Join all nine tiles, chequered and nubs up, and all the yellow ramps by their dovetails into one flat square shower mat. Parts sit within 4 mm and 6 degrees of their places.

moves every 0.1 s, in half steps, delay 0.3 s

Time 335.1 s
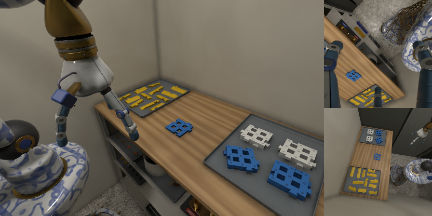C533 R461552320499600499411500545142t500418647i571541647m429541647e382494305

hold
R500498500t500506500i495497500m505497500
R500496500t500512500i490494500m510494500
Rt500511500i490494500m510494500
Rt500509499i491495499m509495499
Rt500506500i491495500m509495500
Rt500505500i490495500m510495500
Rt500506500i490494500m510494500
Rt500507500i490494500m510494500
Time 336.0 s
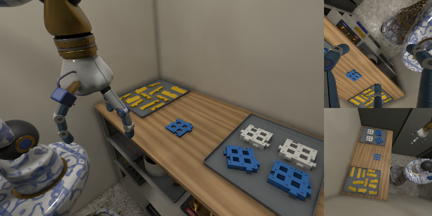C533 R461551320499600499411500545117t500433647i557533647m443533647e382494305

R502498501t500508500i490494500m510494500
R506494506498504499500t500508500i490494500m510494500
R513484514496510495500t500508500i490494500m510494500
R524470527493518492500t500508500i490494500m510494500
R535460540491526488500t500508500i489494500m511494500
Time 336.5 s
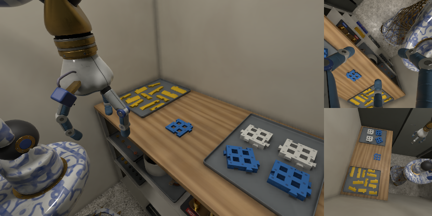C533 R462551320499600499411500546087t500443647i542524647m458524647e383494305

R548454558488532484500t500511500i489494500m511494500e523478574
R556452576487536482500t500512500i489494500m511494500e528480591
R564456596489540478500t500512500i495497500m505497500e537484598
R571466616490542476500t500512500i496497500m504497500e549492607
R575482637495542477500t500512500
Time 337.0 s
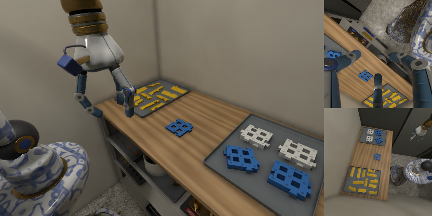C533 R471542330508599490423513563054t500458647i527516647m473516647e388490321

R577502654499542477500t500503499i494496498m506496498e565514618
R578528666503542479500t500502500i499500500m501500500e575526616
R575556671508542481500t500503500e584540610
R571584674512542486500e588556605
R563608669516542491500e589568596
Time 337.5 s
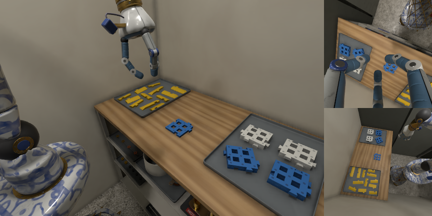C533 R490537364521595478456530585032t500472646i519511646m481511646e404491352

R552626659523542496500e586578584
R540636643525544500500e583584568
R529638623525544505500e576586553
R520634605525542509500e568586542
R514626587524540511500e559582530
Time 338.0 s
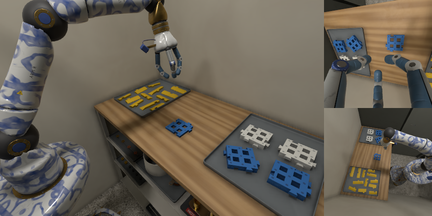C533 R507563407520596480495521598032t500476647i521512647m479512647e428511376

R508614573523540512500e550576521
R504594555519534511500e539564512
R500576541517528511500e530552507
R501556528513522509500e523538504
R500534516508514507500e513522501
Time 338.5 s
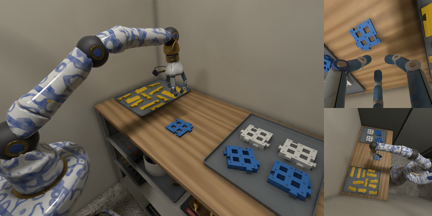C533 R510595431506600493531505595032t500476647i521512647m479512647e443533385

R501516507504506502500e507510499
hold
hold
R500498500
hold
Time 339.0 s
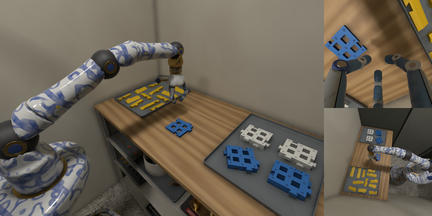C533 R510606437500600499544500590032t500476647i521512647m479512647e447539386

B500499499
B501494496
B504484490
B506473482
B508463475
B509455469
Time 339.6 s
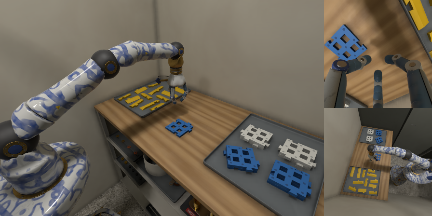C533 R512606435500600500544500590032t500476647i521512647m479512647e450539384

B510446464
B511441461
B512436458
R500500500 B512434456
B512434456
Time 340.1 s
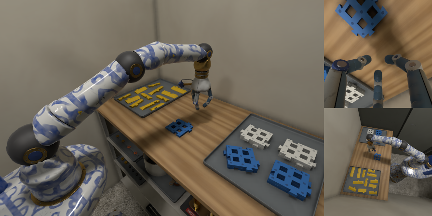C533 R546606414500600500554500584032t500476647i521512647m479512647e481539368

B512437458
B511441461
B510445464
B509453469
B507463476
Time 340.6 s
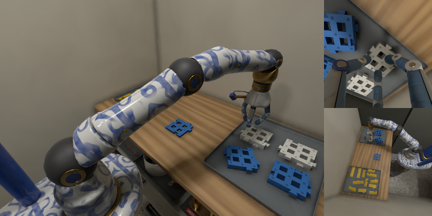C533 R591606376500600500566500575032t500476647i521512647m479512647e519539341

B506474482
B504484489
hold
hold
hold
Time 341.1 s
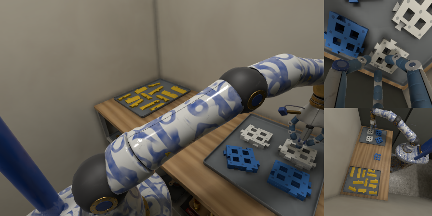C533 R615606350500600500573500569032t500476647i521512647m479512647e538539325

hold
hold
hold
R498520504
R498540508
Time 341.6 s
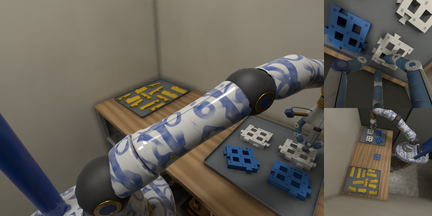C533 R615606349500600500573500568032t500476647i521512647m479512647e538539324

R499546511
R499538511
R497522505
R499506502
hold
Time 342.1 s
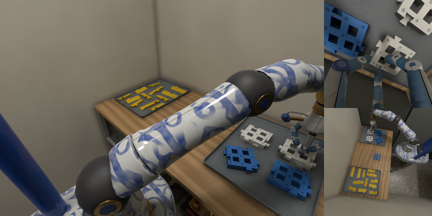C533 R615614351500600500573500569032t500476647i521512647m479512647e538541326

hold
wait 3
R501498498
hold
hold
hold
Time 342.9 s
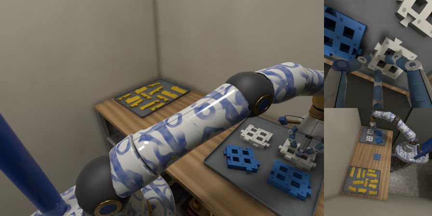C533 R615615351500600500573500568032t500476647i521512647m479512647e538541326

R502524505
R506548510502500501500
R507556508
R503544504t500503500i497498500m503498500
R499524502t500505500i495497500m505497500
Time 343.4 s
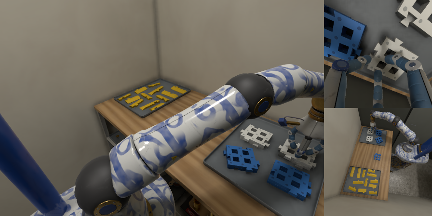C533 R615620352500600500573500569032t500476647i521512647m479512647e539544326

R500510500t500505500i498498500
Rt500501499i499499499m501498499
Rt500505497i494495496m505495496
Rt500510496i488492494m510492494
Rt500512495i486491493m513491493
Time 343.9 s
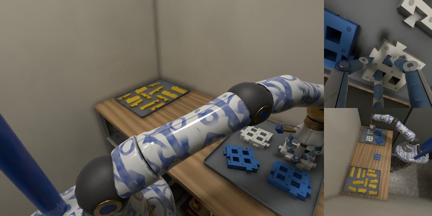C533 R616626353500600500573500569025t500479647i518511647m483511647e540547327

Rt500512495i488492494
Ri489491494
R500496500
R497472501m511491494
R493448505501494498500
R463448525501470498500
R427464549500444500500
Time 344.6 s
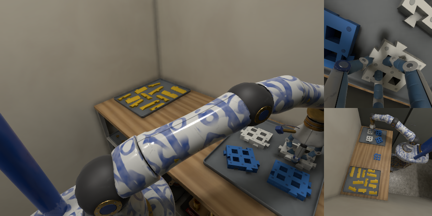C533 R616626353499600500573500569022t500480646i515510646m485510646e540546326

R401482569498426499500
R391494575498416499500
R387500577499412502500
R383502580499410502500
R383502580499412502500
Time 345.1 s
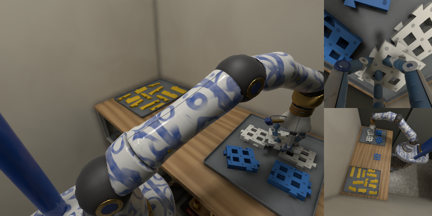C533 R600617364501600500538499592022t500480646i515510646m485510646e529527329

R386500579500414500500
R386500579502412501500i490490494m511490494
R384502578499412502500
R387502577499412502500
R387502577500414500500
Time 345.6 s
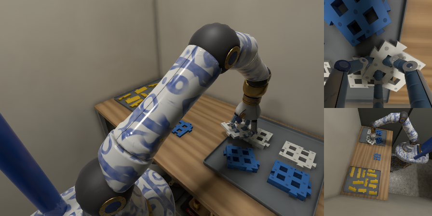C533 R570618385501600500459500591022t500480646i515510646m485510646e518517334

R387500577502414501500
R385500576501412503500
R386502579499412502500m510489494
R386502579500412500500
R384502578502412501500
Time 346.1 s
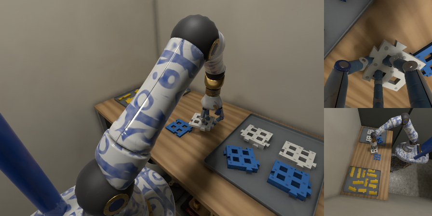C533 R540618405500600500406500534022t500480646i515509646m485510646e511516341

R388502575502414501500
R395502570502420501500
R406506563502430501500
R441520541502454501500i491490494m510490493
R475534516500480500500
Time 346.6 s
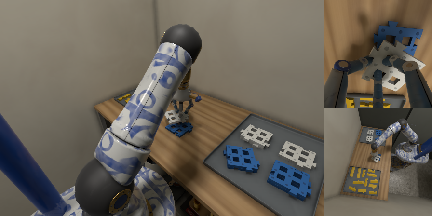C533 R511619426500600499410500456022t500479646i515509646m485509646e505523354

R494526503
R500510500
hold
hold
Rt500513494i491490495m509490494
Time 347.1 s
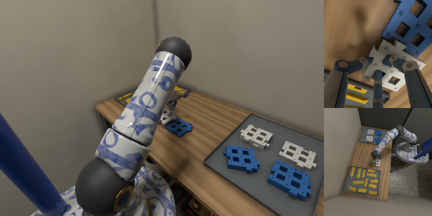C533 R500624434500600499426499432022t500479646i515509646m485509646e503528360

hold
R502504501
R507512504501502503500
R509514505
R505510503
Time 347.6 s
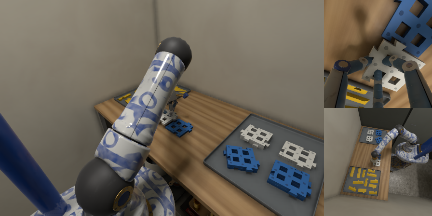C533 R501625433500600499426499433022t500479646i516508646m485509646e503528360

R499506502
R499506502i492490494m508489494
R500506500
hold
hold
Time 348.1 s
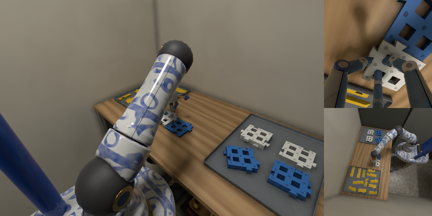C533 R502628434499600499425499433022t500479646i515508646m485509646e504531361

hold
R500504500t500507497i496495497m504495497
R500510500t500501500i499500500m501500500
R500510500t500499500i501500500m499500500
R500506500t500498500i501500500m499500500
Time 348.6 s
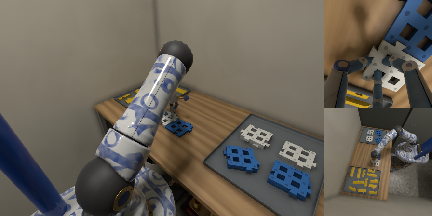C533 R502629434499600499425499433022t500478646i515508646m485508646e504531361

Rt500498500i502500500m498500500
Rt500498500i502501500
Rt500498500m498500499
Rt500497500i502500499m498500499
R501498498i502500500
R501474498i503500500
R507452495500506500500t500500501
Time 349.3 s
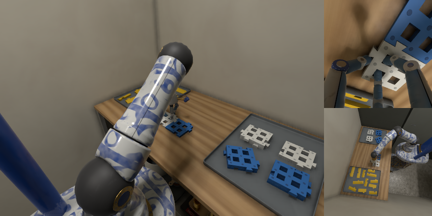C533 R502630434499600499425499433027t500476646i517510646m482510645e504532362

R537450475500528500500t500502501i502501501m499501501
R570466452500554500500t500502500i501502501m498502501
R594484433499572502500
R604494427499580502500
R609498425497584501500i501501500
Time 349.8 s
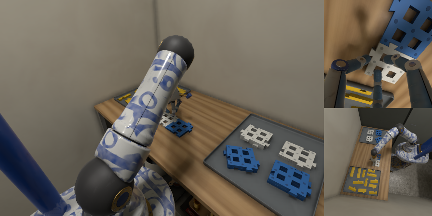C533 R509622429499600500414499449031t500475647i520511646m480511646e506525355

R609498423497586501500
R609500421498586499500
R610498424498584499500
R608498424499584502500
R610498424500584500500
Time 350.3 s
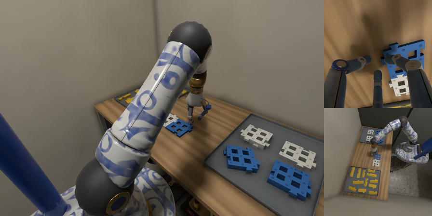C533 R537621409499600501403499523032t500476646i521512647m479512646e512518342

R611498422498584499500
R608500424498584499500
R610500424500586500500
R610498424500584500500
R611498422500584500500
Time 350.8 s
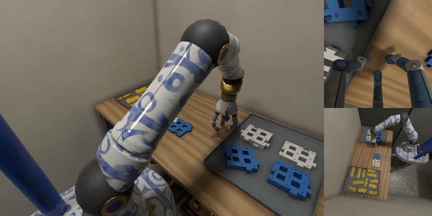C533 R565620389499600501447499585032t500476646i521512647m479512646e518518335

R609500423498584499500
R609500423498584499500
R609500423500584500500
R601500428500578500500
R590500435500570500500
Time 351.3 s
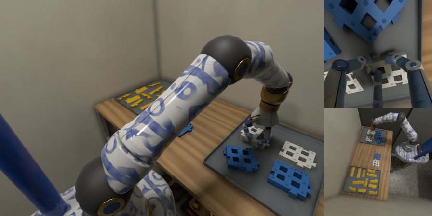C533 R594620368500600500521500598032t500476646i521512647m479512646e528527330

R570500452501554498500
R550500468501538498500
R526500482498520499500
hold
R500500500
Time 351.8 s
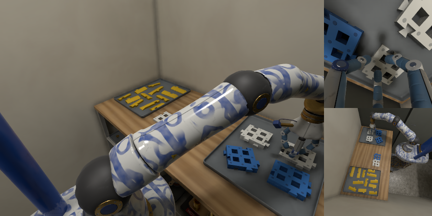C533 R615620353499600501570500571032t500476646i521512647m479512646e539543327

R500498500501500498500
R500498500
hold
hold
R500520500
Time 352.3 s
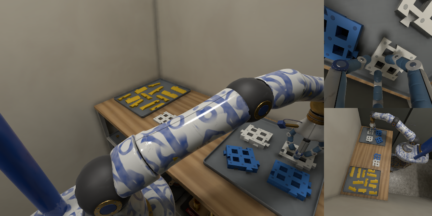C533 R616620352500600500573500569032t500476646i521512647m479512646e539544326

R502540501
R502546501
R499536502t500502500i498499500m502499500
R497522501t500505500i496498500m504498500
R500508500498500499500
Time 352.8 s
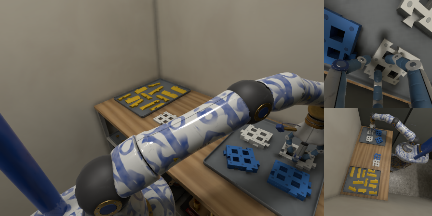C533 R616626353500600500573500569032t500476646i521512647m479512646e540547327

Rt500502500i497497500m503498500
Ri500499500
Rt500505498i495496497m505496497
Rt500510496i490493494m511493494
Rt500513494i486491492m514491492
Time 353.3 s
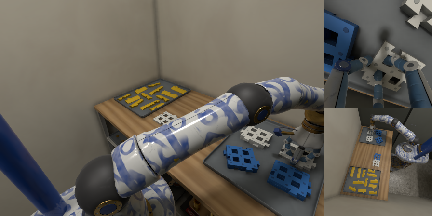C533 R616629353500600499573500569023t500480646i516510646m484511646e540548327

Ri488491493
R502498501m512491494
R502474501t500511495i489492494m511491494
R495450504500496500500
R471444523500484500500
R445456547500470500500
R420476568500456500500
R404492580500448500500
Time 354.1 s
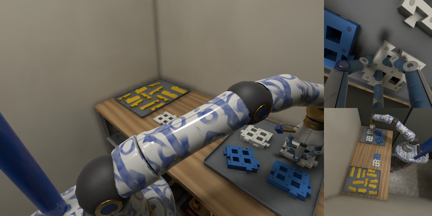C533 R615623353500600499571500570022t500480646i515510645m485510646e538543328

R397500585500444500500
R398500586500444500500
R398500586499444502500t500512495i490491494m511490493
R398500586499444502500
R398502586502444501500
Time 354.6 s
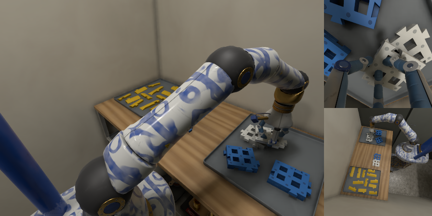C533 R592619373501600500535500594022t500480646i515510645m485510646e525526334

R398500586502444501500
R398500586500444500500
R398502586499444502500
R397502585501444503500
R399502584502444501500
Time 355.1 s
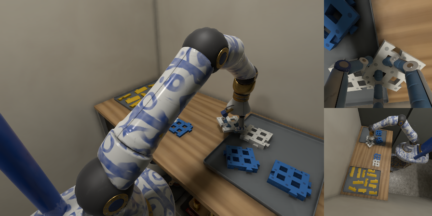C533 R566620395501600500485500599022t500480646i515510645m485510645e515521342

R408502577500450500500
R420506568500456500500
R452520542502472501500
R480534516502488501500i490490494m510489493
R496526503
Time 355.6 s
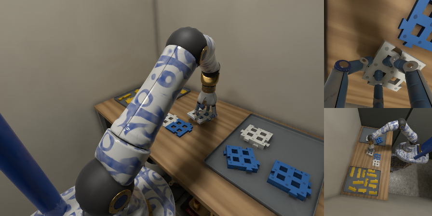C533 R541621417500600499440501580022t500480646i515510645m485510645e508523352

hold
hold
R500498500
hold
R499502497502500501500
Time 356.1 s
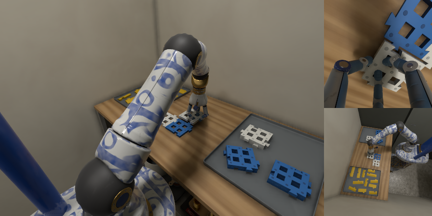C533 R536626421500600500433500574022t500480646i515510645m485509645e508526354

R499506493
R501508494i491490495
R501506498
R500506500
R500504500
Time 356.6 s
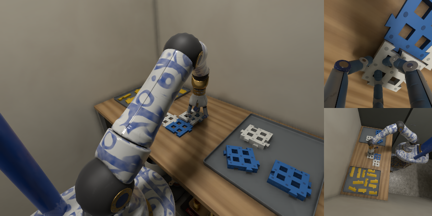C533 R536627420500600501433499574022t500480646i515509645m485509645e509525354

R500502500
hold
hold
R500506500t500510496i493493496m507492496
R500510500t500503499i498497499m502497499
R500510500t500499500i501500500m499500500
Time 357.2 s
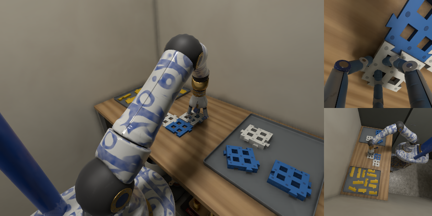C533 R536628420500600501433499574022t500480646i515509646m485509645e509526354

R498508499t500499500i501501500m499501500
Rt500499500i502501500m499501500
Rt500498500m498501500
Ri502500500
Rt500498500m499500499
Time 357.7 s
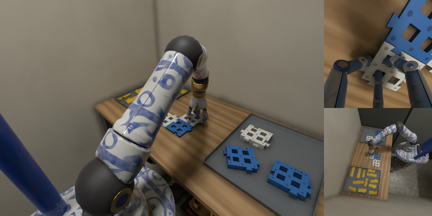C533 R536630420500600501433500574027t500478646i517511646m482511646e509527355

R501498498t500498500
R501478498i502500500
R505456496
R529450480t500501500i502501500
R561460460500498500500m498500501
R589476446t500500501m498501501
R601486437i501501500m498501501
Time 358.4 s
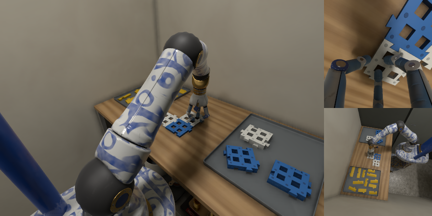C533 R539623419500600501433499574029t500476646i519511646m482511645e509524352

R605494434i501500501
R605494434
R605494434498500499500
R607494433
R607494433
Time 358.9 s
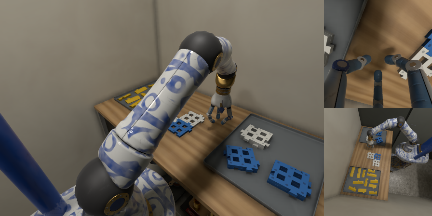C533 R564619403499600501432499574032t500476647i521512647m480512646e519524342

R605494434
R595494438499500497500
R587496445
R566496459
R545498472
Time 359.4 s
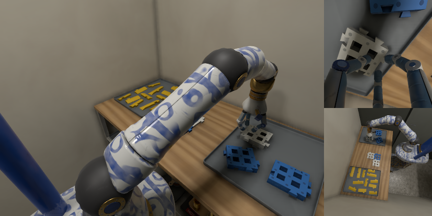C533 R590618385499600500432499574032t500476647i521512647m480512646e530533335

R522498485
hold
hold
hold
hold
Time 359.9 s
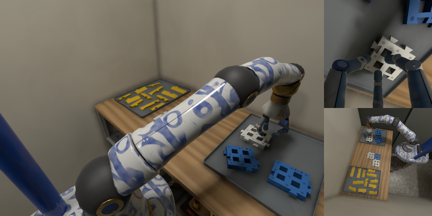C533 R601617378500600500432500574032t500476647i521512647m480512646e535540333

R502520501
R504540500500498500500
R504546500
R501536498t500504500i497498500m501499501
R500522500t500506500i495497500m503498501
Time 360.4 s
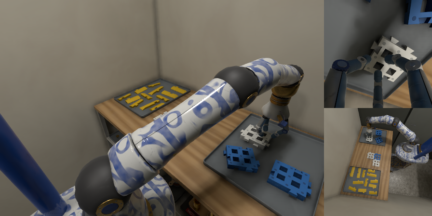C533 R601621379500600500432500573032t500476647i521512647m480512646e535542333

Rt500506499m504498500
R500504500t500502499i499499499m500499499
Rt500506497i494495496m505496497
Rt500510495i489492493m510492494
Rt500513494i486490492m513491493
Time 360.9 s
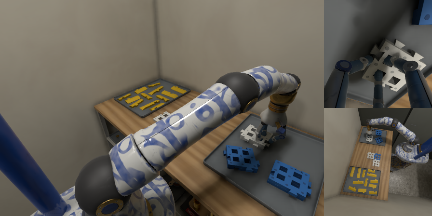C533 R601626378500600500432500573025t500479647i517511647m483511647e536544334

Ri487490493
Rm511491494
R500496500
R499474502i489490493
R493450501502506501500
R465448506502528501500
R432462511500554500500
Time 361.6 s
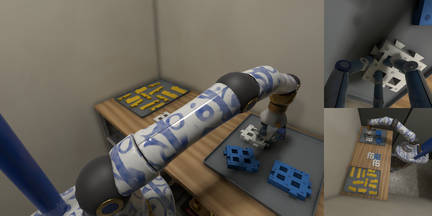C533 R601626378500600500432500573022t500481646i515510646m485510645e536543334

R406480517499572502500
R392494518499584502500
R387502518501590503500
R385502519501592503500i489489493m510491494
R387502518501590503500
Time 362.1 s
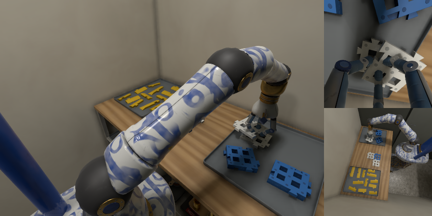C533 R586617381501600500467500594022t500480646i515510645m485510645e524524334

R387502518501590503500
R387502518501590503500
R386502520498590504500
R386502520498590504500m509490495
R388504521501590503500
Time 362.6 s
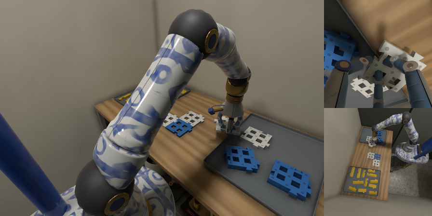C533 R557618387501600501547499588022t500480646i515510645m485510645e505510338

R387504518501590503500
R387502518499590502500
R386502520499590502500
R386502520499590502500
R389502519500590500500i490489494
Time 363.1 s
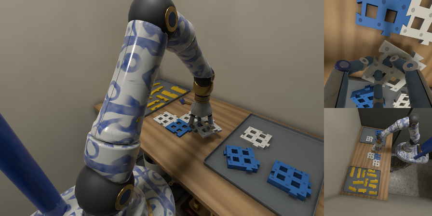C533 R527619392500600500597500526022t500480646i515510645m485510646e487504342

R389504519500590500500
R397504517501584503500
R413508514501572503500
R445522509499544502500
R476534503500520500500
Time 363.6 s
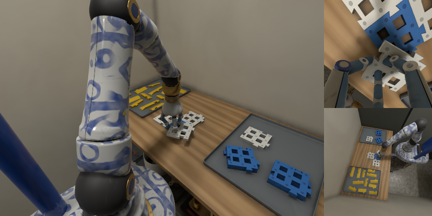C533 R498620397501600500585499448022t500480646i515510646m485510646e469501344

R495526502500506500500
hold
hold
hold
R499502502498498499500
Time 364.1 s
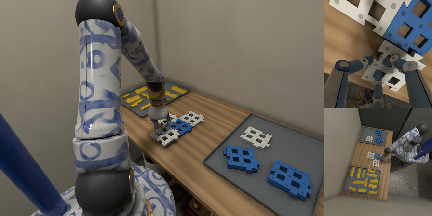C533 R488626399500600500567500426022t500480646i515510646m485510646e465504348

R495506504497496496500i491488493m508490494
R495508502
R497506501
R500506500
R500506500
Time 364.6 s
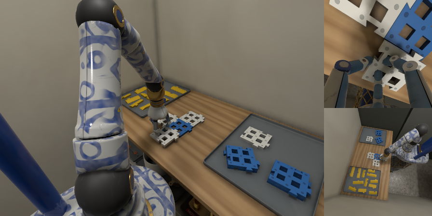C533 R487627400502600499569498427022t500480646i515509646m485509645e464505349

hold
hold
hold
hold
R503498499500502500500
hold
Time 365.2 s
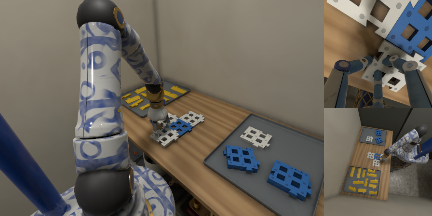C533 R487628400502600499569498427022t500479646i515509645m485509645e464505350

Ri491489494m507491495
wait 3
R501500498
hold
R502498501
R501498503
R499500502
R497500501
R496498498i492488494m506491496
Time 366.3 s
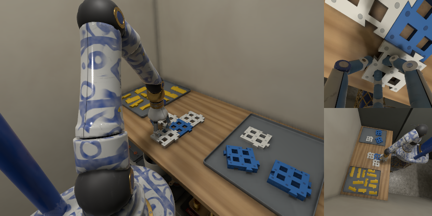C533 R488628400502600499568498427022t500479646i515509646m484509645e464505350

R499498497
hold
hold
R503498499
hold
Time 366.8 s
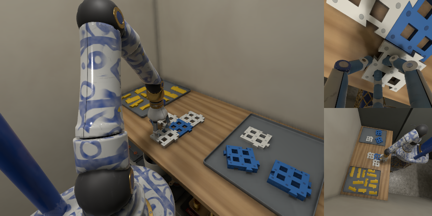C533 R487628400502600499568498427022t500479646i515509646m484509645e464505350

R500498500
hold
hold
R500500500
hold
hold
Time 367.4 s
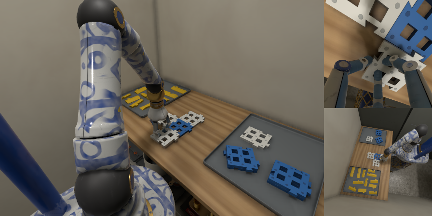C533 R487628400502600499568498427022t500479646i515509646m484509645e464505350

hold
R500498500500502500500
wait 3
R503500499
hold
R502498501t500514494i493489495m505490496
R499498502
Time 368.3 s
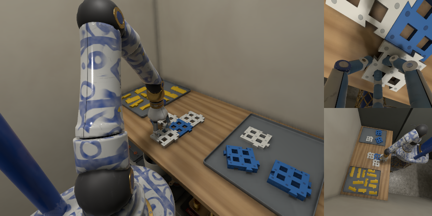C533 R488628400501600499567498426022t500479646i515509646m484509645e464505350

R498498504
R497500501
R496500498
R497498496
R500498496
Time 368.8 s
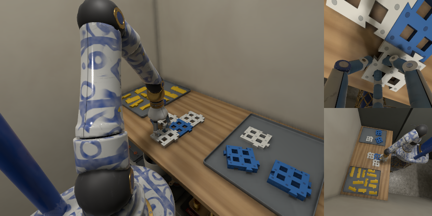C533 R487628400501600499567498426022t500479647i515509646m484509646e464505350

R504498497
hold
R502500501
R499500502
hold
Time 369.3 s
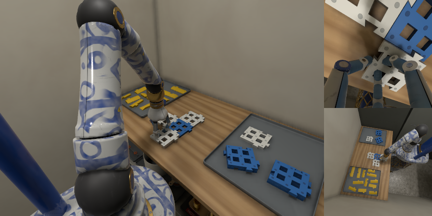C533 R488628400501600499567498426022t500479647i515509646m484509646e464505350

hold
hold
R500504500t500507497i496494497m503495498
R500510500t500499500i499500500m501500500
R500512500i501500500m499500500
R501508498t500499500i502501500m498501500
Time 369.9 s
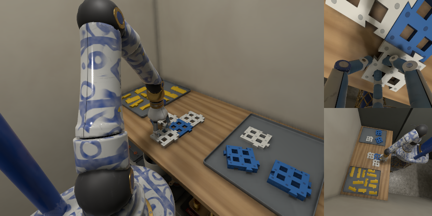C533 R487628400501600499567498426022t500479647i515509646m484509646e464505350

Rt500498500i502501500m498501500
Rm498501500
Ri502500500
Rm498500500
R500498500t500498501
R503474499498502499500i502500500
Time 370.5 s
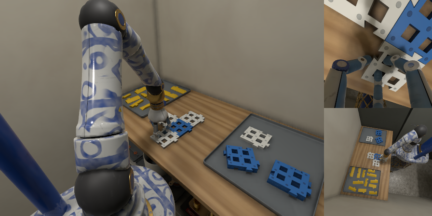C533 R487630400501600499567498426027t500477646i518511646m482510646e464506351

R511450497500504500500t500498500m498500500
R543450480500516500500t500500499i501501500m499501500
R584466464500528500500t500501500i501501501m499501501
R612482454499538502500t500501500m499501501
R625488447499542502500i501501500
R627492447500544500500
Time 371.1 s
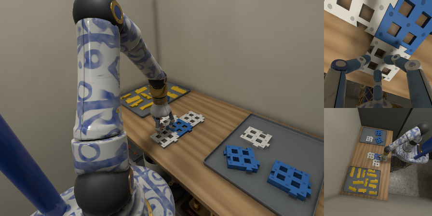C533 R496621396501600499559498419031t500475646i520511646m480511646e467502345

R626494446500544500500m500501500
R627496447501544498500
R630494446501544498500
R628494445500544500500
R627494444500544500500
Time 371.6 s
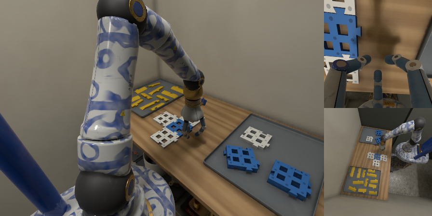C533 R529619382500600499523499403032t500476647i520512646m479512647e480503344

R621494450501542498500
R607496454501538498500
R584496464501528498500
R557498474501520498500
R530498487
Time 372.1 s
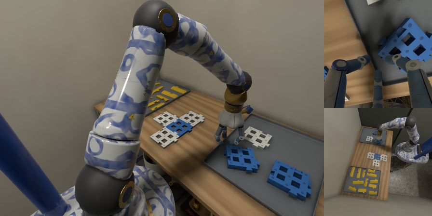C533 R561617368499600500485500401032t500476647i521512646m479512647e497510346

hold
R500498500
hold
R500502500
R499520502
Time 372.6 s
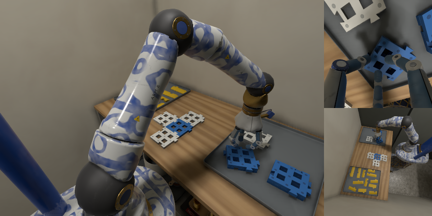C533 R568617365499600500476500403032t500476647i521512646m479512647e501513346

R498536504499502497500
R499542502
R499536502t500503500i499499500m502498500
R500522500t500505500i497498500m504497500
Rt500505500
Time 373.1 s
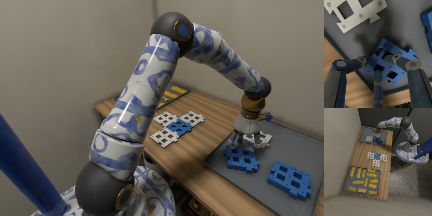C533 R568623365501600500475500403032t500476647i521512646m479512647e502515348

R498504499t500501500i498498501m504497500
Rt500503498i498498499m503497498
Rt500508496i493495496m508494495
Rt500513494i488492493m512492493
R500500500
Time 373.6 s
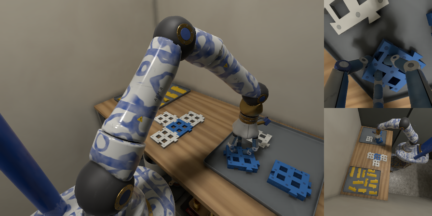C533 R568626365501600500475500403025t500478647i517510646m484510647e503516349

Rm511491494
R500494500
R500472500
R496450507500496500500
R476452535500488500500
R453466565500480500500
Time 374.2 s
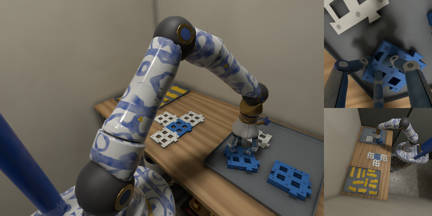C533 R568624365501600500475500403022t500480646i515510645m485510645e502515348

R437484591500472500500
R428496602499466502500
R424504609499464502500
R424506606500466500500
R424504606500466500500i490491494m510490494
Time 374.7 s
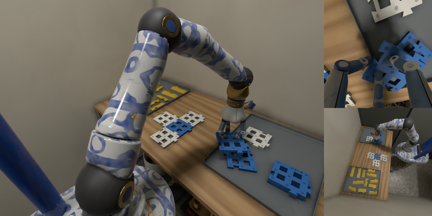C533 R556617383501600500495500400022t500480646i515510645m485510645e493512351

R423504608500464500500
R424504609500464500500
R423504608502466501500
R423504608502466501500
R423504608502464501500
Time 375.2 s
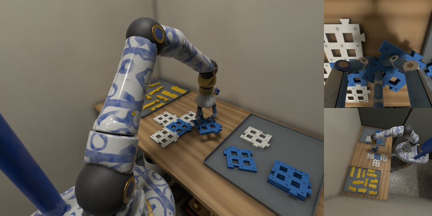C533 R537618411501600499527499404022t500480646i515510645m485510645e485518360

R425504607502464501500
R426504606502466501500
R430506599503468499500
R442510585503474499500
R465522551502484501500
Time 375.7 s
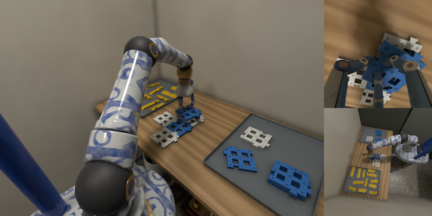C533 R517619439500600499556499417022t500480646i515510645m485510645e480531371

R486534522502492501500i491491494m510489493
R497524505
hold
hold
hold
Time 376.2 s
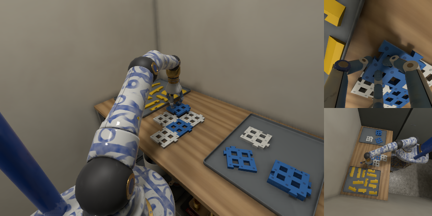C533 R508625452500600500567500425022t500480646i515509645m485509645e479544377

hold
R501504498
R503510499497500501500m509489494
R503510499
R500508500
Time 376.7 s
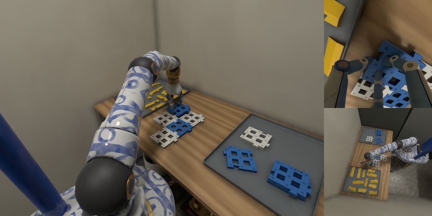C533 R508626452500600501567500425022t500480646i515509645m485509645e479544377

R498506499
R500506500i492490495
hold
hold
hold
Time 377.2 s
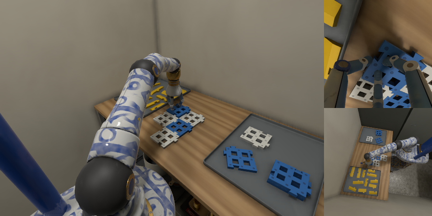C533 R508628452500600499567500425022t500479646i515509645m485509645e480546378

R500506500t500507498i496495498m505495498
R500510500t500501500i499500500m500500501
R500510500t500499500i501501500m499501500
R500508500t500499499i502501500m498501500
Rt500499499
R501506498i502501500m498501500
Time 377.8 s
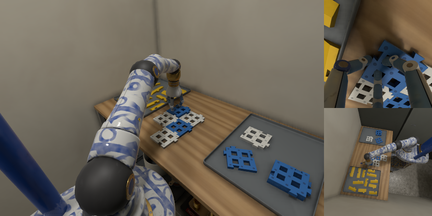C533 R508629452500600499567499425023t500477647i515509645m484509646e480547378

Ri503501500m497501500
hold
R501504498m496501501
R501492498i504502501
R500480500m495502501
R500470500
R500468500
R500476500i501501501
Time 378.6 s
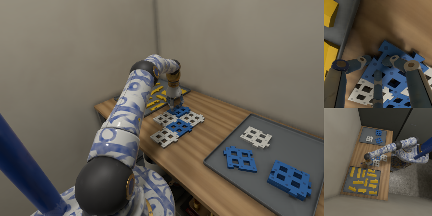C533 R508629452500600499567499425027t500476646i517510645m482510645e480546378

R500486500i501501501m499501501
R500494500i501501501
Ri501500501
hold
hold
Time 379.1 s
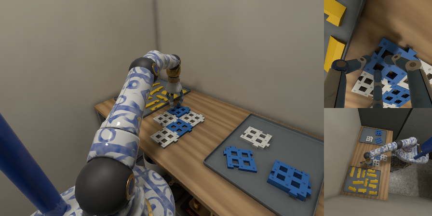C533 R508623452500600499567500425031t500476646i520512646m479511646e480544377

R508494481494502494500
R517490464489502487500
R519488458487502486500
R517488466489502487500
R509494480
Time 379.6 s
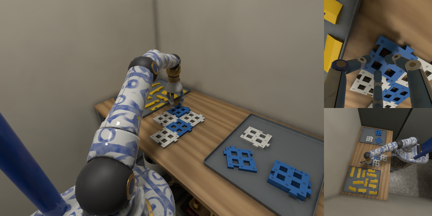C533 R510622448504600496566494425032t500476646i521512647m479512647e478542377

hold
hold
hold
hold
hold
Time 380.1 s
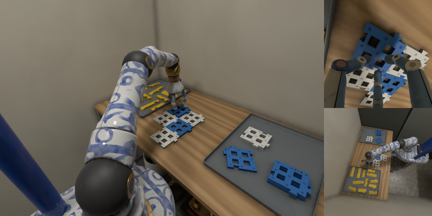C533 R512620443510599491565487425032t500476646i521512647m479512647e476539376

B503508501
B508519503
B510526504
B508522503
hold
hold
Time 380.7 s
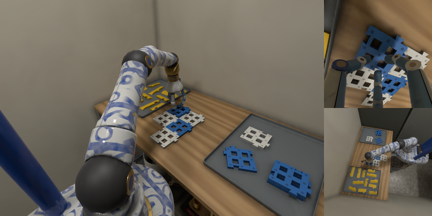C533 R510621449510599491565487425032t500476646i521512647m479512647e473539383

hold
hold
hold
hold
hold
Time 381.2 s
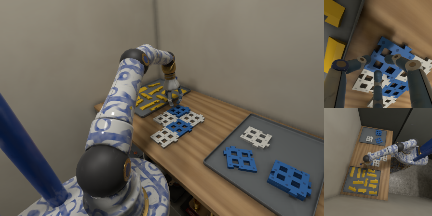C533 R508620453510599491565487425032t500476646i521512647m479512647e471539385

hold
R502520496
R504540493
R504546493
R502536496500500500500t500502500i497499500m503499500
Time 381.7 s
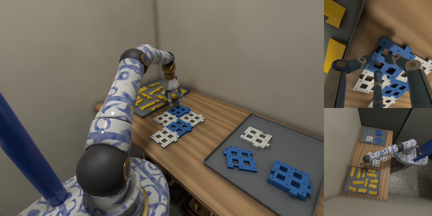C533 R508621453510599491565487425032t500476646i521512647m479512647e471539385

R501522498t500504500i495498500m505498500
R500510500t500504500i496497500
Rt500499500i496497500m504497500
Rt500503499i495496497m505496497
Rt500507497i490494494m510493494
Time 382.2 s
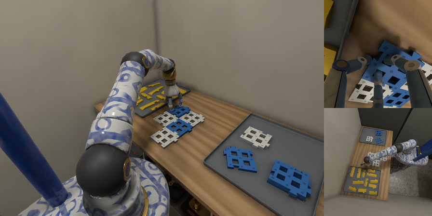C533 R508629452510599491565487426026t500478646i518511647m482511647e472542386

Rt500511496i487491492m513491492
Ri488492493
hold
Rt500508497i491494495m509493495
Rt500503499i497498498m503498498
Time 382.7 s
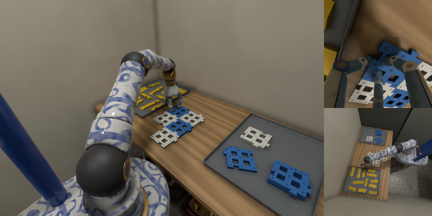C533 R508630452509599491565487425022t500479645i515509646m485510646e472542386

Rt500499500i501500500m499500500
Rt500498500i501500500m499500500
Ri501500500m499500500
R503506499
R503508499t500498502i499498500m501498500
Rt500502500i493495497m507495497
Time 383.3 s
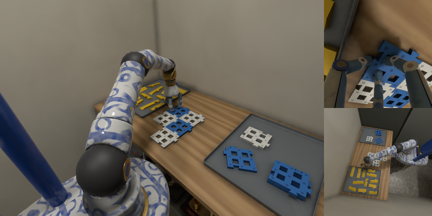C533 R508630452509599491565487425025t500478645i516511646m483511646e472542386

R501508498t500506498i488492494m512492494
Rt500508497i487491492m514491492
Ri487492493m513492493
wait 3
R503482499
R504458497499500502500
R502446496507500508500t500509497
R501458494516498516500i488493494
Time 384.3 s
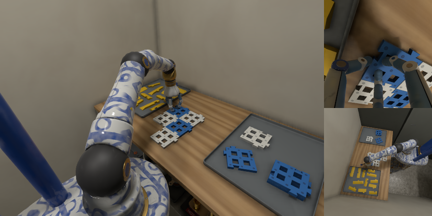C533 R508630452509599491565487425022t500479644i514509645m485510645e472541386

R503492495516498513500
R502522496508500507500
R500524500501500503500
hold
hold
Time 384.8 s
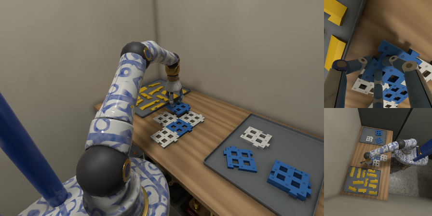C533 R509623451501600500567499425022t500479645i515509646m485510645e475533382

hold
R496502503492500489500
R494504506486502479500
R493504505489500483500
R497504501
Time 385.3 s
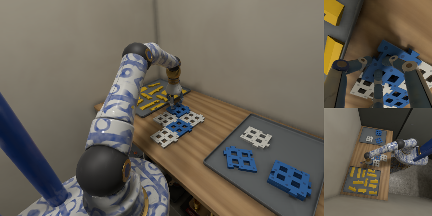C533 R509625451501600499566499425022t500479645i515509646m485509645e474535383

R501504498
R500506500
R500506500
R501504498i488492493m511492494
hold
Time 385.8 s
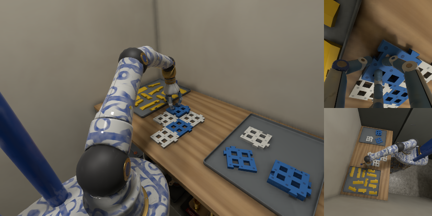C533 R508626452510599493566488426022t500479645i515509646m485509645e471538385

R500500500
hold
hold
R500506500t500507497i491494495m509494496
R500510500t500502499i497498499m503498499
R500510500t500499500i501500500m499500500
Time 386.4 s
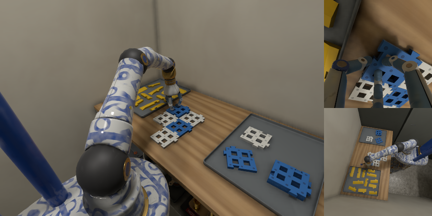C533 R508627452510599493566488426022t500479645i514509646m485509645e471539385

R500506500t500499500i501501500m499501500
R498504499i501501500
hold
hold
hold
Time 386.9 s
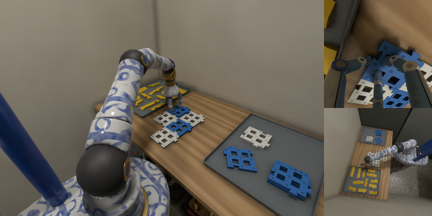C533 R508629452510599493566488426025t500477645i516510646m483510646e471540386

R500488500
R500476500
R500468500
R501470498m499500500
R501478498i504501500m497501500
R500486500t500500501
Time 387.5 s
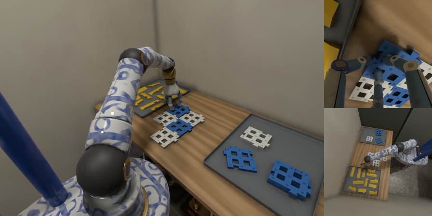C533 R508626452510599493566488426026t500477645i516510646m483510646e471538385

Ri504502501m497501501
R500498500t500499501
hold
hold
R522498485
R545498468501500503500
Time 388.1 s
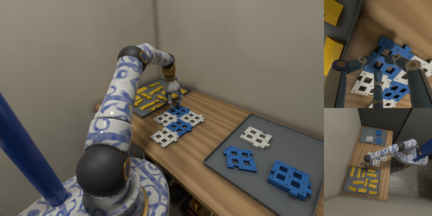C533 R508622452510599493566488426032t500476646i521512647m480512647e471536384

R572496448
R587496436503500504500
R598496429
R603496424503500504500
R603496424503498504500
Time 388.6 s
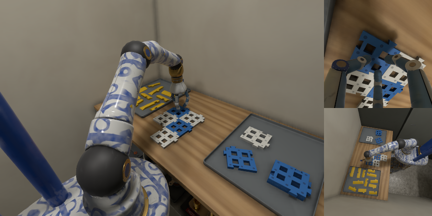C533 R521622442508600494566490426032t500476646i521512647m479512647e477531380

R602496426
R602496426501500503500
R603496424503500504500
R603496424
R603496424503498504500
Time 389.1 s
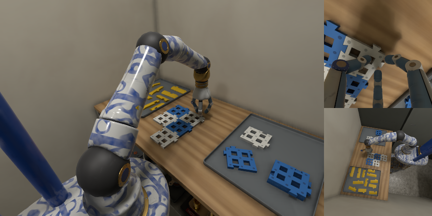C533 R548621422505600496567494426032t500476646i521512647m479512647e492526372

R603496424
R602496426504500502500
R595496431504500502500
R583498440
R565500451501500503500
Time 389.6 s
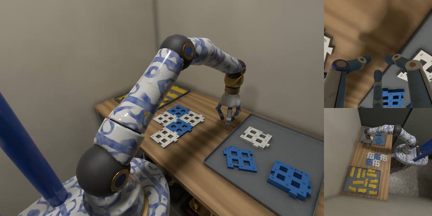C533 R575620402502600499568498426032t500476646i521512647m479512647e509529362

R545498468
R522498485
hold
hold
hold
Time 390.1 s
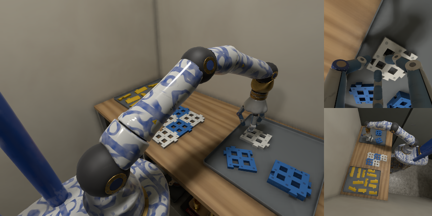C533 R589620392499600500568500426032t500476646i521512647m479512647e519535357

hold
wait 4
R499520502
R501540503
R502546501
R500538500501500498500t500502500i497498500m503498500
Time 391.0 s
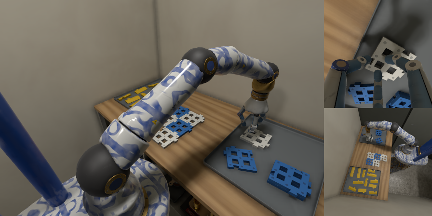C533 R589621392500600500568500426032t500476646i521512647m479512647e519535357

R500522500t500505500i496497500m505497500
Ri496497500m505497500
Rt500501500i499499500m501499500
Rt500504498i494496497m506496497
R500504500t500509496i489493494m512493494
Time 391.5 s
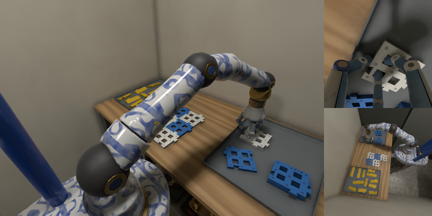C533 R589629392500600500568500426026t500478647i518511647m483510647e520538358

Rt500512495i486491492m515491492
Rt500511495i488492493
Rt500512495i488491494m513491493
R500496500
R500472500
R494446499500496500500
R459444496500474500500
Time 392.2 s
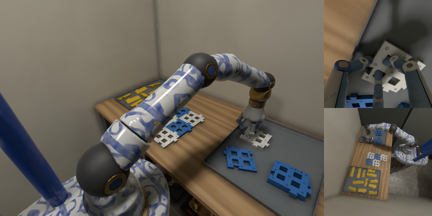C533 R589629392500600500568500426022t500480646i515510646m485510646e520538358

R420458493498448499500
R385478489498424499500
R368492487498412499500i488491493m512490493
R360502485497406501500
R359502487497406501500
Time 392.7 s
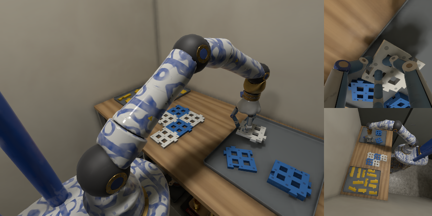C533 R575619391501600501588499452022t500480646i515510646m485510646e510521355

R361502488499406502500
R361502488499406502500
R368504487497412501500
R386506488497424501500
R427522492499452502500
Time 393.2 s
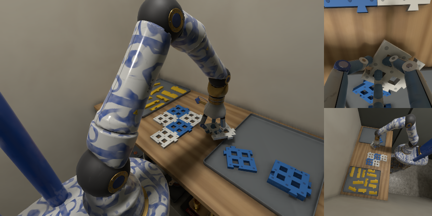C533 R539619387501600501594499534021t500480646i515510646m485509646e493503345

R467534498499478502500i489490493m512489493
R493528501
hold
hold
hold
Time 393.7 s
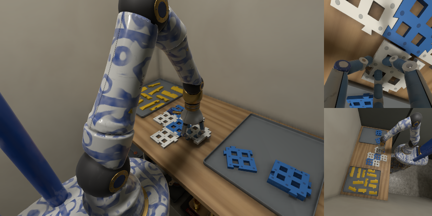C533 R523625386500600500574500567021t500479646i515509646m485509646e489501343

R496504498502500501500
R493508496504500502500
R495508497
R500506500
R500504500
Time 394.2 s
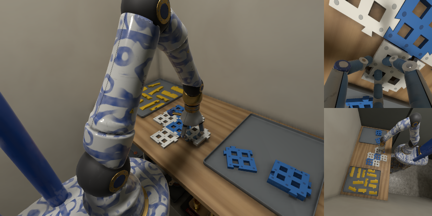C533 R522626385499600501574500567021t500479646i515509646m485509646e489501343

R500504500
Ri490490494m511489493
hold
hold
R500506500t500506497i495495497m506494497
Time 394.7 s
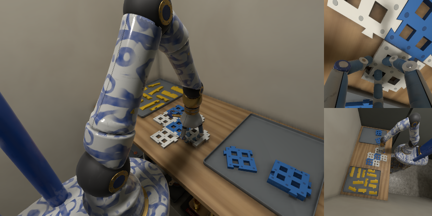C533 R522628386499600502574500567021t500479646i515509646m485509646e490502344

R500510500t500501500i499500500m501500500
R500510500t500499500i501501500m499501500
R500506500500500500500t500499500i501501500m499501500
R500504500t500498499i502500499m498501499
Rt500498500i502501500
Rt500498500i502501500m498501500
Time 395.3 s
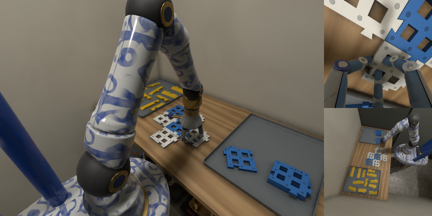C533 R522630386499600502574500567025t500477647i516510646m484510647e491503345

Rt500499500
R501496498i501500500m498500500
R501474498
R507452492500498500500t500501500
R532450470500486500500i501501500m498501500
R564466446498474499500i502501500
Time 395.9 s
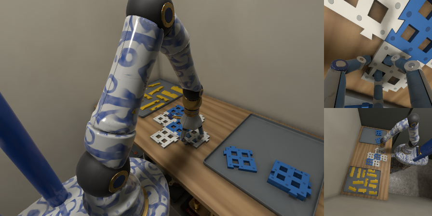C533 R522629385499600501574500567029t500475646i518511646m482511646e490502344

R588482427498466499500
R600492418498462499500m499501501
R603498413498460499500
R603498413498460499500
R595498418499462497500
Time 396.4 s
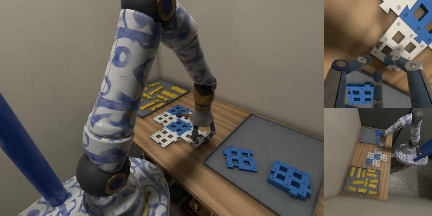C533 R536620373499600501560500580031t500476646i520512646m479512646e495499333

R586498426499466497500
R566500442499474497500
R544500460498482499500
R521498482498490499500
R507498495
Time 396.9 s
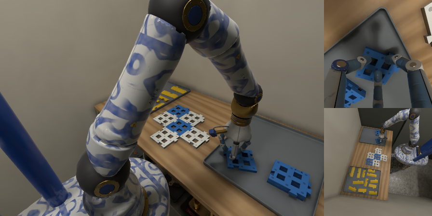C533 R560620352499600501530500595032t500476646i520512646m479512647e506503324

hold
hold
R499522497501500498500
R497544496
R497548496
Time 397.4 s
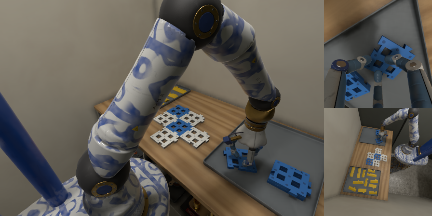C533 R564620348499600500524500597032t500476646i520512646m479512647e508504323

R499538497t500502501i499499501m503498500
R500524500t500504501i497498501m505497500
R500510500t500505500i497498500m504497500
Rt500505500i502500500m503497500
Rt500504498i495496497m505496497
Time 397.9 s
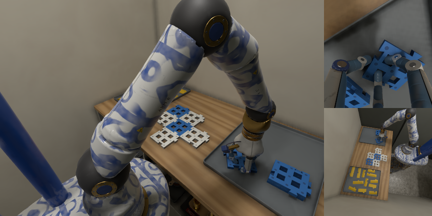C533 R564629348500600500524500597027t500478647i518511646m482511647e512507325

Rt500508496i489493495m510493494
Rt500512494i485490492m514491491
Ri487492494m513492493
Ri488492494m512492494
R501500503i489492494
R501478503
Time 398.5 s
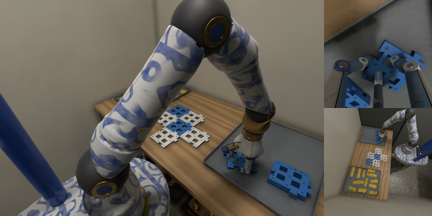C533 R564629347500600500524500597022t500480646i515510645m485510645e512508325

R495454504501504498500
R472444519501518498500
R445452538500536500500
R419474561499552502500
R403492572501564503500
R396500578502568501500
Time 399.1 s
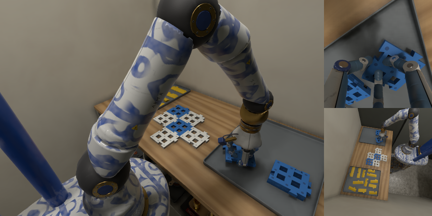C533 R558620352501600500537500593022t500480646i515510645m485510646e504502325

R393500578502570501500i489491494m511491493
R393500578501570503500
R393502578501572503500
R393502578501570503500
R393502578502570501500
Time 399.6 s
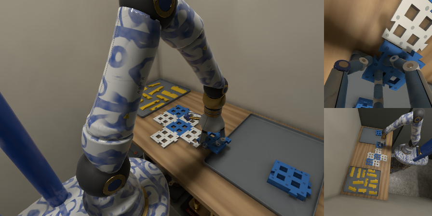C533 R532619372501600500583500555022t500480646i515510645m485510646e489497335

R393500578502570501500
R394500577502570501500
R394502577501570503500
R394502577501572503500
R393502578502572501500
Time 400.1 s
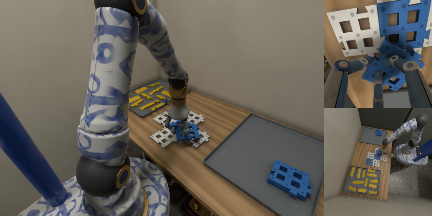C533 R504619393501600499600499495022t500480646i515510645m485510645e475498344

R394500577502570501500
R405502569502564501500
R419506561502556501500m510490494
R447522539500534500500
R480532516500514500500
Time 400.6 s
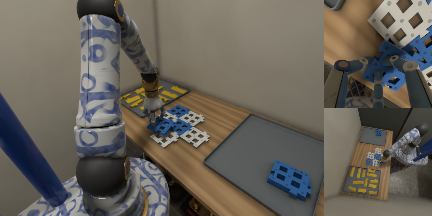C533 R477620413500600499578499437022t500480646i515510645m485510645e461502355

R498526504502504501500
hold
Ri490490494
hold
hold
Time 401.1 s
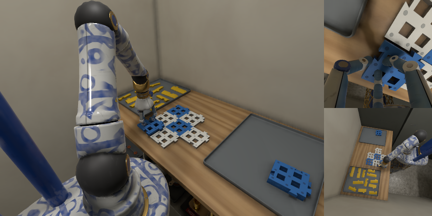C533 R470626418500600500567500425022t500479646i515510645m485509646e457506361

R501502503496498498500
R502506505495496497500
R500506504496496495500
R500506500
R501506498
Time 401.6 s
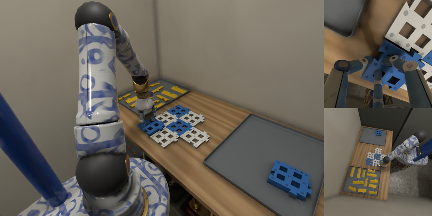C533 R471626419501600498568498426022t500479646i515509645m485509646e457507362

R501506498
R500502500
hold
hold
hold
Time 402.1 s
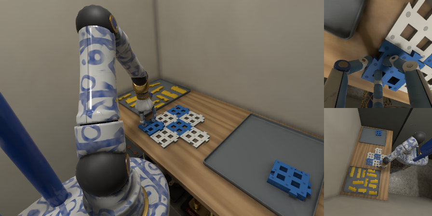C533 R471628419502600497568496427022t500479646i515509645m485509646e456508363

R500506500t500506498i495495497m505495497
R500510500t500501500i499500500m501500500
R500510500t500499500i501500500m499500500
R500508500t500499500i501500500m499501500
Rt500498499i502500499m498501499
Rt500498500
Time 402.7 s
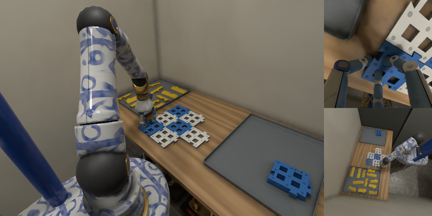C533 R471629419502600497568496427024t500478647i516511646m484510646e456509364

Rt500498500
Rm499500500
R501496498i501500500
R501472498t500498500
R508450493t500499500
R539450474t500501500i501500500m498501500
R574466452499498502500i502501501m498501501
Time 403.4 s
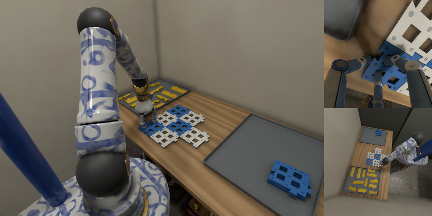C533 R471629419502600497568496427028t500476646i518511645m482511645e456508363

R599482436i502501501m498501501
R610492428500498500500t500500501i502501501
R613496427
R613496427500498500500m499500500
R614496425500498500500
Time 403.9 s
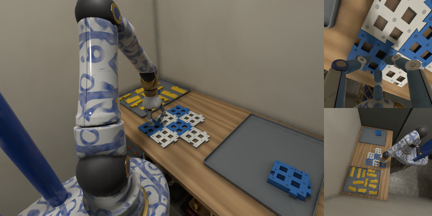C533 R487620408501600498569497428031t500476646i520512646m480512646e465501353

R615498424500498500500
R615496424
R614496425500498500500
R614496425
R614496425499498497500
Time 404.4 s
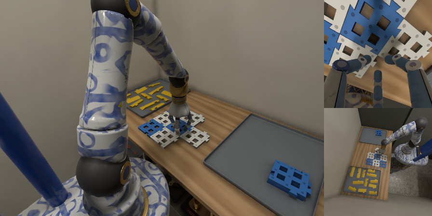C533 R516619388501600499570499429032t500476647i520512646m479512646e478499346

R614496425499498497500
R614498425500498500500
R614498425500498500500
R616496425
R614496425501498498500
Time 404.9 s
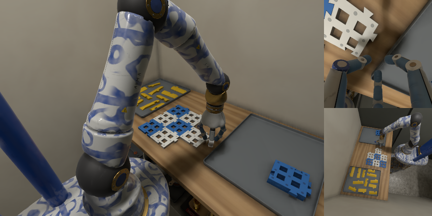C533 R546618368500600499572499430032t500476647i520512646m479512646e493502341

R614496425
R605496430501498498500
R596498436
R574498452
R552498467498498499500
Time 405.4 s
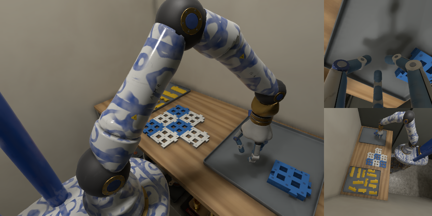C533 R576617348499600500573500432032t500476647i520512646m479512646e511510336

R526498482
hold
R500500500501500498500
hold
R499504502
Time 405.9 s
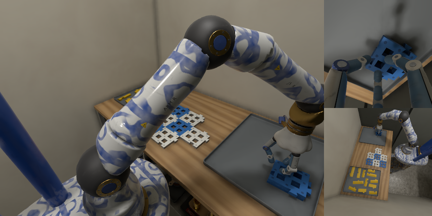C533 R590617338499600499574500433032t500476647i521512646m479512646e519516333

R499520502
R498538504501500498500
R499544502
R499536502t500504499i498499500m502499500
R500522500t500506499i496498500m504498500
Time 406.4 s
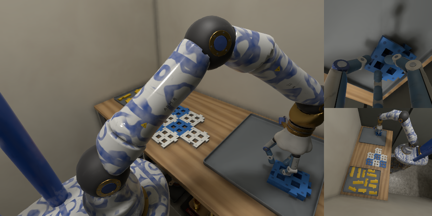C533 R590620339500600500574500433032t500476647i521512646m479512646e520517334

Rt500505500
Rt500499500i502500500m503497500
Rt500501500i501499500m501498500
Rt500506498i495496498m504496498
Rt500511495i489493495m509493495
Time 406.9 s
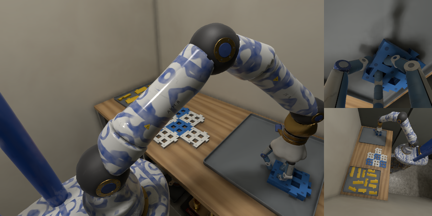C533 R590626339501600500574499433025t500479647i517511646m484511646e521519334

Rt500514494i486491493m513491493
hold
R500496500i489491494
R500474500m512491493
R492452502500496500500
R461450513500482500500
R427464526500464500500
R398482536500450500500
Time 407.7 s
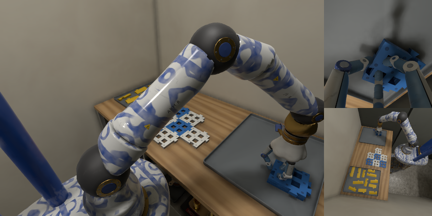C533 R590623339501600500574500433022t500481646i515510645m485511646e519517334

R381496542499442502500
R374502543499440502500
R371504544499438502500
R374504543499438502500
R373506544499438502500m511490493
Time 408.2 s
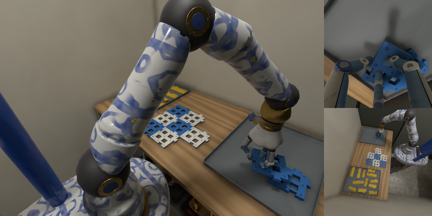C533 R567617347501600501594500466022t500481646i515510645m485511646e502503332

R373506544499440502500
R371504544499438502500
R374504543500438500500
R377504542500440500500
R385506540501444503500
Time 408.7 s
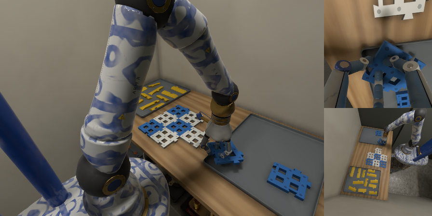C533 R534619359500600500598500521022t500481646i515510645m485510646e486495329

R402510533501452503500
R440522522501470503500
R474534511
R494526503499498502500
Ri490490494m511489493
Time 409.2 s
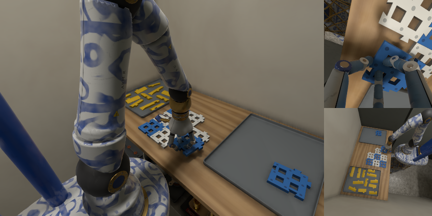C533 R505621369501600500576499565022t500481646i515510645m485510646e477493330

hold
hold
hold
hold
R497506496503500499500
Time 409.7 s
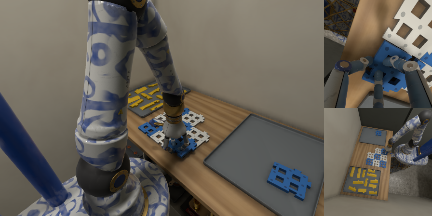C533 R504625370500600500575500567022t500480646i515510645m485510646e479494333

R494510494504500500500
R496510495504500500500
R498506499
R500506500
R500506500
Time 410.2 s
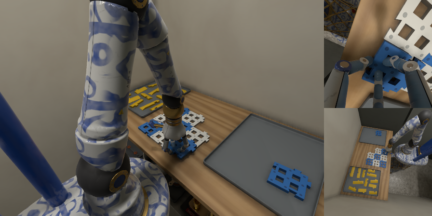C533 R503627369500600502575499566022t500480646i515510645m485510646e480494333

hold
hold
hold
R499500497
hold
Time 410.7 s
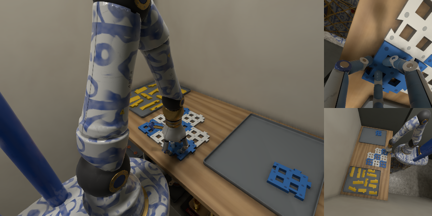C533 R503628369500600503575498567021t500480647i515510645m485510645e481495334

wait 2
Ri491490495m510489494
R501498498
R501498498500502500500
R500498500
R499500502
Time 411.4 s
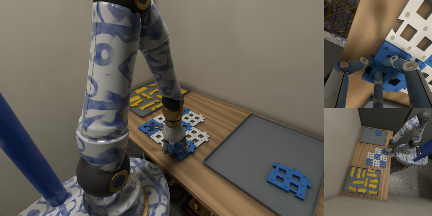C533 R503628369500600503575498567022t500480647i515510646m485510646e481495334

hold
R497498501
R498498499
hold
R499500497
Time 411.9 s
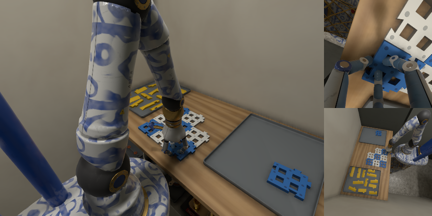C533 R503628369500600502575499566022t500480647i515509646m485510646e481495334

R501498498
hold
hold
R500500500
hold
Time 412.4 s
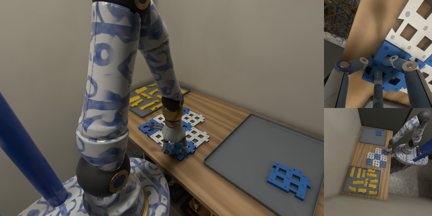C533 R503628369500600502575499566022t500480647i515509646m485510646e480494334

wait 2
R500504500t500507497i495495497m505494497
R500510500t500499500i499500500m501500500
R500512500i501500500m499500500
R500508500t500499500i501501500m499501500
Rt500498500i502501499m498501499
Rt500497501i503501500m497501500
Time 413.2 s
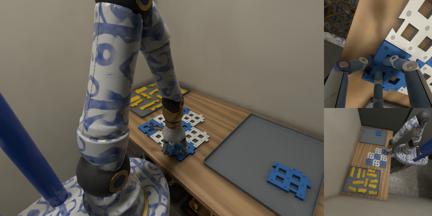C533 R502630369500600502575499566024t500479647i516510646m484511646e482495335

Rt500496501
Rt500496501i502500500m497500500
R500500500t500495501
R501478498m497500500
R506456497500496500500t500496501
R538452484500480500500t500501500
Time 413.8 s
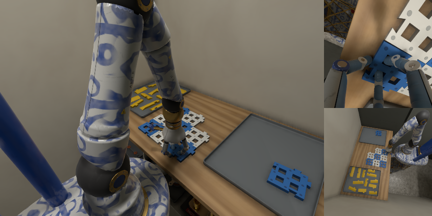C533 R503630369500600502575499566028t500477646i518511646m482512645e482495335

R573466471498462499500i501501501m500500501
R604482461498448499500m500500501
R616492454498440499500t500501500i501500501m500500501
R623498451498436499500i501500500
R623500451499436497500
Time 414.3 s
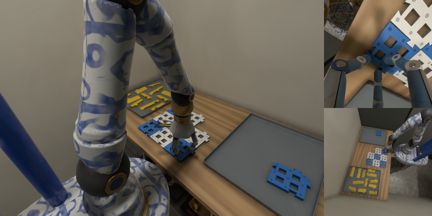C533 R516621363499600502557499582032t500475647i520512646m480512646e482493327

R623500451499434497500
R620498452499436497500
R622498453499436497500
R623498451497436496500
R623500451497436496500
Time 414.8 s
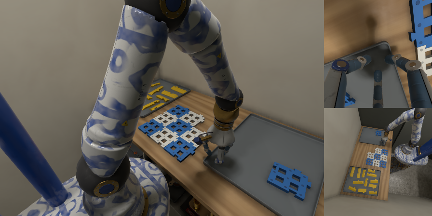C533 R547620350498600501503499600032t500476647i521512647m479512647e499499322

R622500453499436497500
R621500454500436496500
R621500454500438496500
R613500457500452496500
R601500462499466497500
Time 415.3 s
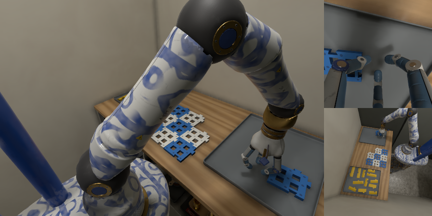C533 R579620337498600500448499585032t500476647i521512647m479512647e518510314

R578500470499482497500
R554500481499492497500
R527500492
R510500499
hold
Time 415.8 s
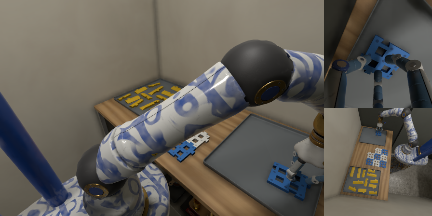C533 R602620328498600500426499568032t500476647i521512647m479512647e530524309

hold
R501522498501500498500
R502542496
R502548496501500498500
R501538498t500503500i498499500m503498500
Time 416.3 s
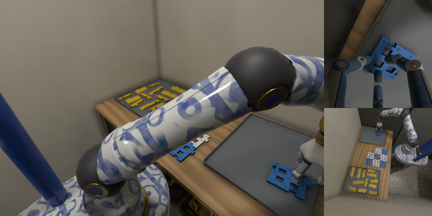C533 R603621327500600500426500568032t500476647i521512647m479512647e531525309

R498522499t500505500i496498500m505497500
R500508500t500505500i496497500
Rt500501500i500499501m503497500
Rt500505498i496497498m505496497
R500506500t500509496i490493495m511493494
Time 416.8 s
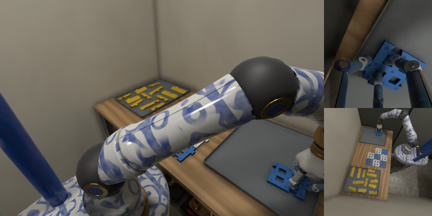C533 R603629327501600500426500567026t500479647i517511647m483511647e533528309

Rt500513494i486491492m514491491
Rm513491493
hold
R497498501m512491493
R497476501
R494452506
R479444530500502500500
R461454559
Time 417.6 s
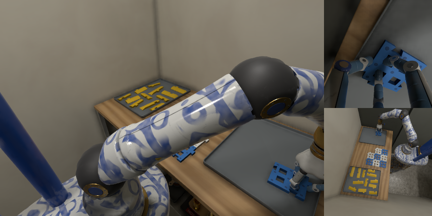C533 R603629327501600500426500567022t500480646i515510645m486510646e532528309

R442474585500504500500
R429490600
R425500607501504503500
R424502609501504503500
R422502610501504503500
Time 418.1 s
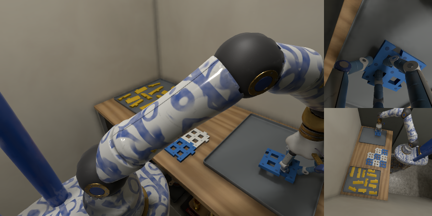C533 R594619341502600500428501569022t500480646i515510645m486510646e525518316

R423502608502504501500t500512495i488491493m512490493
R423502611502506501500
R424502609
R425500607499504502500
R425502607499504502500
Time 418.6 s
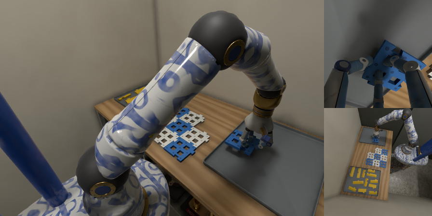C533 R574619369501600500430501572022t500480646i515510645m485510646e517513330

R431504601502504501500
R440508585
R462520552502502501500
R483532523
R497524505
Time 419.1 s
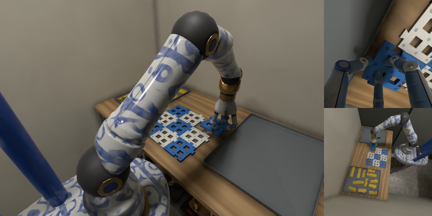C533 R556620397501600500433501574022t500480646i515510645m485510646e511515344

R498510499
hold
Ri489490493m511489493
R503498499
R505502496502500501500
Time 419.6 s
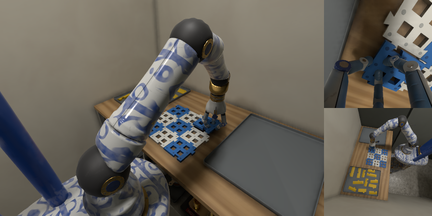C533 R552626402500600500434500575022t500480646i515510645m485510646e512517347

R507504492
R504506493503498499500
R501504498
R498504499
R500506500
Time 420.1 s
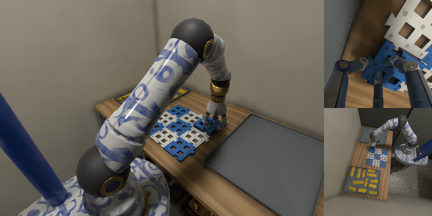C533 R553626401500600501434500575022t500480646i515510645m485509646e513517346

R500506500
R500504500
hold
hold
hold
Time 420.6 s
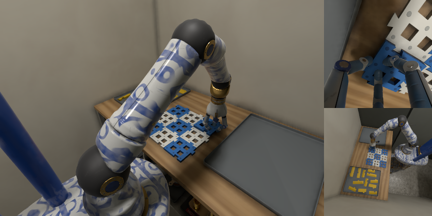C533 R553628401501600501433499574021t500480646i515510645m485509646e513518346

R500500500
hold
hold
hold
hold
Ri490490494m510490494
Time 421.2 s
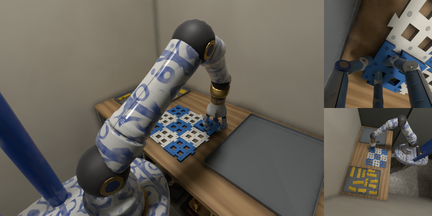C533 R553628401501600502433499574021t500479647i515509645m485509646e513518346

hold
R502500501
hold
R499500502
R497498501
hold
R499500497
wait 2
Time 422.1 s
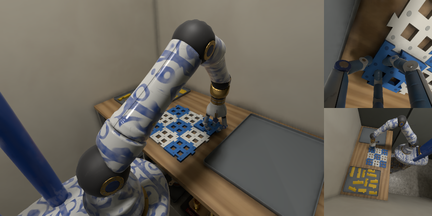C533 R553628401501600502433499574021t500479647i516509645m485509646e513518346

R501498498
hold
R500498500
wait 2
R501500503
hold
R501500503
hold
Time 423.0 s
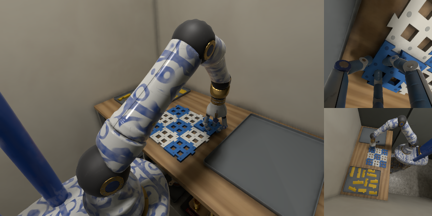C533 R553628401501600502433499574021t500479647i516509645m485509646e513518346

hold
Rt500514493i490490494m509490494
R500500500t500511496i493492496m507492496
R500504500t500504499i497497499m502497499
R500510500t500499500i501500500m499500500
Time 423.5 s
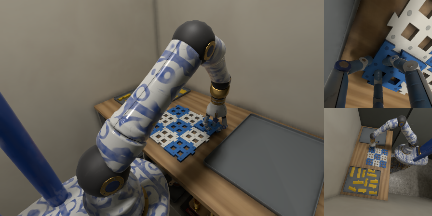C533 R553628401501600501433499574022t500479647i516509645m485509646e513518347

R500510500t500499500i501501500m499501500
R500508500t500498499i502501499m499501499
Rt500498500m498501500
Ri502500500m498500500
Rt500497501m498500500
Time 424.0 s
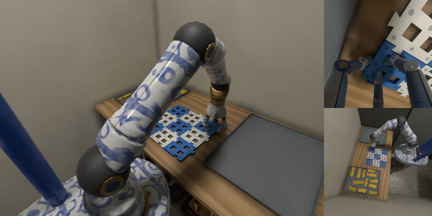C533 R553630401501600501433500574025t500478646i517511646m484511646e514519347

hold
R500498500
R501474498t500496501i502501500
R502450496500508500500
R501448489503534499500t500501500m498501500
R501464482505564498500t500499500i503502501m495503501
R502478476506584497500t500493500i508505501m490505501
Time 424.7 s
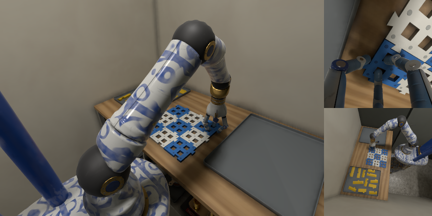C533 R553625401501600501435500576031t500474647i519511645m482511646e512517346

R503488474507590495500t500487500i513507501m486507501
R503492474506594494500t500484500i516509501m484509500
R503492474503594495500t500483500i517509501m484509500
R503492474501592494500t500483500i517510500m484509500
R503492474500594491500t500482500i516509500m484509500
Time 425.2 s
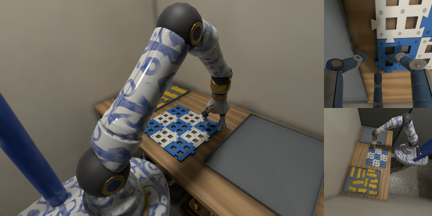C533 R554619395508600504501496600059t500462647i532518647m468518647e504509344

R503492474499592490500t500482500i516509500m484509500
R502492476498592492500t500486499i513508499m487508499
R504494477497588494500i508505499
R504494480497582494500
R503496486496562495500m498501500
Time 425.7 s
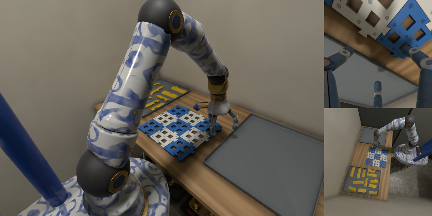C533 R555617388515599495575492566114t500434647i556532647m444532647e494507350

R501496489496542498500
R501498494496522498500
hold
hold
hold
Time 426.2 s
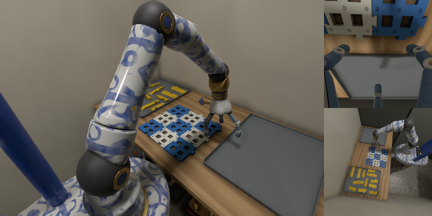C533 R555616384514598484597490522122t500431646i560534646m440535647e492509354

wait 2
B500503500
B500509500
B500516500
B500522500
B499528500
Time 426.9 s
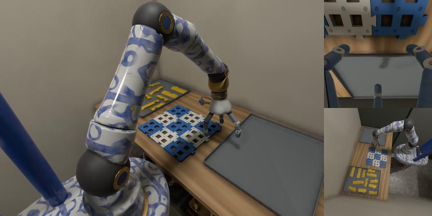C533 R554616385514598484597490522122t500431646i560534646m440535647e491509356

B499534500
B499540501
B500544501
B499548500
B499551500
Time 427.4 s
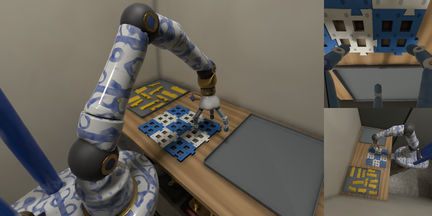C533 R543616397514598484597490522122t500431646i560534646m440535647e480509367

B499554500
B499555501
B499555501
B499555501
B499554500
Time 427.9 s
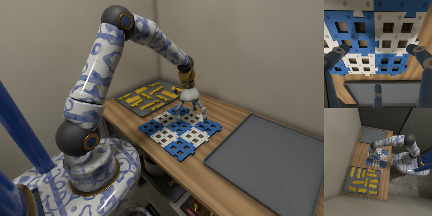C533 R524616417514598484597490522122t500431646i560534646m440535647e461509387

B499553500
B499550501
B499546501
B499542500
B500538500
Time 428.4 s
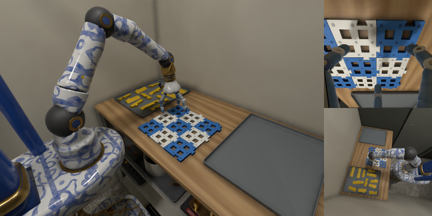C533 R505616437514598484597490523122t500431646i560534646m440535647e442509407

B500532500
B500527500
B499520500
B499513500
B500506500
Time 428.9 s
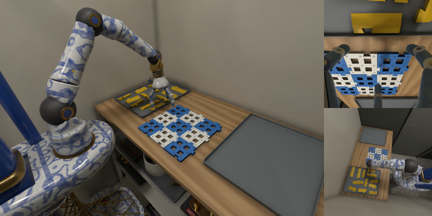C533 R492616451514598484597490523122t500431646i560534646m440535647e429509421

hold
hold
hold
R495516502
R493532505
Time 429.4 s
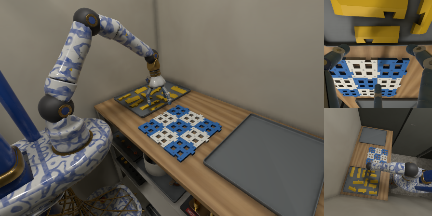C533 R490616453514598484597490523122t500431646i560534646m440535647e426509423

R491540504502500501500
R494536503
R497532501
R500526500t500504500i497498500m502499500
R500516500t500506500i495497500m504497500
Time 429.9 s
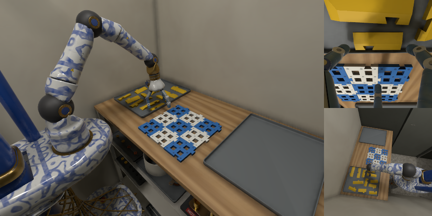C533 R488623454514598484597490523122t500431646i560534646m440535647e427512426

R500508500i495497500m504497500
Rt500499500i499499500m505497500
Rt500497500m505498500
Rt500501501i495497501
R498500499t500506501i490494501m507496501
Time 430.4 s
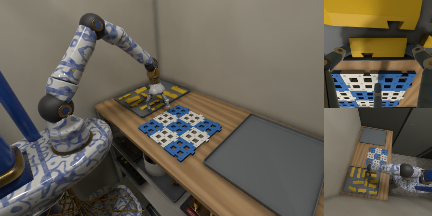C533 R488627454514598485597490523114t500434646i557533646m445531646e429513427

Rt500510501i485491501m510494501
Ri488492501
R500496500t500514501i488489500m509495500
R501474498t500512501i489488500
R503452495500506500500t500509500i492489500m500500499
R511452472500530500500t500507500i494490500m496502500
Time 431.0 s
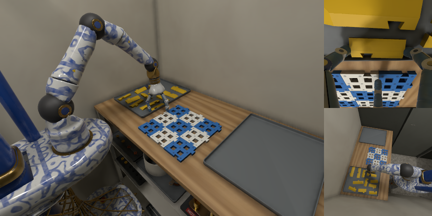C533 R488627454513598485597490523102t500435647i552533647m456526647e428513427

R520466447499556502500t500505500i496491500m493504500
R525484429501574503500i497492500m494503500
R528494420501584503500t500504501i497494501m495503500
R530500416500588504500m496502500
R531500414502588505500i497495501
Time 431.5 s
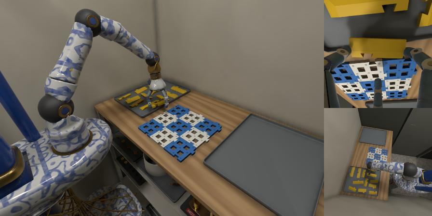C533 R490618446508598482599491496104t500435646i553533646m455526647e428510423

R529500413503586504500t500504500m498501500
R528500411501588503500t500505500i495494500m501500500
R529500413501588503500t500509500i490491500m506497500
R528500415504588502500t500512501i486489500m510494500
R529500413504588500500i487488500
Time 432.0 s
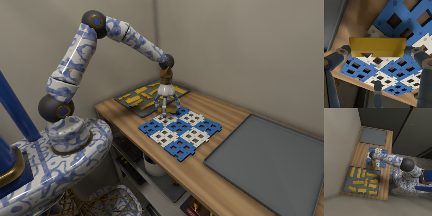C533 R497618424491598484566494426108t500435646i554533647m450529647e437512418

R528500411504588500500t500509501i492489501m502499500
R526500414503586499500t500506501i495489501m496502500
R526500414503588499500t500505501i497491501m494504500
R526500414504586497500t500505500i497493500m494503500
R527500412504586497500t500505500i497494500m495503500
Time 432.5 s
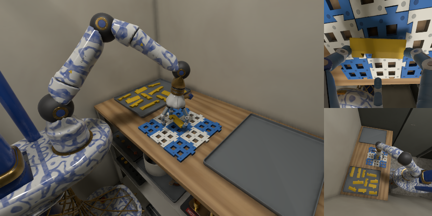C533 R504618402482598499492497400100t500436647i552533647m458524647e447514410

R525500413502588496500t500504500i497495500
R524500415502586496500
R523500421502580496500i496495500m498501499
R521502429501572498500t500504501i495494501m500500499
R513516452501548498500t500506501i492493501m503498500
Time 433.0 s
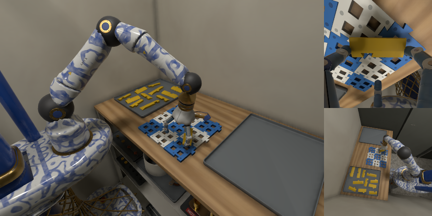C533 R511618380489598513423500437108t500435646i554533646m451528647e454517401

R505528478499522497500t500508501i492492501m504498501
R501524494
Rt500507500
R500500500500500500500t500506500i495492500m499500499
Rt500505500i496493500m498501499
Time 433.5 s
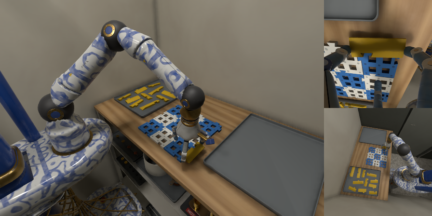C533 R515622367498598517403502477105t500435647i553533646m453527647e458520397

Rt500504500i496494500m497502499
Ri497495500m497502500
R495502497
R492504493497498501500t500503501m498501500
R494510494i497496501
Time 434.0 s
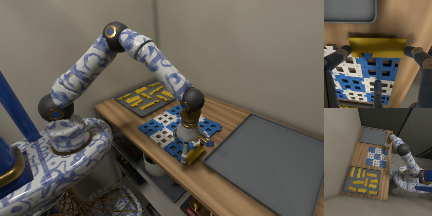C533 R515623367498598517403502477107t500435646i554532646m452528647e458520397

R498514499
R499512502t500506501i494494501m502499501
R499506502t500510501i490491501m507496501
R501502503t500512500i486489500m510494500
R503502504t500512500i486488500
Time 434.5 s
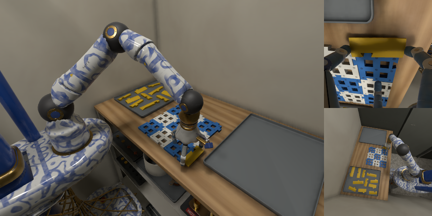C533 R514625367497599516403501476109t500435647i554533646m450529647e459521397

R501502503t500509500i490488500m503498499
R499502502500502500500t500507500i494488500m497502500
R499502502t500505500i496490500m494503500
Ri497492500m494504500
R500502500t500504501i497494501m495503500
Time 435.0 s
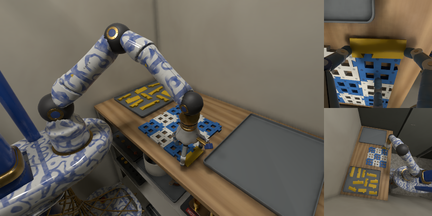C533 R514626367497599516403501476100t500436646i552534646m459524647e459521398

Rm496502500
Rt500504501i496495501m497502500
Rt500504500i496495500
Rt500503500i497496500m498501500
R500500500499500506500t500506500i494494500m501499500
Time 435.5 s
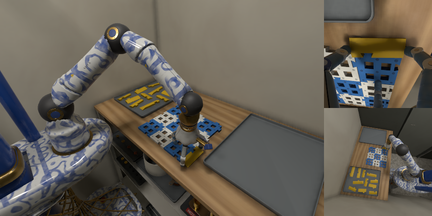C533 R514627367497599516403501477107t500435646i554532646m451528647e459521398

R503502499497500510500t500505501m503498500
R503502499496500511500t500502500i498498500m501499500
R503502499496500511500t500499500i501500500m499501500
R502502501497500510500t500499500i502501500m497502500
R502504501499500506500t500498500i503501500m497502500
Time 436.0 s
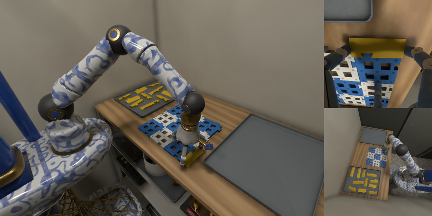C533 R514627367493599515403496477107t500435646i553533646m451528647e461524398

R502502501500500504500t500498500i503501500m496502500
Rt500495500i505502500m493504500
R500500500500500500500t500497500m492505500
Rt500499500i503501500
hold
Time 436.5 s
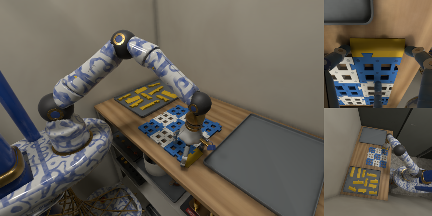C533 R514628367486598513403489477114t500432646i557534646m447530647e463527399

R500494500t500501500i501499500
R498472504500498500500
R492452514500492500500
R469458552498468499500
R446478591496444500500
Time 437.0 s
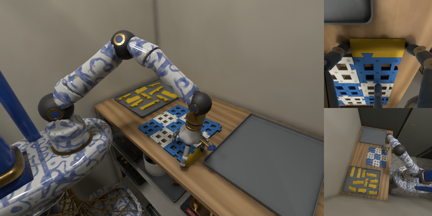C533 R514627367486598513403489477123t500430646i560535646m441535647e462526399

R432490616496432500500e427458567
R427494620496428500500
R425494621496426500500
R426494619496428500500
R427496620496428498500
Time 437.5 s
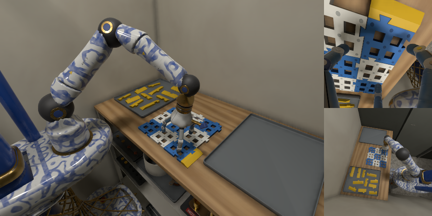C533 R503619386484599505420490441123t500430646i561535646m441535647e446514412

R428496618496428498500
R425494621496426498500
R427494617499428497500
R426494619499428497500
R426494619499428497500
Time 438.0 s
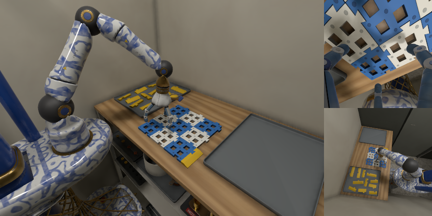C533 R484618417488599491473488404123t500430646i561535646m441535647e424506420

R426494619500428496500
R427494617502428496500
R425494616502428496500
R425494616502428496500
R426494614504428497500
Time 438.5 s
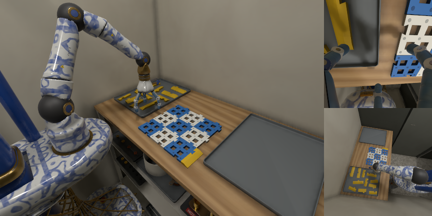C533 R465617448500599485537486408123t500430646i561535646m441535647e409504424

R428496615504428497500
R431496608504432497500
R437496598505440498500
R452496574504452500500
R468496553503466499500
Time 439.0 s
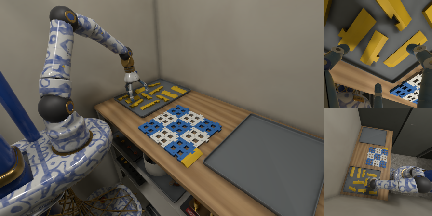C533 R447615479512599490586485450123t500430646i561535646m441535647e401508430

R486498526503484499500
hold
R500500500502500501500
hold
R500502500
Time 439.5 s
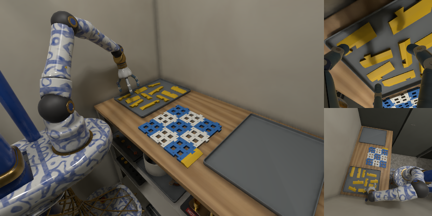C533 R437615494515599496597485480123t500430646i561535646m441535647e399510433

R502516501
R501532503
R503540504
R501536503
R502530501
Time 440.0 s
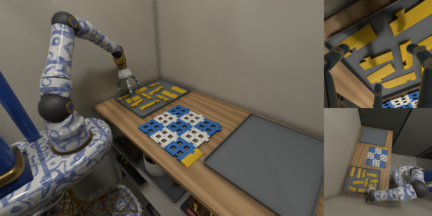C533 R438618495514599497597485480123t500430646i561535646m441535647e399512435

R504522500
R521512495
R536504492
R546500491t500501501
R541500493
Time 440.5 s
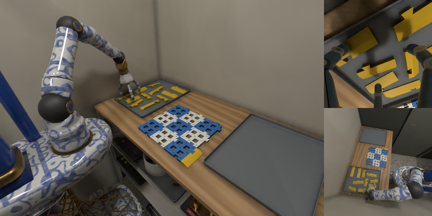C533 R439625495514599497597485480123t500430646i561535646m441535647e401515438

R526500494
hold
hold
Rt500502500
R500498500
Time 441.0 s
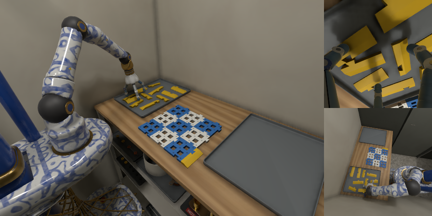C533 R447625493514599497597486480124t500430647i561535646m441535647e405515438

R498482499500498500500
R496464500497492501500
R484466496490470501500
R473482495482450504500t500499500
R470492493480446503500
R472494494482450504500
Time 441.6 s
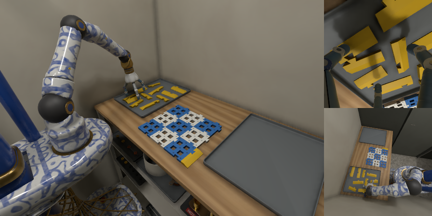C533 R447620493514599496598486485122t500431647i561535646m441535647e404513436

R478496495486462501500
R486498497488474500500
R494500499494486499500
R498500499
hold
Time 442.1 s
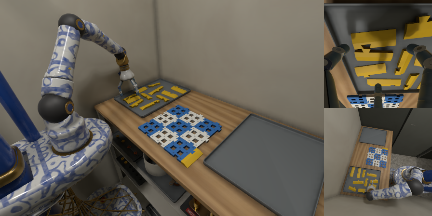C533 R440618491515598487595489528123t500430647i561535646m441535647e403513436

hold
R501518498
R501538498
R501544498
R501538498t500503500i496498501m501499500
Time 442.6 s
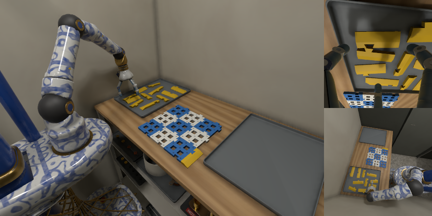C533 R439619491516598486594489532123t500430647i561535646m441535647e403514436

R501522498t500505500i494497501m503498500
Rt500505500
R498502499i496498500m503498500
R500502500t500503500i500500499m503498500
R500502500t500498500i501500500m503498500
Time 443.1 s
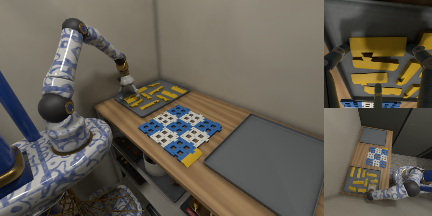C533 R440627491516598486594490532117t500433646i557533647m442534647e404517439

R500502500500500500500m503498499
Rt500503501i494496501m503498500
Rt500508501i489493501m507496501
R500496500t500513501i484490501m511494501
R503474499i487491500
R506450494500506500500t500513500i489489500m507496499
R529448468500530500500t500511500i491487500m503498500
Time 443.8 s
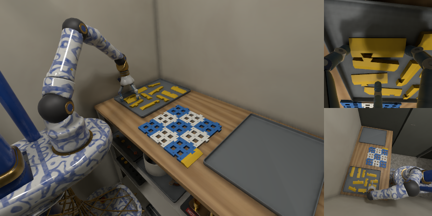C533 R439627491515598486594490532107t500435647i553533647m450529647e404517439

R557464438503556499500t500508500i495488500m498501500
R580482416503574499500t500506500i497489500m495503500
R590492403503586499500t500505500i498491500m494504500
R593500401501590498500t500504501i498493501m494503500
R594500399501590498500t500504501i497495501m495503500
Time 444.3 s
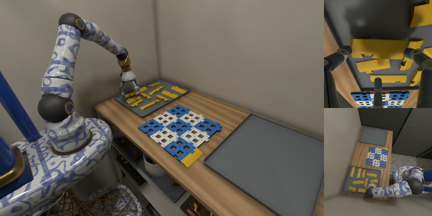C533 R447618482511598484599489505101t500436646i552534646m457525647e407510432

R595500397499590497500t500504501i497496501
R595500397499590497500t500503500m497502499
R592500398499590497500t500505500i494494500m500499500
R595500397500592496500t500508500i489491500m506496500
R595500397498592495500t500512500i486489500m510494500
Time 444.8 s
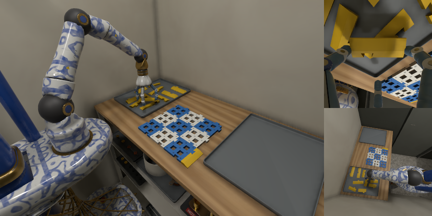C533 R471618455498598482571488431109t500435647i555533647m450529647e419509428

R592500398497590496500t500512501
R593500396497590496500t500509501i492489501m502499500
R593502396497588496500t500506501i495490501m497502501
R592502398497588496500t500505501i497491501m494504501
R593500396497590496500t500505501i498493501m494504500
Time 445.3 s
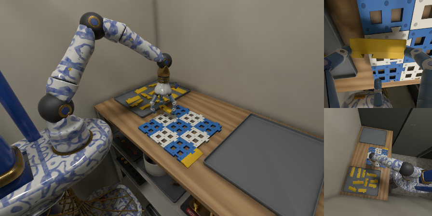C533 R495618428487598487495486401100t500436646i552534646m458524647e436515424

R593500396496590498500t500504500i497495500m495503499
R590500399496588498500i497495500m496502499
R585500403496586498500t500503500i497496500
R578502413498576499500
R552516442499550497500t500506501i493493501m503498500
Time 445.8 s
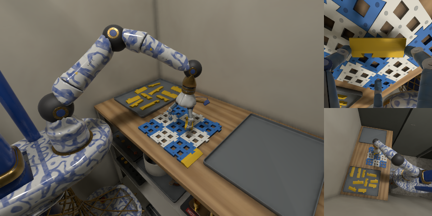C533 R519618401482598496424484437108t500435647i555533646m451529647e457529414

R524530472499524497500t500510501i488491501m507496501
R508524493t500512500i486489500m509495500
Rt500511500i488489500
R500500500501500498500t500508501i493489501m501500500
Rt500506501i496490501m496502500
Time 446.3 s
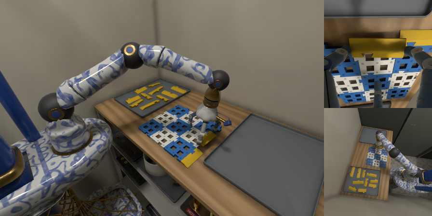C533 R533622386482598503404483480104t500436647i553533646m453527647e468539404

Rt500504500i498492500m493504500
R504502497498496499500i498494500
R507504492495492497500t500504500i498495500m495503500
R507506492t500503501
R502506496i497496501m497501500
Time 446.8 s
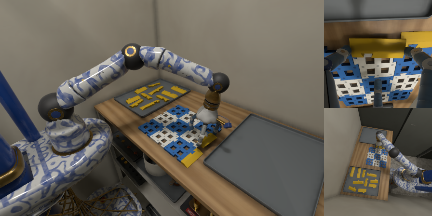C533 R533622385483598504403484479106t500435646i554533646m453527647e468539404

R500506500m499501500
R499506502t500508500i492493501m504498500
R499506502t500511501i487490501m509495500
R498504499t500512500i486489500m510494500
R496502498
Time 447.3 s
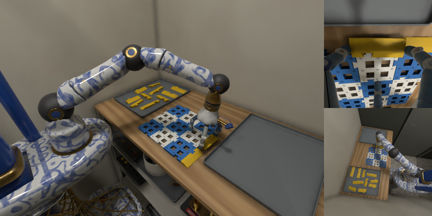C533 R534624384484599501404485477109t500435647i555532646m449529647e468540405

R496500500t500509500i492489500m501500500
R496500500500498500500t500506500i496489500m496502500
R498502499t500505501i498491501m494504500
R500502500500498500500t500504501i498493501m493504500
R500504500i498495501
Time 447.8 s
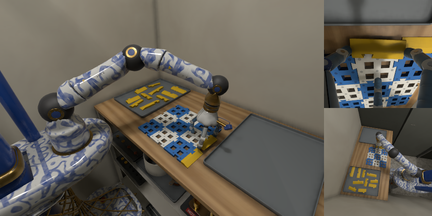C533 R533625384484599501404485477100t500436646i552534646m458524647e468539405

Rt500504500m496502499
Rt500503500i497496500
Rt500504500i495495500m499500500
Rt500507501i492492501m503498501
R500500500t500506501i493494501m504498501
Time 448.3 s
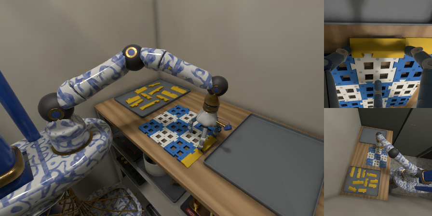C533 R533626384484599501404485475108t500435646i555533647m450529647e468540405

R502504501t500502500i498498500m501500499
R504508502t500499500i501500500m497502499
Rt500498500i503500500
Rt500497500i503500500m496502500
Rt500497500i503500500m496502500
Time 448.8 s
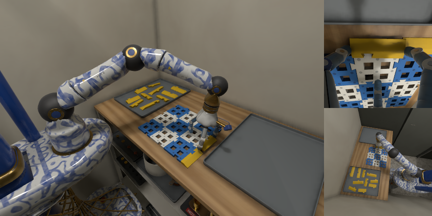C533 R533626384484599501404485475107t500435646i554534646m452528647e468540405

Rt500495500i505502500m493504500
Ri505502500m492505500
Rt500499500i503501500
Ri500499500
R499496502t500501500
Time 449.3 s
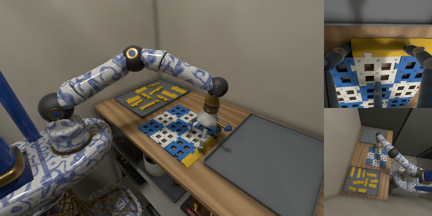C533 R534627385484599501404485475120t500430647i559536646m444532647e469541405

R497474505500496500500e491490509
R490452518500490500500
R469458556500468500500
R449480593498446499500
R437492618498432499500
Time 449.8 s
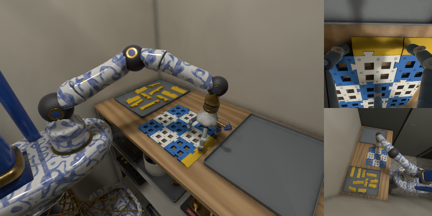C533 R533623385484599500405485473124t500430646i560535646m440535647e467538407

R435494624498428499500
R435494624500428500500
R434496626500428500500
R435496624500430500500
R433494623500428500500
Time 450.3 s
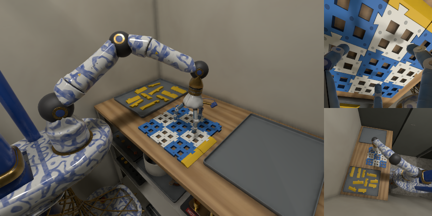C533 R520619411488599492431486429124t500430646i560535646m440535647e449527423

R434492621501428498500
R435494624501428498500
R434496621501430498500
R434496621502430501500
R435494622502430501500
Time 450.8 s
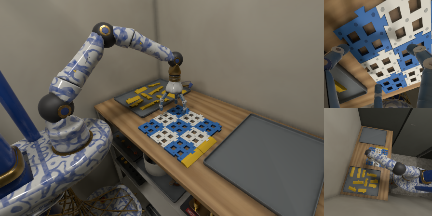C533 R503617444496599487489487402124t500430646i560535646m440535647e433521432

R435494622503428499500e460510528
R434494621503428499500
R434494621503430499500
R436494620503430499500
R436494620504428500500
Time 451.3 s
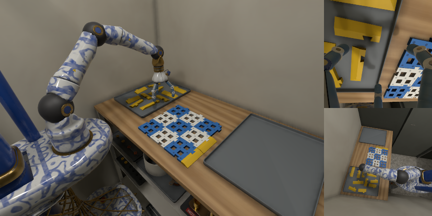C533 R486616476505599488552487415124t500430646i560535646m440535647e421523440

R439494611504434500500
R446496603502440501500
R459496580502454501500
R473498554504468502500
R486498526504482500500
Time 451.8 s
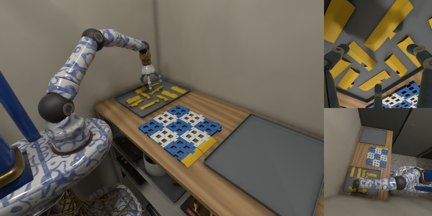C533 R470615507511599495592488462124t500430646i560535646m440535647e418532447

hold
R500500500500500500500
hold
hold
R504516502
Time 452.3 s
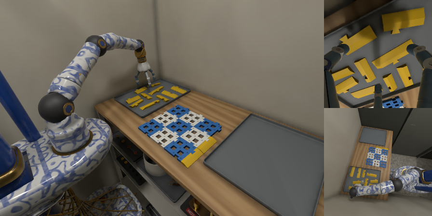C533 R465614517511599498598489482124t500430646i560535646m440535647e418536449

R506534506
R508542507
R506536506
R504530502
R503522499
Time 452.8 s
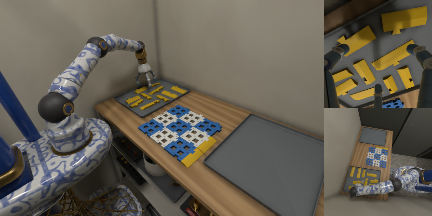C533 R466619518511599498598489481124t500430646i560535646m440535647e419539451

R508514486
R515504476501502498500t500501500
R520504472
R518504476
R511504483t500504501
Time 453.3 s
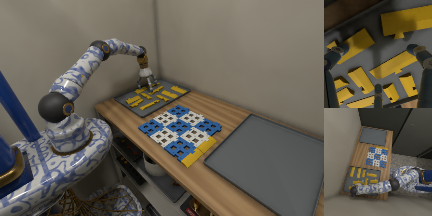C533 R467625517511599498598489481125t500428646i560535646m440535647e420540450

hold
Rt500505502
Rt500505502
Rt500505501
Rt500505501
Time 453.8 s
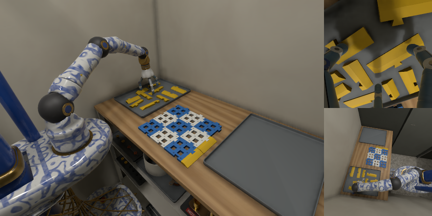C533 R470625513510599498597490480125t500428646i560535646m440535647e421537449

hold
hold
hold
hold
hold
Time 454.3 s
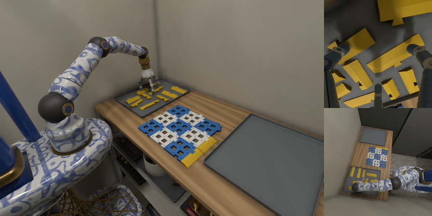C533 R470625513510599498598490480123t500431647i560535646m440535647e421537449

R501484498499496497500t500502500
R495466497496490498500
R478466495489470499500t500499500
R459482491482452499500t500497500
R455492491479444500500
R459496491480450498500
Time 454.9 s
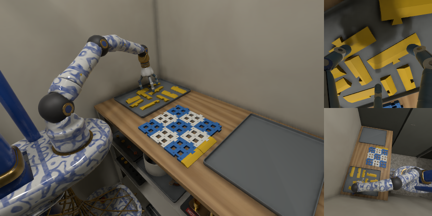C533 R468620512511599496599489491121t500433647i560535646m440535647e419535448

R470496493486460497500
R478498495490474497500
R489498496494486499500
hold
hold
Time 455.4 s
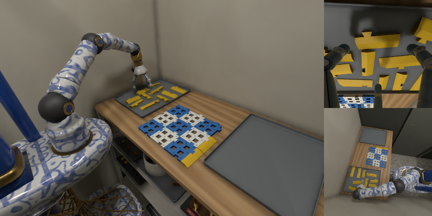C533 R459618510516598487594489531123t500431647i560535646m440535647e414532449

R505520503502498501500
R508540507
R508544507500498500500
R504536502t500503499i497498500m502498500
R500522500t500505499i495497500m504497500
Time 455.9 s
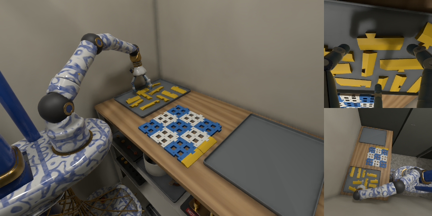C533 R459622510516598487593490535123t500431647i560535646m440535647e415535450

R500510500m504497500
Rt500504500i495497500m504498500
R500502500500500500500i495497500m504498500
Rt500501501i497498501
Rt500504501i493495501m506496501
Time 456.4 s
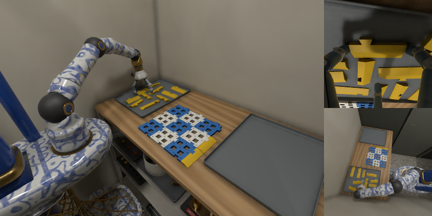C533 R460627511515598487593490535114t500434646i556533646m445532647e415538451

Rt500508502i489492502m510494501
Rt500509501i488492501m510494501
R500498500t500513500i487490500m510495499
R501474498t500514500i488488500m507496499
R504448497500494500500t500511501i491488500m502499500
R512446482500468500500t500507500i495488500m497502500
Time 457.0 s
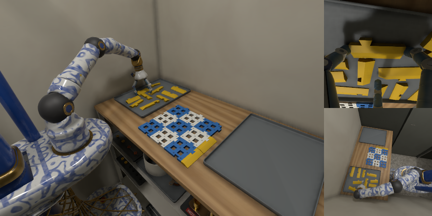C533 R460627511515598487593490535102t500435647i552533647m456525648e415538451

R526462464498440499500t500506500i497489500m495503500
R533480452496420498500t500505500i497491500m494503500
R538492448496410498500i496493500m495503500
R539498446496408498500t500504501i496494500m496502500
R540498444496408498500m497502500
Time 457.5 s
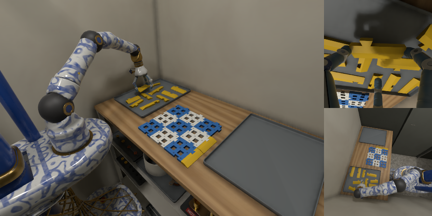C533 R464618506519598491579490561102t500435646i553533647m457525647e416525443

R540498444496406498500i496495501
R539498446497406496500m498501500
R540498444497406496500
R540498444497408496500t500504500i496496500
R541498445497408496500t500506500i494493500m502499500
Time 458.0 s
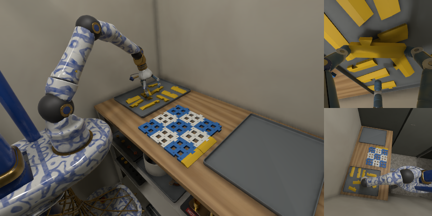C533 R474618492521597506506492600107t500435647i554533646m452528647e425512427

R543498446499406497500t500508500i491492500m505497500
R543500446499404497500i491491501
R543500446502406496500t500507501i493492501m502499500
R541500445502408496500t500505501i495492501m499501500
R542498448502408496500i496493501m497502500e561526431
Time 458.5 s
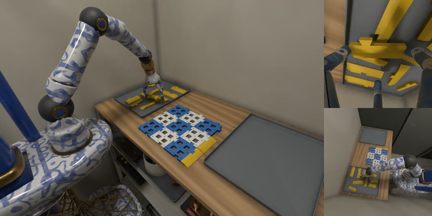C533 R484617478513597520429495570104t500436646i553533646m454527647e441509408

R540500451501412498500t500504500i496494500e557534442
R536504456503420499500i496495500m497502500
R524518468503446499500
R513528484501472498500i497495501
R504522497500490500500t500504501
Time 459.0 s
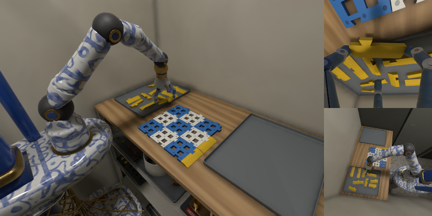C533 R494617465495597525400496495106t500435646i554533646m452527647e457516391

Ri497496501m499500500
R499500497500500500500i495494501m500499500
Rt500508500i491492500m504497500
R500500500t500511500i487490500m509495499
R506506501502502501500i487489500
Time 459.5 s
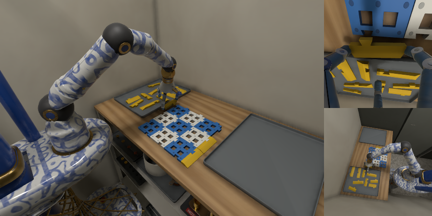C533 R497622462490596525403496476108t500435647i555533646m451528647e461520390

R511510501505502503500t500508500i492490500m502499500
R509514500t500506501i495490501m497502501
R503514499t500505501i496491501m495503501
R500512500t500505501i497493501m496503500
Rt500505501m496502500
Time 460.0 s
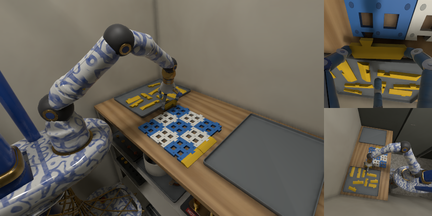C533 R498623462489596527403496476101t500436646i552534646m458524646e462522389

R499502497t500504500i496495500
R498502495i496495500m498501500
hold
R499502497500498500500m498501500
Ri497496501
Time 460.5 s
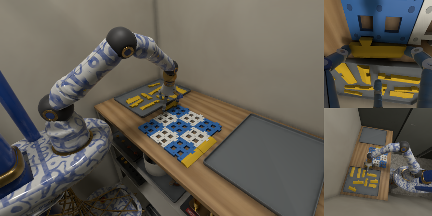C533 R498625461489596527403496476106t500435646i554533646m452527647e463523389

R500504500t500504501
Ri496495501m501500500
Rt500508501i492492501m505498500
Rt500511500i487489500m509495499
Rt500512500i487488500m509495499
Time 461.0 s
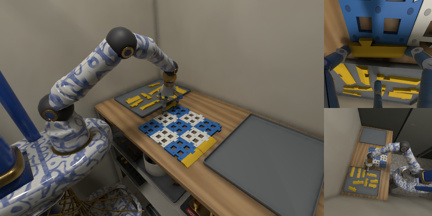C533 R498626461489596527403496476108t500435646i554533646m450528647e463523389

Rt500508500i492490500m502499500
R499502502495500502500t500506501i495490501m497502501
R501506503489500503500t500504500i496494500
R503508504488500505500t500502500i499498500m500500499
R503508504488500505500t500501500i500501500m503498499
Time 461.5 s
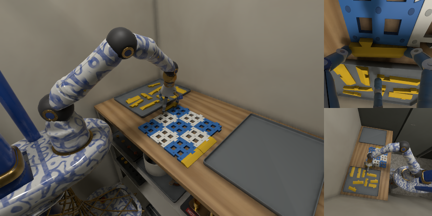C533 R498626461489596526403496476101t500436646i552533646m458524647e463524389

R501508503491500504500t500499500i501500500m501499499
R499506502494500503500t500498500i502500500m499500500
Rt500498500i502500500m498501500
Rt500495500i505502500m494504500
Rt500493500i508503500m486508500
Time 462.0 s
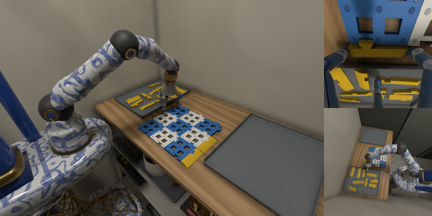C533 R498628462486597517403490476103t500434646i554535646m458525646e464527395

Rt500496500i506501500m484509500
Rt500500501i502499500
Rt500503501m495503500
Ri500498500
R500496500
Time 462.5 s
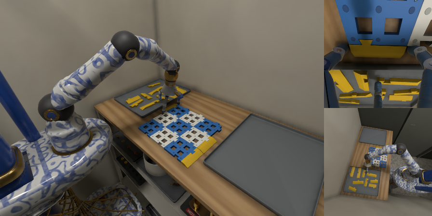C533 R498628462485598516403489476124t500428646i561537646m443533647e464527395

R500478500i501498501
R500456500
R500450500i499500500
R500458500
R500476500
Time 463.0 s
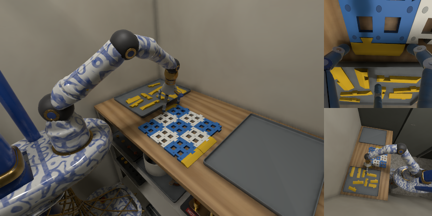C533 R498624462485598517403490477124t500430647i561535647m440535647e463525394

hold
R500498500
hold
hold
Rt500498500i502501500m498501500
Rt500494500i505503500m495503500
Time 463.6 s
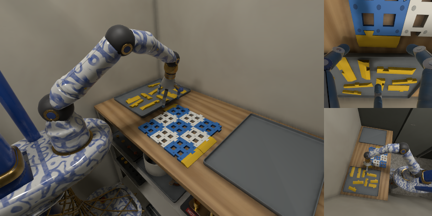C533 R498618462485598517403489476123t500430647i560535647m440535647e461522393

Rt500490500i509505500m492505500
Rt500491500i509505500m492505500
Rt500494500m494503500
hold
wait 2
R478500506496502498500t500503500i497498500m503499500
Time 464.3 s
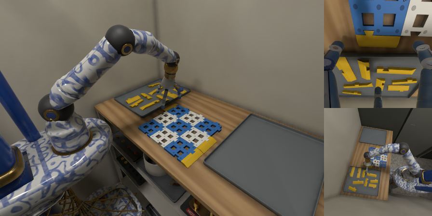C533 R498618462485598517403489476142t500418647i571541646m429541646e461522393

R454500513492504493500t500509500i493496500m508496500
R426500523488504489500t500511500i490494500m510494500
R408500527484506487500t500510500i490494500m510494500
R405500528483506486500t500508500i490494500m509494500
R412500527484506487500t500506500i490494500m510495500
R432500520489504492500t500505500i490494500m510495500
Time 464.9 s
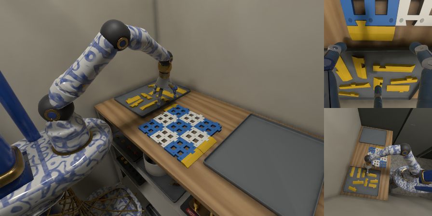C533 R487618465491599511402493480128t500428647i562536647m438536647e453515400

R454500513491502495500t500506500i490494500m510495500
R476498507t500507500i490494500m510494500
R492500502t500508500i490494500m510494500
Rt500508500i490494496m510494497
Rt500509499i490494491m510494492
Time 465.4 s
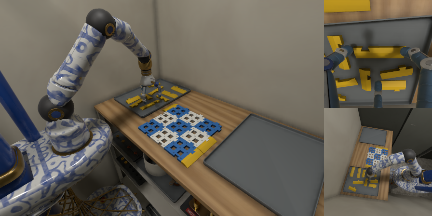C533 R469618470500600500401500484097t500439647i547527647m453528647e443510408

Rt500509499i490494487m510494488
Rt500509499i496498494m504497494
Rt500511493i497499495m504498494
Rt500512490m502499497
Rt500510492i498499499m501499499
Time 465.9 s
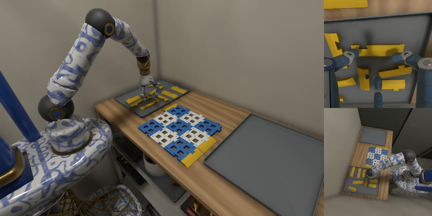C533 R469618470500600500401500484062t500453646i530517636m469518637e443510408

Rt500505500i495497498m505497498
Rt500499500i500499500m500500499
Rt500501496i501500500m499500500
Rt500500495m498501500
hold
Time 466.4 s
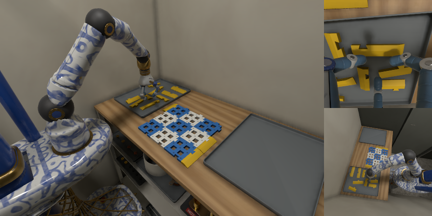C533 R469618470500600500401500484047t500467639i526515633m474515634e443510408

Rt500500499
hold
R503506495
R509526484
R512544477
R512546477
R510542482
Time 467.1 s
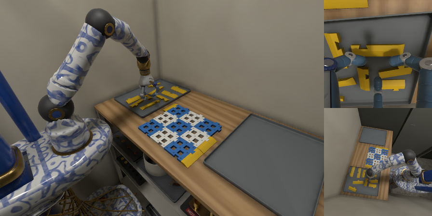C533 R469619470500600500401500484049t500467634i528516633m472516633e444511408

R505534491
R501526498
R495514504
R493506508499500497500
R494506506497500496500
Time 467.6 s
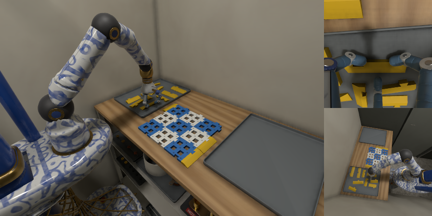C533 R472630465500600500401500484049t500467634i528516633m472516633e448515409

R498506504
R500504500498500499500
hold
hold
Rt500504499i497498499
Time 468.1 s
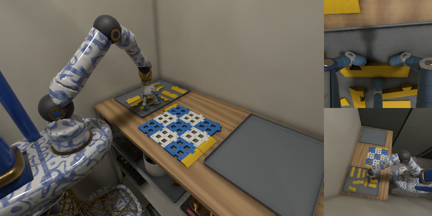C533 R471632467502600498401501484049t500467634i528516633m472516633e447515411

Rt500502499i498499499m503499499
Rt500503499i495498498m506497498
hold
Rt500503499i496498498
Rm505497498
hold
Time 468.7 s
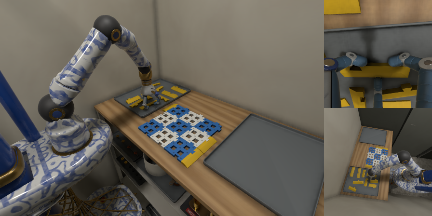C533 R471632467502600498401501484046t500469633i526515633m473516632e447515411

Rt500502499
hold
R501490498
R501466498
R513450498500512500500
R541454495497536501500
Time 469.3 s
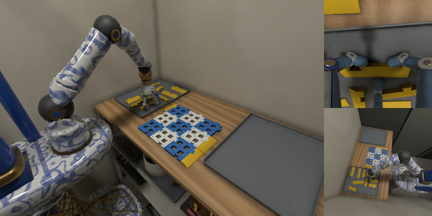C533 R471632466502600498401501484044t500470633i525513632m473516633e447515411

R570470493495560504500
R591486488495576504500
R599496486495584504500
R602500485497588505500i498500499
R602502485499588506500
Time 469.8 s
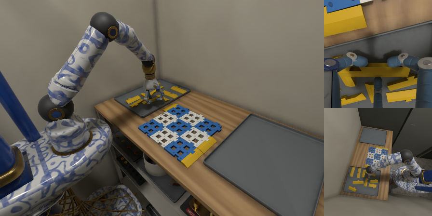C533 R481623465499600496401500515044t500470632i525513632m473516633e448515409

R602500485499586506500
R598500483499584506500
R593500485500578504500
R576508487501564503500
R545522493502538501500
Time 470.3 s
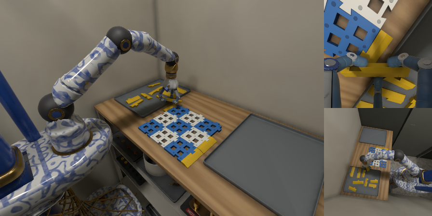C533 R507623461490599497442497581044t500470632i525513631m473516633e459530412

R520528497502518501500
R507518499m506497497
hold
hold
R500504500501502494500
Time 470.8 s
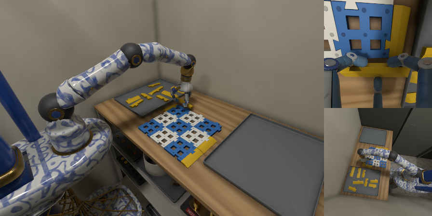C533 R521627458487599502479495598044t500470632i525513631m473516633e465541413

R503508499503504490500
R504508497
R501508498
R500506500
R498504499
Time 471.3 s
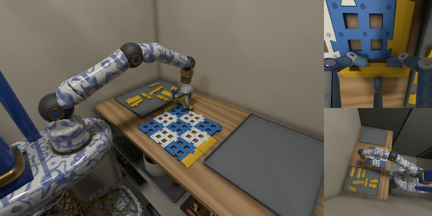C533 R521628459491600503480495598044t500470632i525513631m473516633e464538412

R498502499
R496500500
R495500502i498501500
hold
R500502500
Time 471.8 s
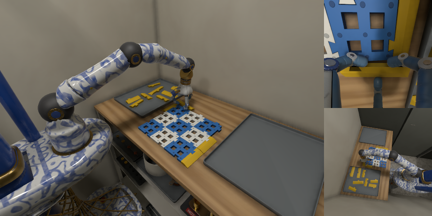C533 R521630458491600504480495598044t500470632i525513631m473516633e464538412

Ri497501499
hold
hold
Rt500501500i499500500m503498499
R500498500t500499500i500500501m501500500
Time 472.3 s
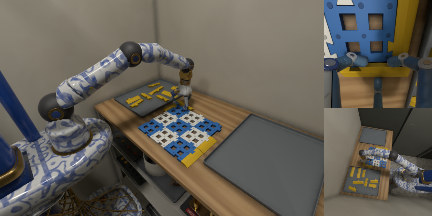C533 R521630458491600504480495598044t500470632i525513632m473516633e464538412

R500496500i501501500m499501501
R500494500t500498500i502501500m498501502
R500494500t500496503i505503504m495503506
R500492500t500495504i505503505m497502504
R500488500t500497503i504503504
R500482500
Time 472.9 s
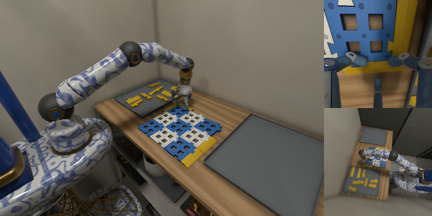C533 R521629458491600504480495598049t500468633i527515633m470517636e464538412

R500476500
R500474500
R498484499
Rt500499501
hold
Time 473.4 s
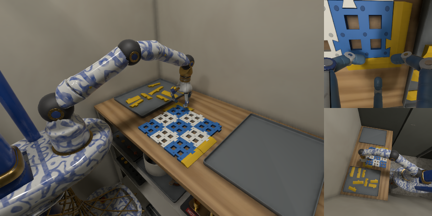C533 R521624459492600504480495598056t500465636i531518637m469519638e463536412

hold
R482492515501502498500
R459486532503502495500
R426484555503502490500
R403488572505504487500t500498502i502502503m498501502
R393490583505504487500t500492509i507505510m493504509
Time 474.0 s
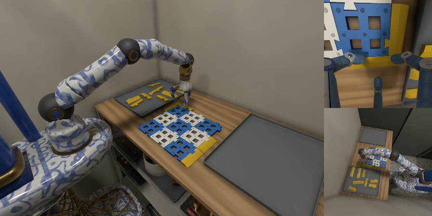C533 R518623461492600504481494598056t500464637i531518637m469519638e460532412

R390490584507504488500t500487509i511507509m489506508
R390492584507504488500t500484505i514508505m486507505
R389492585505504487500t500483501i514508501m486508501
R398492579505502487500t500483500i515508500m485509500
R406492572506502489500t500486500i513507500m487508500
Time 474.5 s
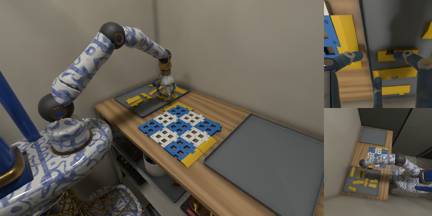C533 R493620481504599509483492598078t500453646i540524646m460524646e443518420

R427494554505502491500
R452496538503502495500t500496500
R475498521
hold
hold
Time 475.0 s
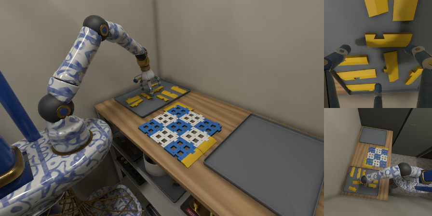C533 R470619499515598513485490598121t500431647i559534647m441534647e429515429

hold
R501520498501498498500
R501540498
R500544500
R500536500t500504500i498499500m503498500
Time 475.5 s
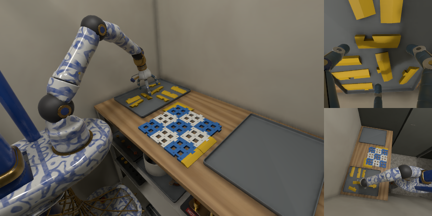C533 R469619501516598513485489598122t500431647i560534647m440535647e428516430

R501522498t500506500i496498500m504497500
Ri496498500m504497500
R500504500i495497500m505497500
Rt500501500i500499500
Rt500502501i496497501m504498501
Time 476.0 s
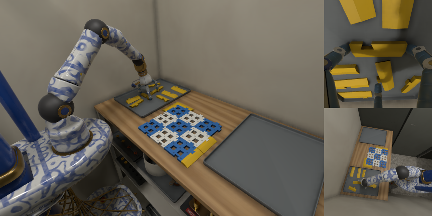C533 R469627500516598513484490598116t500434646i557533647m443533646e429519432

Rt500507501i492495501m508496501
Rt500510501i488492501m511494501
Rt500510501
R502498501t500513501i488490500m509495499
R502474501i490489500m505497499
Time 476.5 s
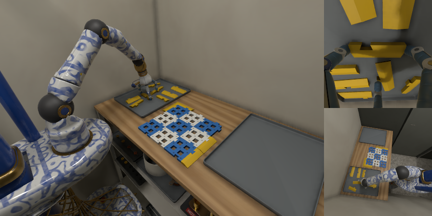C533 R469627500516598513484490598108t500434646i554532647m451528647e429519432

R507450495t500510500i494490500m500500499
R536448472503498499500t500507500i496490500m496502500
R570464447t500506500i497491500m494503500
R596480429504498502500t500505500i497492500m494503500
R605492421505496503500t500504500i496494500m495503500
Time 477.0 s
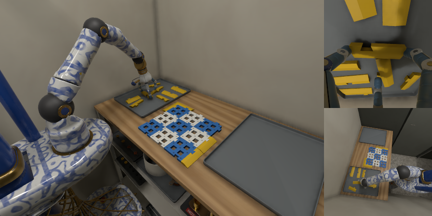C533 R470621500517598513484489598099t500436646i552534647m460523647e430515428

R611496417506496501500i496494500
R612498416504496500500i496495501m498502500
R612500416504496500500t500504501m498501500
R609500418504498500500
R611500417504498500500t500503501
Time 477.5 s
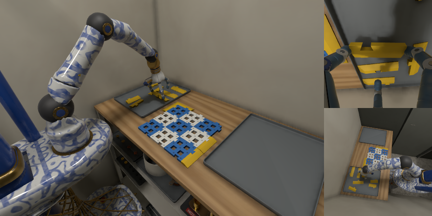C533 R496617480515597518481485597106t500436646i554533646m453527647e444514414

R612498416504496500500i497496500
R612498416506496501500t500504500i497495500
R610498416t500506500i495494500m502499500
R604500422504498500500i494493500
R593502430504498500500i494493501
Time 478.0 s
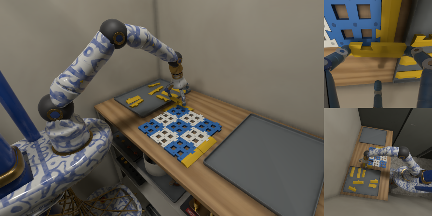C533 R524617458513597522478481596107t500435647i554533646m451528647e459522399

R562516454i496494501
R531528476t500505501m499501500
R510524494t500504501i496495501
R501510498500500500500m498501500
hold
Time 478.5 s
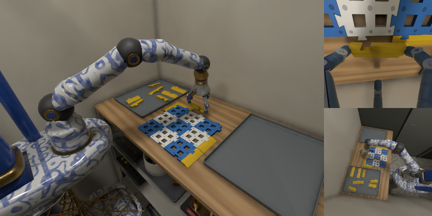C533 R546619441511596526476477594106t500436646i554533646m453527647e469534392

Rt500504500i496496500
R500498500501500498500t500505500i494494500m501499500
R501502498503502495500t500506500i494493500m503499500
R503506495504502493500m502499500
R500508496t500505501i496494501
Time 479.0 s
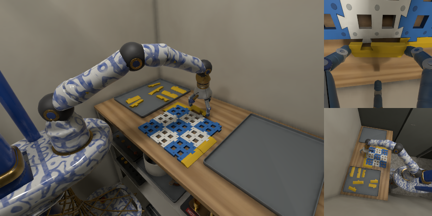C533 R547622441511596526476477594107t500435646i554533646m451528647e470535392

R499508497m499500500
R498506499i496495501m498501500
R498504499t500504500
R497502501i496495500
R496500503500502500500
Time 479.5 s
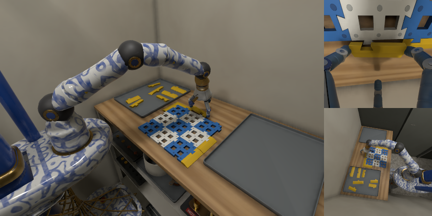C533 R547623440515595528476476594106t500435647i554533646m453527647e469534390

R497500501
R498502499500504500500i497496501
Rm499501500
R498504499
Rt500505501i494494501m501499500
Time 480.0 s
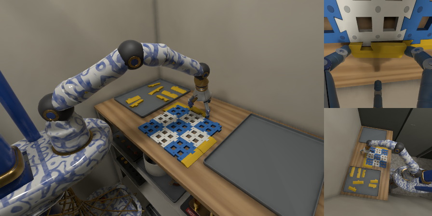C533 R547624440515595528477476594107t500435646i554533646m451528647e469533391

Rt500508501i491492501m505497500
Rt500509501i489490501m507496500
Rm505497500
Rt500505500i494493500m501499500
R503502499t500502500i498498500m498501500
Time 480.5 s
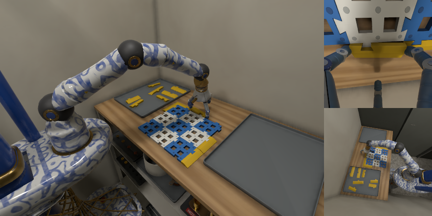C533 R547625440515595527478476595105t500436647i554533647m454527647e469533391

R503506499t500499500i501500500m497502500
R501506498t500499500i502500500m496502500
Rt500498500i502500500m496502500
Rt500497500i502500500m496502500
Rt500495500i505502500m493504500
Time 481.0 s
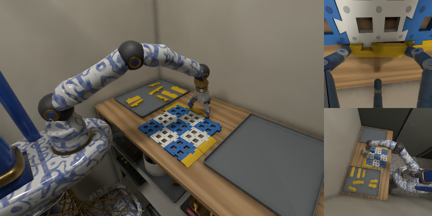C533 R547625440515595527478476595106t500435646i555535646m455526647e470534391

Rt500495500i507502500m488507500
Rt500498500i504501500
Ri500499500
R500496500t500501500
R498474504500498500500
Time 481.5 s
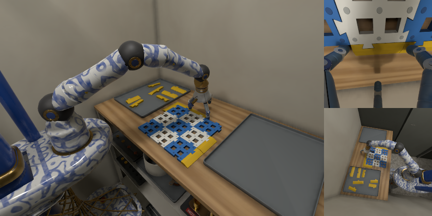C533 R547626440515595527478476595122t500430647i561536646m443532647e470534391

R489454512499492502500i500499500
R459460541493476505500
R432478574487460507500t500503500i497498500m502499500
R414490594482450508500t500509500i492496500m507496500
R410492597480446507500t500503500i498499500m501499500
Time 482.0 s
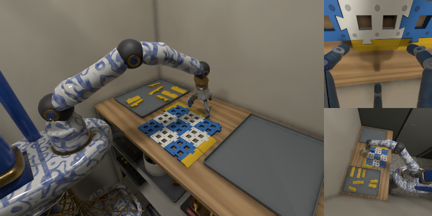C533 R545620442514595527475477594123t500431647i560535646m440534647e468531392

R409494596479446505500t500505501i493496501m507496501
R408494598480446503500t500501500i496498500m503499500
R408494598481446501500i496497500
R408494598480446498500t500502499m502499499
R407494595481446497500t500503500
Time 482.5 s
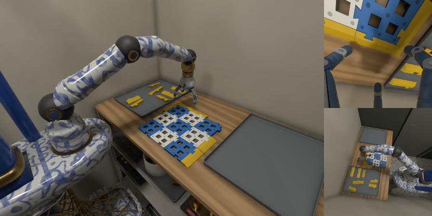C533 R522617466499599513436489576109t500437647i554531647m446531647e462532409

R407494595481446497500i494497500m505497500
R413494589482450495500t500509501i487493500m512493500
R421496582484456491500t500501500i501501500m499500500
R441498561490466492500m496502500
R458498543493476496500
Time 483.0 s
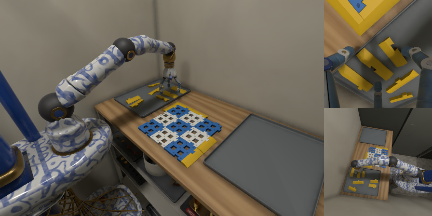C533 R498615491498600495407500537099t500441647i548528647m451529647e451540431

R479498522496488498500
hold
hold
hold
hold
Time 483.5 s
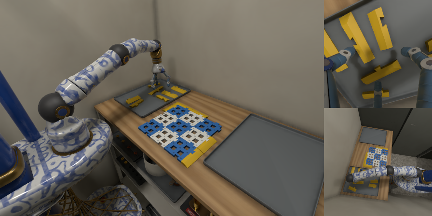C533 R487615503505599487401507514101t500441647i551529647m449529647e445545440

hold
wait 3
R500516500
R497534501
R497542501
R497538501500502500500
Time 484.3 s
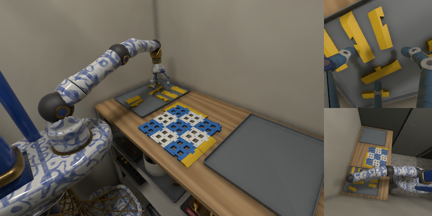C533 R487616503505599488401507514102t500441647i551530647m449529647e445545440

R498532499
R496524498
R489512487
R480508473
R474508465m501502501
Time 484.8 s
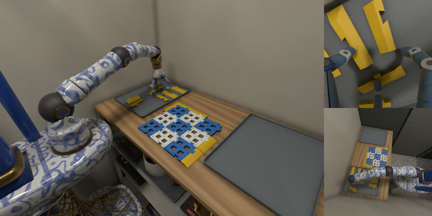C533 R486624503505599488401507515102t500441647i551530647m449529646e445547440

R471508461m503503501
R472506464m505503501
R476506469
R484506480m507502501
hold
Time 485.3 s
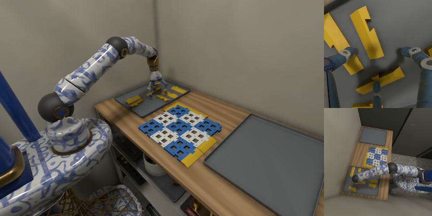C533 R481625496505599490401507516104t500441647i551530647m445529646e445534433

Rm506501502
Rm506501502
R499504497496498500500
R498486504497492501500m506501501
R495468513503482504500m506500501
R491470538516460509500m500499500
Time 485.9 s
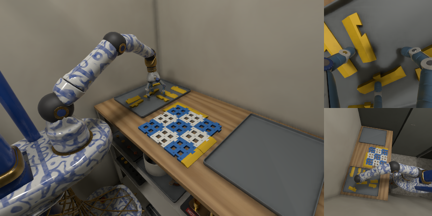C533 R479624493505599490401506516103t500441647i551530647m448530647e445531431

R485484560525438516500m497498499
R485494569527430522500m496499499
R487498566524432522500
R492498552519446520500
R494500536512464516500
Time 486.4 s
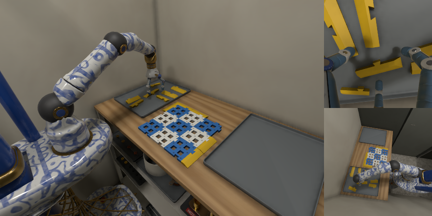C533 R476620503498600502402498482101t500441647i551530647m451530647e449535430

R497500519507482508500
hold
hold
R500498500502500501500
hold
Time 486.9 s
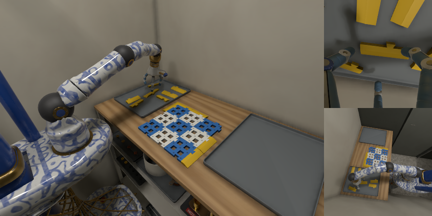C533 R474619513482598510415489448102t500441647i551530647m449530647e451545434

R500500500
R500504500
R497520501
R493538501
R493542501
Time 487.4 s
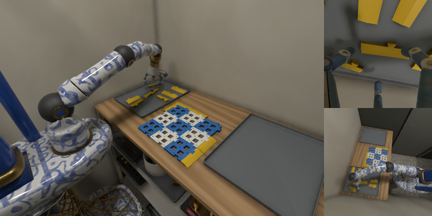C533 R474619513481598510415490448102t500441647i551530647m449530647e451545434

R497536501
R500522500
hold
hold
R499500502
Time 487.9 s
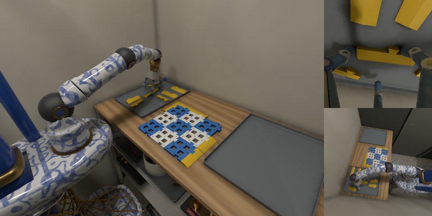C533 R473628513481598510415489448102t500441647i551530646m449530647e452549435

R499494502t500503500i497498501m502499500
Rt500505500i495497500m504497500
Rt500505500i496497500
Ri496497500m504497500
Rt500497500i501500500m504498500
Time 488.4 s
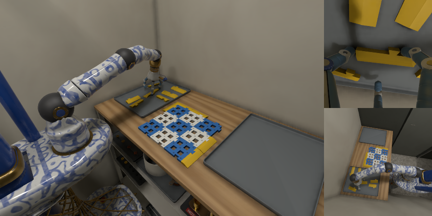C533 R473627514482598510415489448099t500443647i549529647m450529647e452548435

Rt500499500i498499500m501499500
Rt500503500i494496500m505497500
Rt500508500i489493499m509495499
R500500500t500509500i488493499m510494499
R500496500t500512499i487491498m510494498
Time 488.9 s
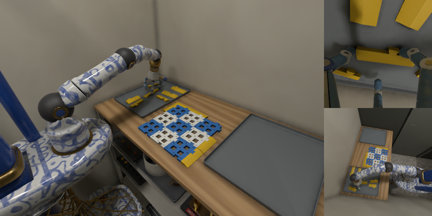C533 R473627514482598510415490448092t500444647i546527647m455526647e452548434

R501474498t500513499i488489499m508496499
R502450492498506499500
R505450466498532499500t500509499i493488499m500500501
R508466436499558502500t500507500i495489499m496502501
R512482411501578503500t500506500i497490500m494503501
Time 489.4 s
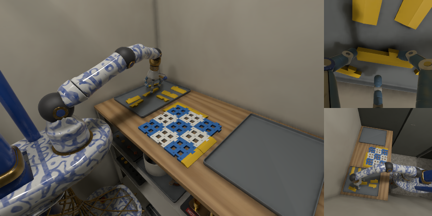C533 R473622513482598510414490449077t500447647i542529646m469518645e452545434

R513494402500586504500t500505500i497492500m494503501
R511500401498588504500t500507500i494491499m498501500
R512500399498590504500t500510499i489489498m504498499
R513498402498590504500t500511499i487488498m506497498
R514498400500590504500t500512499m505497499
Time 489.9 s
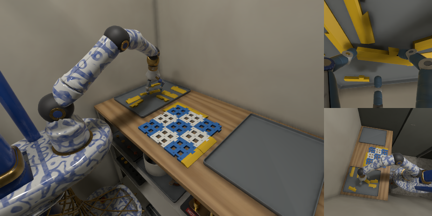C533 R476618492492598520402489514083t500446647i544527647m463521646e450520414

R513498402500588504500t500510500i490488499m501499500
R513500402499588502500t500508500i493489499m497502501
R512500404499590502500t500506500i495490499m495503501
R512500404501590503500t500505500i496491500m495503501
R512500404501590503500t500507500i494491500m498501501
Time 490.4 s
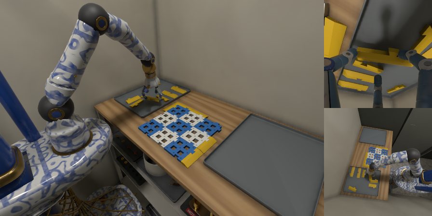C533 R480618466507597522444486581079t500447647i543528647m468518645e437504403

R513500405499588502500t500509500i490489499m502499500
R513498405499590502500t500511499i487487498m506497499
R512500406500590500500i486487498
R512500406500588500500t500512499i487487498m504498499
R515500406500588500500t500510499i489487498m501499499
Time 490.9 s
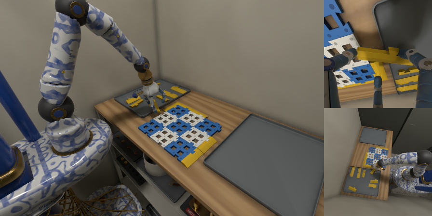C533 R483618441521597512522484596081t500446647i544527647m466520646e425497400

R516500404500590500500t500509499i491488498m498501500
R515500406500590500500t500508500i493489499m496502501
R515500406498590499500t500507500i494490499m495503501
R517500407498590499500t500506500i495491500m496502501
R517500407498590499500t500508500i493490499m499501500
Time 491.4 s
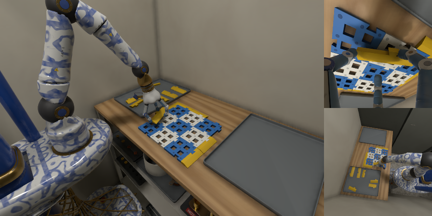C533 R486618415523597495585482549079t500446646i544527647m468519645e421496400

R516500404498590499500t500510499i490488498m503498499
R516500404498590499500t500512499i487487498m505497499
R518500405498590499500
R518500405498590499500t500510500i489488499m501499500
R516500404498588499500t500509500i491489499m498501501
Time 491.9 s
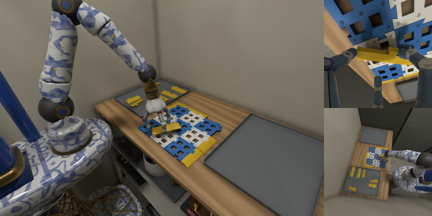C533 R490618390512597479594482471080t500446646i544527647m467519645e425498403

R515500410498582499500t500508500i493490499m496502501
R515502419498574499500
R509516446497548501500t500509500i492489499m499501500
R504528472497524501500t500510499i490488498m502499499
R502522492
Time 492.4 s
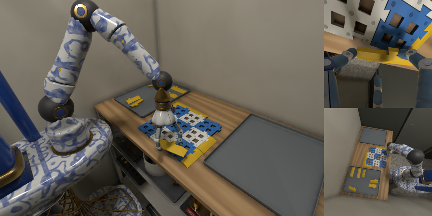C533 R493618366494597475547481414081t500446647i544527647m466520646e438505404

R501508498
Ri491488499
Rt500508500i493489499m498501501
R499500502498500499500t500507500i494491499m497502501
R500500504493502505500m496502501
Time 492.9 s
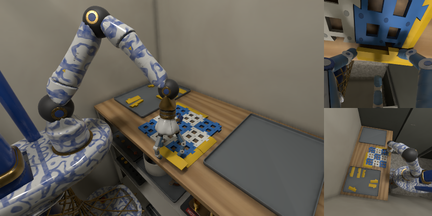C533 R494622362491596475537480409079t500446646i544527647m467519645e443508404

R501500507487504511500t500508500i493490499m499500500
R502502505490502510500t500510499i490489498m503499499
R500504500495500504500t500511499i489488498m504498499
R499510497
R500514500t500510500i491489499m501500500
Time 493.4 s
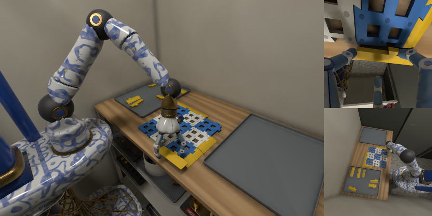C533 R494622363486594469537476410081t500446646i544527646m465520646e445512409

R501512503t500508500i493490499m498501500
R499506502t500507500i494491500m496502501
R501502503t500507500
R500502504i493490499m499501500
R500500504500502500500t500510499i489489498m503498499
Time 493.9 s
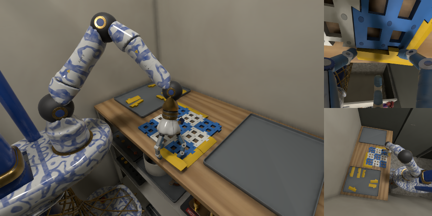C533 R494625363485594468537476410081t500446647i544527647m466520646e446513409

R499500502t500511499i487487498m505497499
R500502500
Rt500510500i490488499m501500500
Rt500508500i492490499m497501501
Rt500507500i493491499m496502501
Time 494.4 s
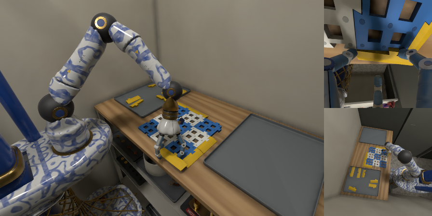C533 R494625364485594469536476410079t500447646i544527647m468518645e446514410

Rm496502501
Ri492490499m499501500
Rt500506500i493492500
R500502500t500502500i498497500
Rt500499500i501500500
Ri501500500m499500500
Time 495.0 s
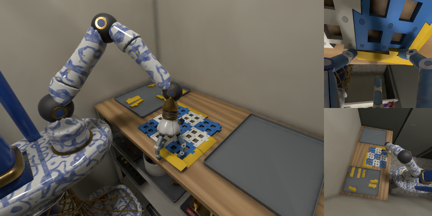C533 R494625364485594469536476410082t500446647i544527647m465520646e446514410

Rt500498500i502501500m498501501
Rt500497500i502501500m497501501
Rt500493500i506502500m493504500
R500502500500502500500t500491500i508503500m487508500
Rt500491500i509502500m488507500
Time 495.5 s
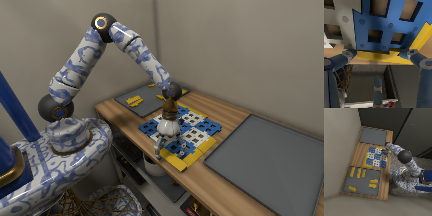C533 R494625364485594469536476410085t500445647i546529646m464521647e446514410

R502502501t500492499m491505500
Rt500493499i506501500
Rt500494499i505500500
hold
Rt500495499
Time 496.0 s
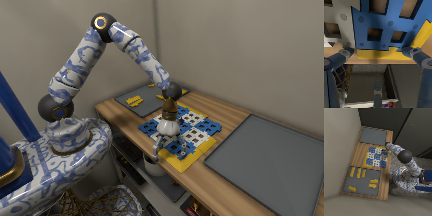C533 R493625363486594469536475410105t500438647i552531646m450529647e446514410

hold
R503500504
R500482509502494501500i505500500
R492460519503484499500i503499500
R471462545505458498500t500499500i497499500
R452480576510430499500t500500501i499501500m496503500
R443492592512412500500t500495501i504504500m491506500
R441494595513408501500t500496500
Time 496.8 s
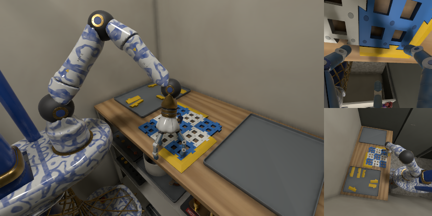C533 R492620366489594469544476413110t500434646i556531647m449529647e438507409

R441494595514408503500t500498500i504503500
R442494594513408505500
R444494595512408507500
R444494595511408508500
R446494594509410512500
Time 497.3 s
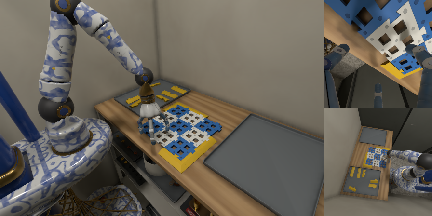C533 R478618391510597480594484469122t500430646i560534647m441535647e417494399

R445494596508408514500
R444494597506406515500
R444494597503406515500
R446494598502408517500
R446496598500408516500
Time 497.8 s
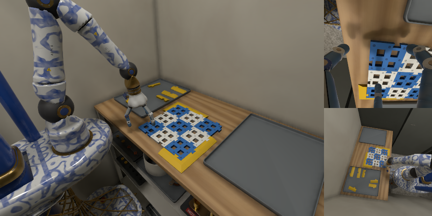C533 R464617416511599498587492549123t500430647i560535647m440535647e411491393

R446496598499408515500
R444496597494408515500
R447494596493412512500
R452496588492420510500e507522554
R461498567493436508500
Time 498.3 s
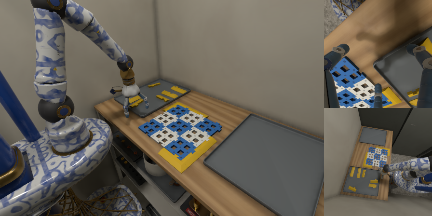C533 R449616442498600500521501598123t500430647i560535647m440535647e414494402

R471498548497456505500
R487498525498478504500
hold
hold
hold
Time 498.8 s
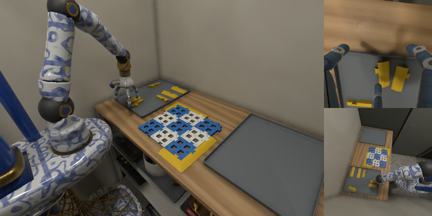C533 R439615460493599491463506593123t500430647i560535647m440535647e415498412

R500500500
R500502500
R501522498
R504546497502498501500
R503552499
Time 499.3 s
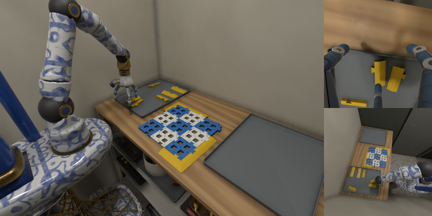C533 R439615460493599490462506592123t500430647i560535647m440535647e415498412

R504540502501500498500
R513522509
R524508518
R523506517m498500500
Rm496501500
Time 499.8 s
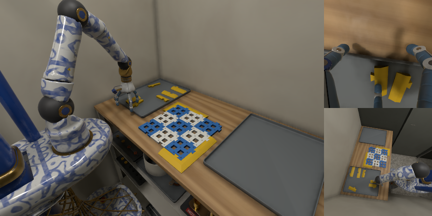C533 R440624460494599491462506592122t500430647i560535647m442534647e418502417

hold
Rm495501500
hold
Rm497500500
Rm499500500
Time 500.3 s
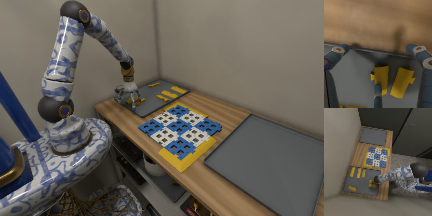C533 R443625463494600492462505592123t500430647i560535647m440535647e420503418

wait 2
R503490499498504504500m501499500
R504470500499510502500
R511464506502528496500m502499500
R518478510507554492500
R523494512508574489500
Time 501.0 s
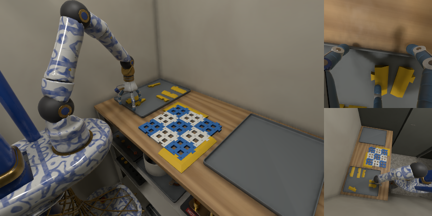C533 R444622463493599492465505593124t500430647i560535647m438535646e419502417

R526498514509580487500
R526496514506582485500
R525496516504582484500
R525498516502582483500
R525500516500582484500
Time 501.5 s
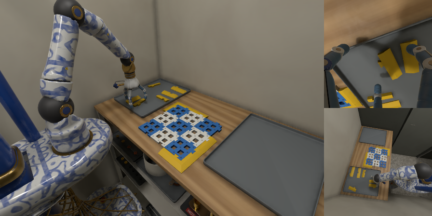C533 R450619466502600500526499597123t500430647i560535647m439534646e415501416

R525498516497578485500
R524498515494570485500e468526546
R518498512495556488500
R513500509496542491500
R509500505497524494500
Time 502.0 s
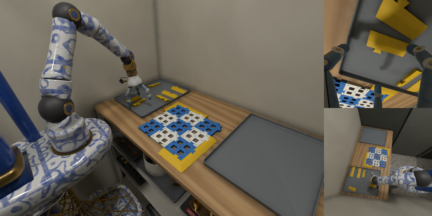C533 R457618470514599492582492557123t500430647i560535647m439534646e407505426

R502500501499510497500
hold
R500500500
hold
R502512501
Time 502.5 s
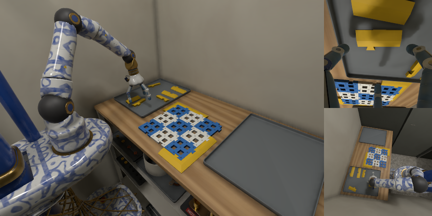C533 R458618471517598487592489538123t500430647i560535647m439534646e405508430

R502530501
R501542503
R499540502499502502500m502500500
R500526500t500505500i496498500m505497500
R500512500m505497500
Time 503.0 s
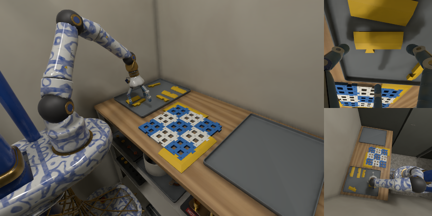C533 R459624472517598487592489538123t500430647i560535647m439534646e406511433

R500504500t500504500i496497500m505497500
Rt500503500i495497500m504498500
Ri495497500
Rt500499500i498499500
Rt500503501i495496501m506497501
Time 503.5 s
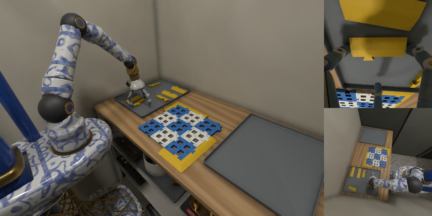C533 R458627472516598487592490538114t500434646i557533646m446531646e407512435

Rt500507501i490493502m511494501
Rt500510501i488491501m512493500
R501486498
R502462496t500513500i487489500m508495499
R508450477500488500500t500510500i492490500m502499500
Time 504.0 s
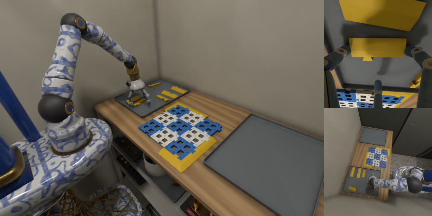C533 R458627472516598487592490538103t500435647i553533647m456526647e407512434

R516454445500472500500t500507500i495490500m498501500
R527472412499458502500t500505500i497490500m495503500
R535488394496450503500t500504500i497491500m495503500
R540498381495444504500i496493501m495503501
R541500379495442504500t500504501i496495501
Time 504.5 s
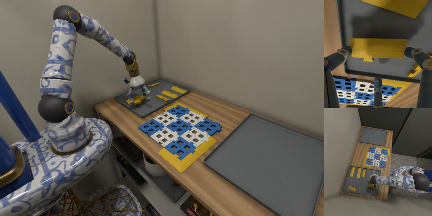C533 R462618462517598490584490553100t500436646i553533646m459524646e408503423

R539500378494442503500m497502500
R539500378495442502500t500504501
R540500381495442502500i496496500
R540498381493442501500t500503500
R540498381493442501500i497496500m499500500
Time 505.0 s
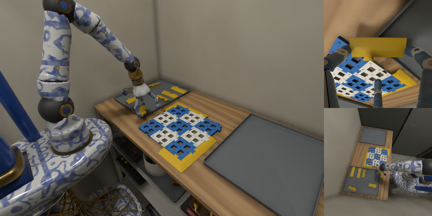C533 R472618430518598496546495589106t500435647i555533646m454527647e415495403

R540500381494442499500
R540502385494444499500
R536500392492448498500
R524510422494462499500
R514526458496480500500
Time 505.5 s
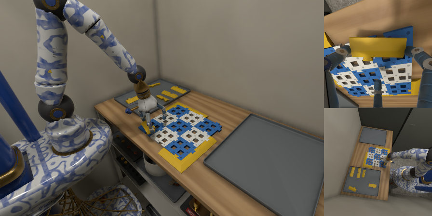C533 R482618399518598502495499600106t500435646i554533646m453527647e421493387

R506528485
R502514496498498499500
hold
hold
hold
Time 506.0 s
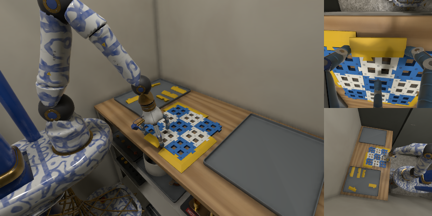C533 R486623388517598502477502597106t500435646i554533646m453527647e427495383

R501504498
R499508497500502500500
R499512497
R500514500
R500512500
R502508501
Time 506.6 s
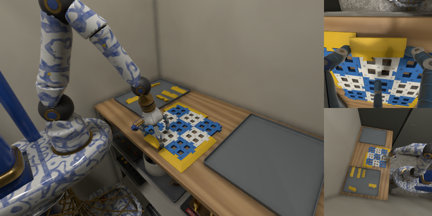C533 R486624388518598502477502597106t500435646i554533646m453527647e428495383

R501504503
R499500506
R498500504
R499502502500502500500
R500504500
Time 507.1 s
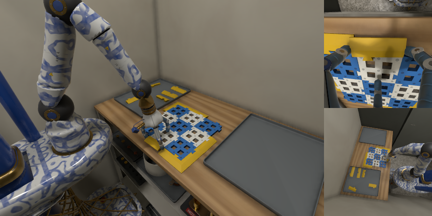C533 R486626388518598502478502597106t500435646i554533646m453527647e430496384

hold
R500502500
hold
hold
hold
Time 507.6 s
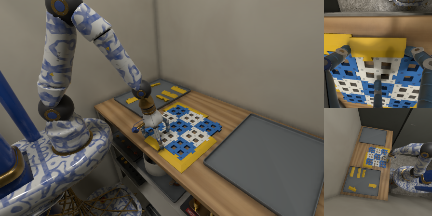C533 R486627389518598502478502598106t500435646i555533646m453527647e431496384

Rt500502500i498498500
R499502502t500501500i500500501
Rt500499500i501500500m499501500
Rt500498500i501501500m498501500
Rt500498500i502501500m497502500
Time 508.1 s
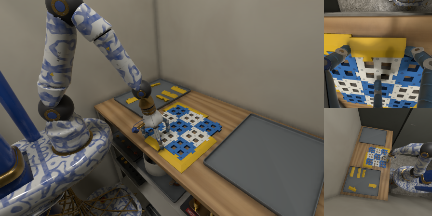C533 R486627389518598502478502598107t500434646i555533646m453527647e431496384

Rt500497500i503502500m497502500
Rt500494500i506503500m489506500
Rt500497500i504502500m490506500
Rt500501500i501500500
hold
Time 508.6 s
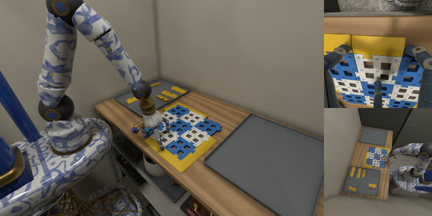C533 R486627389518598502478502598117t500429646i559535646m447530647e431496384

R500496500
R499476506
R498456520499498497500
R499460561497490494500
R499476602496484491500
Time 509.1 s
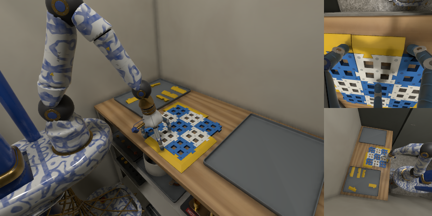C533 R486625389518598502478502598123t500430646i560535646m440534647e429496384

R499486627496480491500
R497488631497480489500
R496488632497478489500
R496488632498478487500e482512563
R497488631500480488500e482514563
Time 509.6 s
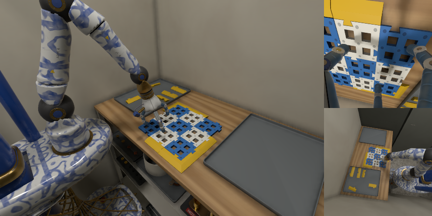C533 R486618414525597501466508594123t500430646i560535646m440534647e422494394

R497488631500480488500
R497488631500480488500
R497488631501478487500
R497488631502478488500
R496488628502480488500
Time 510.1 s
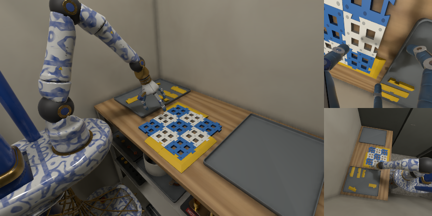C533 R486615449535594504450515586123t500430646i560535646m440534647e418499411

R498488629502480488500
R498488629502480488500
R500488630502478488500
R500488630503478486500
R500488630503480486500
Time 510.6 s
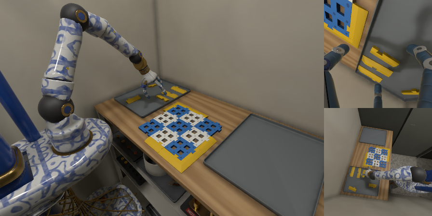C533 R485612483543589511437521575123t500430646i560535646m440534647e416507426

R500488630505480487500
R501488628505478487500
R500488625507480488500
R500490621507484488500
R501490610506488489500
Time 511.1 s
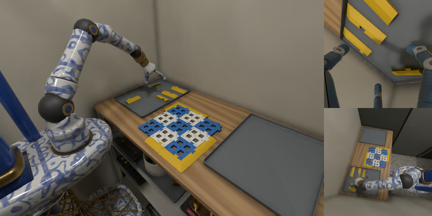C533 R485609518550584521427527563123t500430646i560535646m440534647e417521440

R502492583505494491500
R502494558504496493500
R504496530
hold
R502498501503500499500
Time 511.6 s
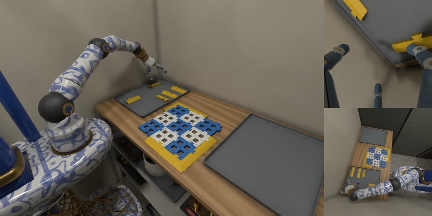C533 R485606543554579528424531557123t500430646i560535646m440534647e420542452

R500500500
hold
hold
hold
hold
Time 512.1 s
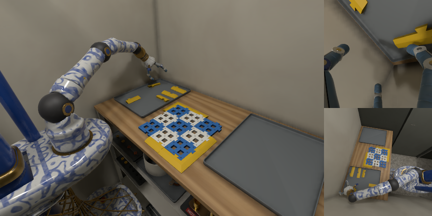C533 R485606545554579529424531557123t500430646i560535646m440534647e420543452

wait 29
R504516502
R508534507500502500500
R510542508
R508538507500502500500
R505532503
R504526497
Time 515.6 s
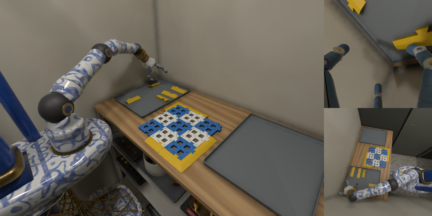C533 R486611545555579529425531558123t500430646i560535646m440534647e421548453

R501514478
R499508456
R498506442i507501500
R496504436i509501500
R497504435i511502499
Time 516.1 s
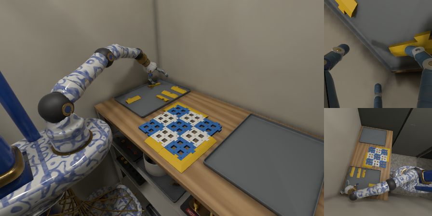C533 R487616543555579529425531558119t500430646i554534647m440534647e420545452

R498506437i512503499e475448479
R498502442i506502499
R497498451i499500500
R498498470i497499500
R499500490499502502500
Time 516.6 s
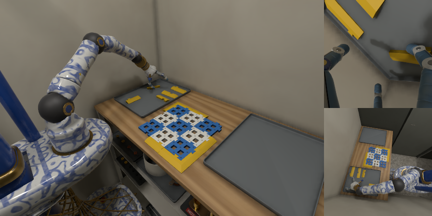C533 R486617527555579529425531558125t500430646i563535647m440534647e414529447

R500500500i498500500
hold
R500496500
R496480500499494506500
R488468500497484514500
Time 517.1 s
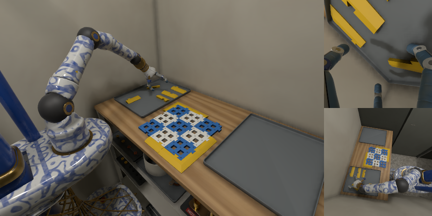C533 R486617522554579528425531559123t500430646i561535647m440534647e414526445

R471484498489466533500
R454508500480448548500
R450516504476440556500
R451516505476440553500
R461514504480454541500
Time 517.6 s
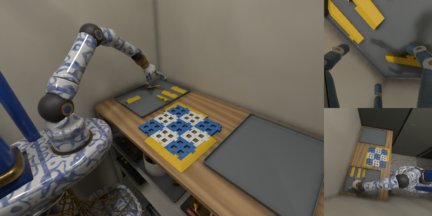C533 R481615522536588531413521544123t500430646i560535647m440534647e429523437

R474512502485468528500
R486508501491482516500
hold
hold
hold
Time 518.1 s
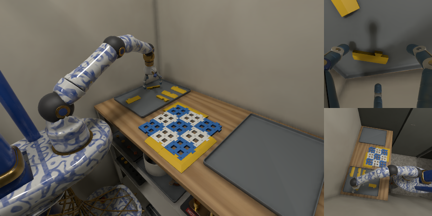C533 R470619523492598519400491504123t500430646i560535647m440534647e443539439

R500496491495516497500
R499494481487534495500
R496490470476552494500
R496488466471564495500
R499486465468568496500
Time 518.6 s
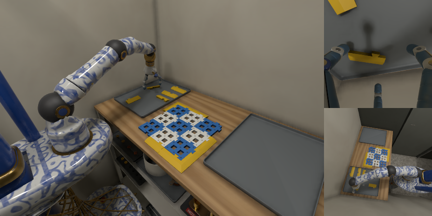C533 R470618522493598517401491510123t500430646i560535647m440534647e441538439

R499488468471564498500
R498492474477550501500
R499496481483534502500
R501496489490518501500
hold
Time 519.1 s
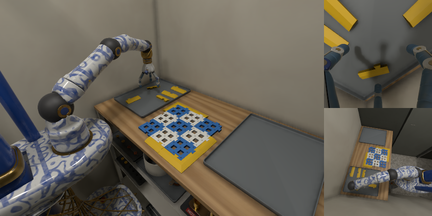C533 R469615513499600494421503562123t500430646i560535647m440534647e435540444

R498500499
hold
R499502502
R502516505
R503532511
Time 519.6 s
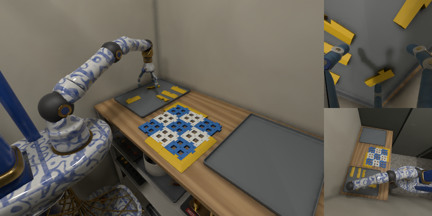C533 R469615511497599489429506570123t500430646i560535647m440534647e435543445

R505538512
R503536511
R502530505
R499524502
R484514491
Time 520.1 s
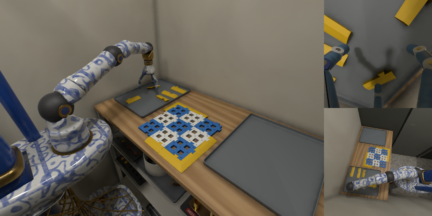C533 R470621513497599488429506570123t500430646i560535647m440534647e435550448

R469508481
R462508477
R465506476
R477504483m507500502
R490504492m509499502
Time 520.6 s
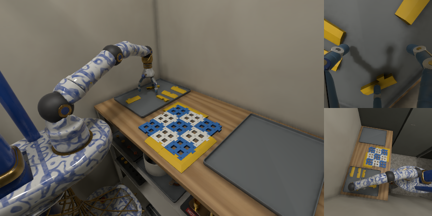C533 R466625511498600490429505570126t500430646i560535647m435535645e434542445

Rm509498502
Rm509498502
R496502498496498503500m509497502
R497484501497496501500m509497502
R499466511502490501500
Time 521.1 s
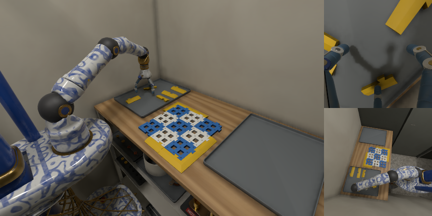C533 R463625509498600490429505570126t500430646i560535647m437536646e433538444

R500468541517470498500m500499501
R505482571530450496500m496501500
R505492583533444498500m495501499
R505494578533448502500
R504496559528460504500
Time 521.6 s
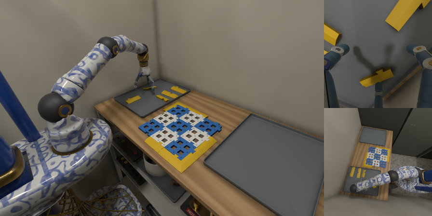C533 R463620515499600498419501559121t500430646i560535647m444534648e433538444

R503498540520472502500
R502498522511486501500
hold
hold
hold
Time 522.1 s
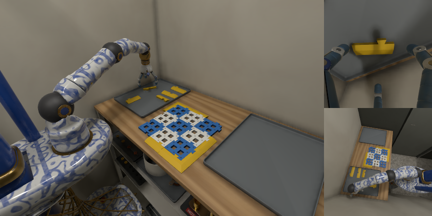C533 R463619531495598519404490525123t500430646i560535647m440535647e436545445

R505518512
R511536522502500501500
R508546518
R503538506t500504500i498499500m502499500
R502522501t500506500i496497500m504498500
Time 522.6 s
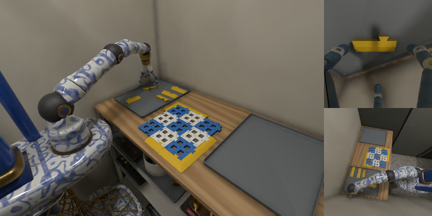C533 R464621533494598520403490524123t500430646i560535647m440535647e436551447

Rm504497500
Ri495497500m504497500
Ri495497500m504497500
Rt500503500i499499500m504498500
R500502500t500501501i496497501m504498501
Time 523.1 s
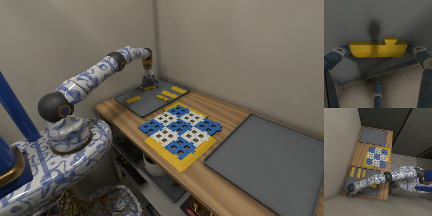C533 R465627535494598520404489524116t500435646i558534646m444532647e437555448

Rt500505502i491494502m507496501
Rt500508502i487491502m511494501
R500498500t500509501
R500476500t500513500i488489500m509495499
R501452494502502501500t500512500i490488500m505497499
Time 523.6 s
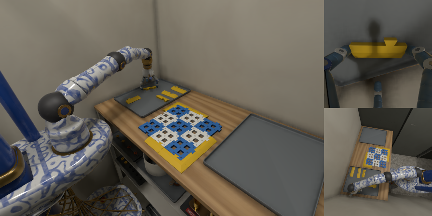C533 R465627535494598520403490524107t500436647i554533647m451528647e437555448

R500448463502504501500t500508500i494489500m499500500
R497460430501510503500t500505500i497490500m494503500
R493476405501532503500t500504500i498491500m493504500
R493488391499558502500t500504500i497493500m494504500
R493496391498576504500t500504500i497495500m496503500e457396442
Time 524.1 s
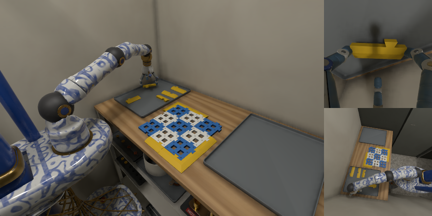C533 R465620530495598521404489526099t500437647i553534647m459523647e438539441

R493500400500586504500m497502500
R494500408500590504500t500503501i497496501
R494500408498590504500m498501500
R494500408498590504500
R494500410499590502500t500506500i494495500m501499500
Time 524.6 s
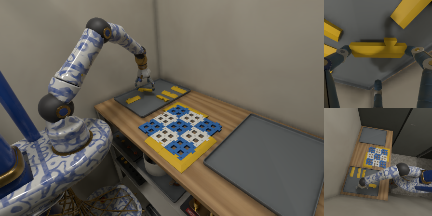C533 R464617504506597523436486575107t500436646i555533646m452528647e428512426

R494500410499590502500t500510500i490492500m507496499
R494500410500590500500t500513500i486489500m511494499
R494500410500590500500t500509501i490489501m506496500
R494500410498590499500t500507501i493490501m500500501
R496500411497590501500t500505501i496490501m495503501
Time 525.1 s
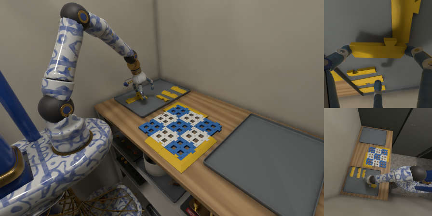C533 R462617480520597514512484598103t500437647i554534646m455526647e413503420

R497502414498590499500t500504500i497492501m495503500
R496502411498590499500i497494501m495503500
R496500411498590499500t500504500i497495500
R497500409498590499500i497496500m497502499
R499500410498590499500t500503500e484502505
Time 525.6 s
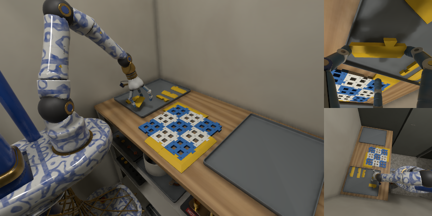C533 R461617456525597496580482558105t500436647i555533646m455526647e403499418

R499500410496590498500m498501500
R498498412496590498500
R498498412498590499500
R500500409498590499500t500505501i495495501m502499500
R500500409496590500500t500508501i491493501m506497500
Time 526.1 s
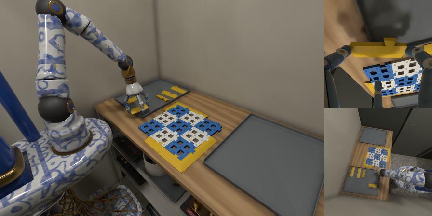C533 R460617432515597479596481482108t500436646i555533646m451529647e400499418

R499500410496588500500t500509501i490492501m507496500
R500498413496584500500t500508501i492492501m504497500
R500500418498578499500t500506500i495492500m499500500
R500512445498554499500t500504500i496492500m497502500
R500528470497528501500i497493500m496502500
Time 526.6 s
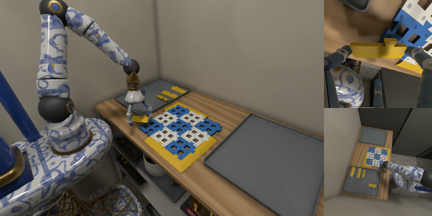C533 R459617408495596473552479417103t500437647i554534646m456526647e405500418

R500524488497510501500t500503501i497494501m497502500
R499510497i497496501m497502500
Rt500503500
hold
Rt500505500i495495501m501500500
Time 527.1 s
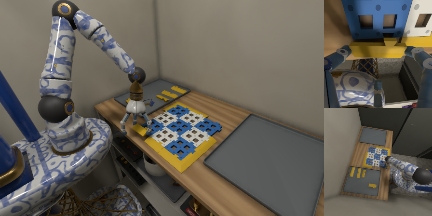C533 R458621398486596475521478405107t500435647i555533646m452527647e411502421

R502502496498498504500t500508501i492493501m504498500
R505506496494498506500t500509501i491492501m505497500
R504510497494498506500t500508501
R501514498t500506500i494492500m501499500
R500512500t500504500i496492500m498501500
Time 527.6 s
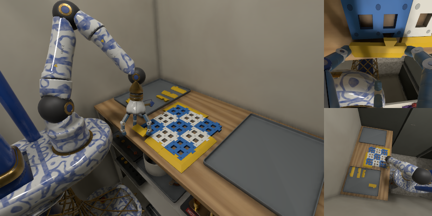C533 R458622397485595474522477405105t500436647i554533646m453527647e412504422

R502508501i497494500m497502500
R501502503t500504501m496502500
R500500504t500503501i497496501
R499500506m498501500
R498502504500502500500t500503500
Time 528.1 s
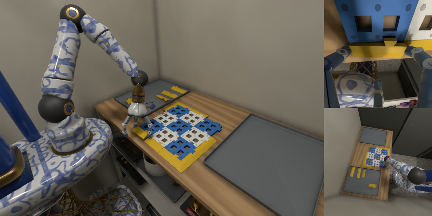C533 R459625397483594472523476406106t500436646i555533646m453527647e414506425

R499502502t500504500
R500502500t500507500i492492501m504498500
R500502500t500510501i488490501m508495500
Rt500510501i487489501m508495500
Rt500508500i490490500m503498500
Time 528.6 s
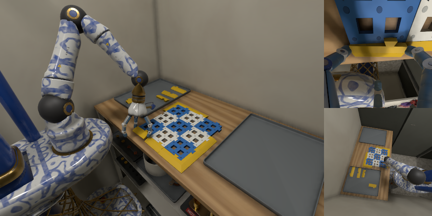C533 R459625398483594472522476406107t500436647i555533646m451528647e414506425

Rt500506500i494490500m498501500
Rt500504500i495493500m497502500
R500500500t500502500i498497500m499500500
R500502500t500500501i500501500m502499500
Rt500499500i501501500m501499500
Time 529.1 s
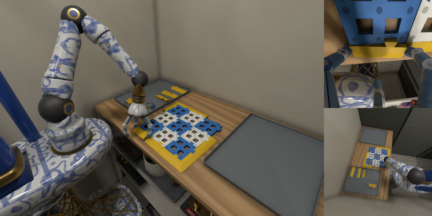C533 R459625398483594472522476406102t500437646i554534646m457525647e414506425

Rt500499500i501501501m499500500
Rt500498500i502501501m498501500
Rt500496500i504502500m495503500
Rt500493500i510503500m487508500
Rt500496500i511503500m485509500
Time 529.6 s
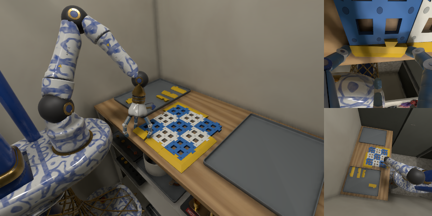C533 R459626398483594472522476406105t500435647i555535647m457524647e415507426

Rt500499500i509501499
Rt500502500i505500499
R499498502i502499499
R502482505500496500500i499499500
R504460514500488500500i496498501
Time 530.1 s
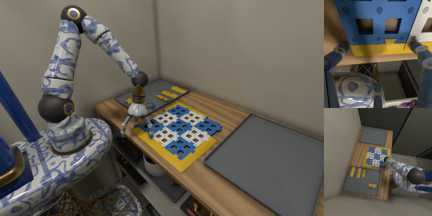C533 R459625398483594472522476406128t500429647i567539646m441534647e415506425

R511464542502462501500i495498501
R520484575504432502500i494498501
R527496597504414502500i495498500
R529498600504410500500
R529498600504408500500
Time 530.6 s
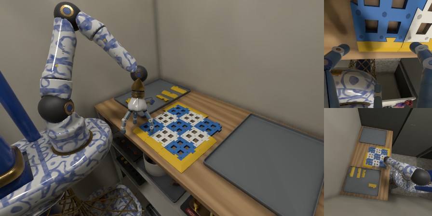C533 R460619404488595470540477411125t500431647i564537647m440534647e409503423

R528500599504408502500
R529500600504408502500
R530498599505410503500
R530498599504408505500
R531498597503408504500
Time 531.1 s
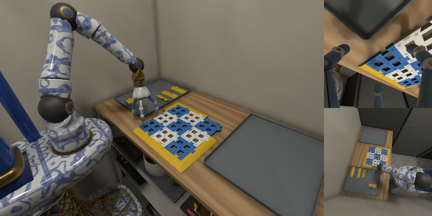C533 R469619431511595472593481469122t500431647i560535647m440534647e407504425

R533498598501408503500
R531498597503408504500
R531498597503408504500
R533498598501408503500
R534500596501410503500
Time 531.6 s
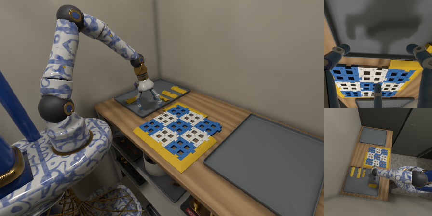C533 R477619457523596488586485549122t500431647i560535647m440534647e414507426

R534500596499410502500e556532510
R534498592499414502500e558538511
R530498587499420502500e558542511
R526498569502436501500
R520500547502454501500
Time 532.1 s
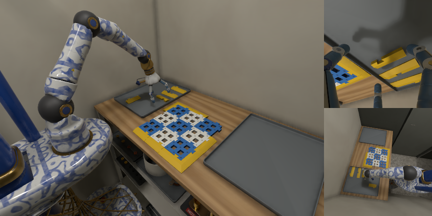C533 R486619483522597506522489597122t500431647i560535647m440534647e428514429

R512500525500474500500
hold
R500500500503498499500
hold
hold
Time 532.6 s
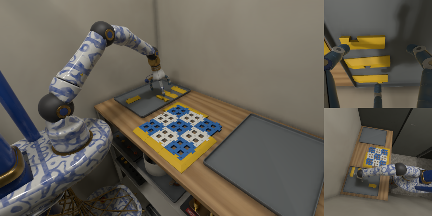C533 R491619497516598513479490597122t500431647i560535647m440534647e436521430

hold
B502495499
B505487499
B507482499
B505487499
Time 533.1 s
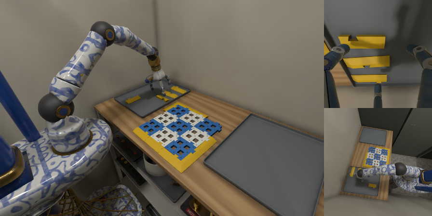C533 R491619497516598514479489597122t500431647i560535647m440534647e436521430

hold
hold
hold
hold
hold
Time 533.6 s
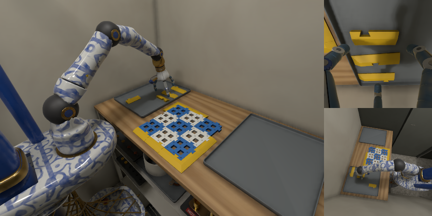C533 R496619494516598514479489597122t500431647i560535647m440534647e441521427

hold
R500518488
R501536478499500502500
R501540482
R502534492t500501500i498499500m501500500
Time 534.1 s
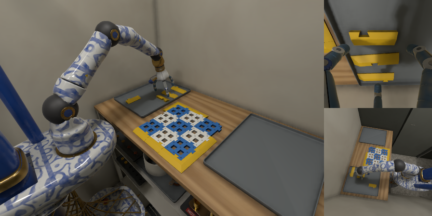C533 R496619494516598514479489597122t500431647i560535647m440534647e442521427

R499522497t500507500i496497500m506497500
R500510500m503498500
Rt500504500i496497500m503498499
Rt500497500i499500500m503498499
Rm503498500
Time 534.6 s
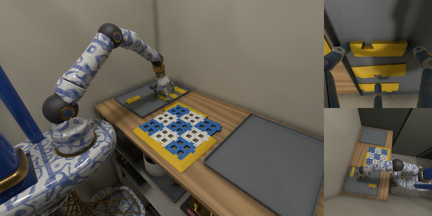C533 R497627490516598514479490597116t500434647i558533647m444533647e443523428

Rt500503501i495497501m503498501
Rt500509501i489493501m508495501
Rt500512501i485491501m512494501
R500498500i488491500m510495500
R500474500t500514500i489489500m508496499
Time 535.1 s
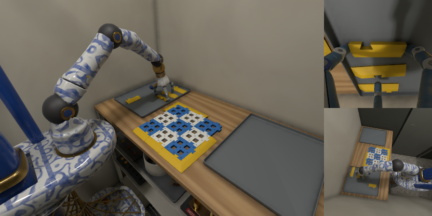C533 R497627491516598513479490597111t500434647i555532647m448530647e443523428

R506450494t500512500i492488500m503498499
R530448471t500509500i495489500m498501500
R559462443502500501500t500506500i497489500m494503500
R582478422504500502500t500505500i498491500m493504500
R591490409505500503500t500504500i497493500m494503500
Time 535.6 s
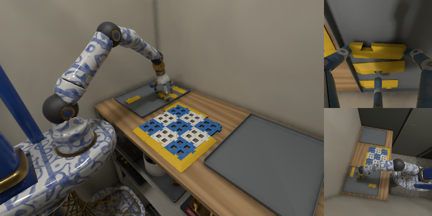C533 R497621490516598514479489597098t500437647i551534647m460523647e443519424

R596498404505500503500i497494501m496502500
R596500404504500500500t500504501i496495501m497502500
R596498404504500500500t500503501i497495501
R596498404504500500500m498501500
R598498405504500500500t500504500i496495500m499500500
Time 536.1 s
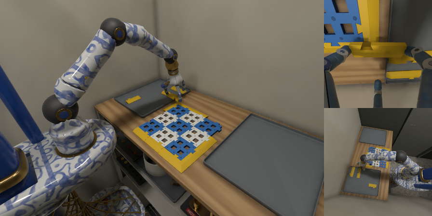C533 R519617468514597518479485597107t500436646i555533646m452528647e456519410

R598500405504500500500t500507500i491493500m504498500
R596500404504500500500t500511501i486490501m509495500
R595500406504500500500t500512501i487490501m509495500
R590498410504500500500t500509501i491490501m503498500
R579502422504500500500t500507500i495490500m497501500
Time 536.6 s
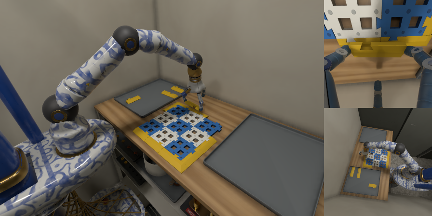C533 R544617443513597522479481596106t500435646i553533646m452528647e469527395

R554516447t500506500i498491500m495503500
R528530474t500505500i498492500m495503500
R509522491t500504501i497494501m496503500
Ri497495501m496502500
Rt500504501m497502500
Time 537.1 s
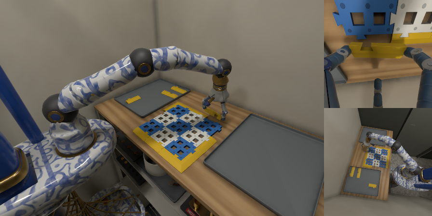C533 R563619424512596525479478595104t500436646i554533646m455526647e479543387

Ri497496500
Rt500505500i495495500m501500500
R500504496505500496500t500508500i490492500m505497500
R501508494508500493500t500511501i486489501m509495500
R499508493i488489501
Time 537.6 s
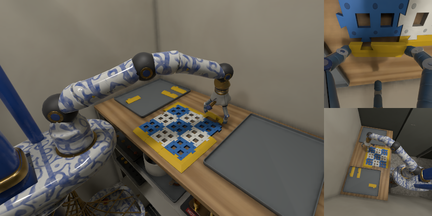C533 R564621423512596525479478595108t500435647i555533646m450529647e479543387

R499508497t500508501i492490501m501499500
R498506499t500506500i496491500m497502500
R498504499t500505500i497492500m495503500
R497502501t500505500i498493501m495503500
R495500502t500504501i497494501m496502500
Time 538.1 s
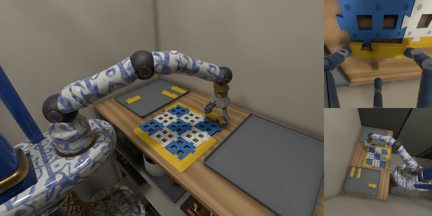C533 R564623422515595528478475594101t500436647i552534646m457525647e479541384

R496500500i497495501m497502500
R498500499500502500500t500503500
R500502500m498501500
R500504500t500505500i493493501m501499500
Rt500509501i488491501m506496500
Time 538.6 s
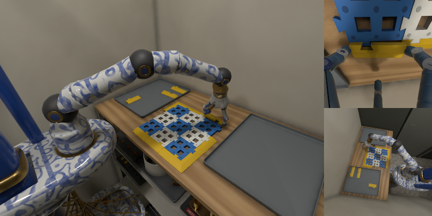C533 R563624422515595528478475594107t500436647i555533646m451528647e478540384

Rt500511500i485489500m510494499
Rt500511501i487488500
Rt500508500i492489500m501499500
Rt500506501i496490501m495503501
R502500496t500505500i498491500m493504500
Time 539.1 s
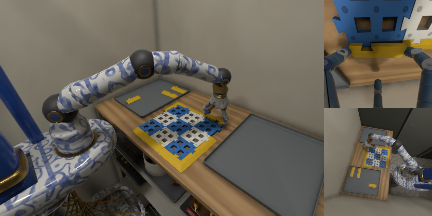C533 R563624422515595528479475595100t500437646i552534647m458524647e479540384

R503502495t500503500i498495500m496502500
R503504495t500501500i498498500m502499500
R501508498t500499500i498501500m504498500
Rt500499500i499501500m503498500
Rt500498500i500501501m500500499
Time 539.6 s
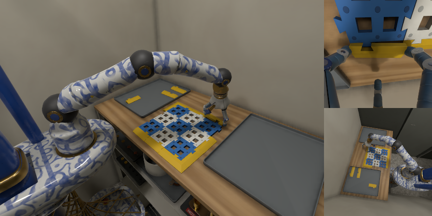C533 R564624422515595528479475595105t500436646i554534646m454527647e479541384

Rt500497500i502501501m498501500
Rt500495500i505501500m494504500
Rt500493500i509502500m485509500
Rt500497500i506500500m485509500
Rt500501500i502499500
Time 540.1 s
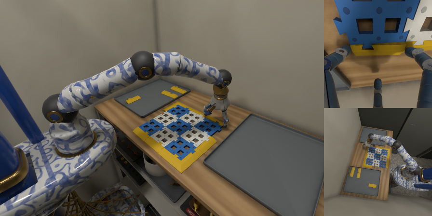C533 R564625421515595528479475595107t500433646i555536647m456526647e479541384

Ri499498500
R500496500
R495474502500502500500i499499500
R482454508500508500500
R445462529497520501500
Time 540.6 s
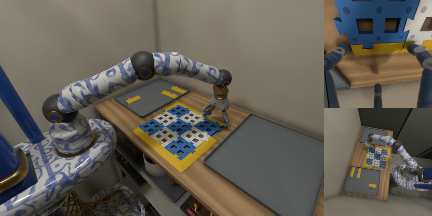C533 R564625421515595528479475595124t500430646i561536647m440535647e479541384

R407484549497534501500
R383494559495544502500e416400561
R376496560495546502500e410416574
R377500563495546504500
R377500563495546504500
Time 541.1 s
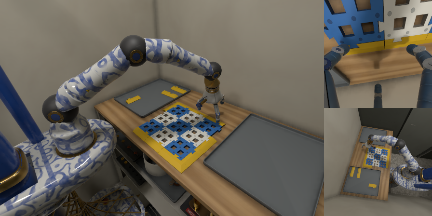C533 R550619429520595524497476597123t500430646i560535647m440535647e466521391

R377500563495546504500
R376500564495546504500
R379502563494546506500
R379502563494546506500
R379502563494546506500
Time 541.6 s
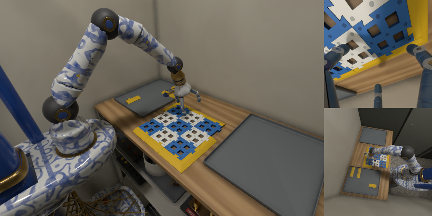C533 R518618445526596511538479590123t500431646i560535647m440535647e442508410

R379500563495546504500
R379500563495546504500
R379500563497546505500
R381500563497546505500
R381500560499546506500
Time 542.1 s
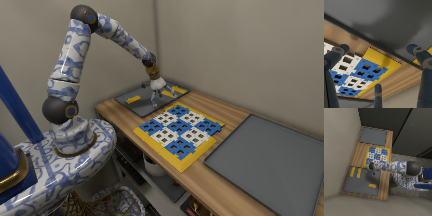C533 R487618461525597497572484567123t500431646i560535647m440535647e419507424

R386502558499542506500
R399502552499538506500e451522528
R423500540500530504500e461518522
R446500528500522504500
R474500513
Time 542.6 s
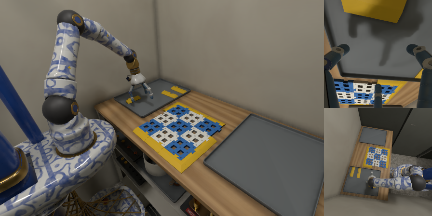C533 R456618477518598487593488534123t500431646i560535647m440535647e403511432

R491500504
R500500500500500500500
hold
hold
hold
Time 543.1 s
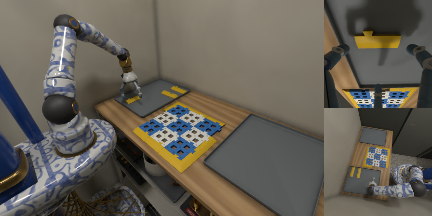C533 R446619482514598484597490521123t500431646i560535647m440535647e400513434

hold
hold
R501500498
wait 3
R499518502
R499536502
R499542502
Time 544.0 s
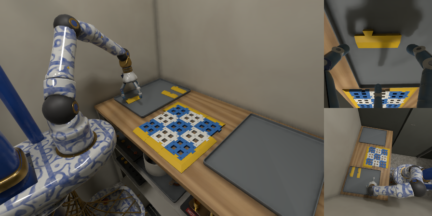C533 R446619481514598484597490521123t500431646i560535647m440535647e400513434

R500534500t500503501i498498500m502499500
R500522500t500505501i496497500m506496500
Rt500504500m503498500
Ri496497500m504498500
R500502500t500503500i496497500m504498500
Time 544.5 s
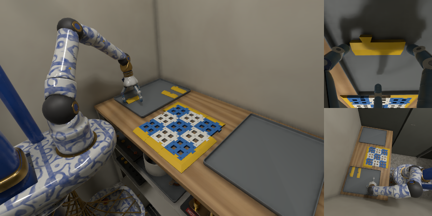C533 R446627482514598484597490521121t500432647i559534647m441534647e401517437

Rt500498500i499500500
Rt500502501i496498501
Rt500506501i492495501m506496501
Rt500510501i487492501m510494501
R500498500i489492501
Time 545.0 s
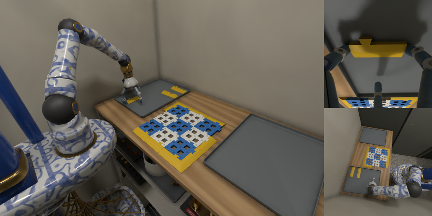C533 R446627482514598485597490521113t500434647i556533646m447531647e401517437

R500476500500498500500t500513500i488489500m509495499
R502452496500494500500t500514500i489487500
R509448487500470500500t500510500i492488500m501499499
R520464477498444499500t500507500i495488500m496502500
R526482469496426498500t500505500i497490500m494503500
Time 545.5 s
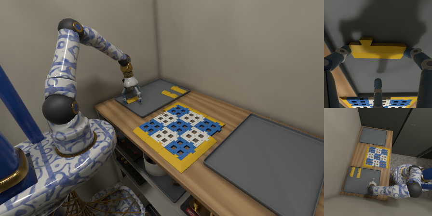C533 R446624482513598485597490522100t500437647i551534647m459524647e401514435

R529492463496418498500t500505500i497492500m494504500
R529498463496414498500t500504500i497494500m495503500
R532498463496412498500
R532498463496412498500t500504501i496495501m497502500
R532498463496414498500t500503501
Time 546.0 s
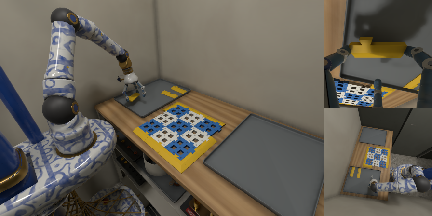C533 R452618475521598493569490572105t500436646i554533646m454527647e405505424

R532498463497414496500i497496501m498501500
R532498463497414496500
R534498464497412496500t500507500i493493500m503498500
R534498464499414497500t500511500i488490500m508495500
R535498462499412497500t500512501i486488500m510494500
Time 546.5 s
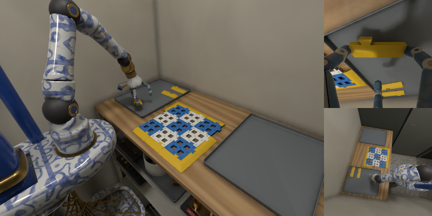C533 R461618466522597508496493600108t500435646i555533647m450529647e416498411

R535500462500412496500t500510501i490489501m505497500
R536500463500412496500t500507501i494489501m499501500
R535500462502412496500t500506500i496491500m495503500
R536498463501412498500t500505500i497492500m494503500e560512444
R536498463501414498500t500504500i497494500m495503500
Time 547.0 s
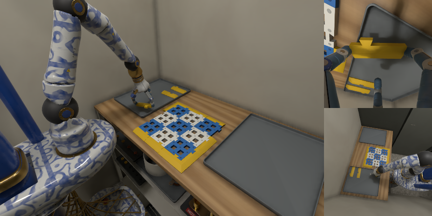C533 R469618456513597522425495566100t500436647i552534646m458524647e430497397

R533500468501418498500
R528504470503428499500i496495501m497502500
R518516480503452499500t500503501
R510528490503476499500i497496501
R504522497
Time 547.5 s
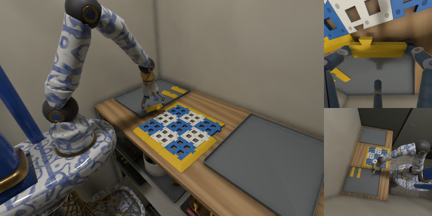C533 R477617447495596526400496496107t500435646i555533646m452528647e445501384

R501510498500498500500t500507500i493493500m503498500
Rt500511500i488490500m508495500
Rt500512500i486489500m510494499
Rt500509501i491490501m504498500
R501502503t500506501i494490501m498501501
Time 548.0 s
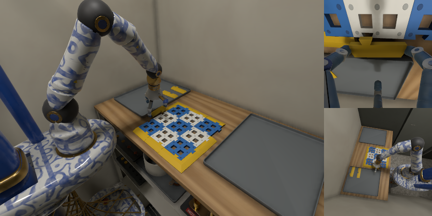C533 R479622445490596526402496479106t500436646i554533646m452528647e450504383

R501508507500498500500t500505501i496491501m495503501
R502514505t500504500i497492501m495503500
R502514501i497494500m496503499
R500510500t500504500m496502499
R498506499i497495501m497502500
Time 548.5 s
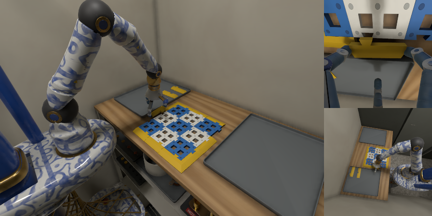C533 R479623446490596526403496478104t500435647i554533646m455526647e451505383

R499504497i497496501
R498502495t500503501
R498502495t500504501i494494501m501499500
R499502497501498498500t500509501i489491501m506496500
R501502498t500513500i486489500m511494499
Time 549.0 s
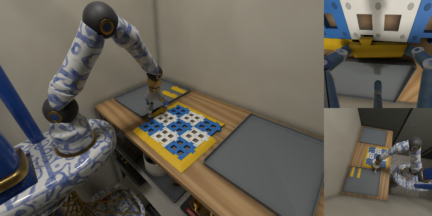C533 R479625446490596526403496478109t500436646i555533646m450529647e452506383

R500502500
R500502500t500510500i490489500m503498500
Rt500507501i494489501m497502501
Rt500506501i497491501m494503501
Rt500505500i497492500m494503500
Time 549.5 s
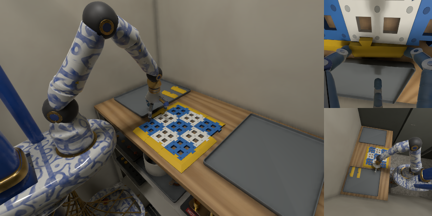C533 R479626445490596526403497477099t500436646i552534647m459523646e453506383

Ri497494500m495503500
Rt500504500i497495500
R500496500m497502500
R500492500501500503500t500503501
R503482499509496509500i497496501m498501500
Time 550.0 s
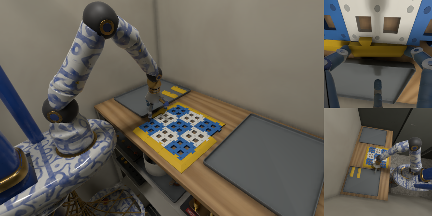C533 R479626445490596526403497477106t500435646i554533646m452527647e453506383

R504476500516494516500e532520442
R505482498513496514500t500507501i494493501m503499500e531522448
R503494499t500510501i489490501m508496500e518514471
R499508502504500502500t500512500i486488500m510494499
R500514500i487488500
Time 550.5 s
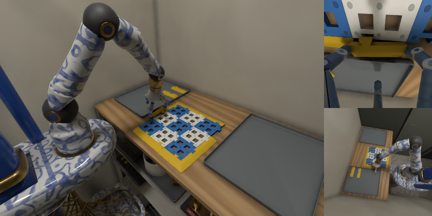C533 R479622445483593533404491474108t500435647i554533647m450529647e457509375

R501512498t500509500i492489500m501499500e511510492
R501506498t500506500i495489500m496502500e509508491
R499502497t500505501i497491501m494504501e506506489
R498500495i497493500m494504500e504504489
R498502495t500504500i497494500m495503500e504504493
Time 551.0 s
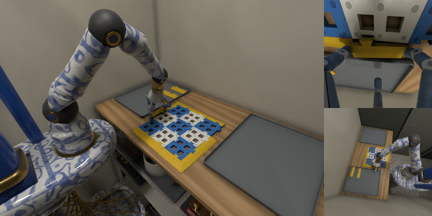C533 R479624446481592534404490474100t500436646i552534647m459524647e460512373

R499502497500498500500t500504500i497495500e504504497
R501504498m497501500e503504499
Rt500504501i498496501m498501500e502504501
R500502500
hold
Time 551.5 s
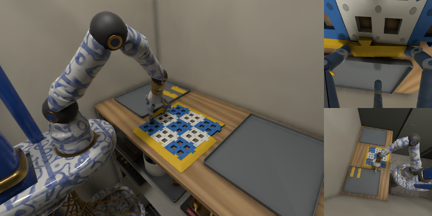C533 R479625445481592534404490473107t500435646i554533646m451528647e461513371

Rt500507500i495493500m503498500
Rt500511500i490490500m508496500
Rt500510500i491491500m507496500
R498500499t500503500i498497500m499500500
R498502499t500498500i502500500m494503500
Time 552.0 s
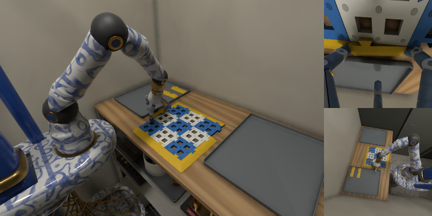C533 R479625445481592534404490473106t500435646i553533647m452528647e461513371

Rt500498500i502501500m493504500
Rt500498501i503501501m494503500
Rt500498500i504501500m496503500
Rt500495500i507503500m493504500
Rt500497500i510503500m492505500
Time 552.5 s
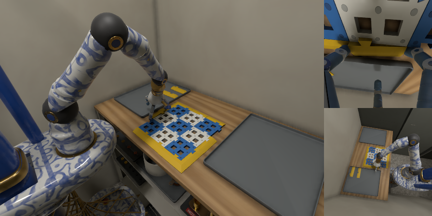C533 R479626445481592534404490473109t500433646i554534646m450528647e461513371

Rt500499500i511503499
Ri512503498
R498498499t500501500i512503498
R499478502499506497500i512502498
R502460508497516496500i509501498
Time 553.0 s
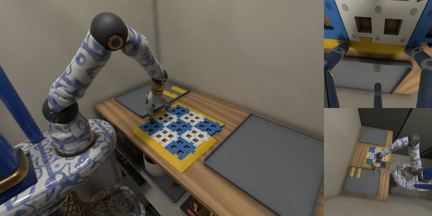C533 R479625445481592534404490473121t500429646i557535648m441534647e461513372

R506464526491542495500i503500499
R510482544487568495500t500504500i496499500m501499499
R511490559482584495500t500510500i489496501m506497499
R513492560481588497500t500511500i486494501m510495500
R513490560480588498500i487494501m511494500
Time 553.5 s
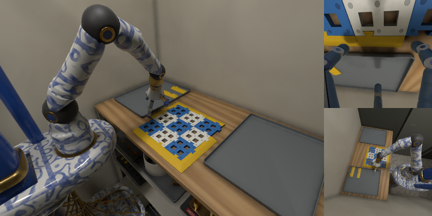C533 R480619448491594532400492495129t500430646i568537645m440534647e451505380

R515490561478588502500i489494500m511493500
R517492560479588505500t500503500i489494500m510494500
R517494560480590507500t500504500i490494500m509495500
R517494560483590511500t500507500i490494500m504497500
R517494560483590514500t500508500i496497500m503498500
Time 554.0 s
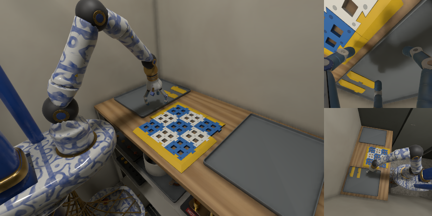C533 R484617463509599513426498568097t500442646i550529646m454526646e440505406

R519496556487588516500t500509500i496497500m502499500
R521496557490588518500t500501500i498499500m502499500
R521496557496588520500t500504500i491495499m509495499
R520496554497588521500i499499500m501500500
R521494553502588522500t500506499i495497499m505497499
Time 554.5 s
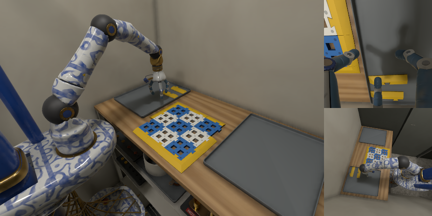C533 R489615478500600493499507600076t500453646i540523646m461522647e444521425

R521494553505590521500t500502500i503502500m496502500
R522494551510588519500
R521496550513588518500i503502501
R521494550515590518500
R521494550517588514500
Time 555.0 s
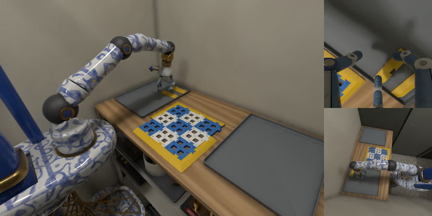C533 R493614492478598502570514570068t500457646i536521646m465520646e453540432

R519494549519586511500
R515494543519576508500
R512494532515560506500
R511496522512542502500
R506498510507522499500
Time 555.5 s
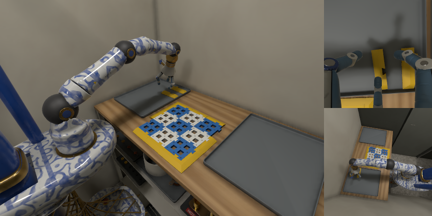C533 R498613506480593532598520504072t500456646i538522647m462522646e453537430

hold
hold
R502516501
R500532500
R500540500
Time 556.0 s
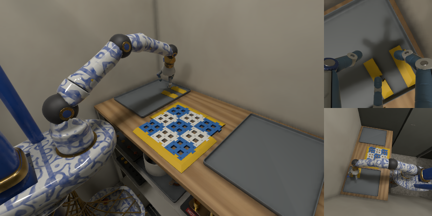C533 R499612511488590542596522480072t500456646i538522647m462522646e451533429

R500538500
R500530500503500499500
R496524498
R483514486
R466504475
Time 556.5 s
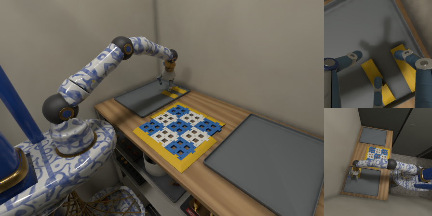C533 R500620511488590542596522481072t500456646i538522647m462522646e453536430

R456502469m496501502
R452502467m495501502
R453498465m499500500
R452498462497500501500
R451498464
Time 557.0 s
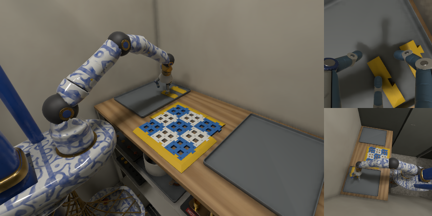C533 R492623506488589544596522481072t500456646i538522647m462522647e449527426

R451500464
R453500465
R453500465
R453500465
R453500465
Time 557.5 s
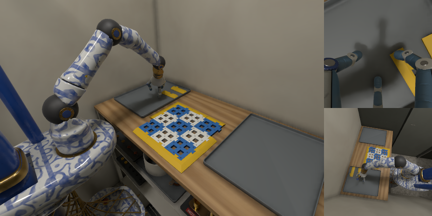C533 R480623497488589543596522480072t500456646i538522647m462522646e444516420

R453500465
R453500465
R458500468
R464500474
R479500484
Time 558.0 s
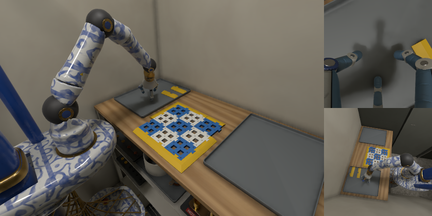C533 R467623488488589543596522480072t500456646i538522647m462522646e439509413

hold
R500500500
hold
hold
hold
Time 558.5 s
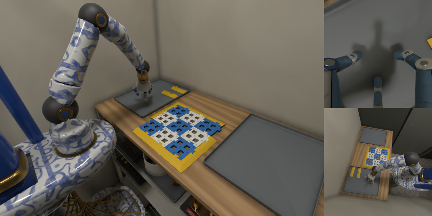C533 R461623483488589543596522480072t500456646i538522647m462522646e438506411

R507478504498506499500
R522460510494518499500
R556468526483542498500
R593488542473566499500
R614498554467582502500
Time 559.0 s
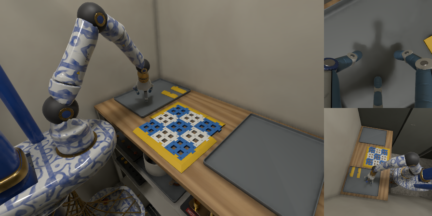C533 R463619484491590542594521475072t500456646i538522647m462522646e434505411

R619500554468584505500
R610500549470578509500
R603502545474572511500
R581502535479556509500
R557504525487540507500
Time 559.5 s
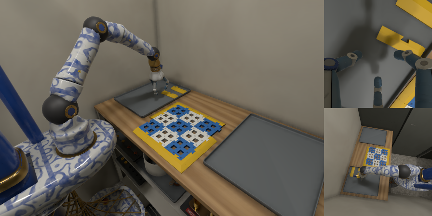C533 R491617495506599516556510418072t500456646i538522647m462522646e432523435

R530504512495522504500
R511504504499508502500
R503500499
hold
R500502500
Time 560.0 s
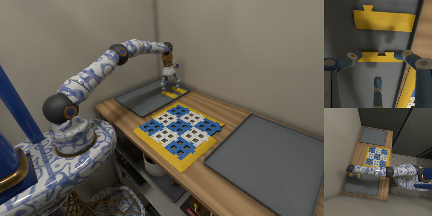C533 R503617500503600503528502404072t500456646i538522647m462522646e444545441

R500516500
R501532498
R501540498500502500500
R501538498
R501532498
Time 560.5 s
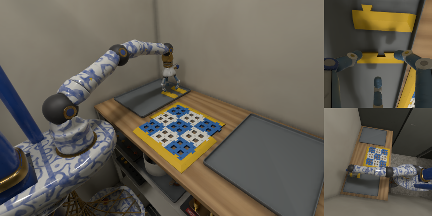C533 R504621500503600503528502404072t500456646i538522647m462522646e444546442

R499526497
R483516489
R468504476
R456498467
R455498466
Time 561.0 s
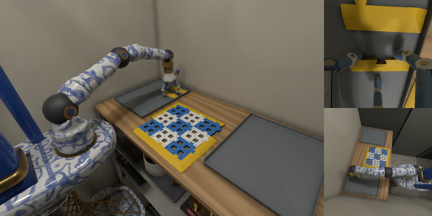C533 R503628499503600503527502404072t500456646i538522647m462521646e443547443

R453498465
R451498464
R452500462
R454500463
R453500465
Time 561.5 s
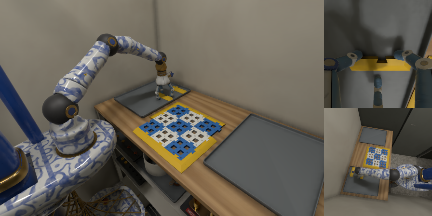C533 R491628490503600504527503404072t500456646i538522647m462522646e432531440

R453500465
R453500465
R454500463m499501501
R453500465
R453500465
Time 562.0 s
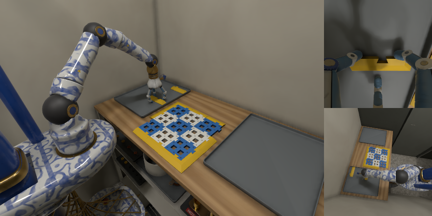C533 R478628481503600504527503404071t500456646i538522647m463521646e424520436

R458500468
R463500473m498501500
R477500483
R490500492m497501500
Rm499500500
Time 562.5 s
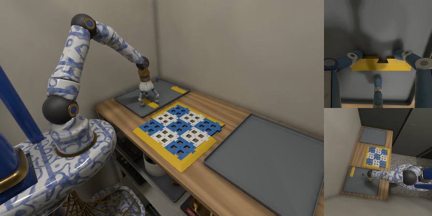C533 R467628472503600503527502404071t500456646i538522647m463522647e417512431

hold
R502498501
R510478508501500498500
R521458516505500496500
R550458539513502489500
R584470564520502479500t500502497i498499497m502499497
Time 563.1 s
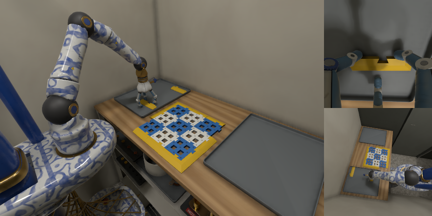C533 R466628472503600503527502404072t500456646i538522647m462522647e416511430

R600480580525502475500t500503500i497498500m504498500
R606480585528504474500t500507499i492495498m509495498
R605478583529504472500t500501500i499499500m502499500
R608480582527504471500t500504498i494497498m506497498
R607480584527504471500t500508498i490494497m510494497
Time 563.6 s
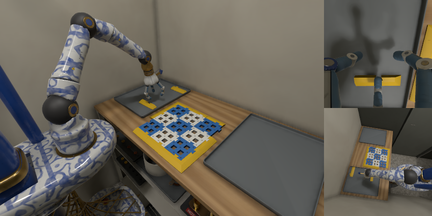C533 R484619486517597518527513405067t500459645i536521646m464521645e421515432

R607480584530502471500t500511497i487492496m513493496
R600480580529502472500t500495499i506504499m493504499
R593482572526502473500
R573488558520502479500m489506501
R552490542515502485500
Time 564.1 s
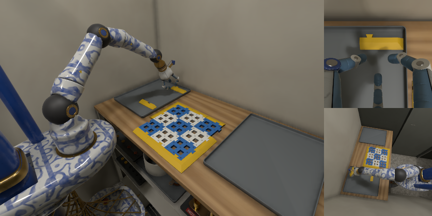C533 R513614508540584538529527408040t500470642i523513642m477513642e432527438

R528494524510502490500
hold
hold
hold
R500516500500498500500
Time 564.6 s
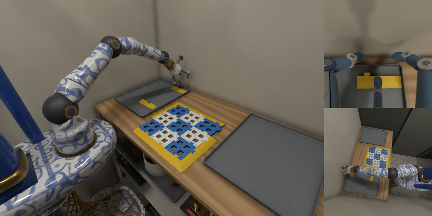C533 R527611520551572547532535412065t500460643i535520643m465520643e437536441

R499534502
R499542502
R497538501
R498530499
R500522500
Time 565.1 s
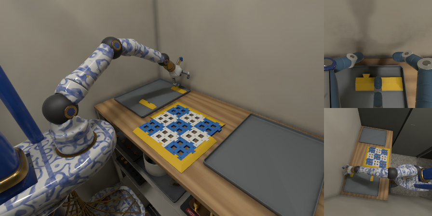C533 R527615520551572547533535412065t500459643i535520643m465520643e439539441

R500512500
hold
Rm497502501
R500504500
Rm496503501
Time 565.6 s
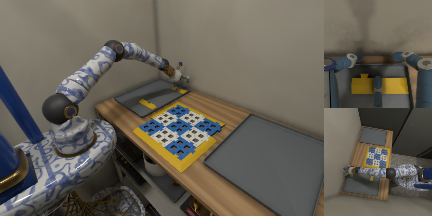C533 R527621520551572548533535412063t500459643i535520643m467519642e440541442

R496504498m495503501
R492504493
R483504486m494504501
R474504481m493504502
R468504476m492504502
R461504472
R457504465m491505501
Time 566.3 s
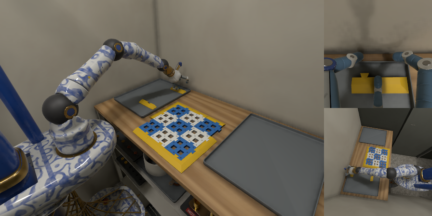C533 R525621518551572548533535412063t500460643i535520643m468519642e438537441

R452504462m491505501
R451504464m490505501
R451506464m490505501
R451506464m490506501
R449506463
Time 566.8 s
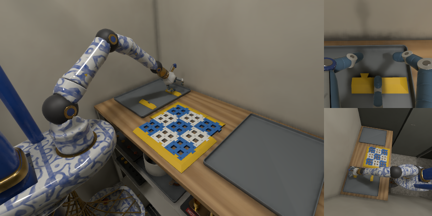C533 R514621510551571548533535412064t500460643i535520643m466519643e435525435

R449506463
R452506462
R452506462m489506501
R451506464m489506502
R456506467
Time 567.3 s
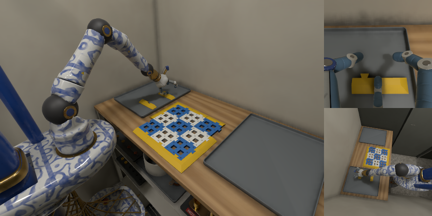C533 R502621501551571548533535412064t500460643i535521643m466520643e433516428

R464506474m488506502
R479506484
Rm488507501
hold
hold
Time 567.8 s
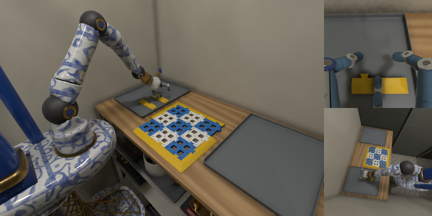C533 R491621493551571548533535412064t500460643i535521643m466520643e430511423

R498484499
R498464499m487507501
R500454500m491505501
R500460500m505497499
R500476500m510495499
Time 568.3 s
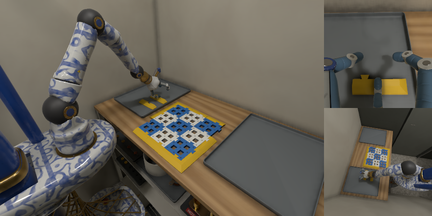C533 R491617493551572548533535412072t500459643i535521643m456525644e428509422

R500490500m509495499
hold
Rm502498500
Rt500499501i501500501m501499500
Rt500494503i506503503m496502502
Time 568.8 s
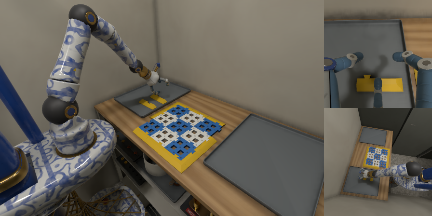C533 R491612493551572548533535412066t500459643i535521643m463521643e425506420

Rt500481506i517509506m486509505
Rt500470504i527515504m475515504
Rt500468501i527516501m475515502
Ri516510498m479512498
Rt500491498i510506498
Rt500497499
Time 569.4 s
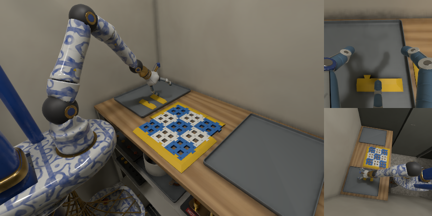C533 R491612493551572548533535412125t500428649i561535649m440535649e425506420

Rt500498499
R500502500497498501500t500504500i498499500m503498500
R496506500488496509500t500513500i492495500m508495500
R489510503479494522500i490494500m511494500
R479512509466488536500t500509499i491495499m510494500e448532558
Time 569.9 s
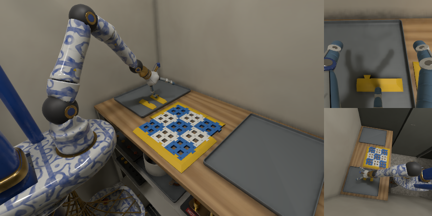C533 R491612493551572547533535412142t500419647i571541647m430540647e424506421

R473514512455484544500t500506499i491495499m510494499e470550568
R472516510445484547500t500505500i491495500m510494500
R473518508442484548500t500505500i490494500m510494500
R474520506444484544500t500506500i490494500m511494500
R477520504452486538500t500507500i490494500m511494500
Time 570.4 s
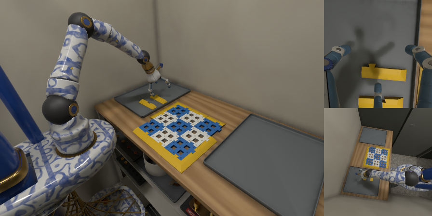C533 R484616494520595524535516408111t500435647i555532647m447531646e417516435

R482516504461490529500t500508500i490494500m511494500
R489512503473494520500t500508500i490494500m510494500
R496506500487496511500t500509500i490494500m509495500
Rt500509500i495497500m504497500
Rt500510500i496498500m504498500
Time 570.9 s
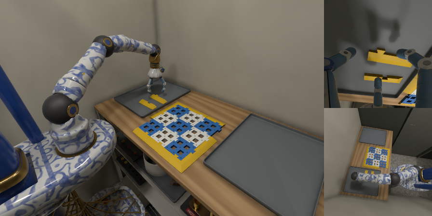C533 R478619495490598485544491411080t500446647i540523647m463522647e430539446

Rt500512500i496498500m502499500
Rt500502499i495497499m505497499
R500500500t500505498i488493497m510494497
Rt500501500i499500500m500499500
Rt500506499i496498499m503498499
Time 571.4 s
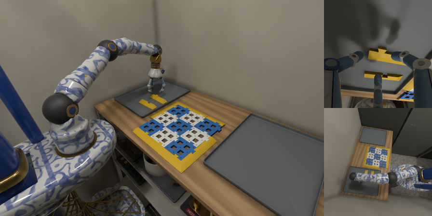C533 R478620494488598483545490411059t500461647i532518647m469518646e431541446

Rt500502501i505503501m495503501
Rm496503501
Ri504502501
R499510497
R495528493497502501500
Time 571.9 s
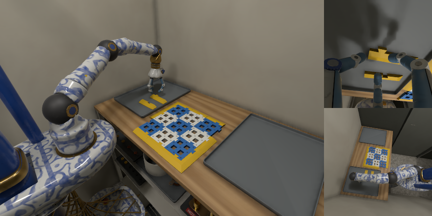C533 R478620494488598483545490411053t500464646i529517646m471517646e431541446

R492540493
R495540497
R498528499
R501512498
hold
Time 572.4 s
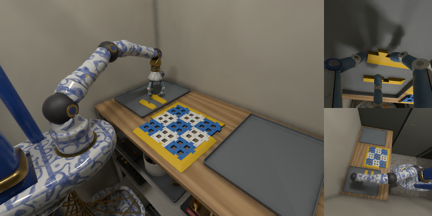C533 R477627493488598482544489411056t500464646i531518646m469518646e431543447

hold
R500500500
R500494500t500502500i499499500m502499500
Rt500504500i497498500m504498500
Rt500504500
R500500500t500504500i496498500m504498500
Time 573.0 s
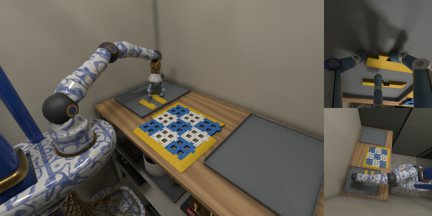C533 R477628493488598482544489411055t500465646i531518646m469518646e431543447

Rt500502500i497498500m504498500
Rt500499500i501500500m504498500
Rt500502500i498498500m501499500
Rt500506498i494496498m504497498
Rt500509497i489493496m508495496
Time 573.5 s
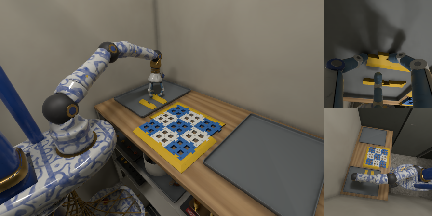C533 R477627493488598482544489411046t500468647i528517646m476514646e431543447

R500496500t500509497m508495496
R499472497t500509498i490492497m506496498
R499450490500506500500
R496454452498532499500i492490496
R495472413498560499500i491490496m501500500
R493486384496580498500
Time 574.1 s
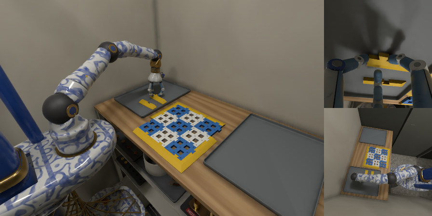C533 R477624493488598482543489411036t500471646i525517646m484509642e430540446

R490494372496586500500
R491500367495590502500e475436459
R491500367495590502500
R491500367495592502500i492489496
R490500369495590502500t500509497i491488496m502499500
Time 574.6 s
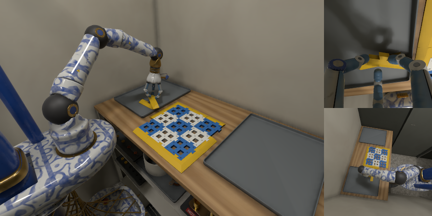C533 R475619468480598491485488402034t500472646i524517646m485509642e423519436

R491502374494584503500t500497502i504503503m492505504
R492504390494574503500i506506504
R493518425496550503500
R498520467497522501500
hold
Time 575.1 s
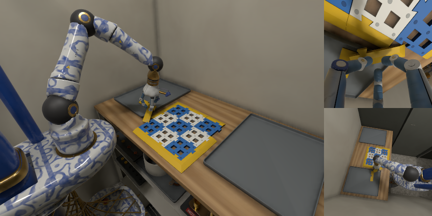C533 R472619435477597506420485443028t500477645i519510645m482511645e421508424

hold
hold
R500482500500500500500t500494500i505503500m495503500
R500464500t500490500i508505500m491505500
R500448500t500492500
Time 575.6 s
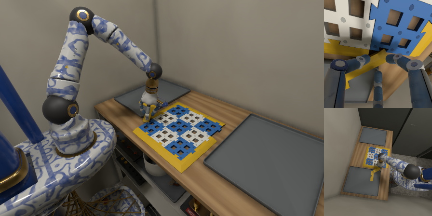C533 R471622429478597508411483456037t500474647i523513647m478513646e423508424

R500442500
R500450500i502501500
R500464500
R500482500
hold
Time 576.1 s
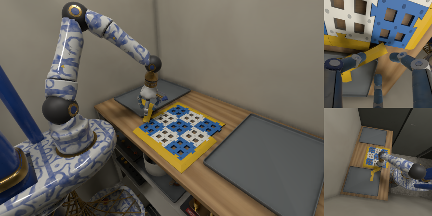C533 R471611429478597508411484457055t500464647i530518647m469518646e418502418

hold
hold
R497504521507488499500
R495510547516472500500
R493518576525456500500
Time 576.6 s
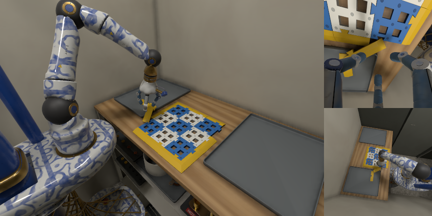C533 R471607429478597508411483457056t500464647i531518647m469518646e417502417

R490524593530444503500
R490524597534442505500
R492522589532448508500
R492516569525460509500
R495512550517472507500
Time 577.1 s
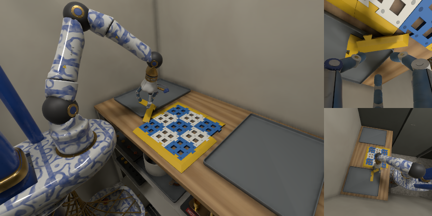C533 R469612448471594518436495423056t500464647i531518647m469518646e423506421

R497506526510486503500
R498502508
hold
hold
B500499500
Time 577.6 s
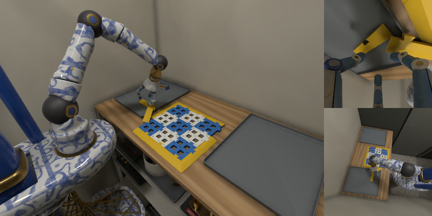C533 R468615459461590522455503411056t500464647i531518647m469518646e428511425

B499492500
B498480501
B497470501
B497467501
B497471501
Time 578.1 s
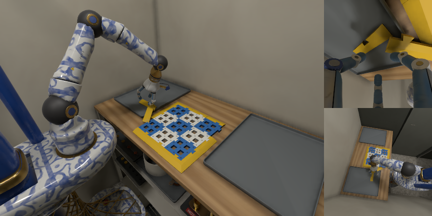C533 R469615457462590523454503411056t500464647i531518647m469518646e431511422

B498484501
hold
R498500504
hold
hold
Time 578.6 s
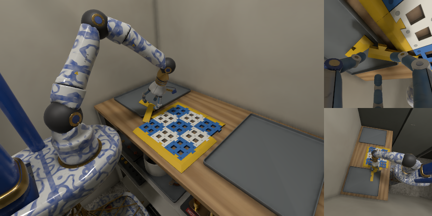C533 R476615448462589523455503411056t500464647i531518647m469518646e437511413

hold
hold
hold
R496514507
R492530511501500498500
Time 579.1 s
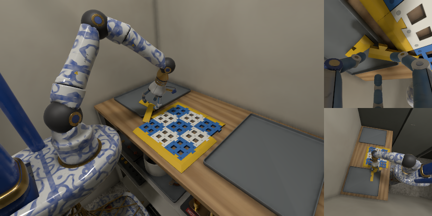C533 R476615448462589523455503411056t500464647i531518647m469518646e437511413

R492536510
R495530504t500503500i497498500m502499500
R500520500t500505500i495497500m507496500
Rt500505500m504497500
Rt500505500i495497500m504497500
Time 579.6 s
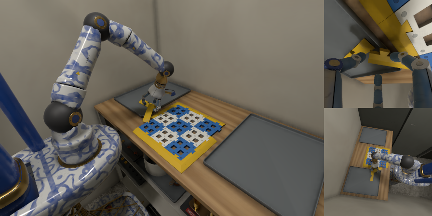C533 R475621450462590523455504411055t500465647i530518647m469518646e438514415

Rt500501500i499499500m501499500
Rt500504499i495496498m504498499
Rt500507497i491494496m508496497
Rt500510496i488492495m510494496
Rt500509497m507496497
R500500500t500509498i489491496m504497499
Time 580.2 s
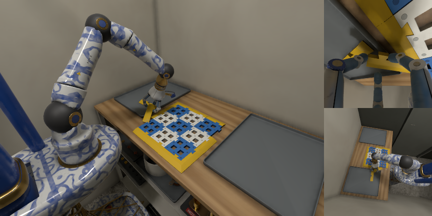C533 R475622450462590523455504411043t500469647i526516647m477513645e439514416

hold
R500494500
R498488499
R498484499
R500480500t500508497i491489496
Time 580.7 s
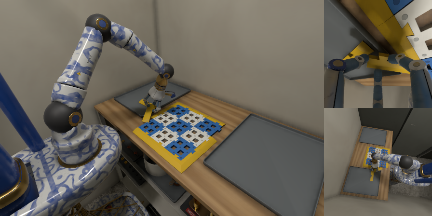C533 R475622450462590523455504411035t500471647i525517646m484509643e438514416

R500476500
R500474500
R500482500
R500492500
Ri492488496
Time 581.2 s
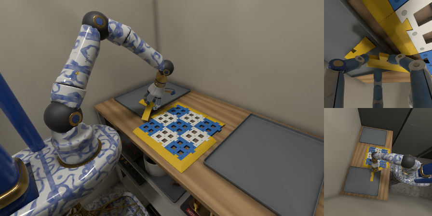C533 R475617450462590523455504411035t500471646i524517646m485508643e437511414

hold
R499500497498502499500
R496502482493514496500
R492504464485530494500
R489508441474548493500
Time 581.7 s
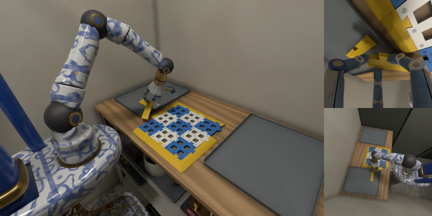C533 R475616449463590523454504411035t500471646i525516646m485508643e436511413

R487510429466560495500
R487512424462562498500
R489512432465554501500
R493524455476536503500
R496532477487518502500
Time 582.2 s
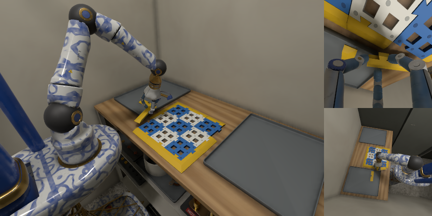C533 R472618434475596515422489439035t500471646i525516646m485508643e427506410

R499524493
R499508497498502499500e496508511
hold
hold
R497502501497502501500
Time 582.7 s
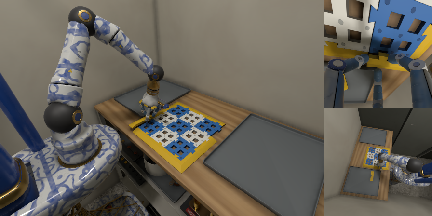C533 R471624428476597508412482455035t500471646i525516646m485508643e426508414

R495506502i492488496
R495506502497502501500
R498506499
R501504498
hold
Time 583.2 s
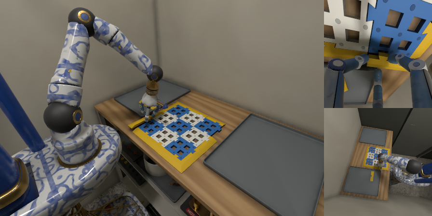C533 R470624428476597507412481457035t500471646i525516647m485508643e426509415

R504500502500502500500
R504500502
R503502499505502496500
R499502497507502492500
hold
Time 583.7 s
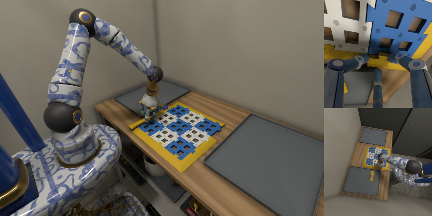C533 R471625428476597507411481458035t500471646i526516647m485508643e426510416

R498500499501500498500
hold
hold
Rt500513495i485484492m506497497
R499502497t500513496i485488493m507496496
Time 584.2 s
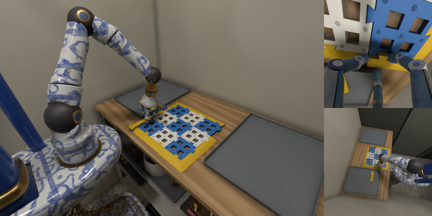C533 R471625428479597510410485458035t500471646i526516647m485508643e425508414

Rt500504499i495495498m501499499
Rt500499500i501500500m495503502
R500502500t500498500i502500500m494504503
Rt500497500i502500500m495503502
Rt500497500i503500500m496502501
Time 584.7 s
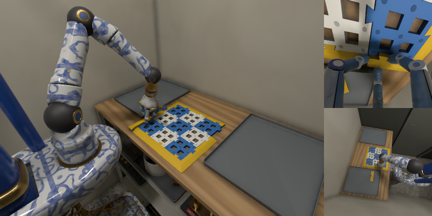C533 R471626428479597511410486458034t500471646i526517647m488507641e425508414

Rt500493500i506502500m492505501
Rt500492501i506501500m489507503
Rt500491501m489506503
Rt500492502i501500500m492504502
Rt500492502
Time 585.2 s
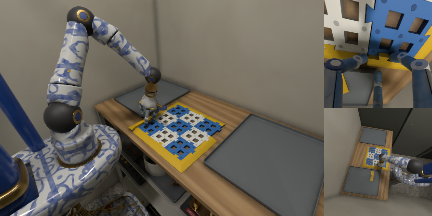C533 R471626428479597510410486458048t500467645i531519647m477513644e425508414

Rt500492502i499499500m498502501
R503498499
R510482499500504500500
R523466496501508498500t500494501
R550476491500518496500t500502500
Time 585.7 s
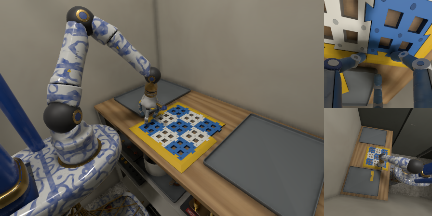C533 R471625428479597511410486458057t500463646i532518647m469518647e425508414

R575498488500528496500t500501499i504503500m495502500
R575508488500526496500t500495499i509505500m490505500
R555506491500520496500t500488500i513508500m486508500
R525502496500510496500t500485500i515509500m485509500
R507502499t500489500
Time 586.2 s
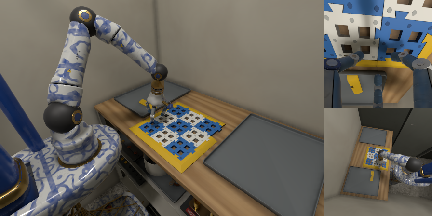C533 R484622426484598514404488474066t500458647i535520647m465520647e430509414

hold
R500500500
hold
hold
hold
hold
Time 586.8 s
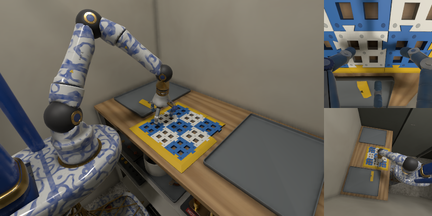C533 R488622425487598514403490478099t500442647i550529647m450529647e432510415

hold
R503512499500502500500
R503526499
R503530499498502499500
R500524500
R490512510500500500500
R483504518
hold
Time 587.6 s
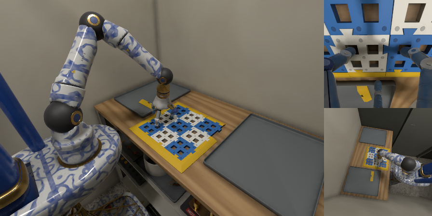C533 R488627425487598514403490479099t500442647i550529647m450529647e434513417

R495500504
R499490502
R499478502i497502501
R499466502t500502500
R499464502i497501500
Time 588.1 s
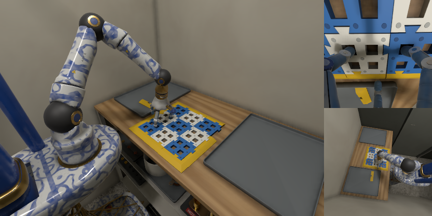C533 R486628427487598513403490479101t500441647i552528646m450529647e432513417

R500476500i499500500
Rt500499500i501499500
Rt500499500
hold
R501500498
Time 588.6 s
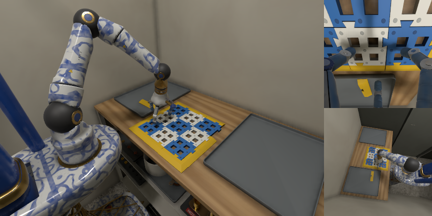C533 R486621427487598514403490479099t500443647i549530647m450529647e430510415

R506504494
R509508491
R508506493
hold
hold
hold
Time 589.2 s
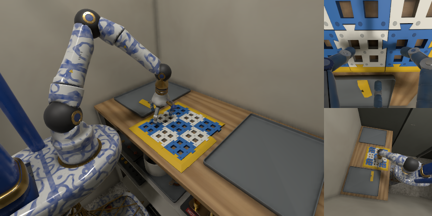C533 R487623426487598514403490479100t500442647i550529647m450529647e432510415

R500512500
R500524500
R500528500
R497524501
R489514508
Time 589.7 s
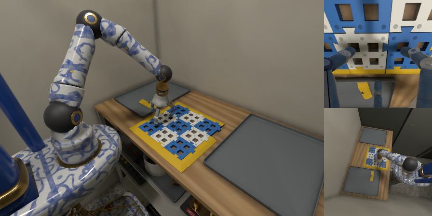C533 R488625426487598514403490479100t500442647i550529647m450529647e433512416

R485504515500498500500
hold
R495498504t500501500i498501500
R497490501t500502500i497502500
R497478501
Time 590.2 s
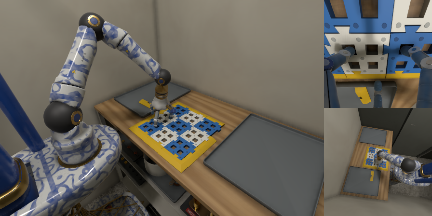C533 R486628427487598513403490478101t500441647i552528647m450529647e432513417

R499466502
R499464502t500502500
R500478500t500501500
Rt500499500i501499500
R500498500t500499500
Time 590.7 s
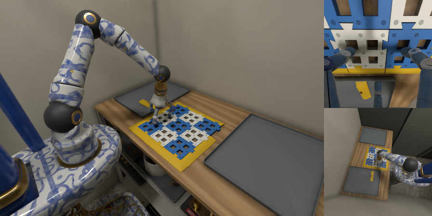C533 R486622428487598514403490478099t500443647i549530647m450529647e430510415

hold
hold
R506504497501502498500
R511508492503502499500
R508506493
hold
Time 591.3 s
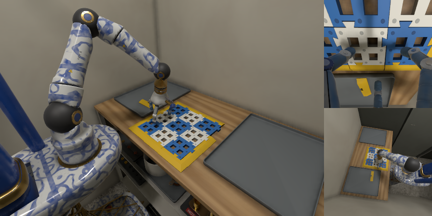C533 R486622427487598514403490479099t500442647i550529647m450529647e430509414

hold
R501512498498500499500
R503526499497500501500
R500530500497500501500
R499524502
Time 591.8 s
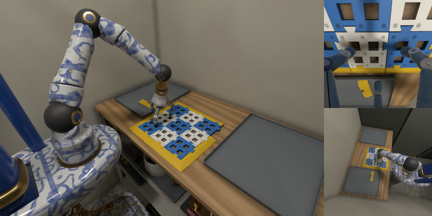C533 R487623427487598515403491479099t500442647i550529647m450529647e432510415

R494512503
R489504508500498500500
hold
R499498502
R500488500i499501500
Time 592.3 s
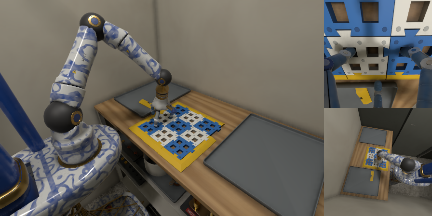C533 R486628427487598513403490479100t500442647i551528647m450529647e433513417

R500478500t500501500
R500468500i498501500
R500466500i499500500e483488493
R500476500
hold
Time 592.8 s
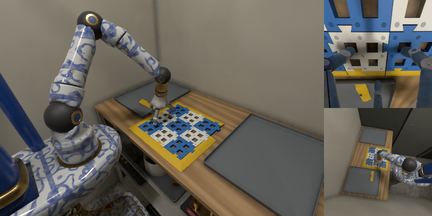C533 R486624427487598513403490478100t500442647i550529647m450529647e431511416

hold
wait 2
Rt500496501i503502501m496502501
Rt500488502i510506501m490506501
Rt500483501i516509500m484509500
Rt500481499i517509499m483510499
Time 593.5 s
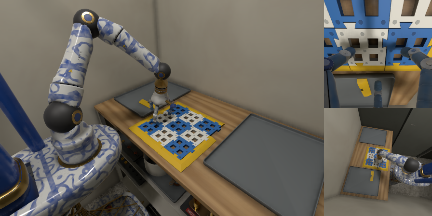C533 R486621427487598513403490478102t500441647i551530647m449529647e430510415

hold
Rt500493498
Rt500499500
hold
R499500502500496500500t500506500i497499500m503498500
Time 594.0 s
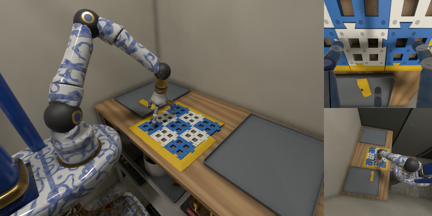C533 R486621427487598513403490478142t500418647i571541646m429541647e430510415

R491498516499480497500t500512500i492496500m508496500
R481496535497460496500t500511500i489494500m510494500
R468494555495436493500t500509500i490494500m509495500
R459494571496418491500t500506500i490494500m509495500
R453494577497408489500t500505500i490494500m509495500
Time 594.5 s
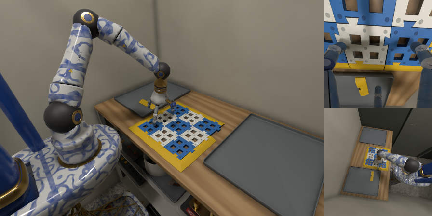C533 R484621431486598511407491465129t500429647i563536647m437537647e428510416

R454492580499406490500t500505500i490494500m509495500
R454492580500406488500t500506500i490494500m509495500
R453492577502408488500t500507500i490494500m509495500
R455492574506412489500t500508499i490494499m509494499
R459492566507420492500t500508500i490494495m509494499
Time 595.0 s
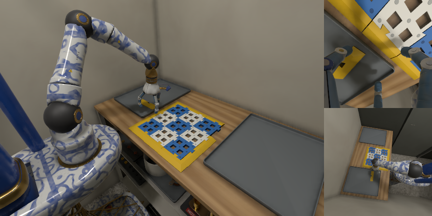C533 R473619450492600498461495408100t500438647i548527647m450529647e419510418

R469496552506438494500t500508499i489494490m510494494
R479496534505458496500t500508500i492496491m510494491
R490498518503478499500t500509498m508495491
Rt500512493i497499495m504498494
R500500500500500500500t500512490i498499497m503499495
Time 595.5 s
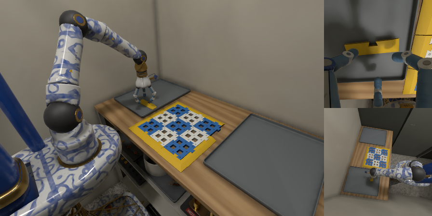C533 R464618465500600500524500403067t500451646i531518638m466519641e415510419

Rt500510492i499499499m501500499
Rt500505500i495497498m506497497
Rt500499500i500500499m500500499
Rt500500497i501500500m499500500
Rt500500496m498501500
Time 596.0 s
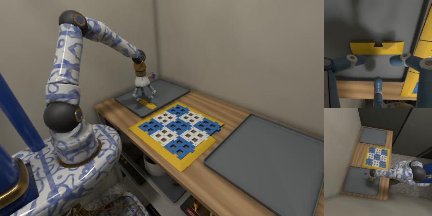C533 R464618466500600500527500404049t500467637i527516634m472516634e415510419

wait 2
Rt500501499
R502502501
R514518508
R525538516
R529548518
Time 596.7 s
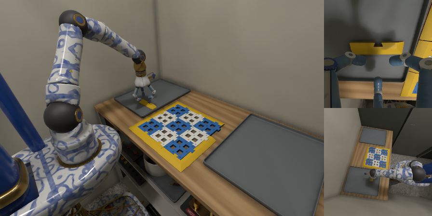C533 R464618466500600500527500404049t500468634i528516634m472516633e415510419

R525544516
R515538510
R507532504
R497518496
R493508492503498499500
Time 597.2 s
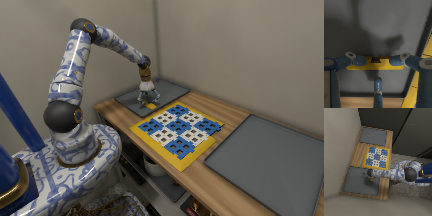C533 R470629470500600500527500404049t500468633i528516634m472516633e420518426

R492504493504498497500
R496506495
R500504500
hold
R500502500501500498500
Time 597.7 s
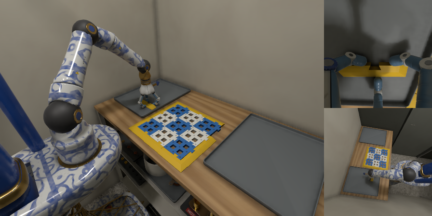C533 R469632469501600501528501404049t500468633i528516634m472516633e420518426

Rt500501499i499500499
Rt500501500i499500500m502499500
Rt500503500i496498499m504497499
Rt500503499i495498498m505497498
Rm505497498
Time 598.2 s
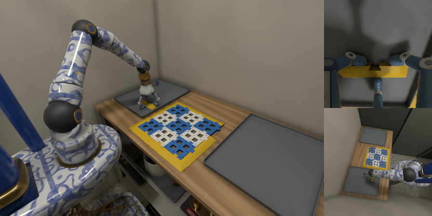C533 R469632469502600502528501404048t500468633i528516633m472516633e420518426

Rt500503498m506497498
Ri496499498
hold
hold
R503472499i497499499
R507448495500498500500
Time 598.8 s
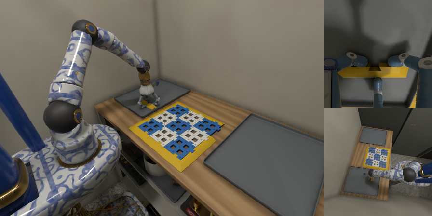C533 R469632469502600502528501404045t500470632i526514632m473516632e420518426

R536448472501484498500m506496497
R571466450502466496500i497500499
R597484432502456496500
R609494423502450496500
R613500418503448495500
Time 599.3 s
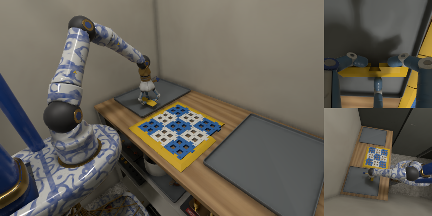C533 R474624465503600502535501406044t500470632i525514632m473516633e423513420

R614500417503448495500
R613498418503448495500
R613498418505448496500
R615500419505448496500e580518455
R613502418505448496500e581526453
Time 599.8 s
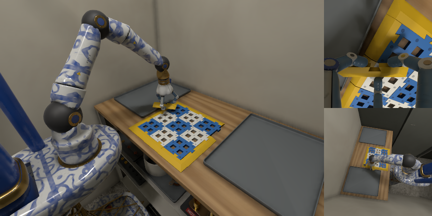C533 R502623445504600506573502431044t500470632i525514632m473516633e444512410

R613500418505446496500i498501500e583534448
R614500417506446497500e585542444
R612500420505448498500
R611502422505448498500
R608502424505450498500
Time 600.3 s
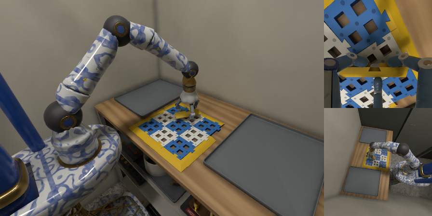C533 R532623424501599512596502473044t500470632i525514632m473516633e466519396

R597504432505456498500
R564516453505472498500
R532528479504486497500
R510522494
hold
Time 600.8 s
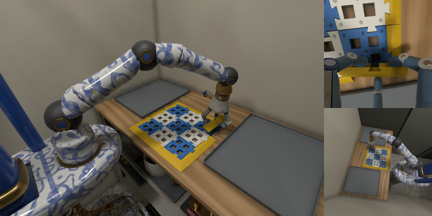C533 R559624404495599516599503517044t500470632i525514632m473516633e485540382

hold
hold
hold
hold
R501504498495500497500
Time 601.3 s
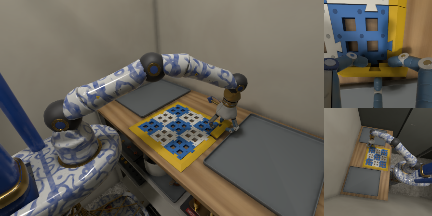C533 R561628402495598517598501520044t500470632i525514632m473516633e486542382

R502510496489502494500
R501512498
R498512499
R496508498
R494508499500500500500
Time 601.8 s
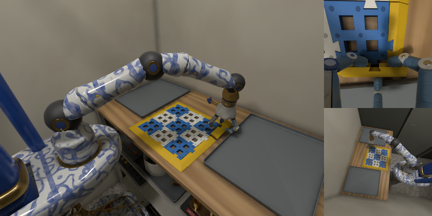C533 R561629402498599513598500519044t500470632i525514632m473516633e486541384

R494508499
hold
R497508501t500501500i497501499m505494497
R498508504t500501500
Rt500501500
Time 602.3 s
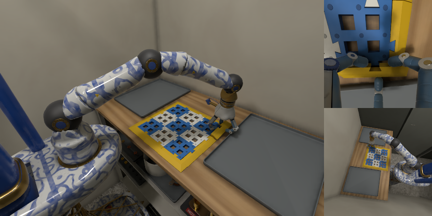C533 R561630402499599512598499520045t500471632i526514632m473517632e485540384

hold
hold
R499502497506502506500
R502496496510502508500i498501500
R502502496508502507500
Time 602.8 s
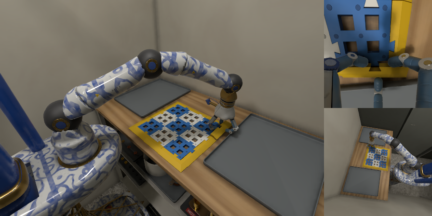C533 R561630402499599511598498519045t500471632i525515632m472517632e485540384

R499508497t500501499
R494510499
R492512498
R492512498
Ri497501499
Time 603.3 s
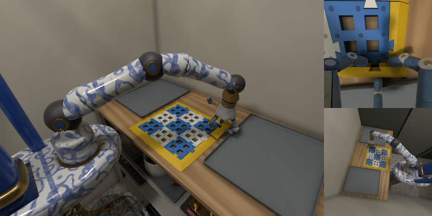C533 R561629402497599515598500519045t500471632i526515632m473517632e486541383

R495512502
R496512503
hold
hold
hold
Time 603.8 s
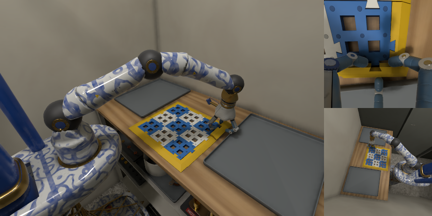C533 R560629402498599514598499519045t500471632i526515632m473518631e485540383

R500506500
R500500500
R500504500504502502500
R498510499t500501500
R496512500t500503499i496497498m505497499
R494510499m503498501
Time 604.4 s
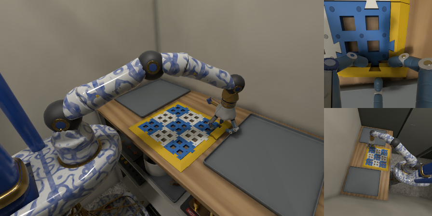C533 R561629402497599515598500518043t500471632i525515632m474515631e486541383

R494506499t500503500i497497499
Rt500499502i503501502m495503504
R499504502m494503505
Rt500498501m493503505
Rm494503504
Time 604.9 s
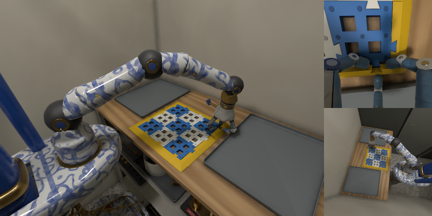C533 R560630402497599516598500518034t500474632i521513631m480512630e485540383

Rm495503503
R500500500500500500500
hold
hold
Rm497501500
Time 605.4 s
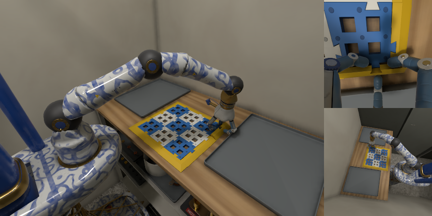C533 R559630402497599515598500518041t500472633i524514632m475515634e485540383

Rm498501500
R501498498t500496500i504502501m494503500
R501494498t500492505i507504505m490506505
R501492498m489506505
Rt500496503m491505504
Rm495503502
hold
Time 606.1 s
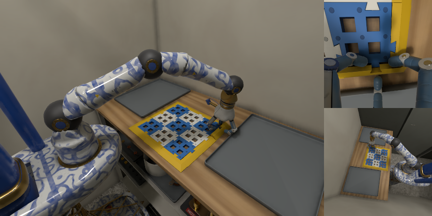C533 R560630402497599515598500518053t500466636i529517636m469518636e485540383

Rm499501501
R500496500m500501500
R500484500m501500500
R500472500m502499499
R500468500m503498498
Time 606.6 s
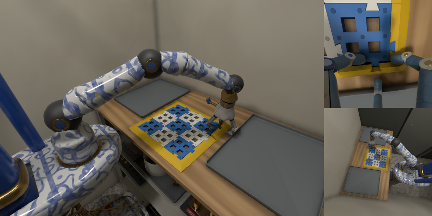C533 R560629402497599515598500518059t500465637i531518637m465520639e485539383

R500472500t500496505i505503507m498501505
R500482500t500489509i510506509m493504508
R500490500t500490508i509505507m492504507
R500496500
Rt500498501
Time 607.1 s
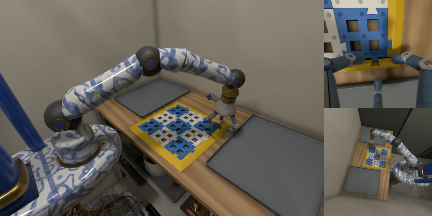C533 R560623402497599515598500518064t500461640i534520642m464521641e484537382

Rt500499500
hold
hold
R495494497508508514500
R489490494515514527500
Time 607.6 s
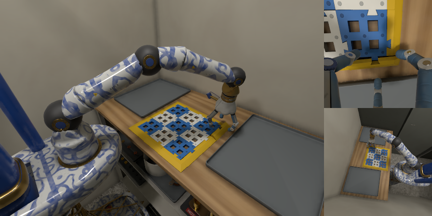C533 R560622402497599515598500518080t500452646i541524646m458524646e484536382

R489498494517516527500
R490510497514512521500
R494524499509506512500
R496532498504502505500
R498524499
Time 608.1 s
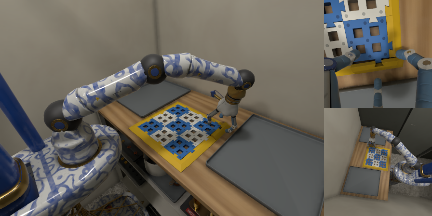C533 R557621401483595526598515509080t500452646i541524646m458524646e488544377

R500512500
hold
R500502500
hold
Rm500501501
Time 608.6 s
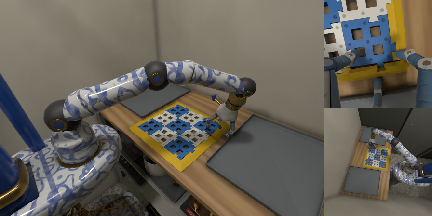C533 R557626401482594528598517508080t500452646i541524646m458523646e490548376

hold
R500498500
R499496502m499502500
R499496502m499502500
Rm500501500
R496498503m500499500
R494500506m500499500
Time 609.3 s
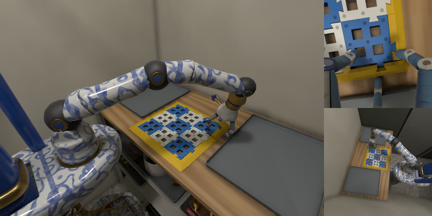C533 R557626401482594528598517508081t500452646i541524646m458525647e489547376

R493500508
R495500504
R501498498
R505496496
R505478496
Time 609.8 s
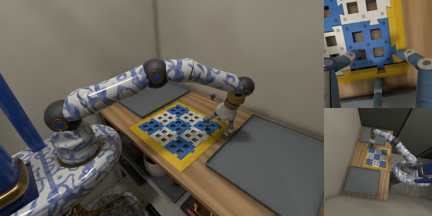C533 R556626402482594528598517508080t500452646i541524646m458524647e489546377

R502460496
R501452498
R500458500
R500476500
hold
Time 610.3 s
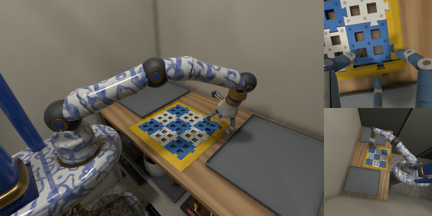C533 R557619402482594528598517508080t500452646i541524646m458524647e488544376

R500498500
hold
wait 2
R493514521487500491500
R488528539476502485500
R488532539476502485500
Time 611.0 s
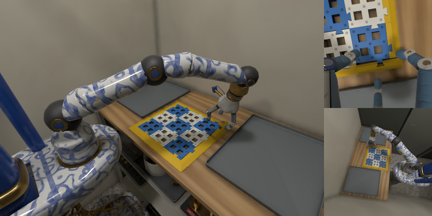C533 R557616402482594528598517508080t500452646i541524646m458524647e488543376

R493532521485500490500
R498524508
R498512504
R495508504
R494508506
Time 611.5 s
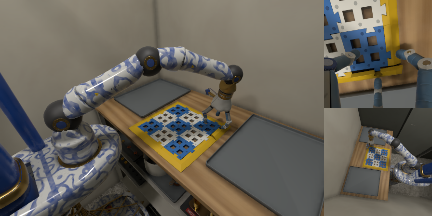C533 R555623408491599514599508506080t500452646i542524646m458524647e483538386

hold
R499508502m502499501
R499506502m503499501
R498506504
R497506505m503499501
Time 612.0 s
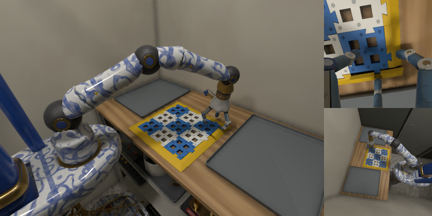C533 R555623408492599513600507506082t500452646i542524646m456525646e483537387

Rm504499501
R495508504
R495508502m505498501
R496508500m506498501
R498504499
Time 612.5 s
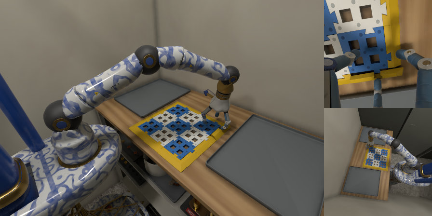C533 R555623408492599513600507506082t500452646i542524646m456525646e483537387

R497492501
R497480501m505497501
R497470501m503497500
R500472500m498500499
R500482500500500500500
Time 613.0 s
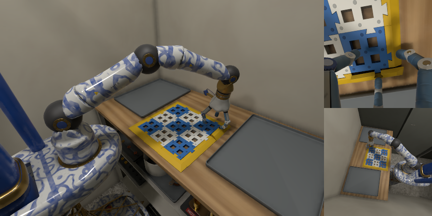C533 R554621408492599513600508506079t500452646i542524646m461524647e482536386

hold
Rm498501500
hold
R499502502
R487510516504500502500
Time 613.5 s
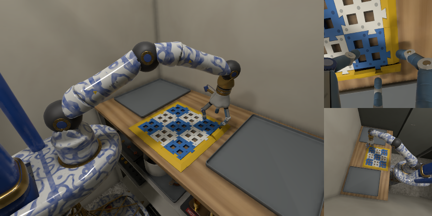C533 R554618408491599514600508506080t500452646i542524646m459524646e482535386

R476522528504500505500
R479530522
R489532512502500501500
R496522503502500501500
R503510499
R506502494
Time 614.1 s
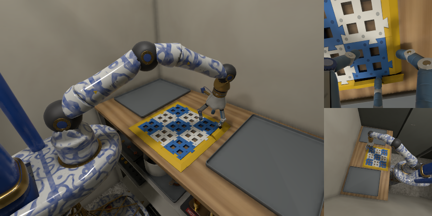C533 R550623413489598516599510506080t500452646i542524646m459524647e481535388

R508502490
R508502490
R507502492
R506504494
R506502494
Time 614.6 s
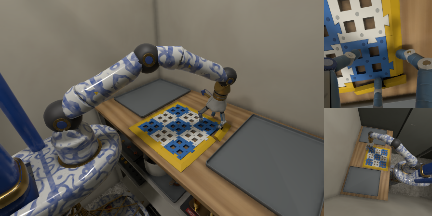C533 R551625411489598516599510506079t500452646i542524646m459523646e482537387

R504488497m497502501
R501472498m496503501
R498464499m498501500
R500468500m500500499
R500482500
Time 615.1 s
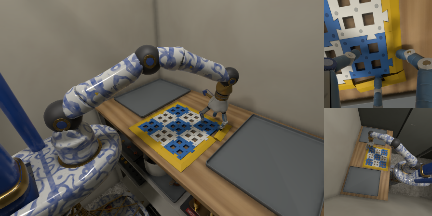C533 R552622410489598516599510506080t500452646i542524646m458524647e482536386

Rm501500500
R500498500
hold
R497500501t500497500i503501500m498501500
R479504497494496494500t500492500i507504500m493504500
R455506496485492490500t500491500i508505500m492504500
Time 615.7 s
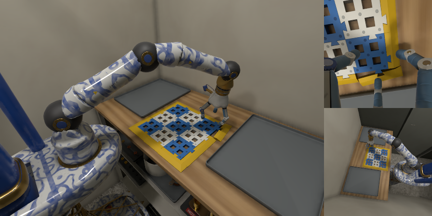C533 R552618410489598516599510506080t500452646i542524646m459524646e482535386

R426510494476490485500
R406512492472488480500
R400512491471486477500
R411510492473486478500
R433510493478490486500
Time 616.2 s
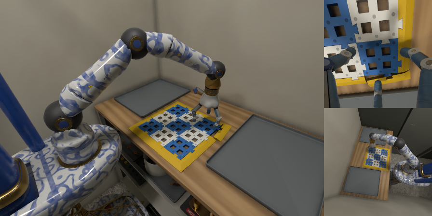C533 R539621409499600502599501512098t500443646i549529646m451528646e469520392

R453508495485494490500
R476504498491498495500
hold
R500500500
hold
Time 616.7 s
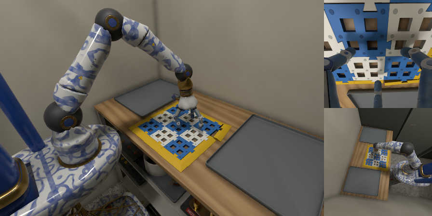C533 R524623407513598487597490521099t500443646i550529646m451528646e454510399

hold
hold
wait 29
R502514501498500499500
R502526501
R501528503
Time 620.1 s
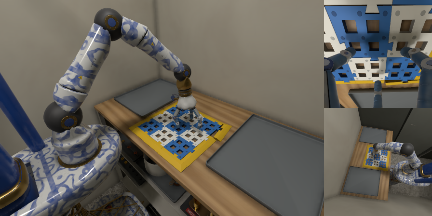C533 R524623407512598486597491521099t500443646i550529646m451528646e454511399

R499524502
R496514503
R493504508500498500500
R488500514
R486500517499498502500
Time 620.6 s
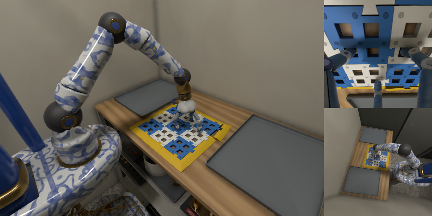C533 R524628407513598485597490521099t500443646i549529646m451528646e456513401

R488500514t500498500
R493502508500500500500i503498501
Rt500497500i504497501
Rt500496500
hold
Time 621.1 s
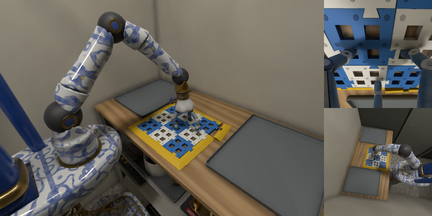C533 R522628410513598485597491522097t500444646i548530646m451528646e454513402

R495502504i505497500
R494502506t500496500
R494502506i506497500
Rt500496500
Rt500496500
hold
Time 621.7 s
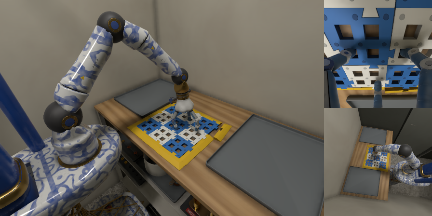C533 R521628410513598485597490522098t500443647i549529647m451528646e454513402

Rt500496500i506498499
R497502501
R500500500
R500490500
R499478502i505499500
R499468502
R500466500t500502500i501501500
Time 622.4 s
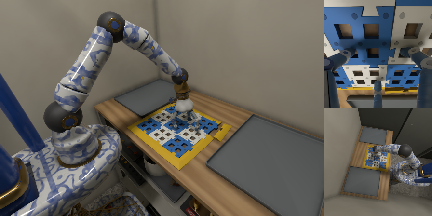C533 R521628410513598485597491522100t500441647i551528646m451528646e454513402

R500476500t500503500i497502500
Ri496502500
hold
Ri498500500
R503498499
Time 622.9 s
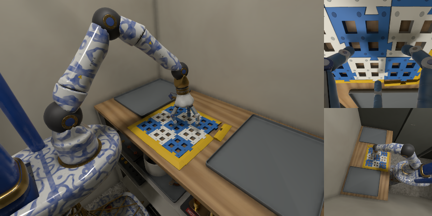C533 R521622410513598485597491522102t500441647i553529646m451528646e452510400

R518494496503500504500
R538494493508500507500
R570498488514500512500
R595504484519500515500t500502500i497498500m503499500
R612510479522500519500t500508500i492496500m508496500
R615510481523500520500t500511500i489494500m511494500
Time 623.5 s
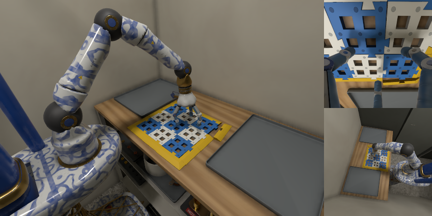C533 R526621409509599488597493522100t500442647i551529646m451528646e459513397

R605510482523500517500t500509500i489494499m510494498
R591510484520498513500t500506500i490494494m510494493
R568508487516498509500t500508495i490494489m511494488
R549506490511500506500t500511491i495497494m504497494
R525502496t500511488i496498494m503498494
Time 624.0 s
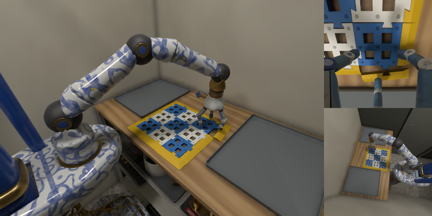C533 R553623405492600506598506521075t500453647i539523646m462522645e484538386

Rt500505494i497498496m502499497
Rt500501497
Rt500500499
R500500500502500501500t500502498
Rt500501502i497498498m504498498
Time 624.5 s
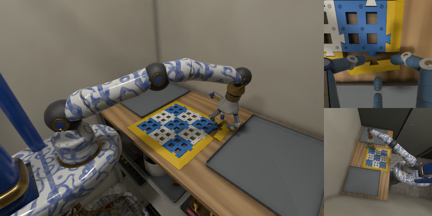C533 R561624403488599512597509522051t500466636i529517634m471517634e489550382

R500500500t500500501i501500500m500500499
Rt500500499i501500500m499500500
hold
hold
R500518500
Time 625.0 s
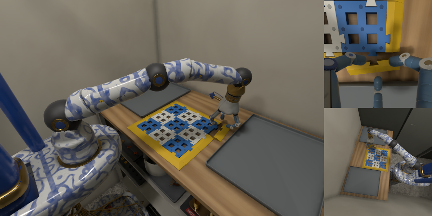C533 R562624404488598513597509522049t500467635i528516633m472516633e489551382

R503534499
R507534495
R514522487
R518512480
R519506478
R513504484
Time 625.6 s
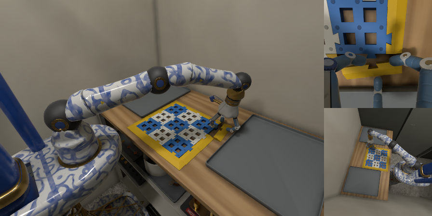C533 R563629403488598513597509522049t500467634i528516633m473516633e491556381

Rm498502501
hold
Rm497502501
R500498500m497502501
R500480500
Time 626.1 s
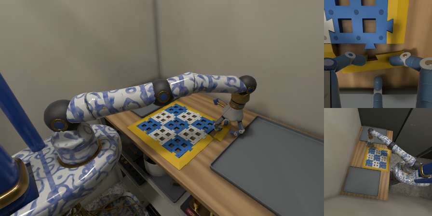C533 R566630400488599513597509522049t500467634i528516633m473516633e493564378

R501462498m497502501
R498452492493492492500m499500500
R493458487485484485500m501499500
R492464486483482481500
R500476488485484485500
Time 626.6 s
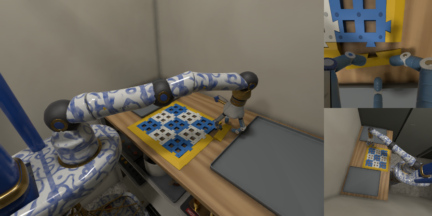C533 R566625399490599511597507524051t500467634i528516633m470517634e492559379

R502488492491490491500
hold
hold
hold
hold
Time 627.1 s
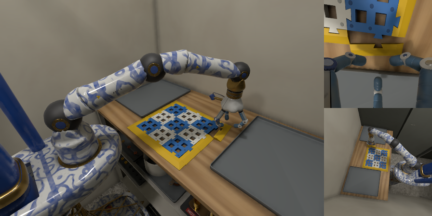C533 R566619396500600501594500534050t500467634i528516633m471516634e486543383

hold
R499500502
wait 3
R489520512
R480540523500502500500
R479546525
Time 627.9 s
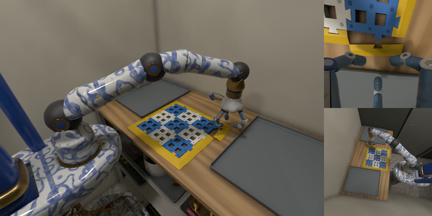C533 R566619396500600501594500534050t500467634i528516633m471516634e486543383

R483542518
R490536510
R498532504
R507518495
R511508488502500501500
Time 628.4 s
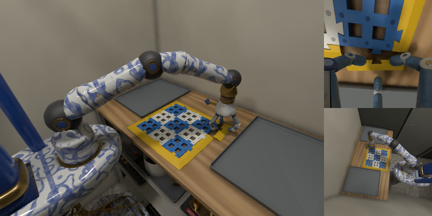C533 R561630401500600500594500533050t500467634i528516633m471516634e485542387

R509506491501500503500
R505506496501500503500
R500506500
hold
hold
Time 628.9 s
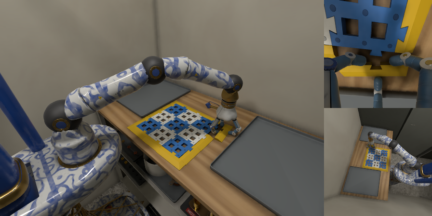C533 R563633400498600501594501533050t500467634i528516633m471516634e487547386

Rt500503499i497499499m503498499
Rt500501500i498500500m502499500
R500500500502500501500t500503499i496498498m505497498
Rt500503499i496498498
Rm505497497
Rt500503498i496498498m505497498
hold
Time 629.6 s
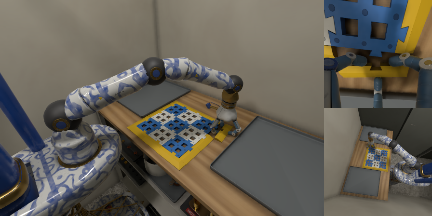C533 R563633400498600502594501533046t500469633i526515632m473516633e487547385

Ri497499499
Rt500502499
Ri497500500
R500494500
R500486500
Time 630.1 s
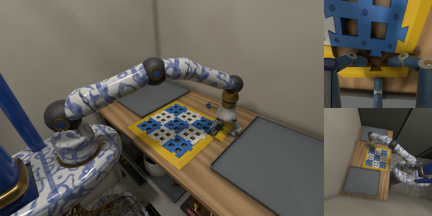C533 R563633400498600502594501533045t500470632i525513631m473516633e487547385

R500480500
R500480500i498501499m505496497
R497478501502502501500
R494480503504504500500
R485486510511510501500i497499499m505497498
R479496518514514503500e487472499
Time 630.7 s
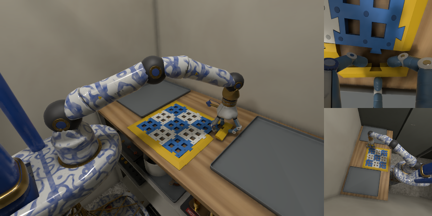C533 R563630400498600502594501533044t500470632i525513632m472516633e487545385

R476500519517516502500
R477502517515514501500
R486498508511508501500i498500499
R496498503
hold
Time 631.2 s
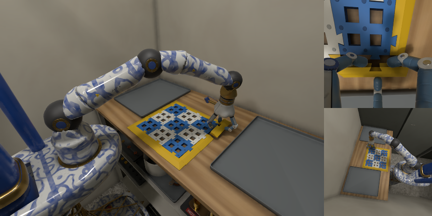C533 R559628404498599513597499523044t500470632i525513631m472515633e484537384

hold
R504502500496500498500
R508504502493500496500
R506506501
R503506499
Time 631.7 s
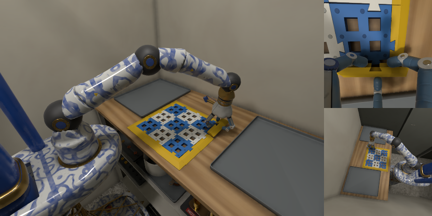C533 R558628405498599516598499521044t500470632i525513631m472515633e484537384

R501508498
R500508500
R496506500
R492504498i498501500
R494502499
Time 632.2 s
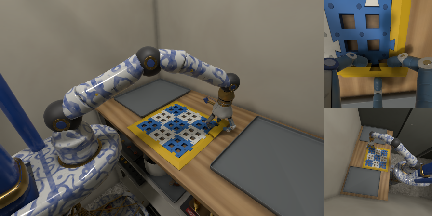C533 R559630405499599513598498521044t500470632i525513631m472515633e484538385

R497502501m506497497
Ri497500499
R501500503
Rt500501500
hold
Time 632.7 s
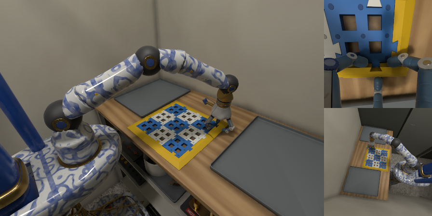C533 R558631405499599513598498521044t500471632i525513632m473516633e484538385

R500502500
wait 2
R500500500i498500499m503498498
R500498500t500500501i499500500m501500500
Rt500499500i501501500m499501501
R500496500t500498500i502501500m498501503
R500494500t500496501i504502502m497502504
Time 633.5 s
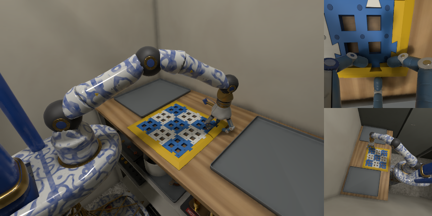C533 R558631405499599513598498521044t500471632i525513631m472516633e484538385

R500492500t500495504i505503505m496502505
Ri504503505m499501502
hold
Ri501501501m501499499
hold
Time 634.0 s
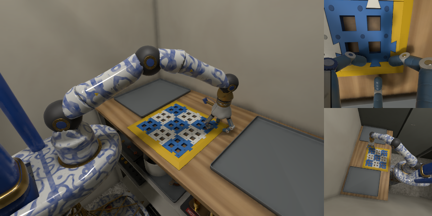C533 R558630405499599513598498521054t500466634i529516635m468518638e483537385

R500496500
R500472500
R497446494t500499502
R481432469497506501500
R462432440496512500500t500498503i502502503m498501503
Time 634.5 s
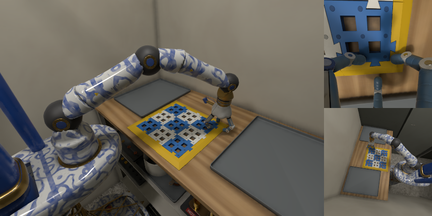C533 R558629405499599513598498521055t500465636i531517637m469518637e483536385

R446440416496518500500t500494508i507505510m493504509
R435448398495522502500t500489508i511507509m489507508
R432452387494524503500t500486505i514508505m486508505
R429454388494524503500t500485502i512507501m488507501
R429454388492526502500m492505501
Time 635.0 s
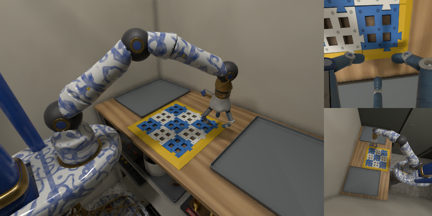C533 R549613391501599511599497511067t500460643i536521644m464521644e471517379

R430454386492526502500i504502500
R429454388493524505500t500498500m498501500
R431454389493524505500
R433456393493524505500
R441460404494520503500
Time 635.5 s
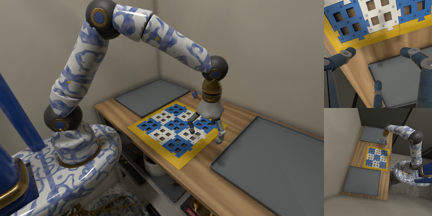C533 R531600362503600505599498489099t500443646i550529646m450529647e455501370

R454470425495516504500
R467478448496512503500
R483490473
R496496491499502502500
hold
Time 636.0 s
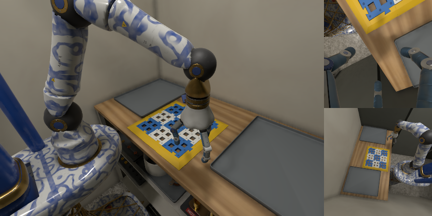C533 R516590338501600501596499471100t500442646i550529646m450529647e444495363

hold
hold
hold
hold
hold
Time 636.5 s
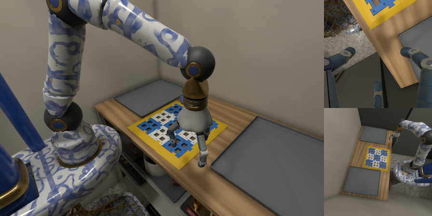C533 R514590336500600500595500470100t500442646i550529646m450529647e444495363

hold
hold
hold
hold
hold
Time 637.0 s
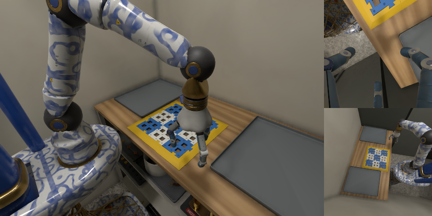C533 R514590336500600500595500470100t500442646i550529646m450529647e444495363

hold
hold
hold
hold
hold
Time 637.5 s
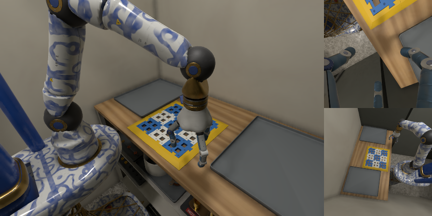C533 R514590336500600500595500470100t500442646i550529646m450529647e444495363

done
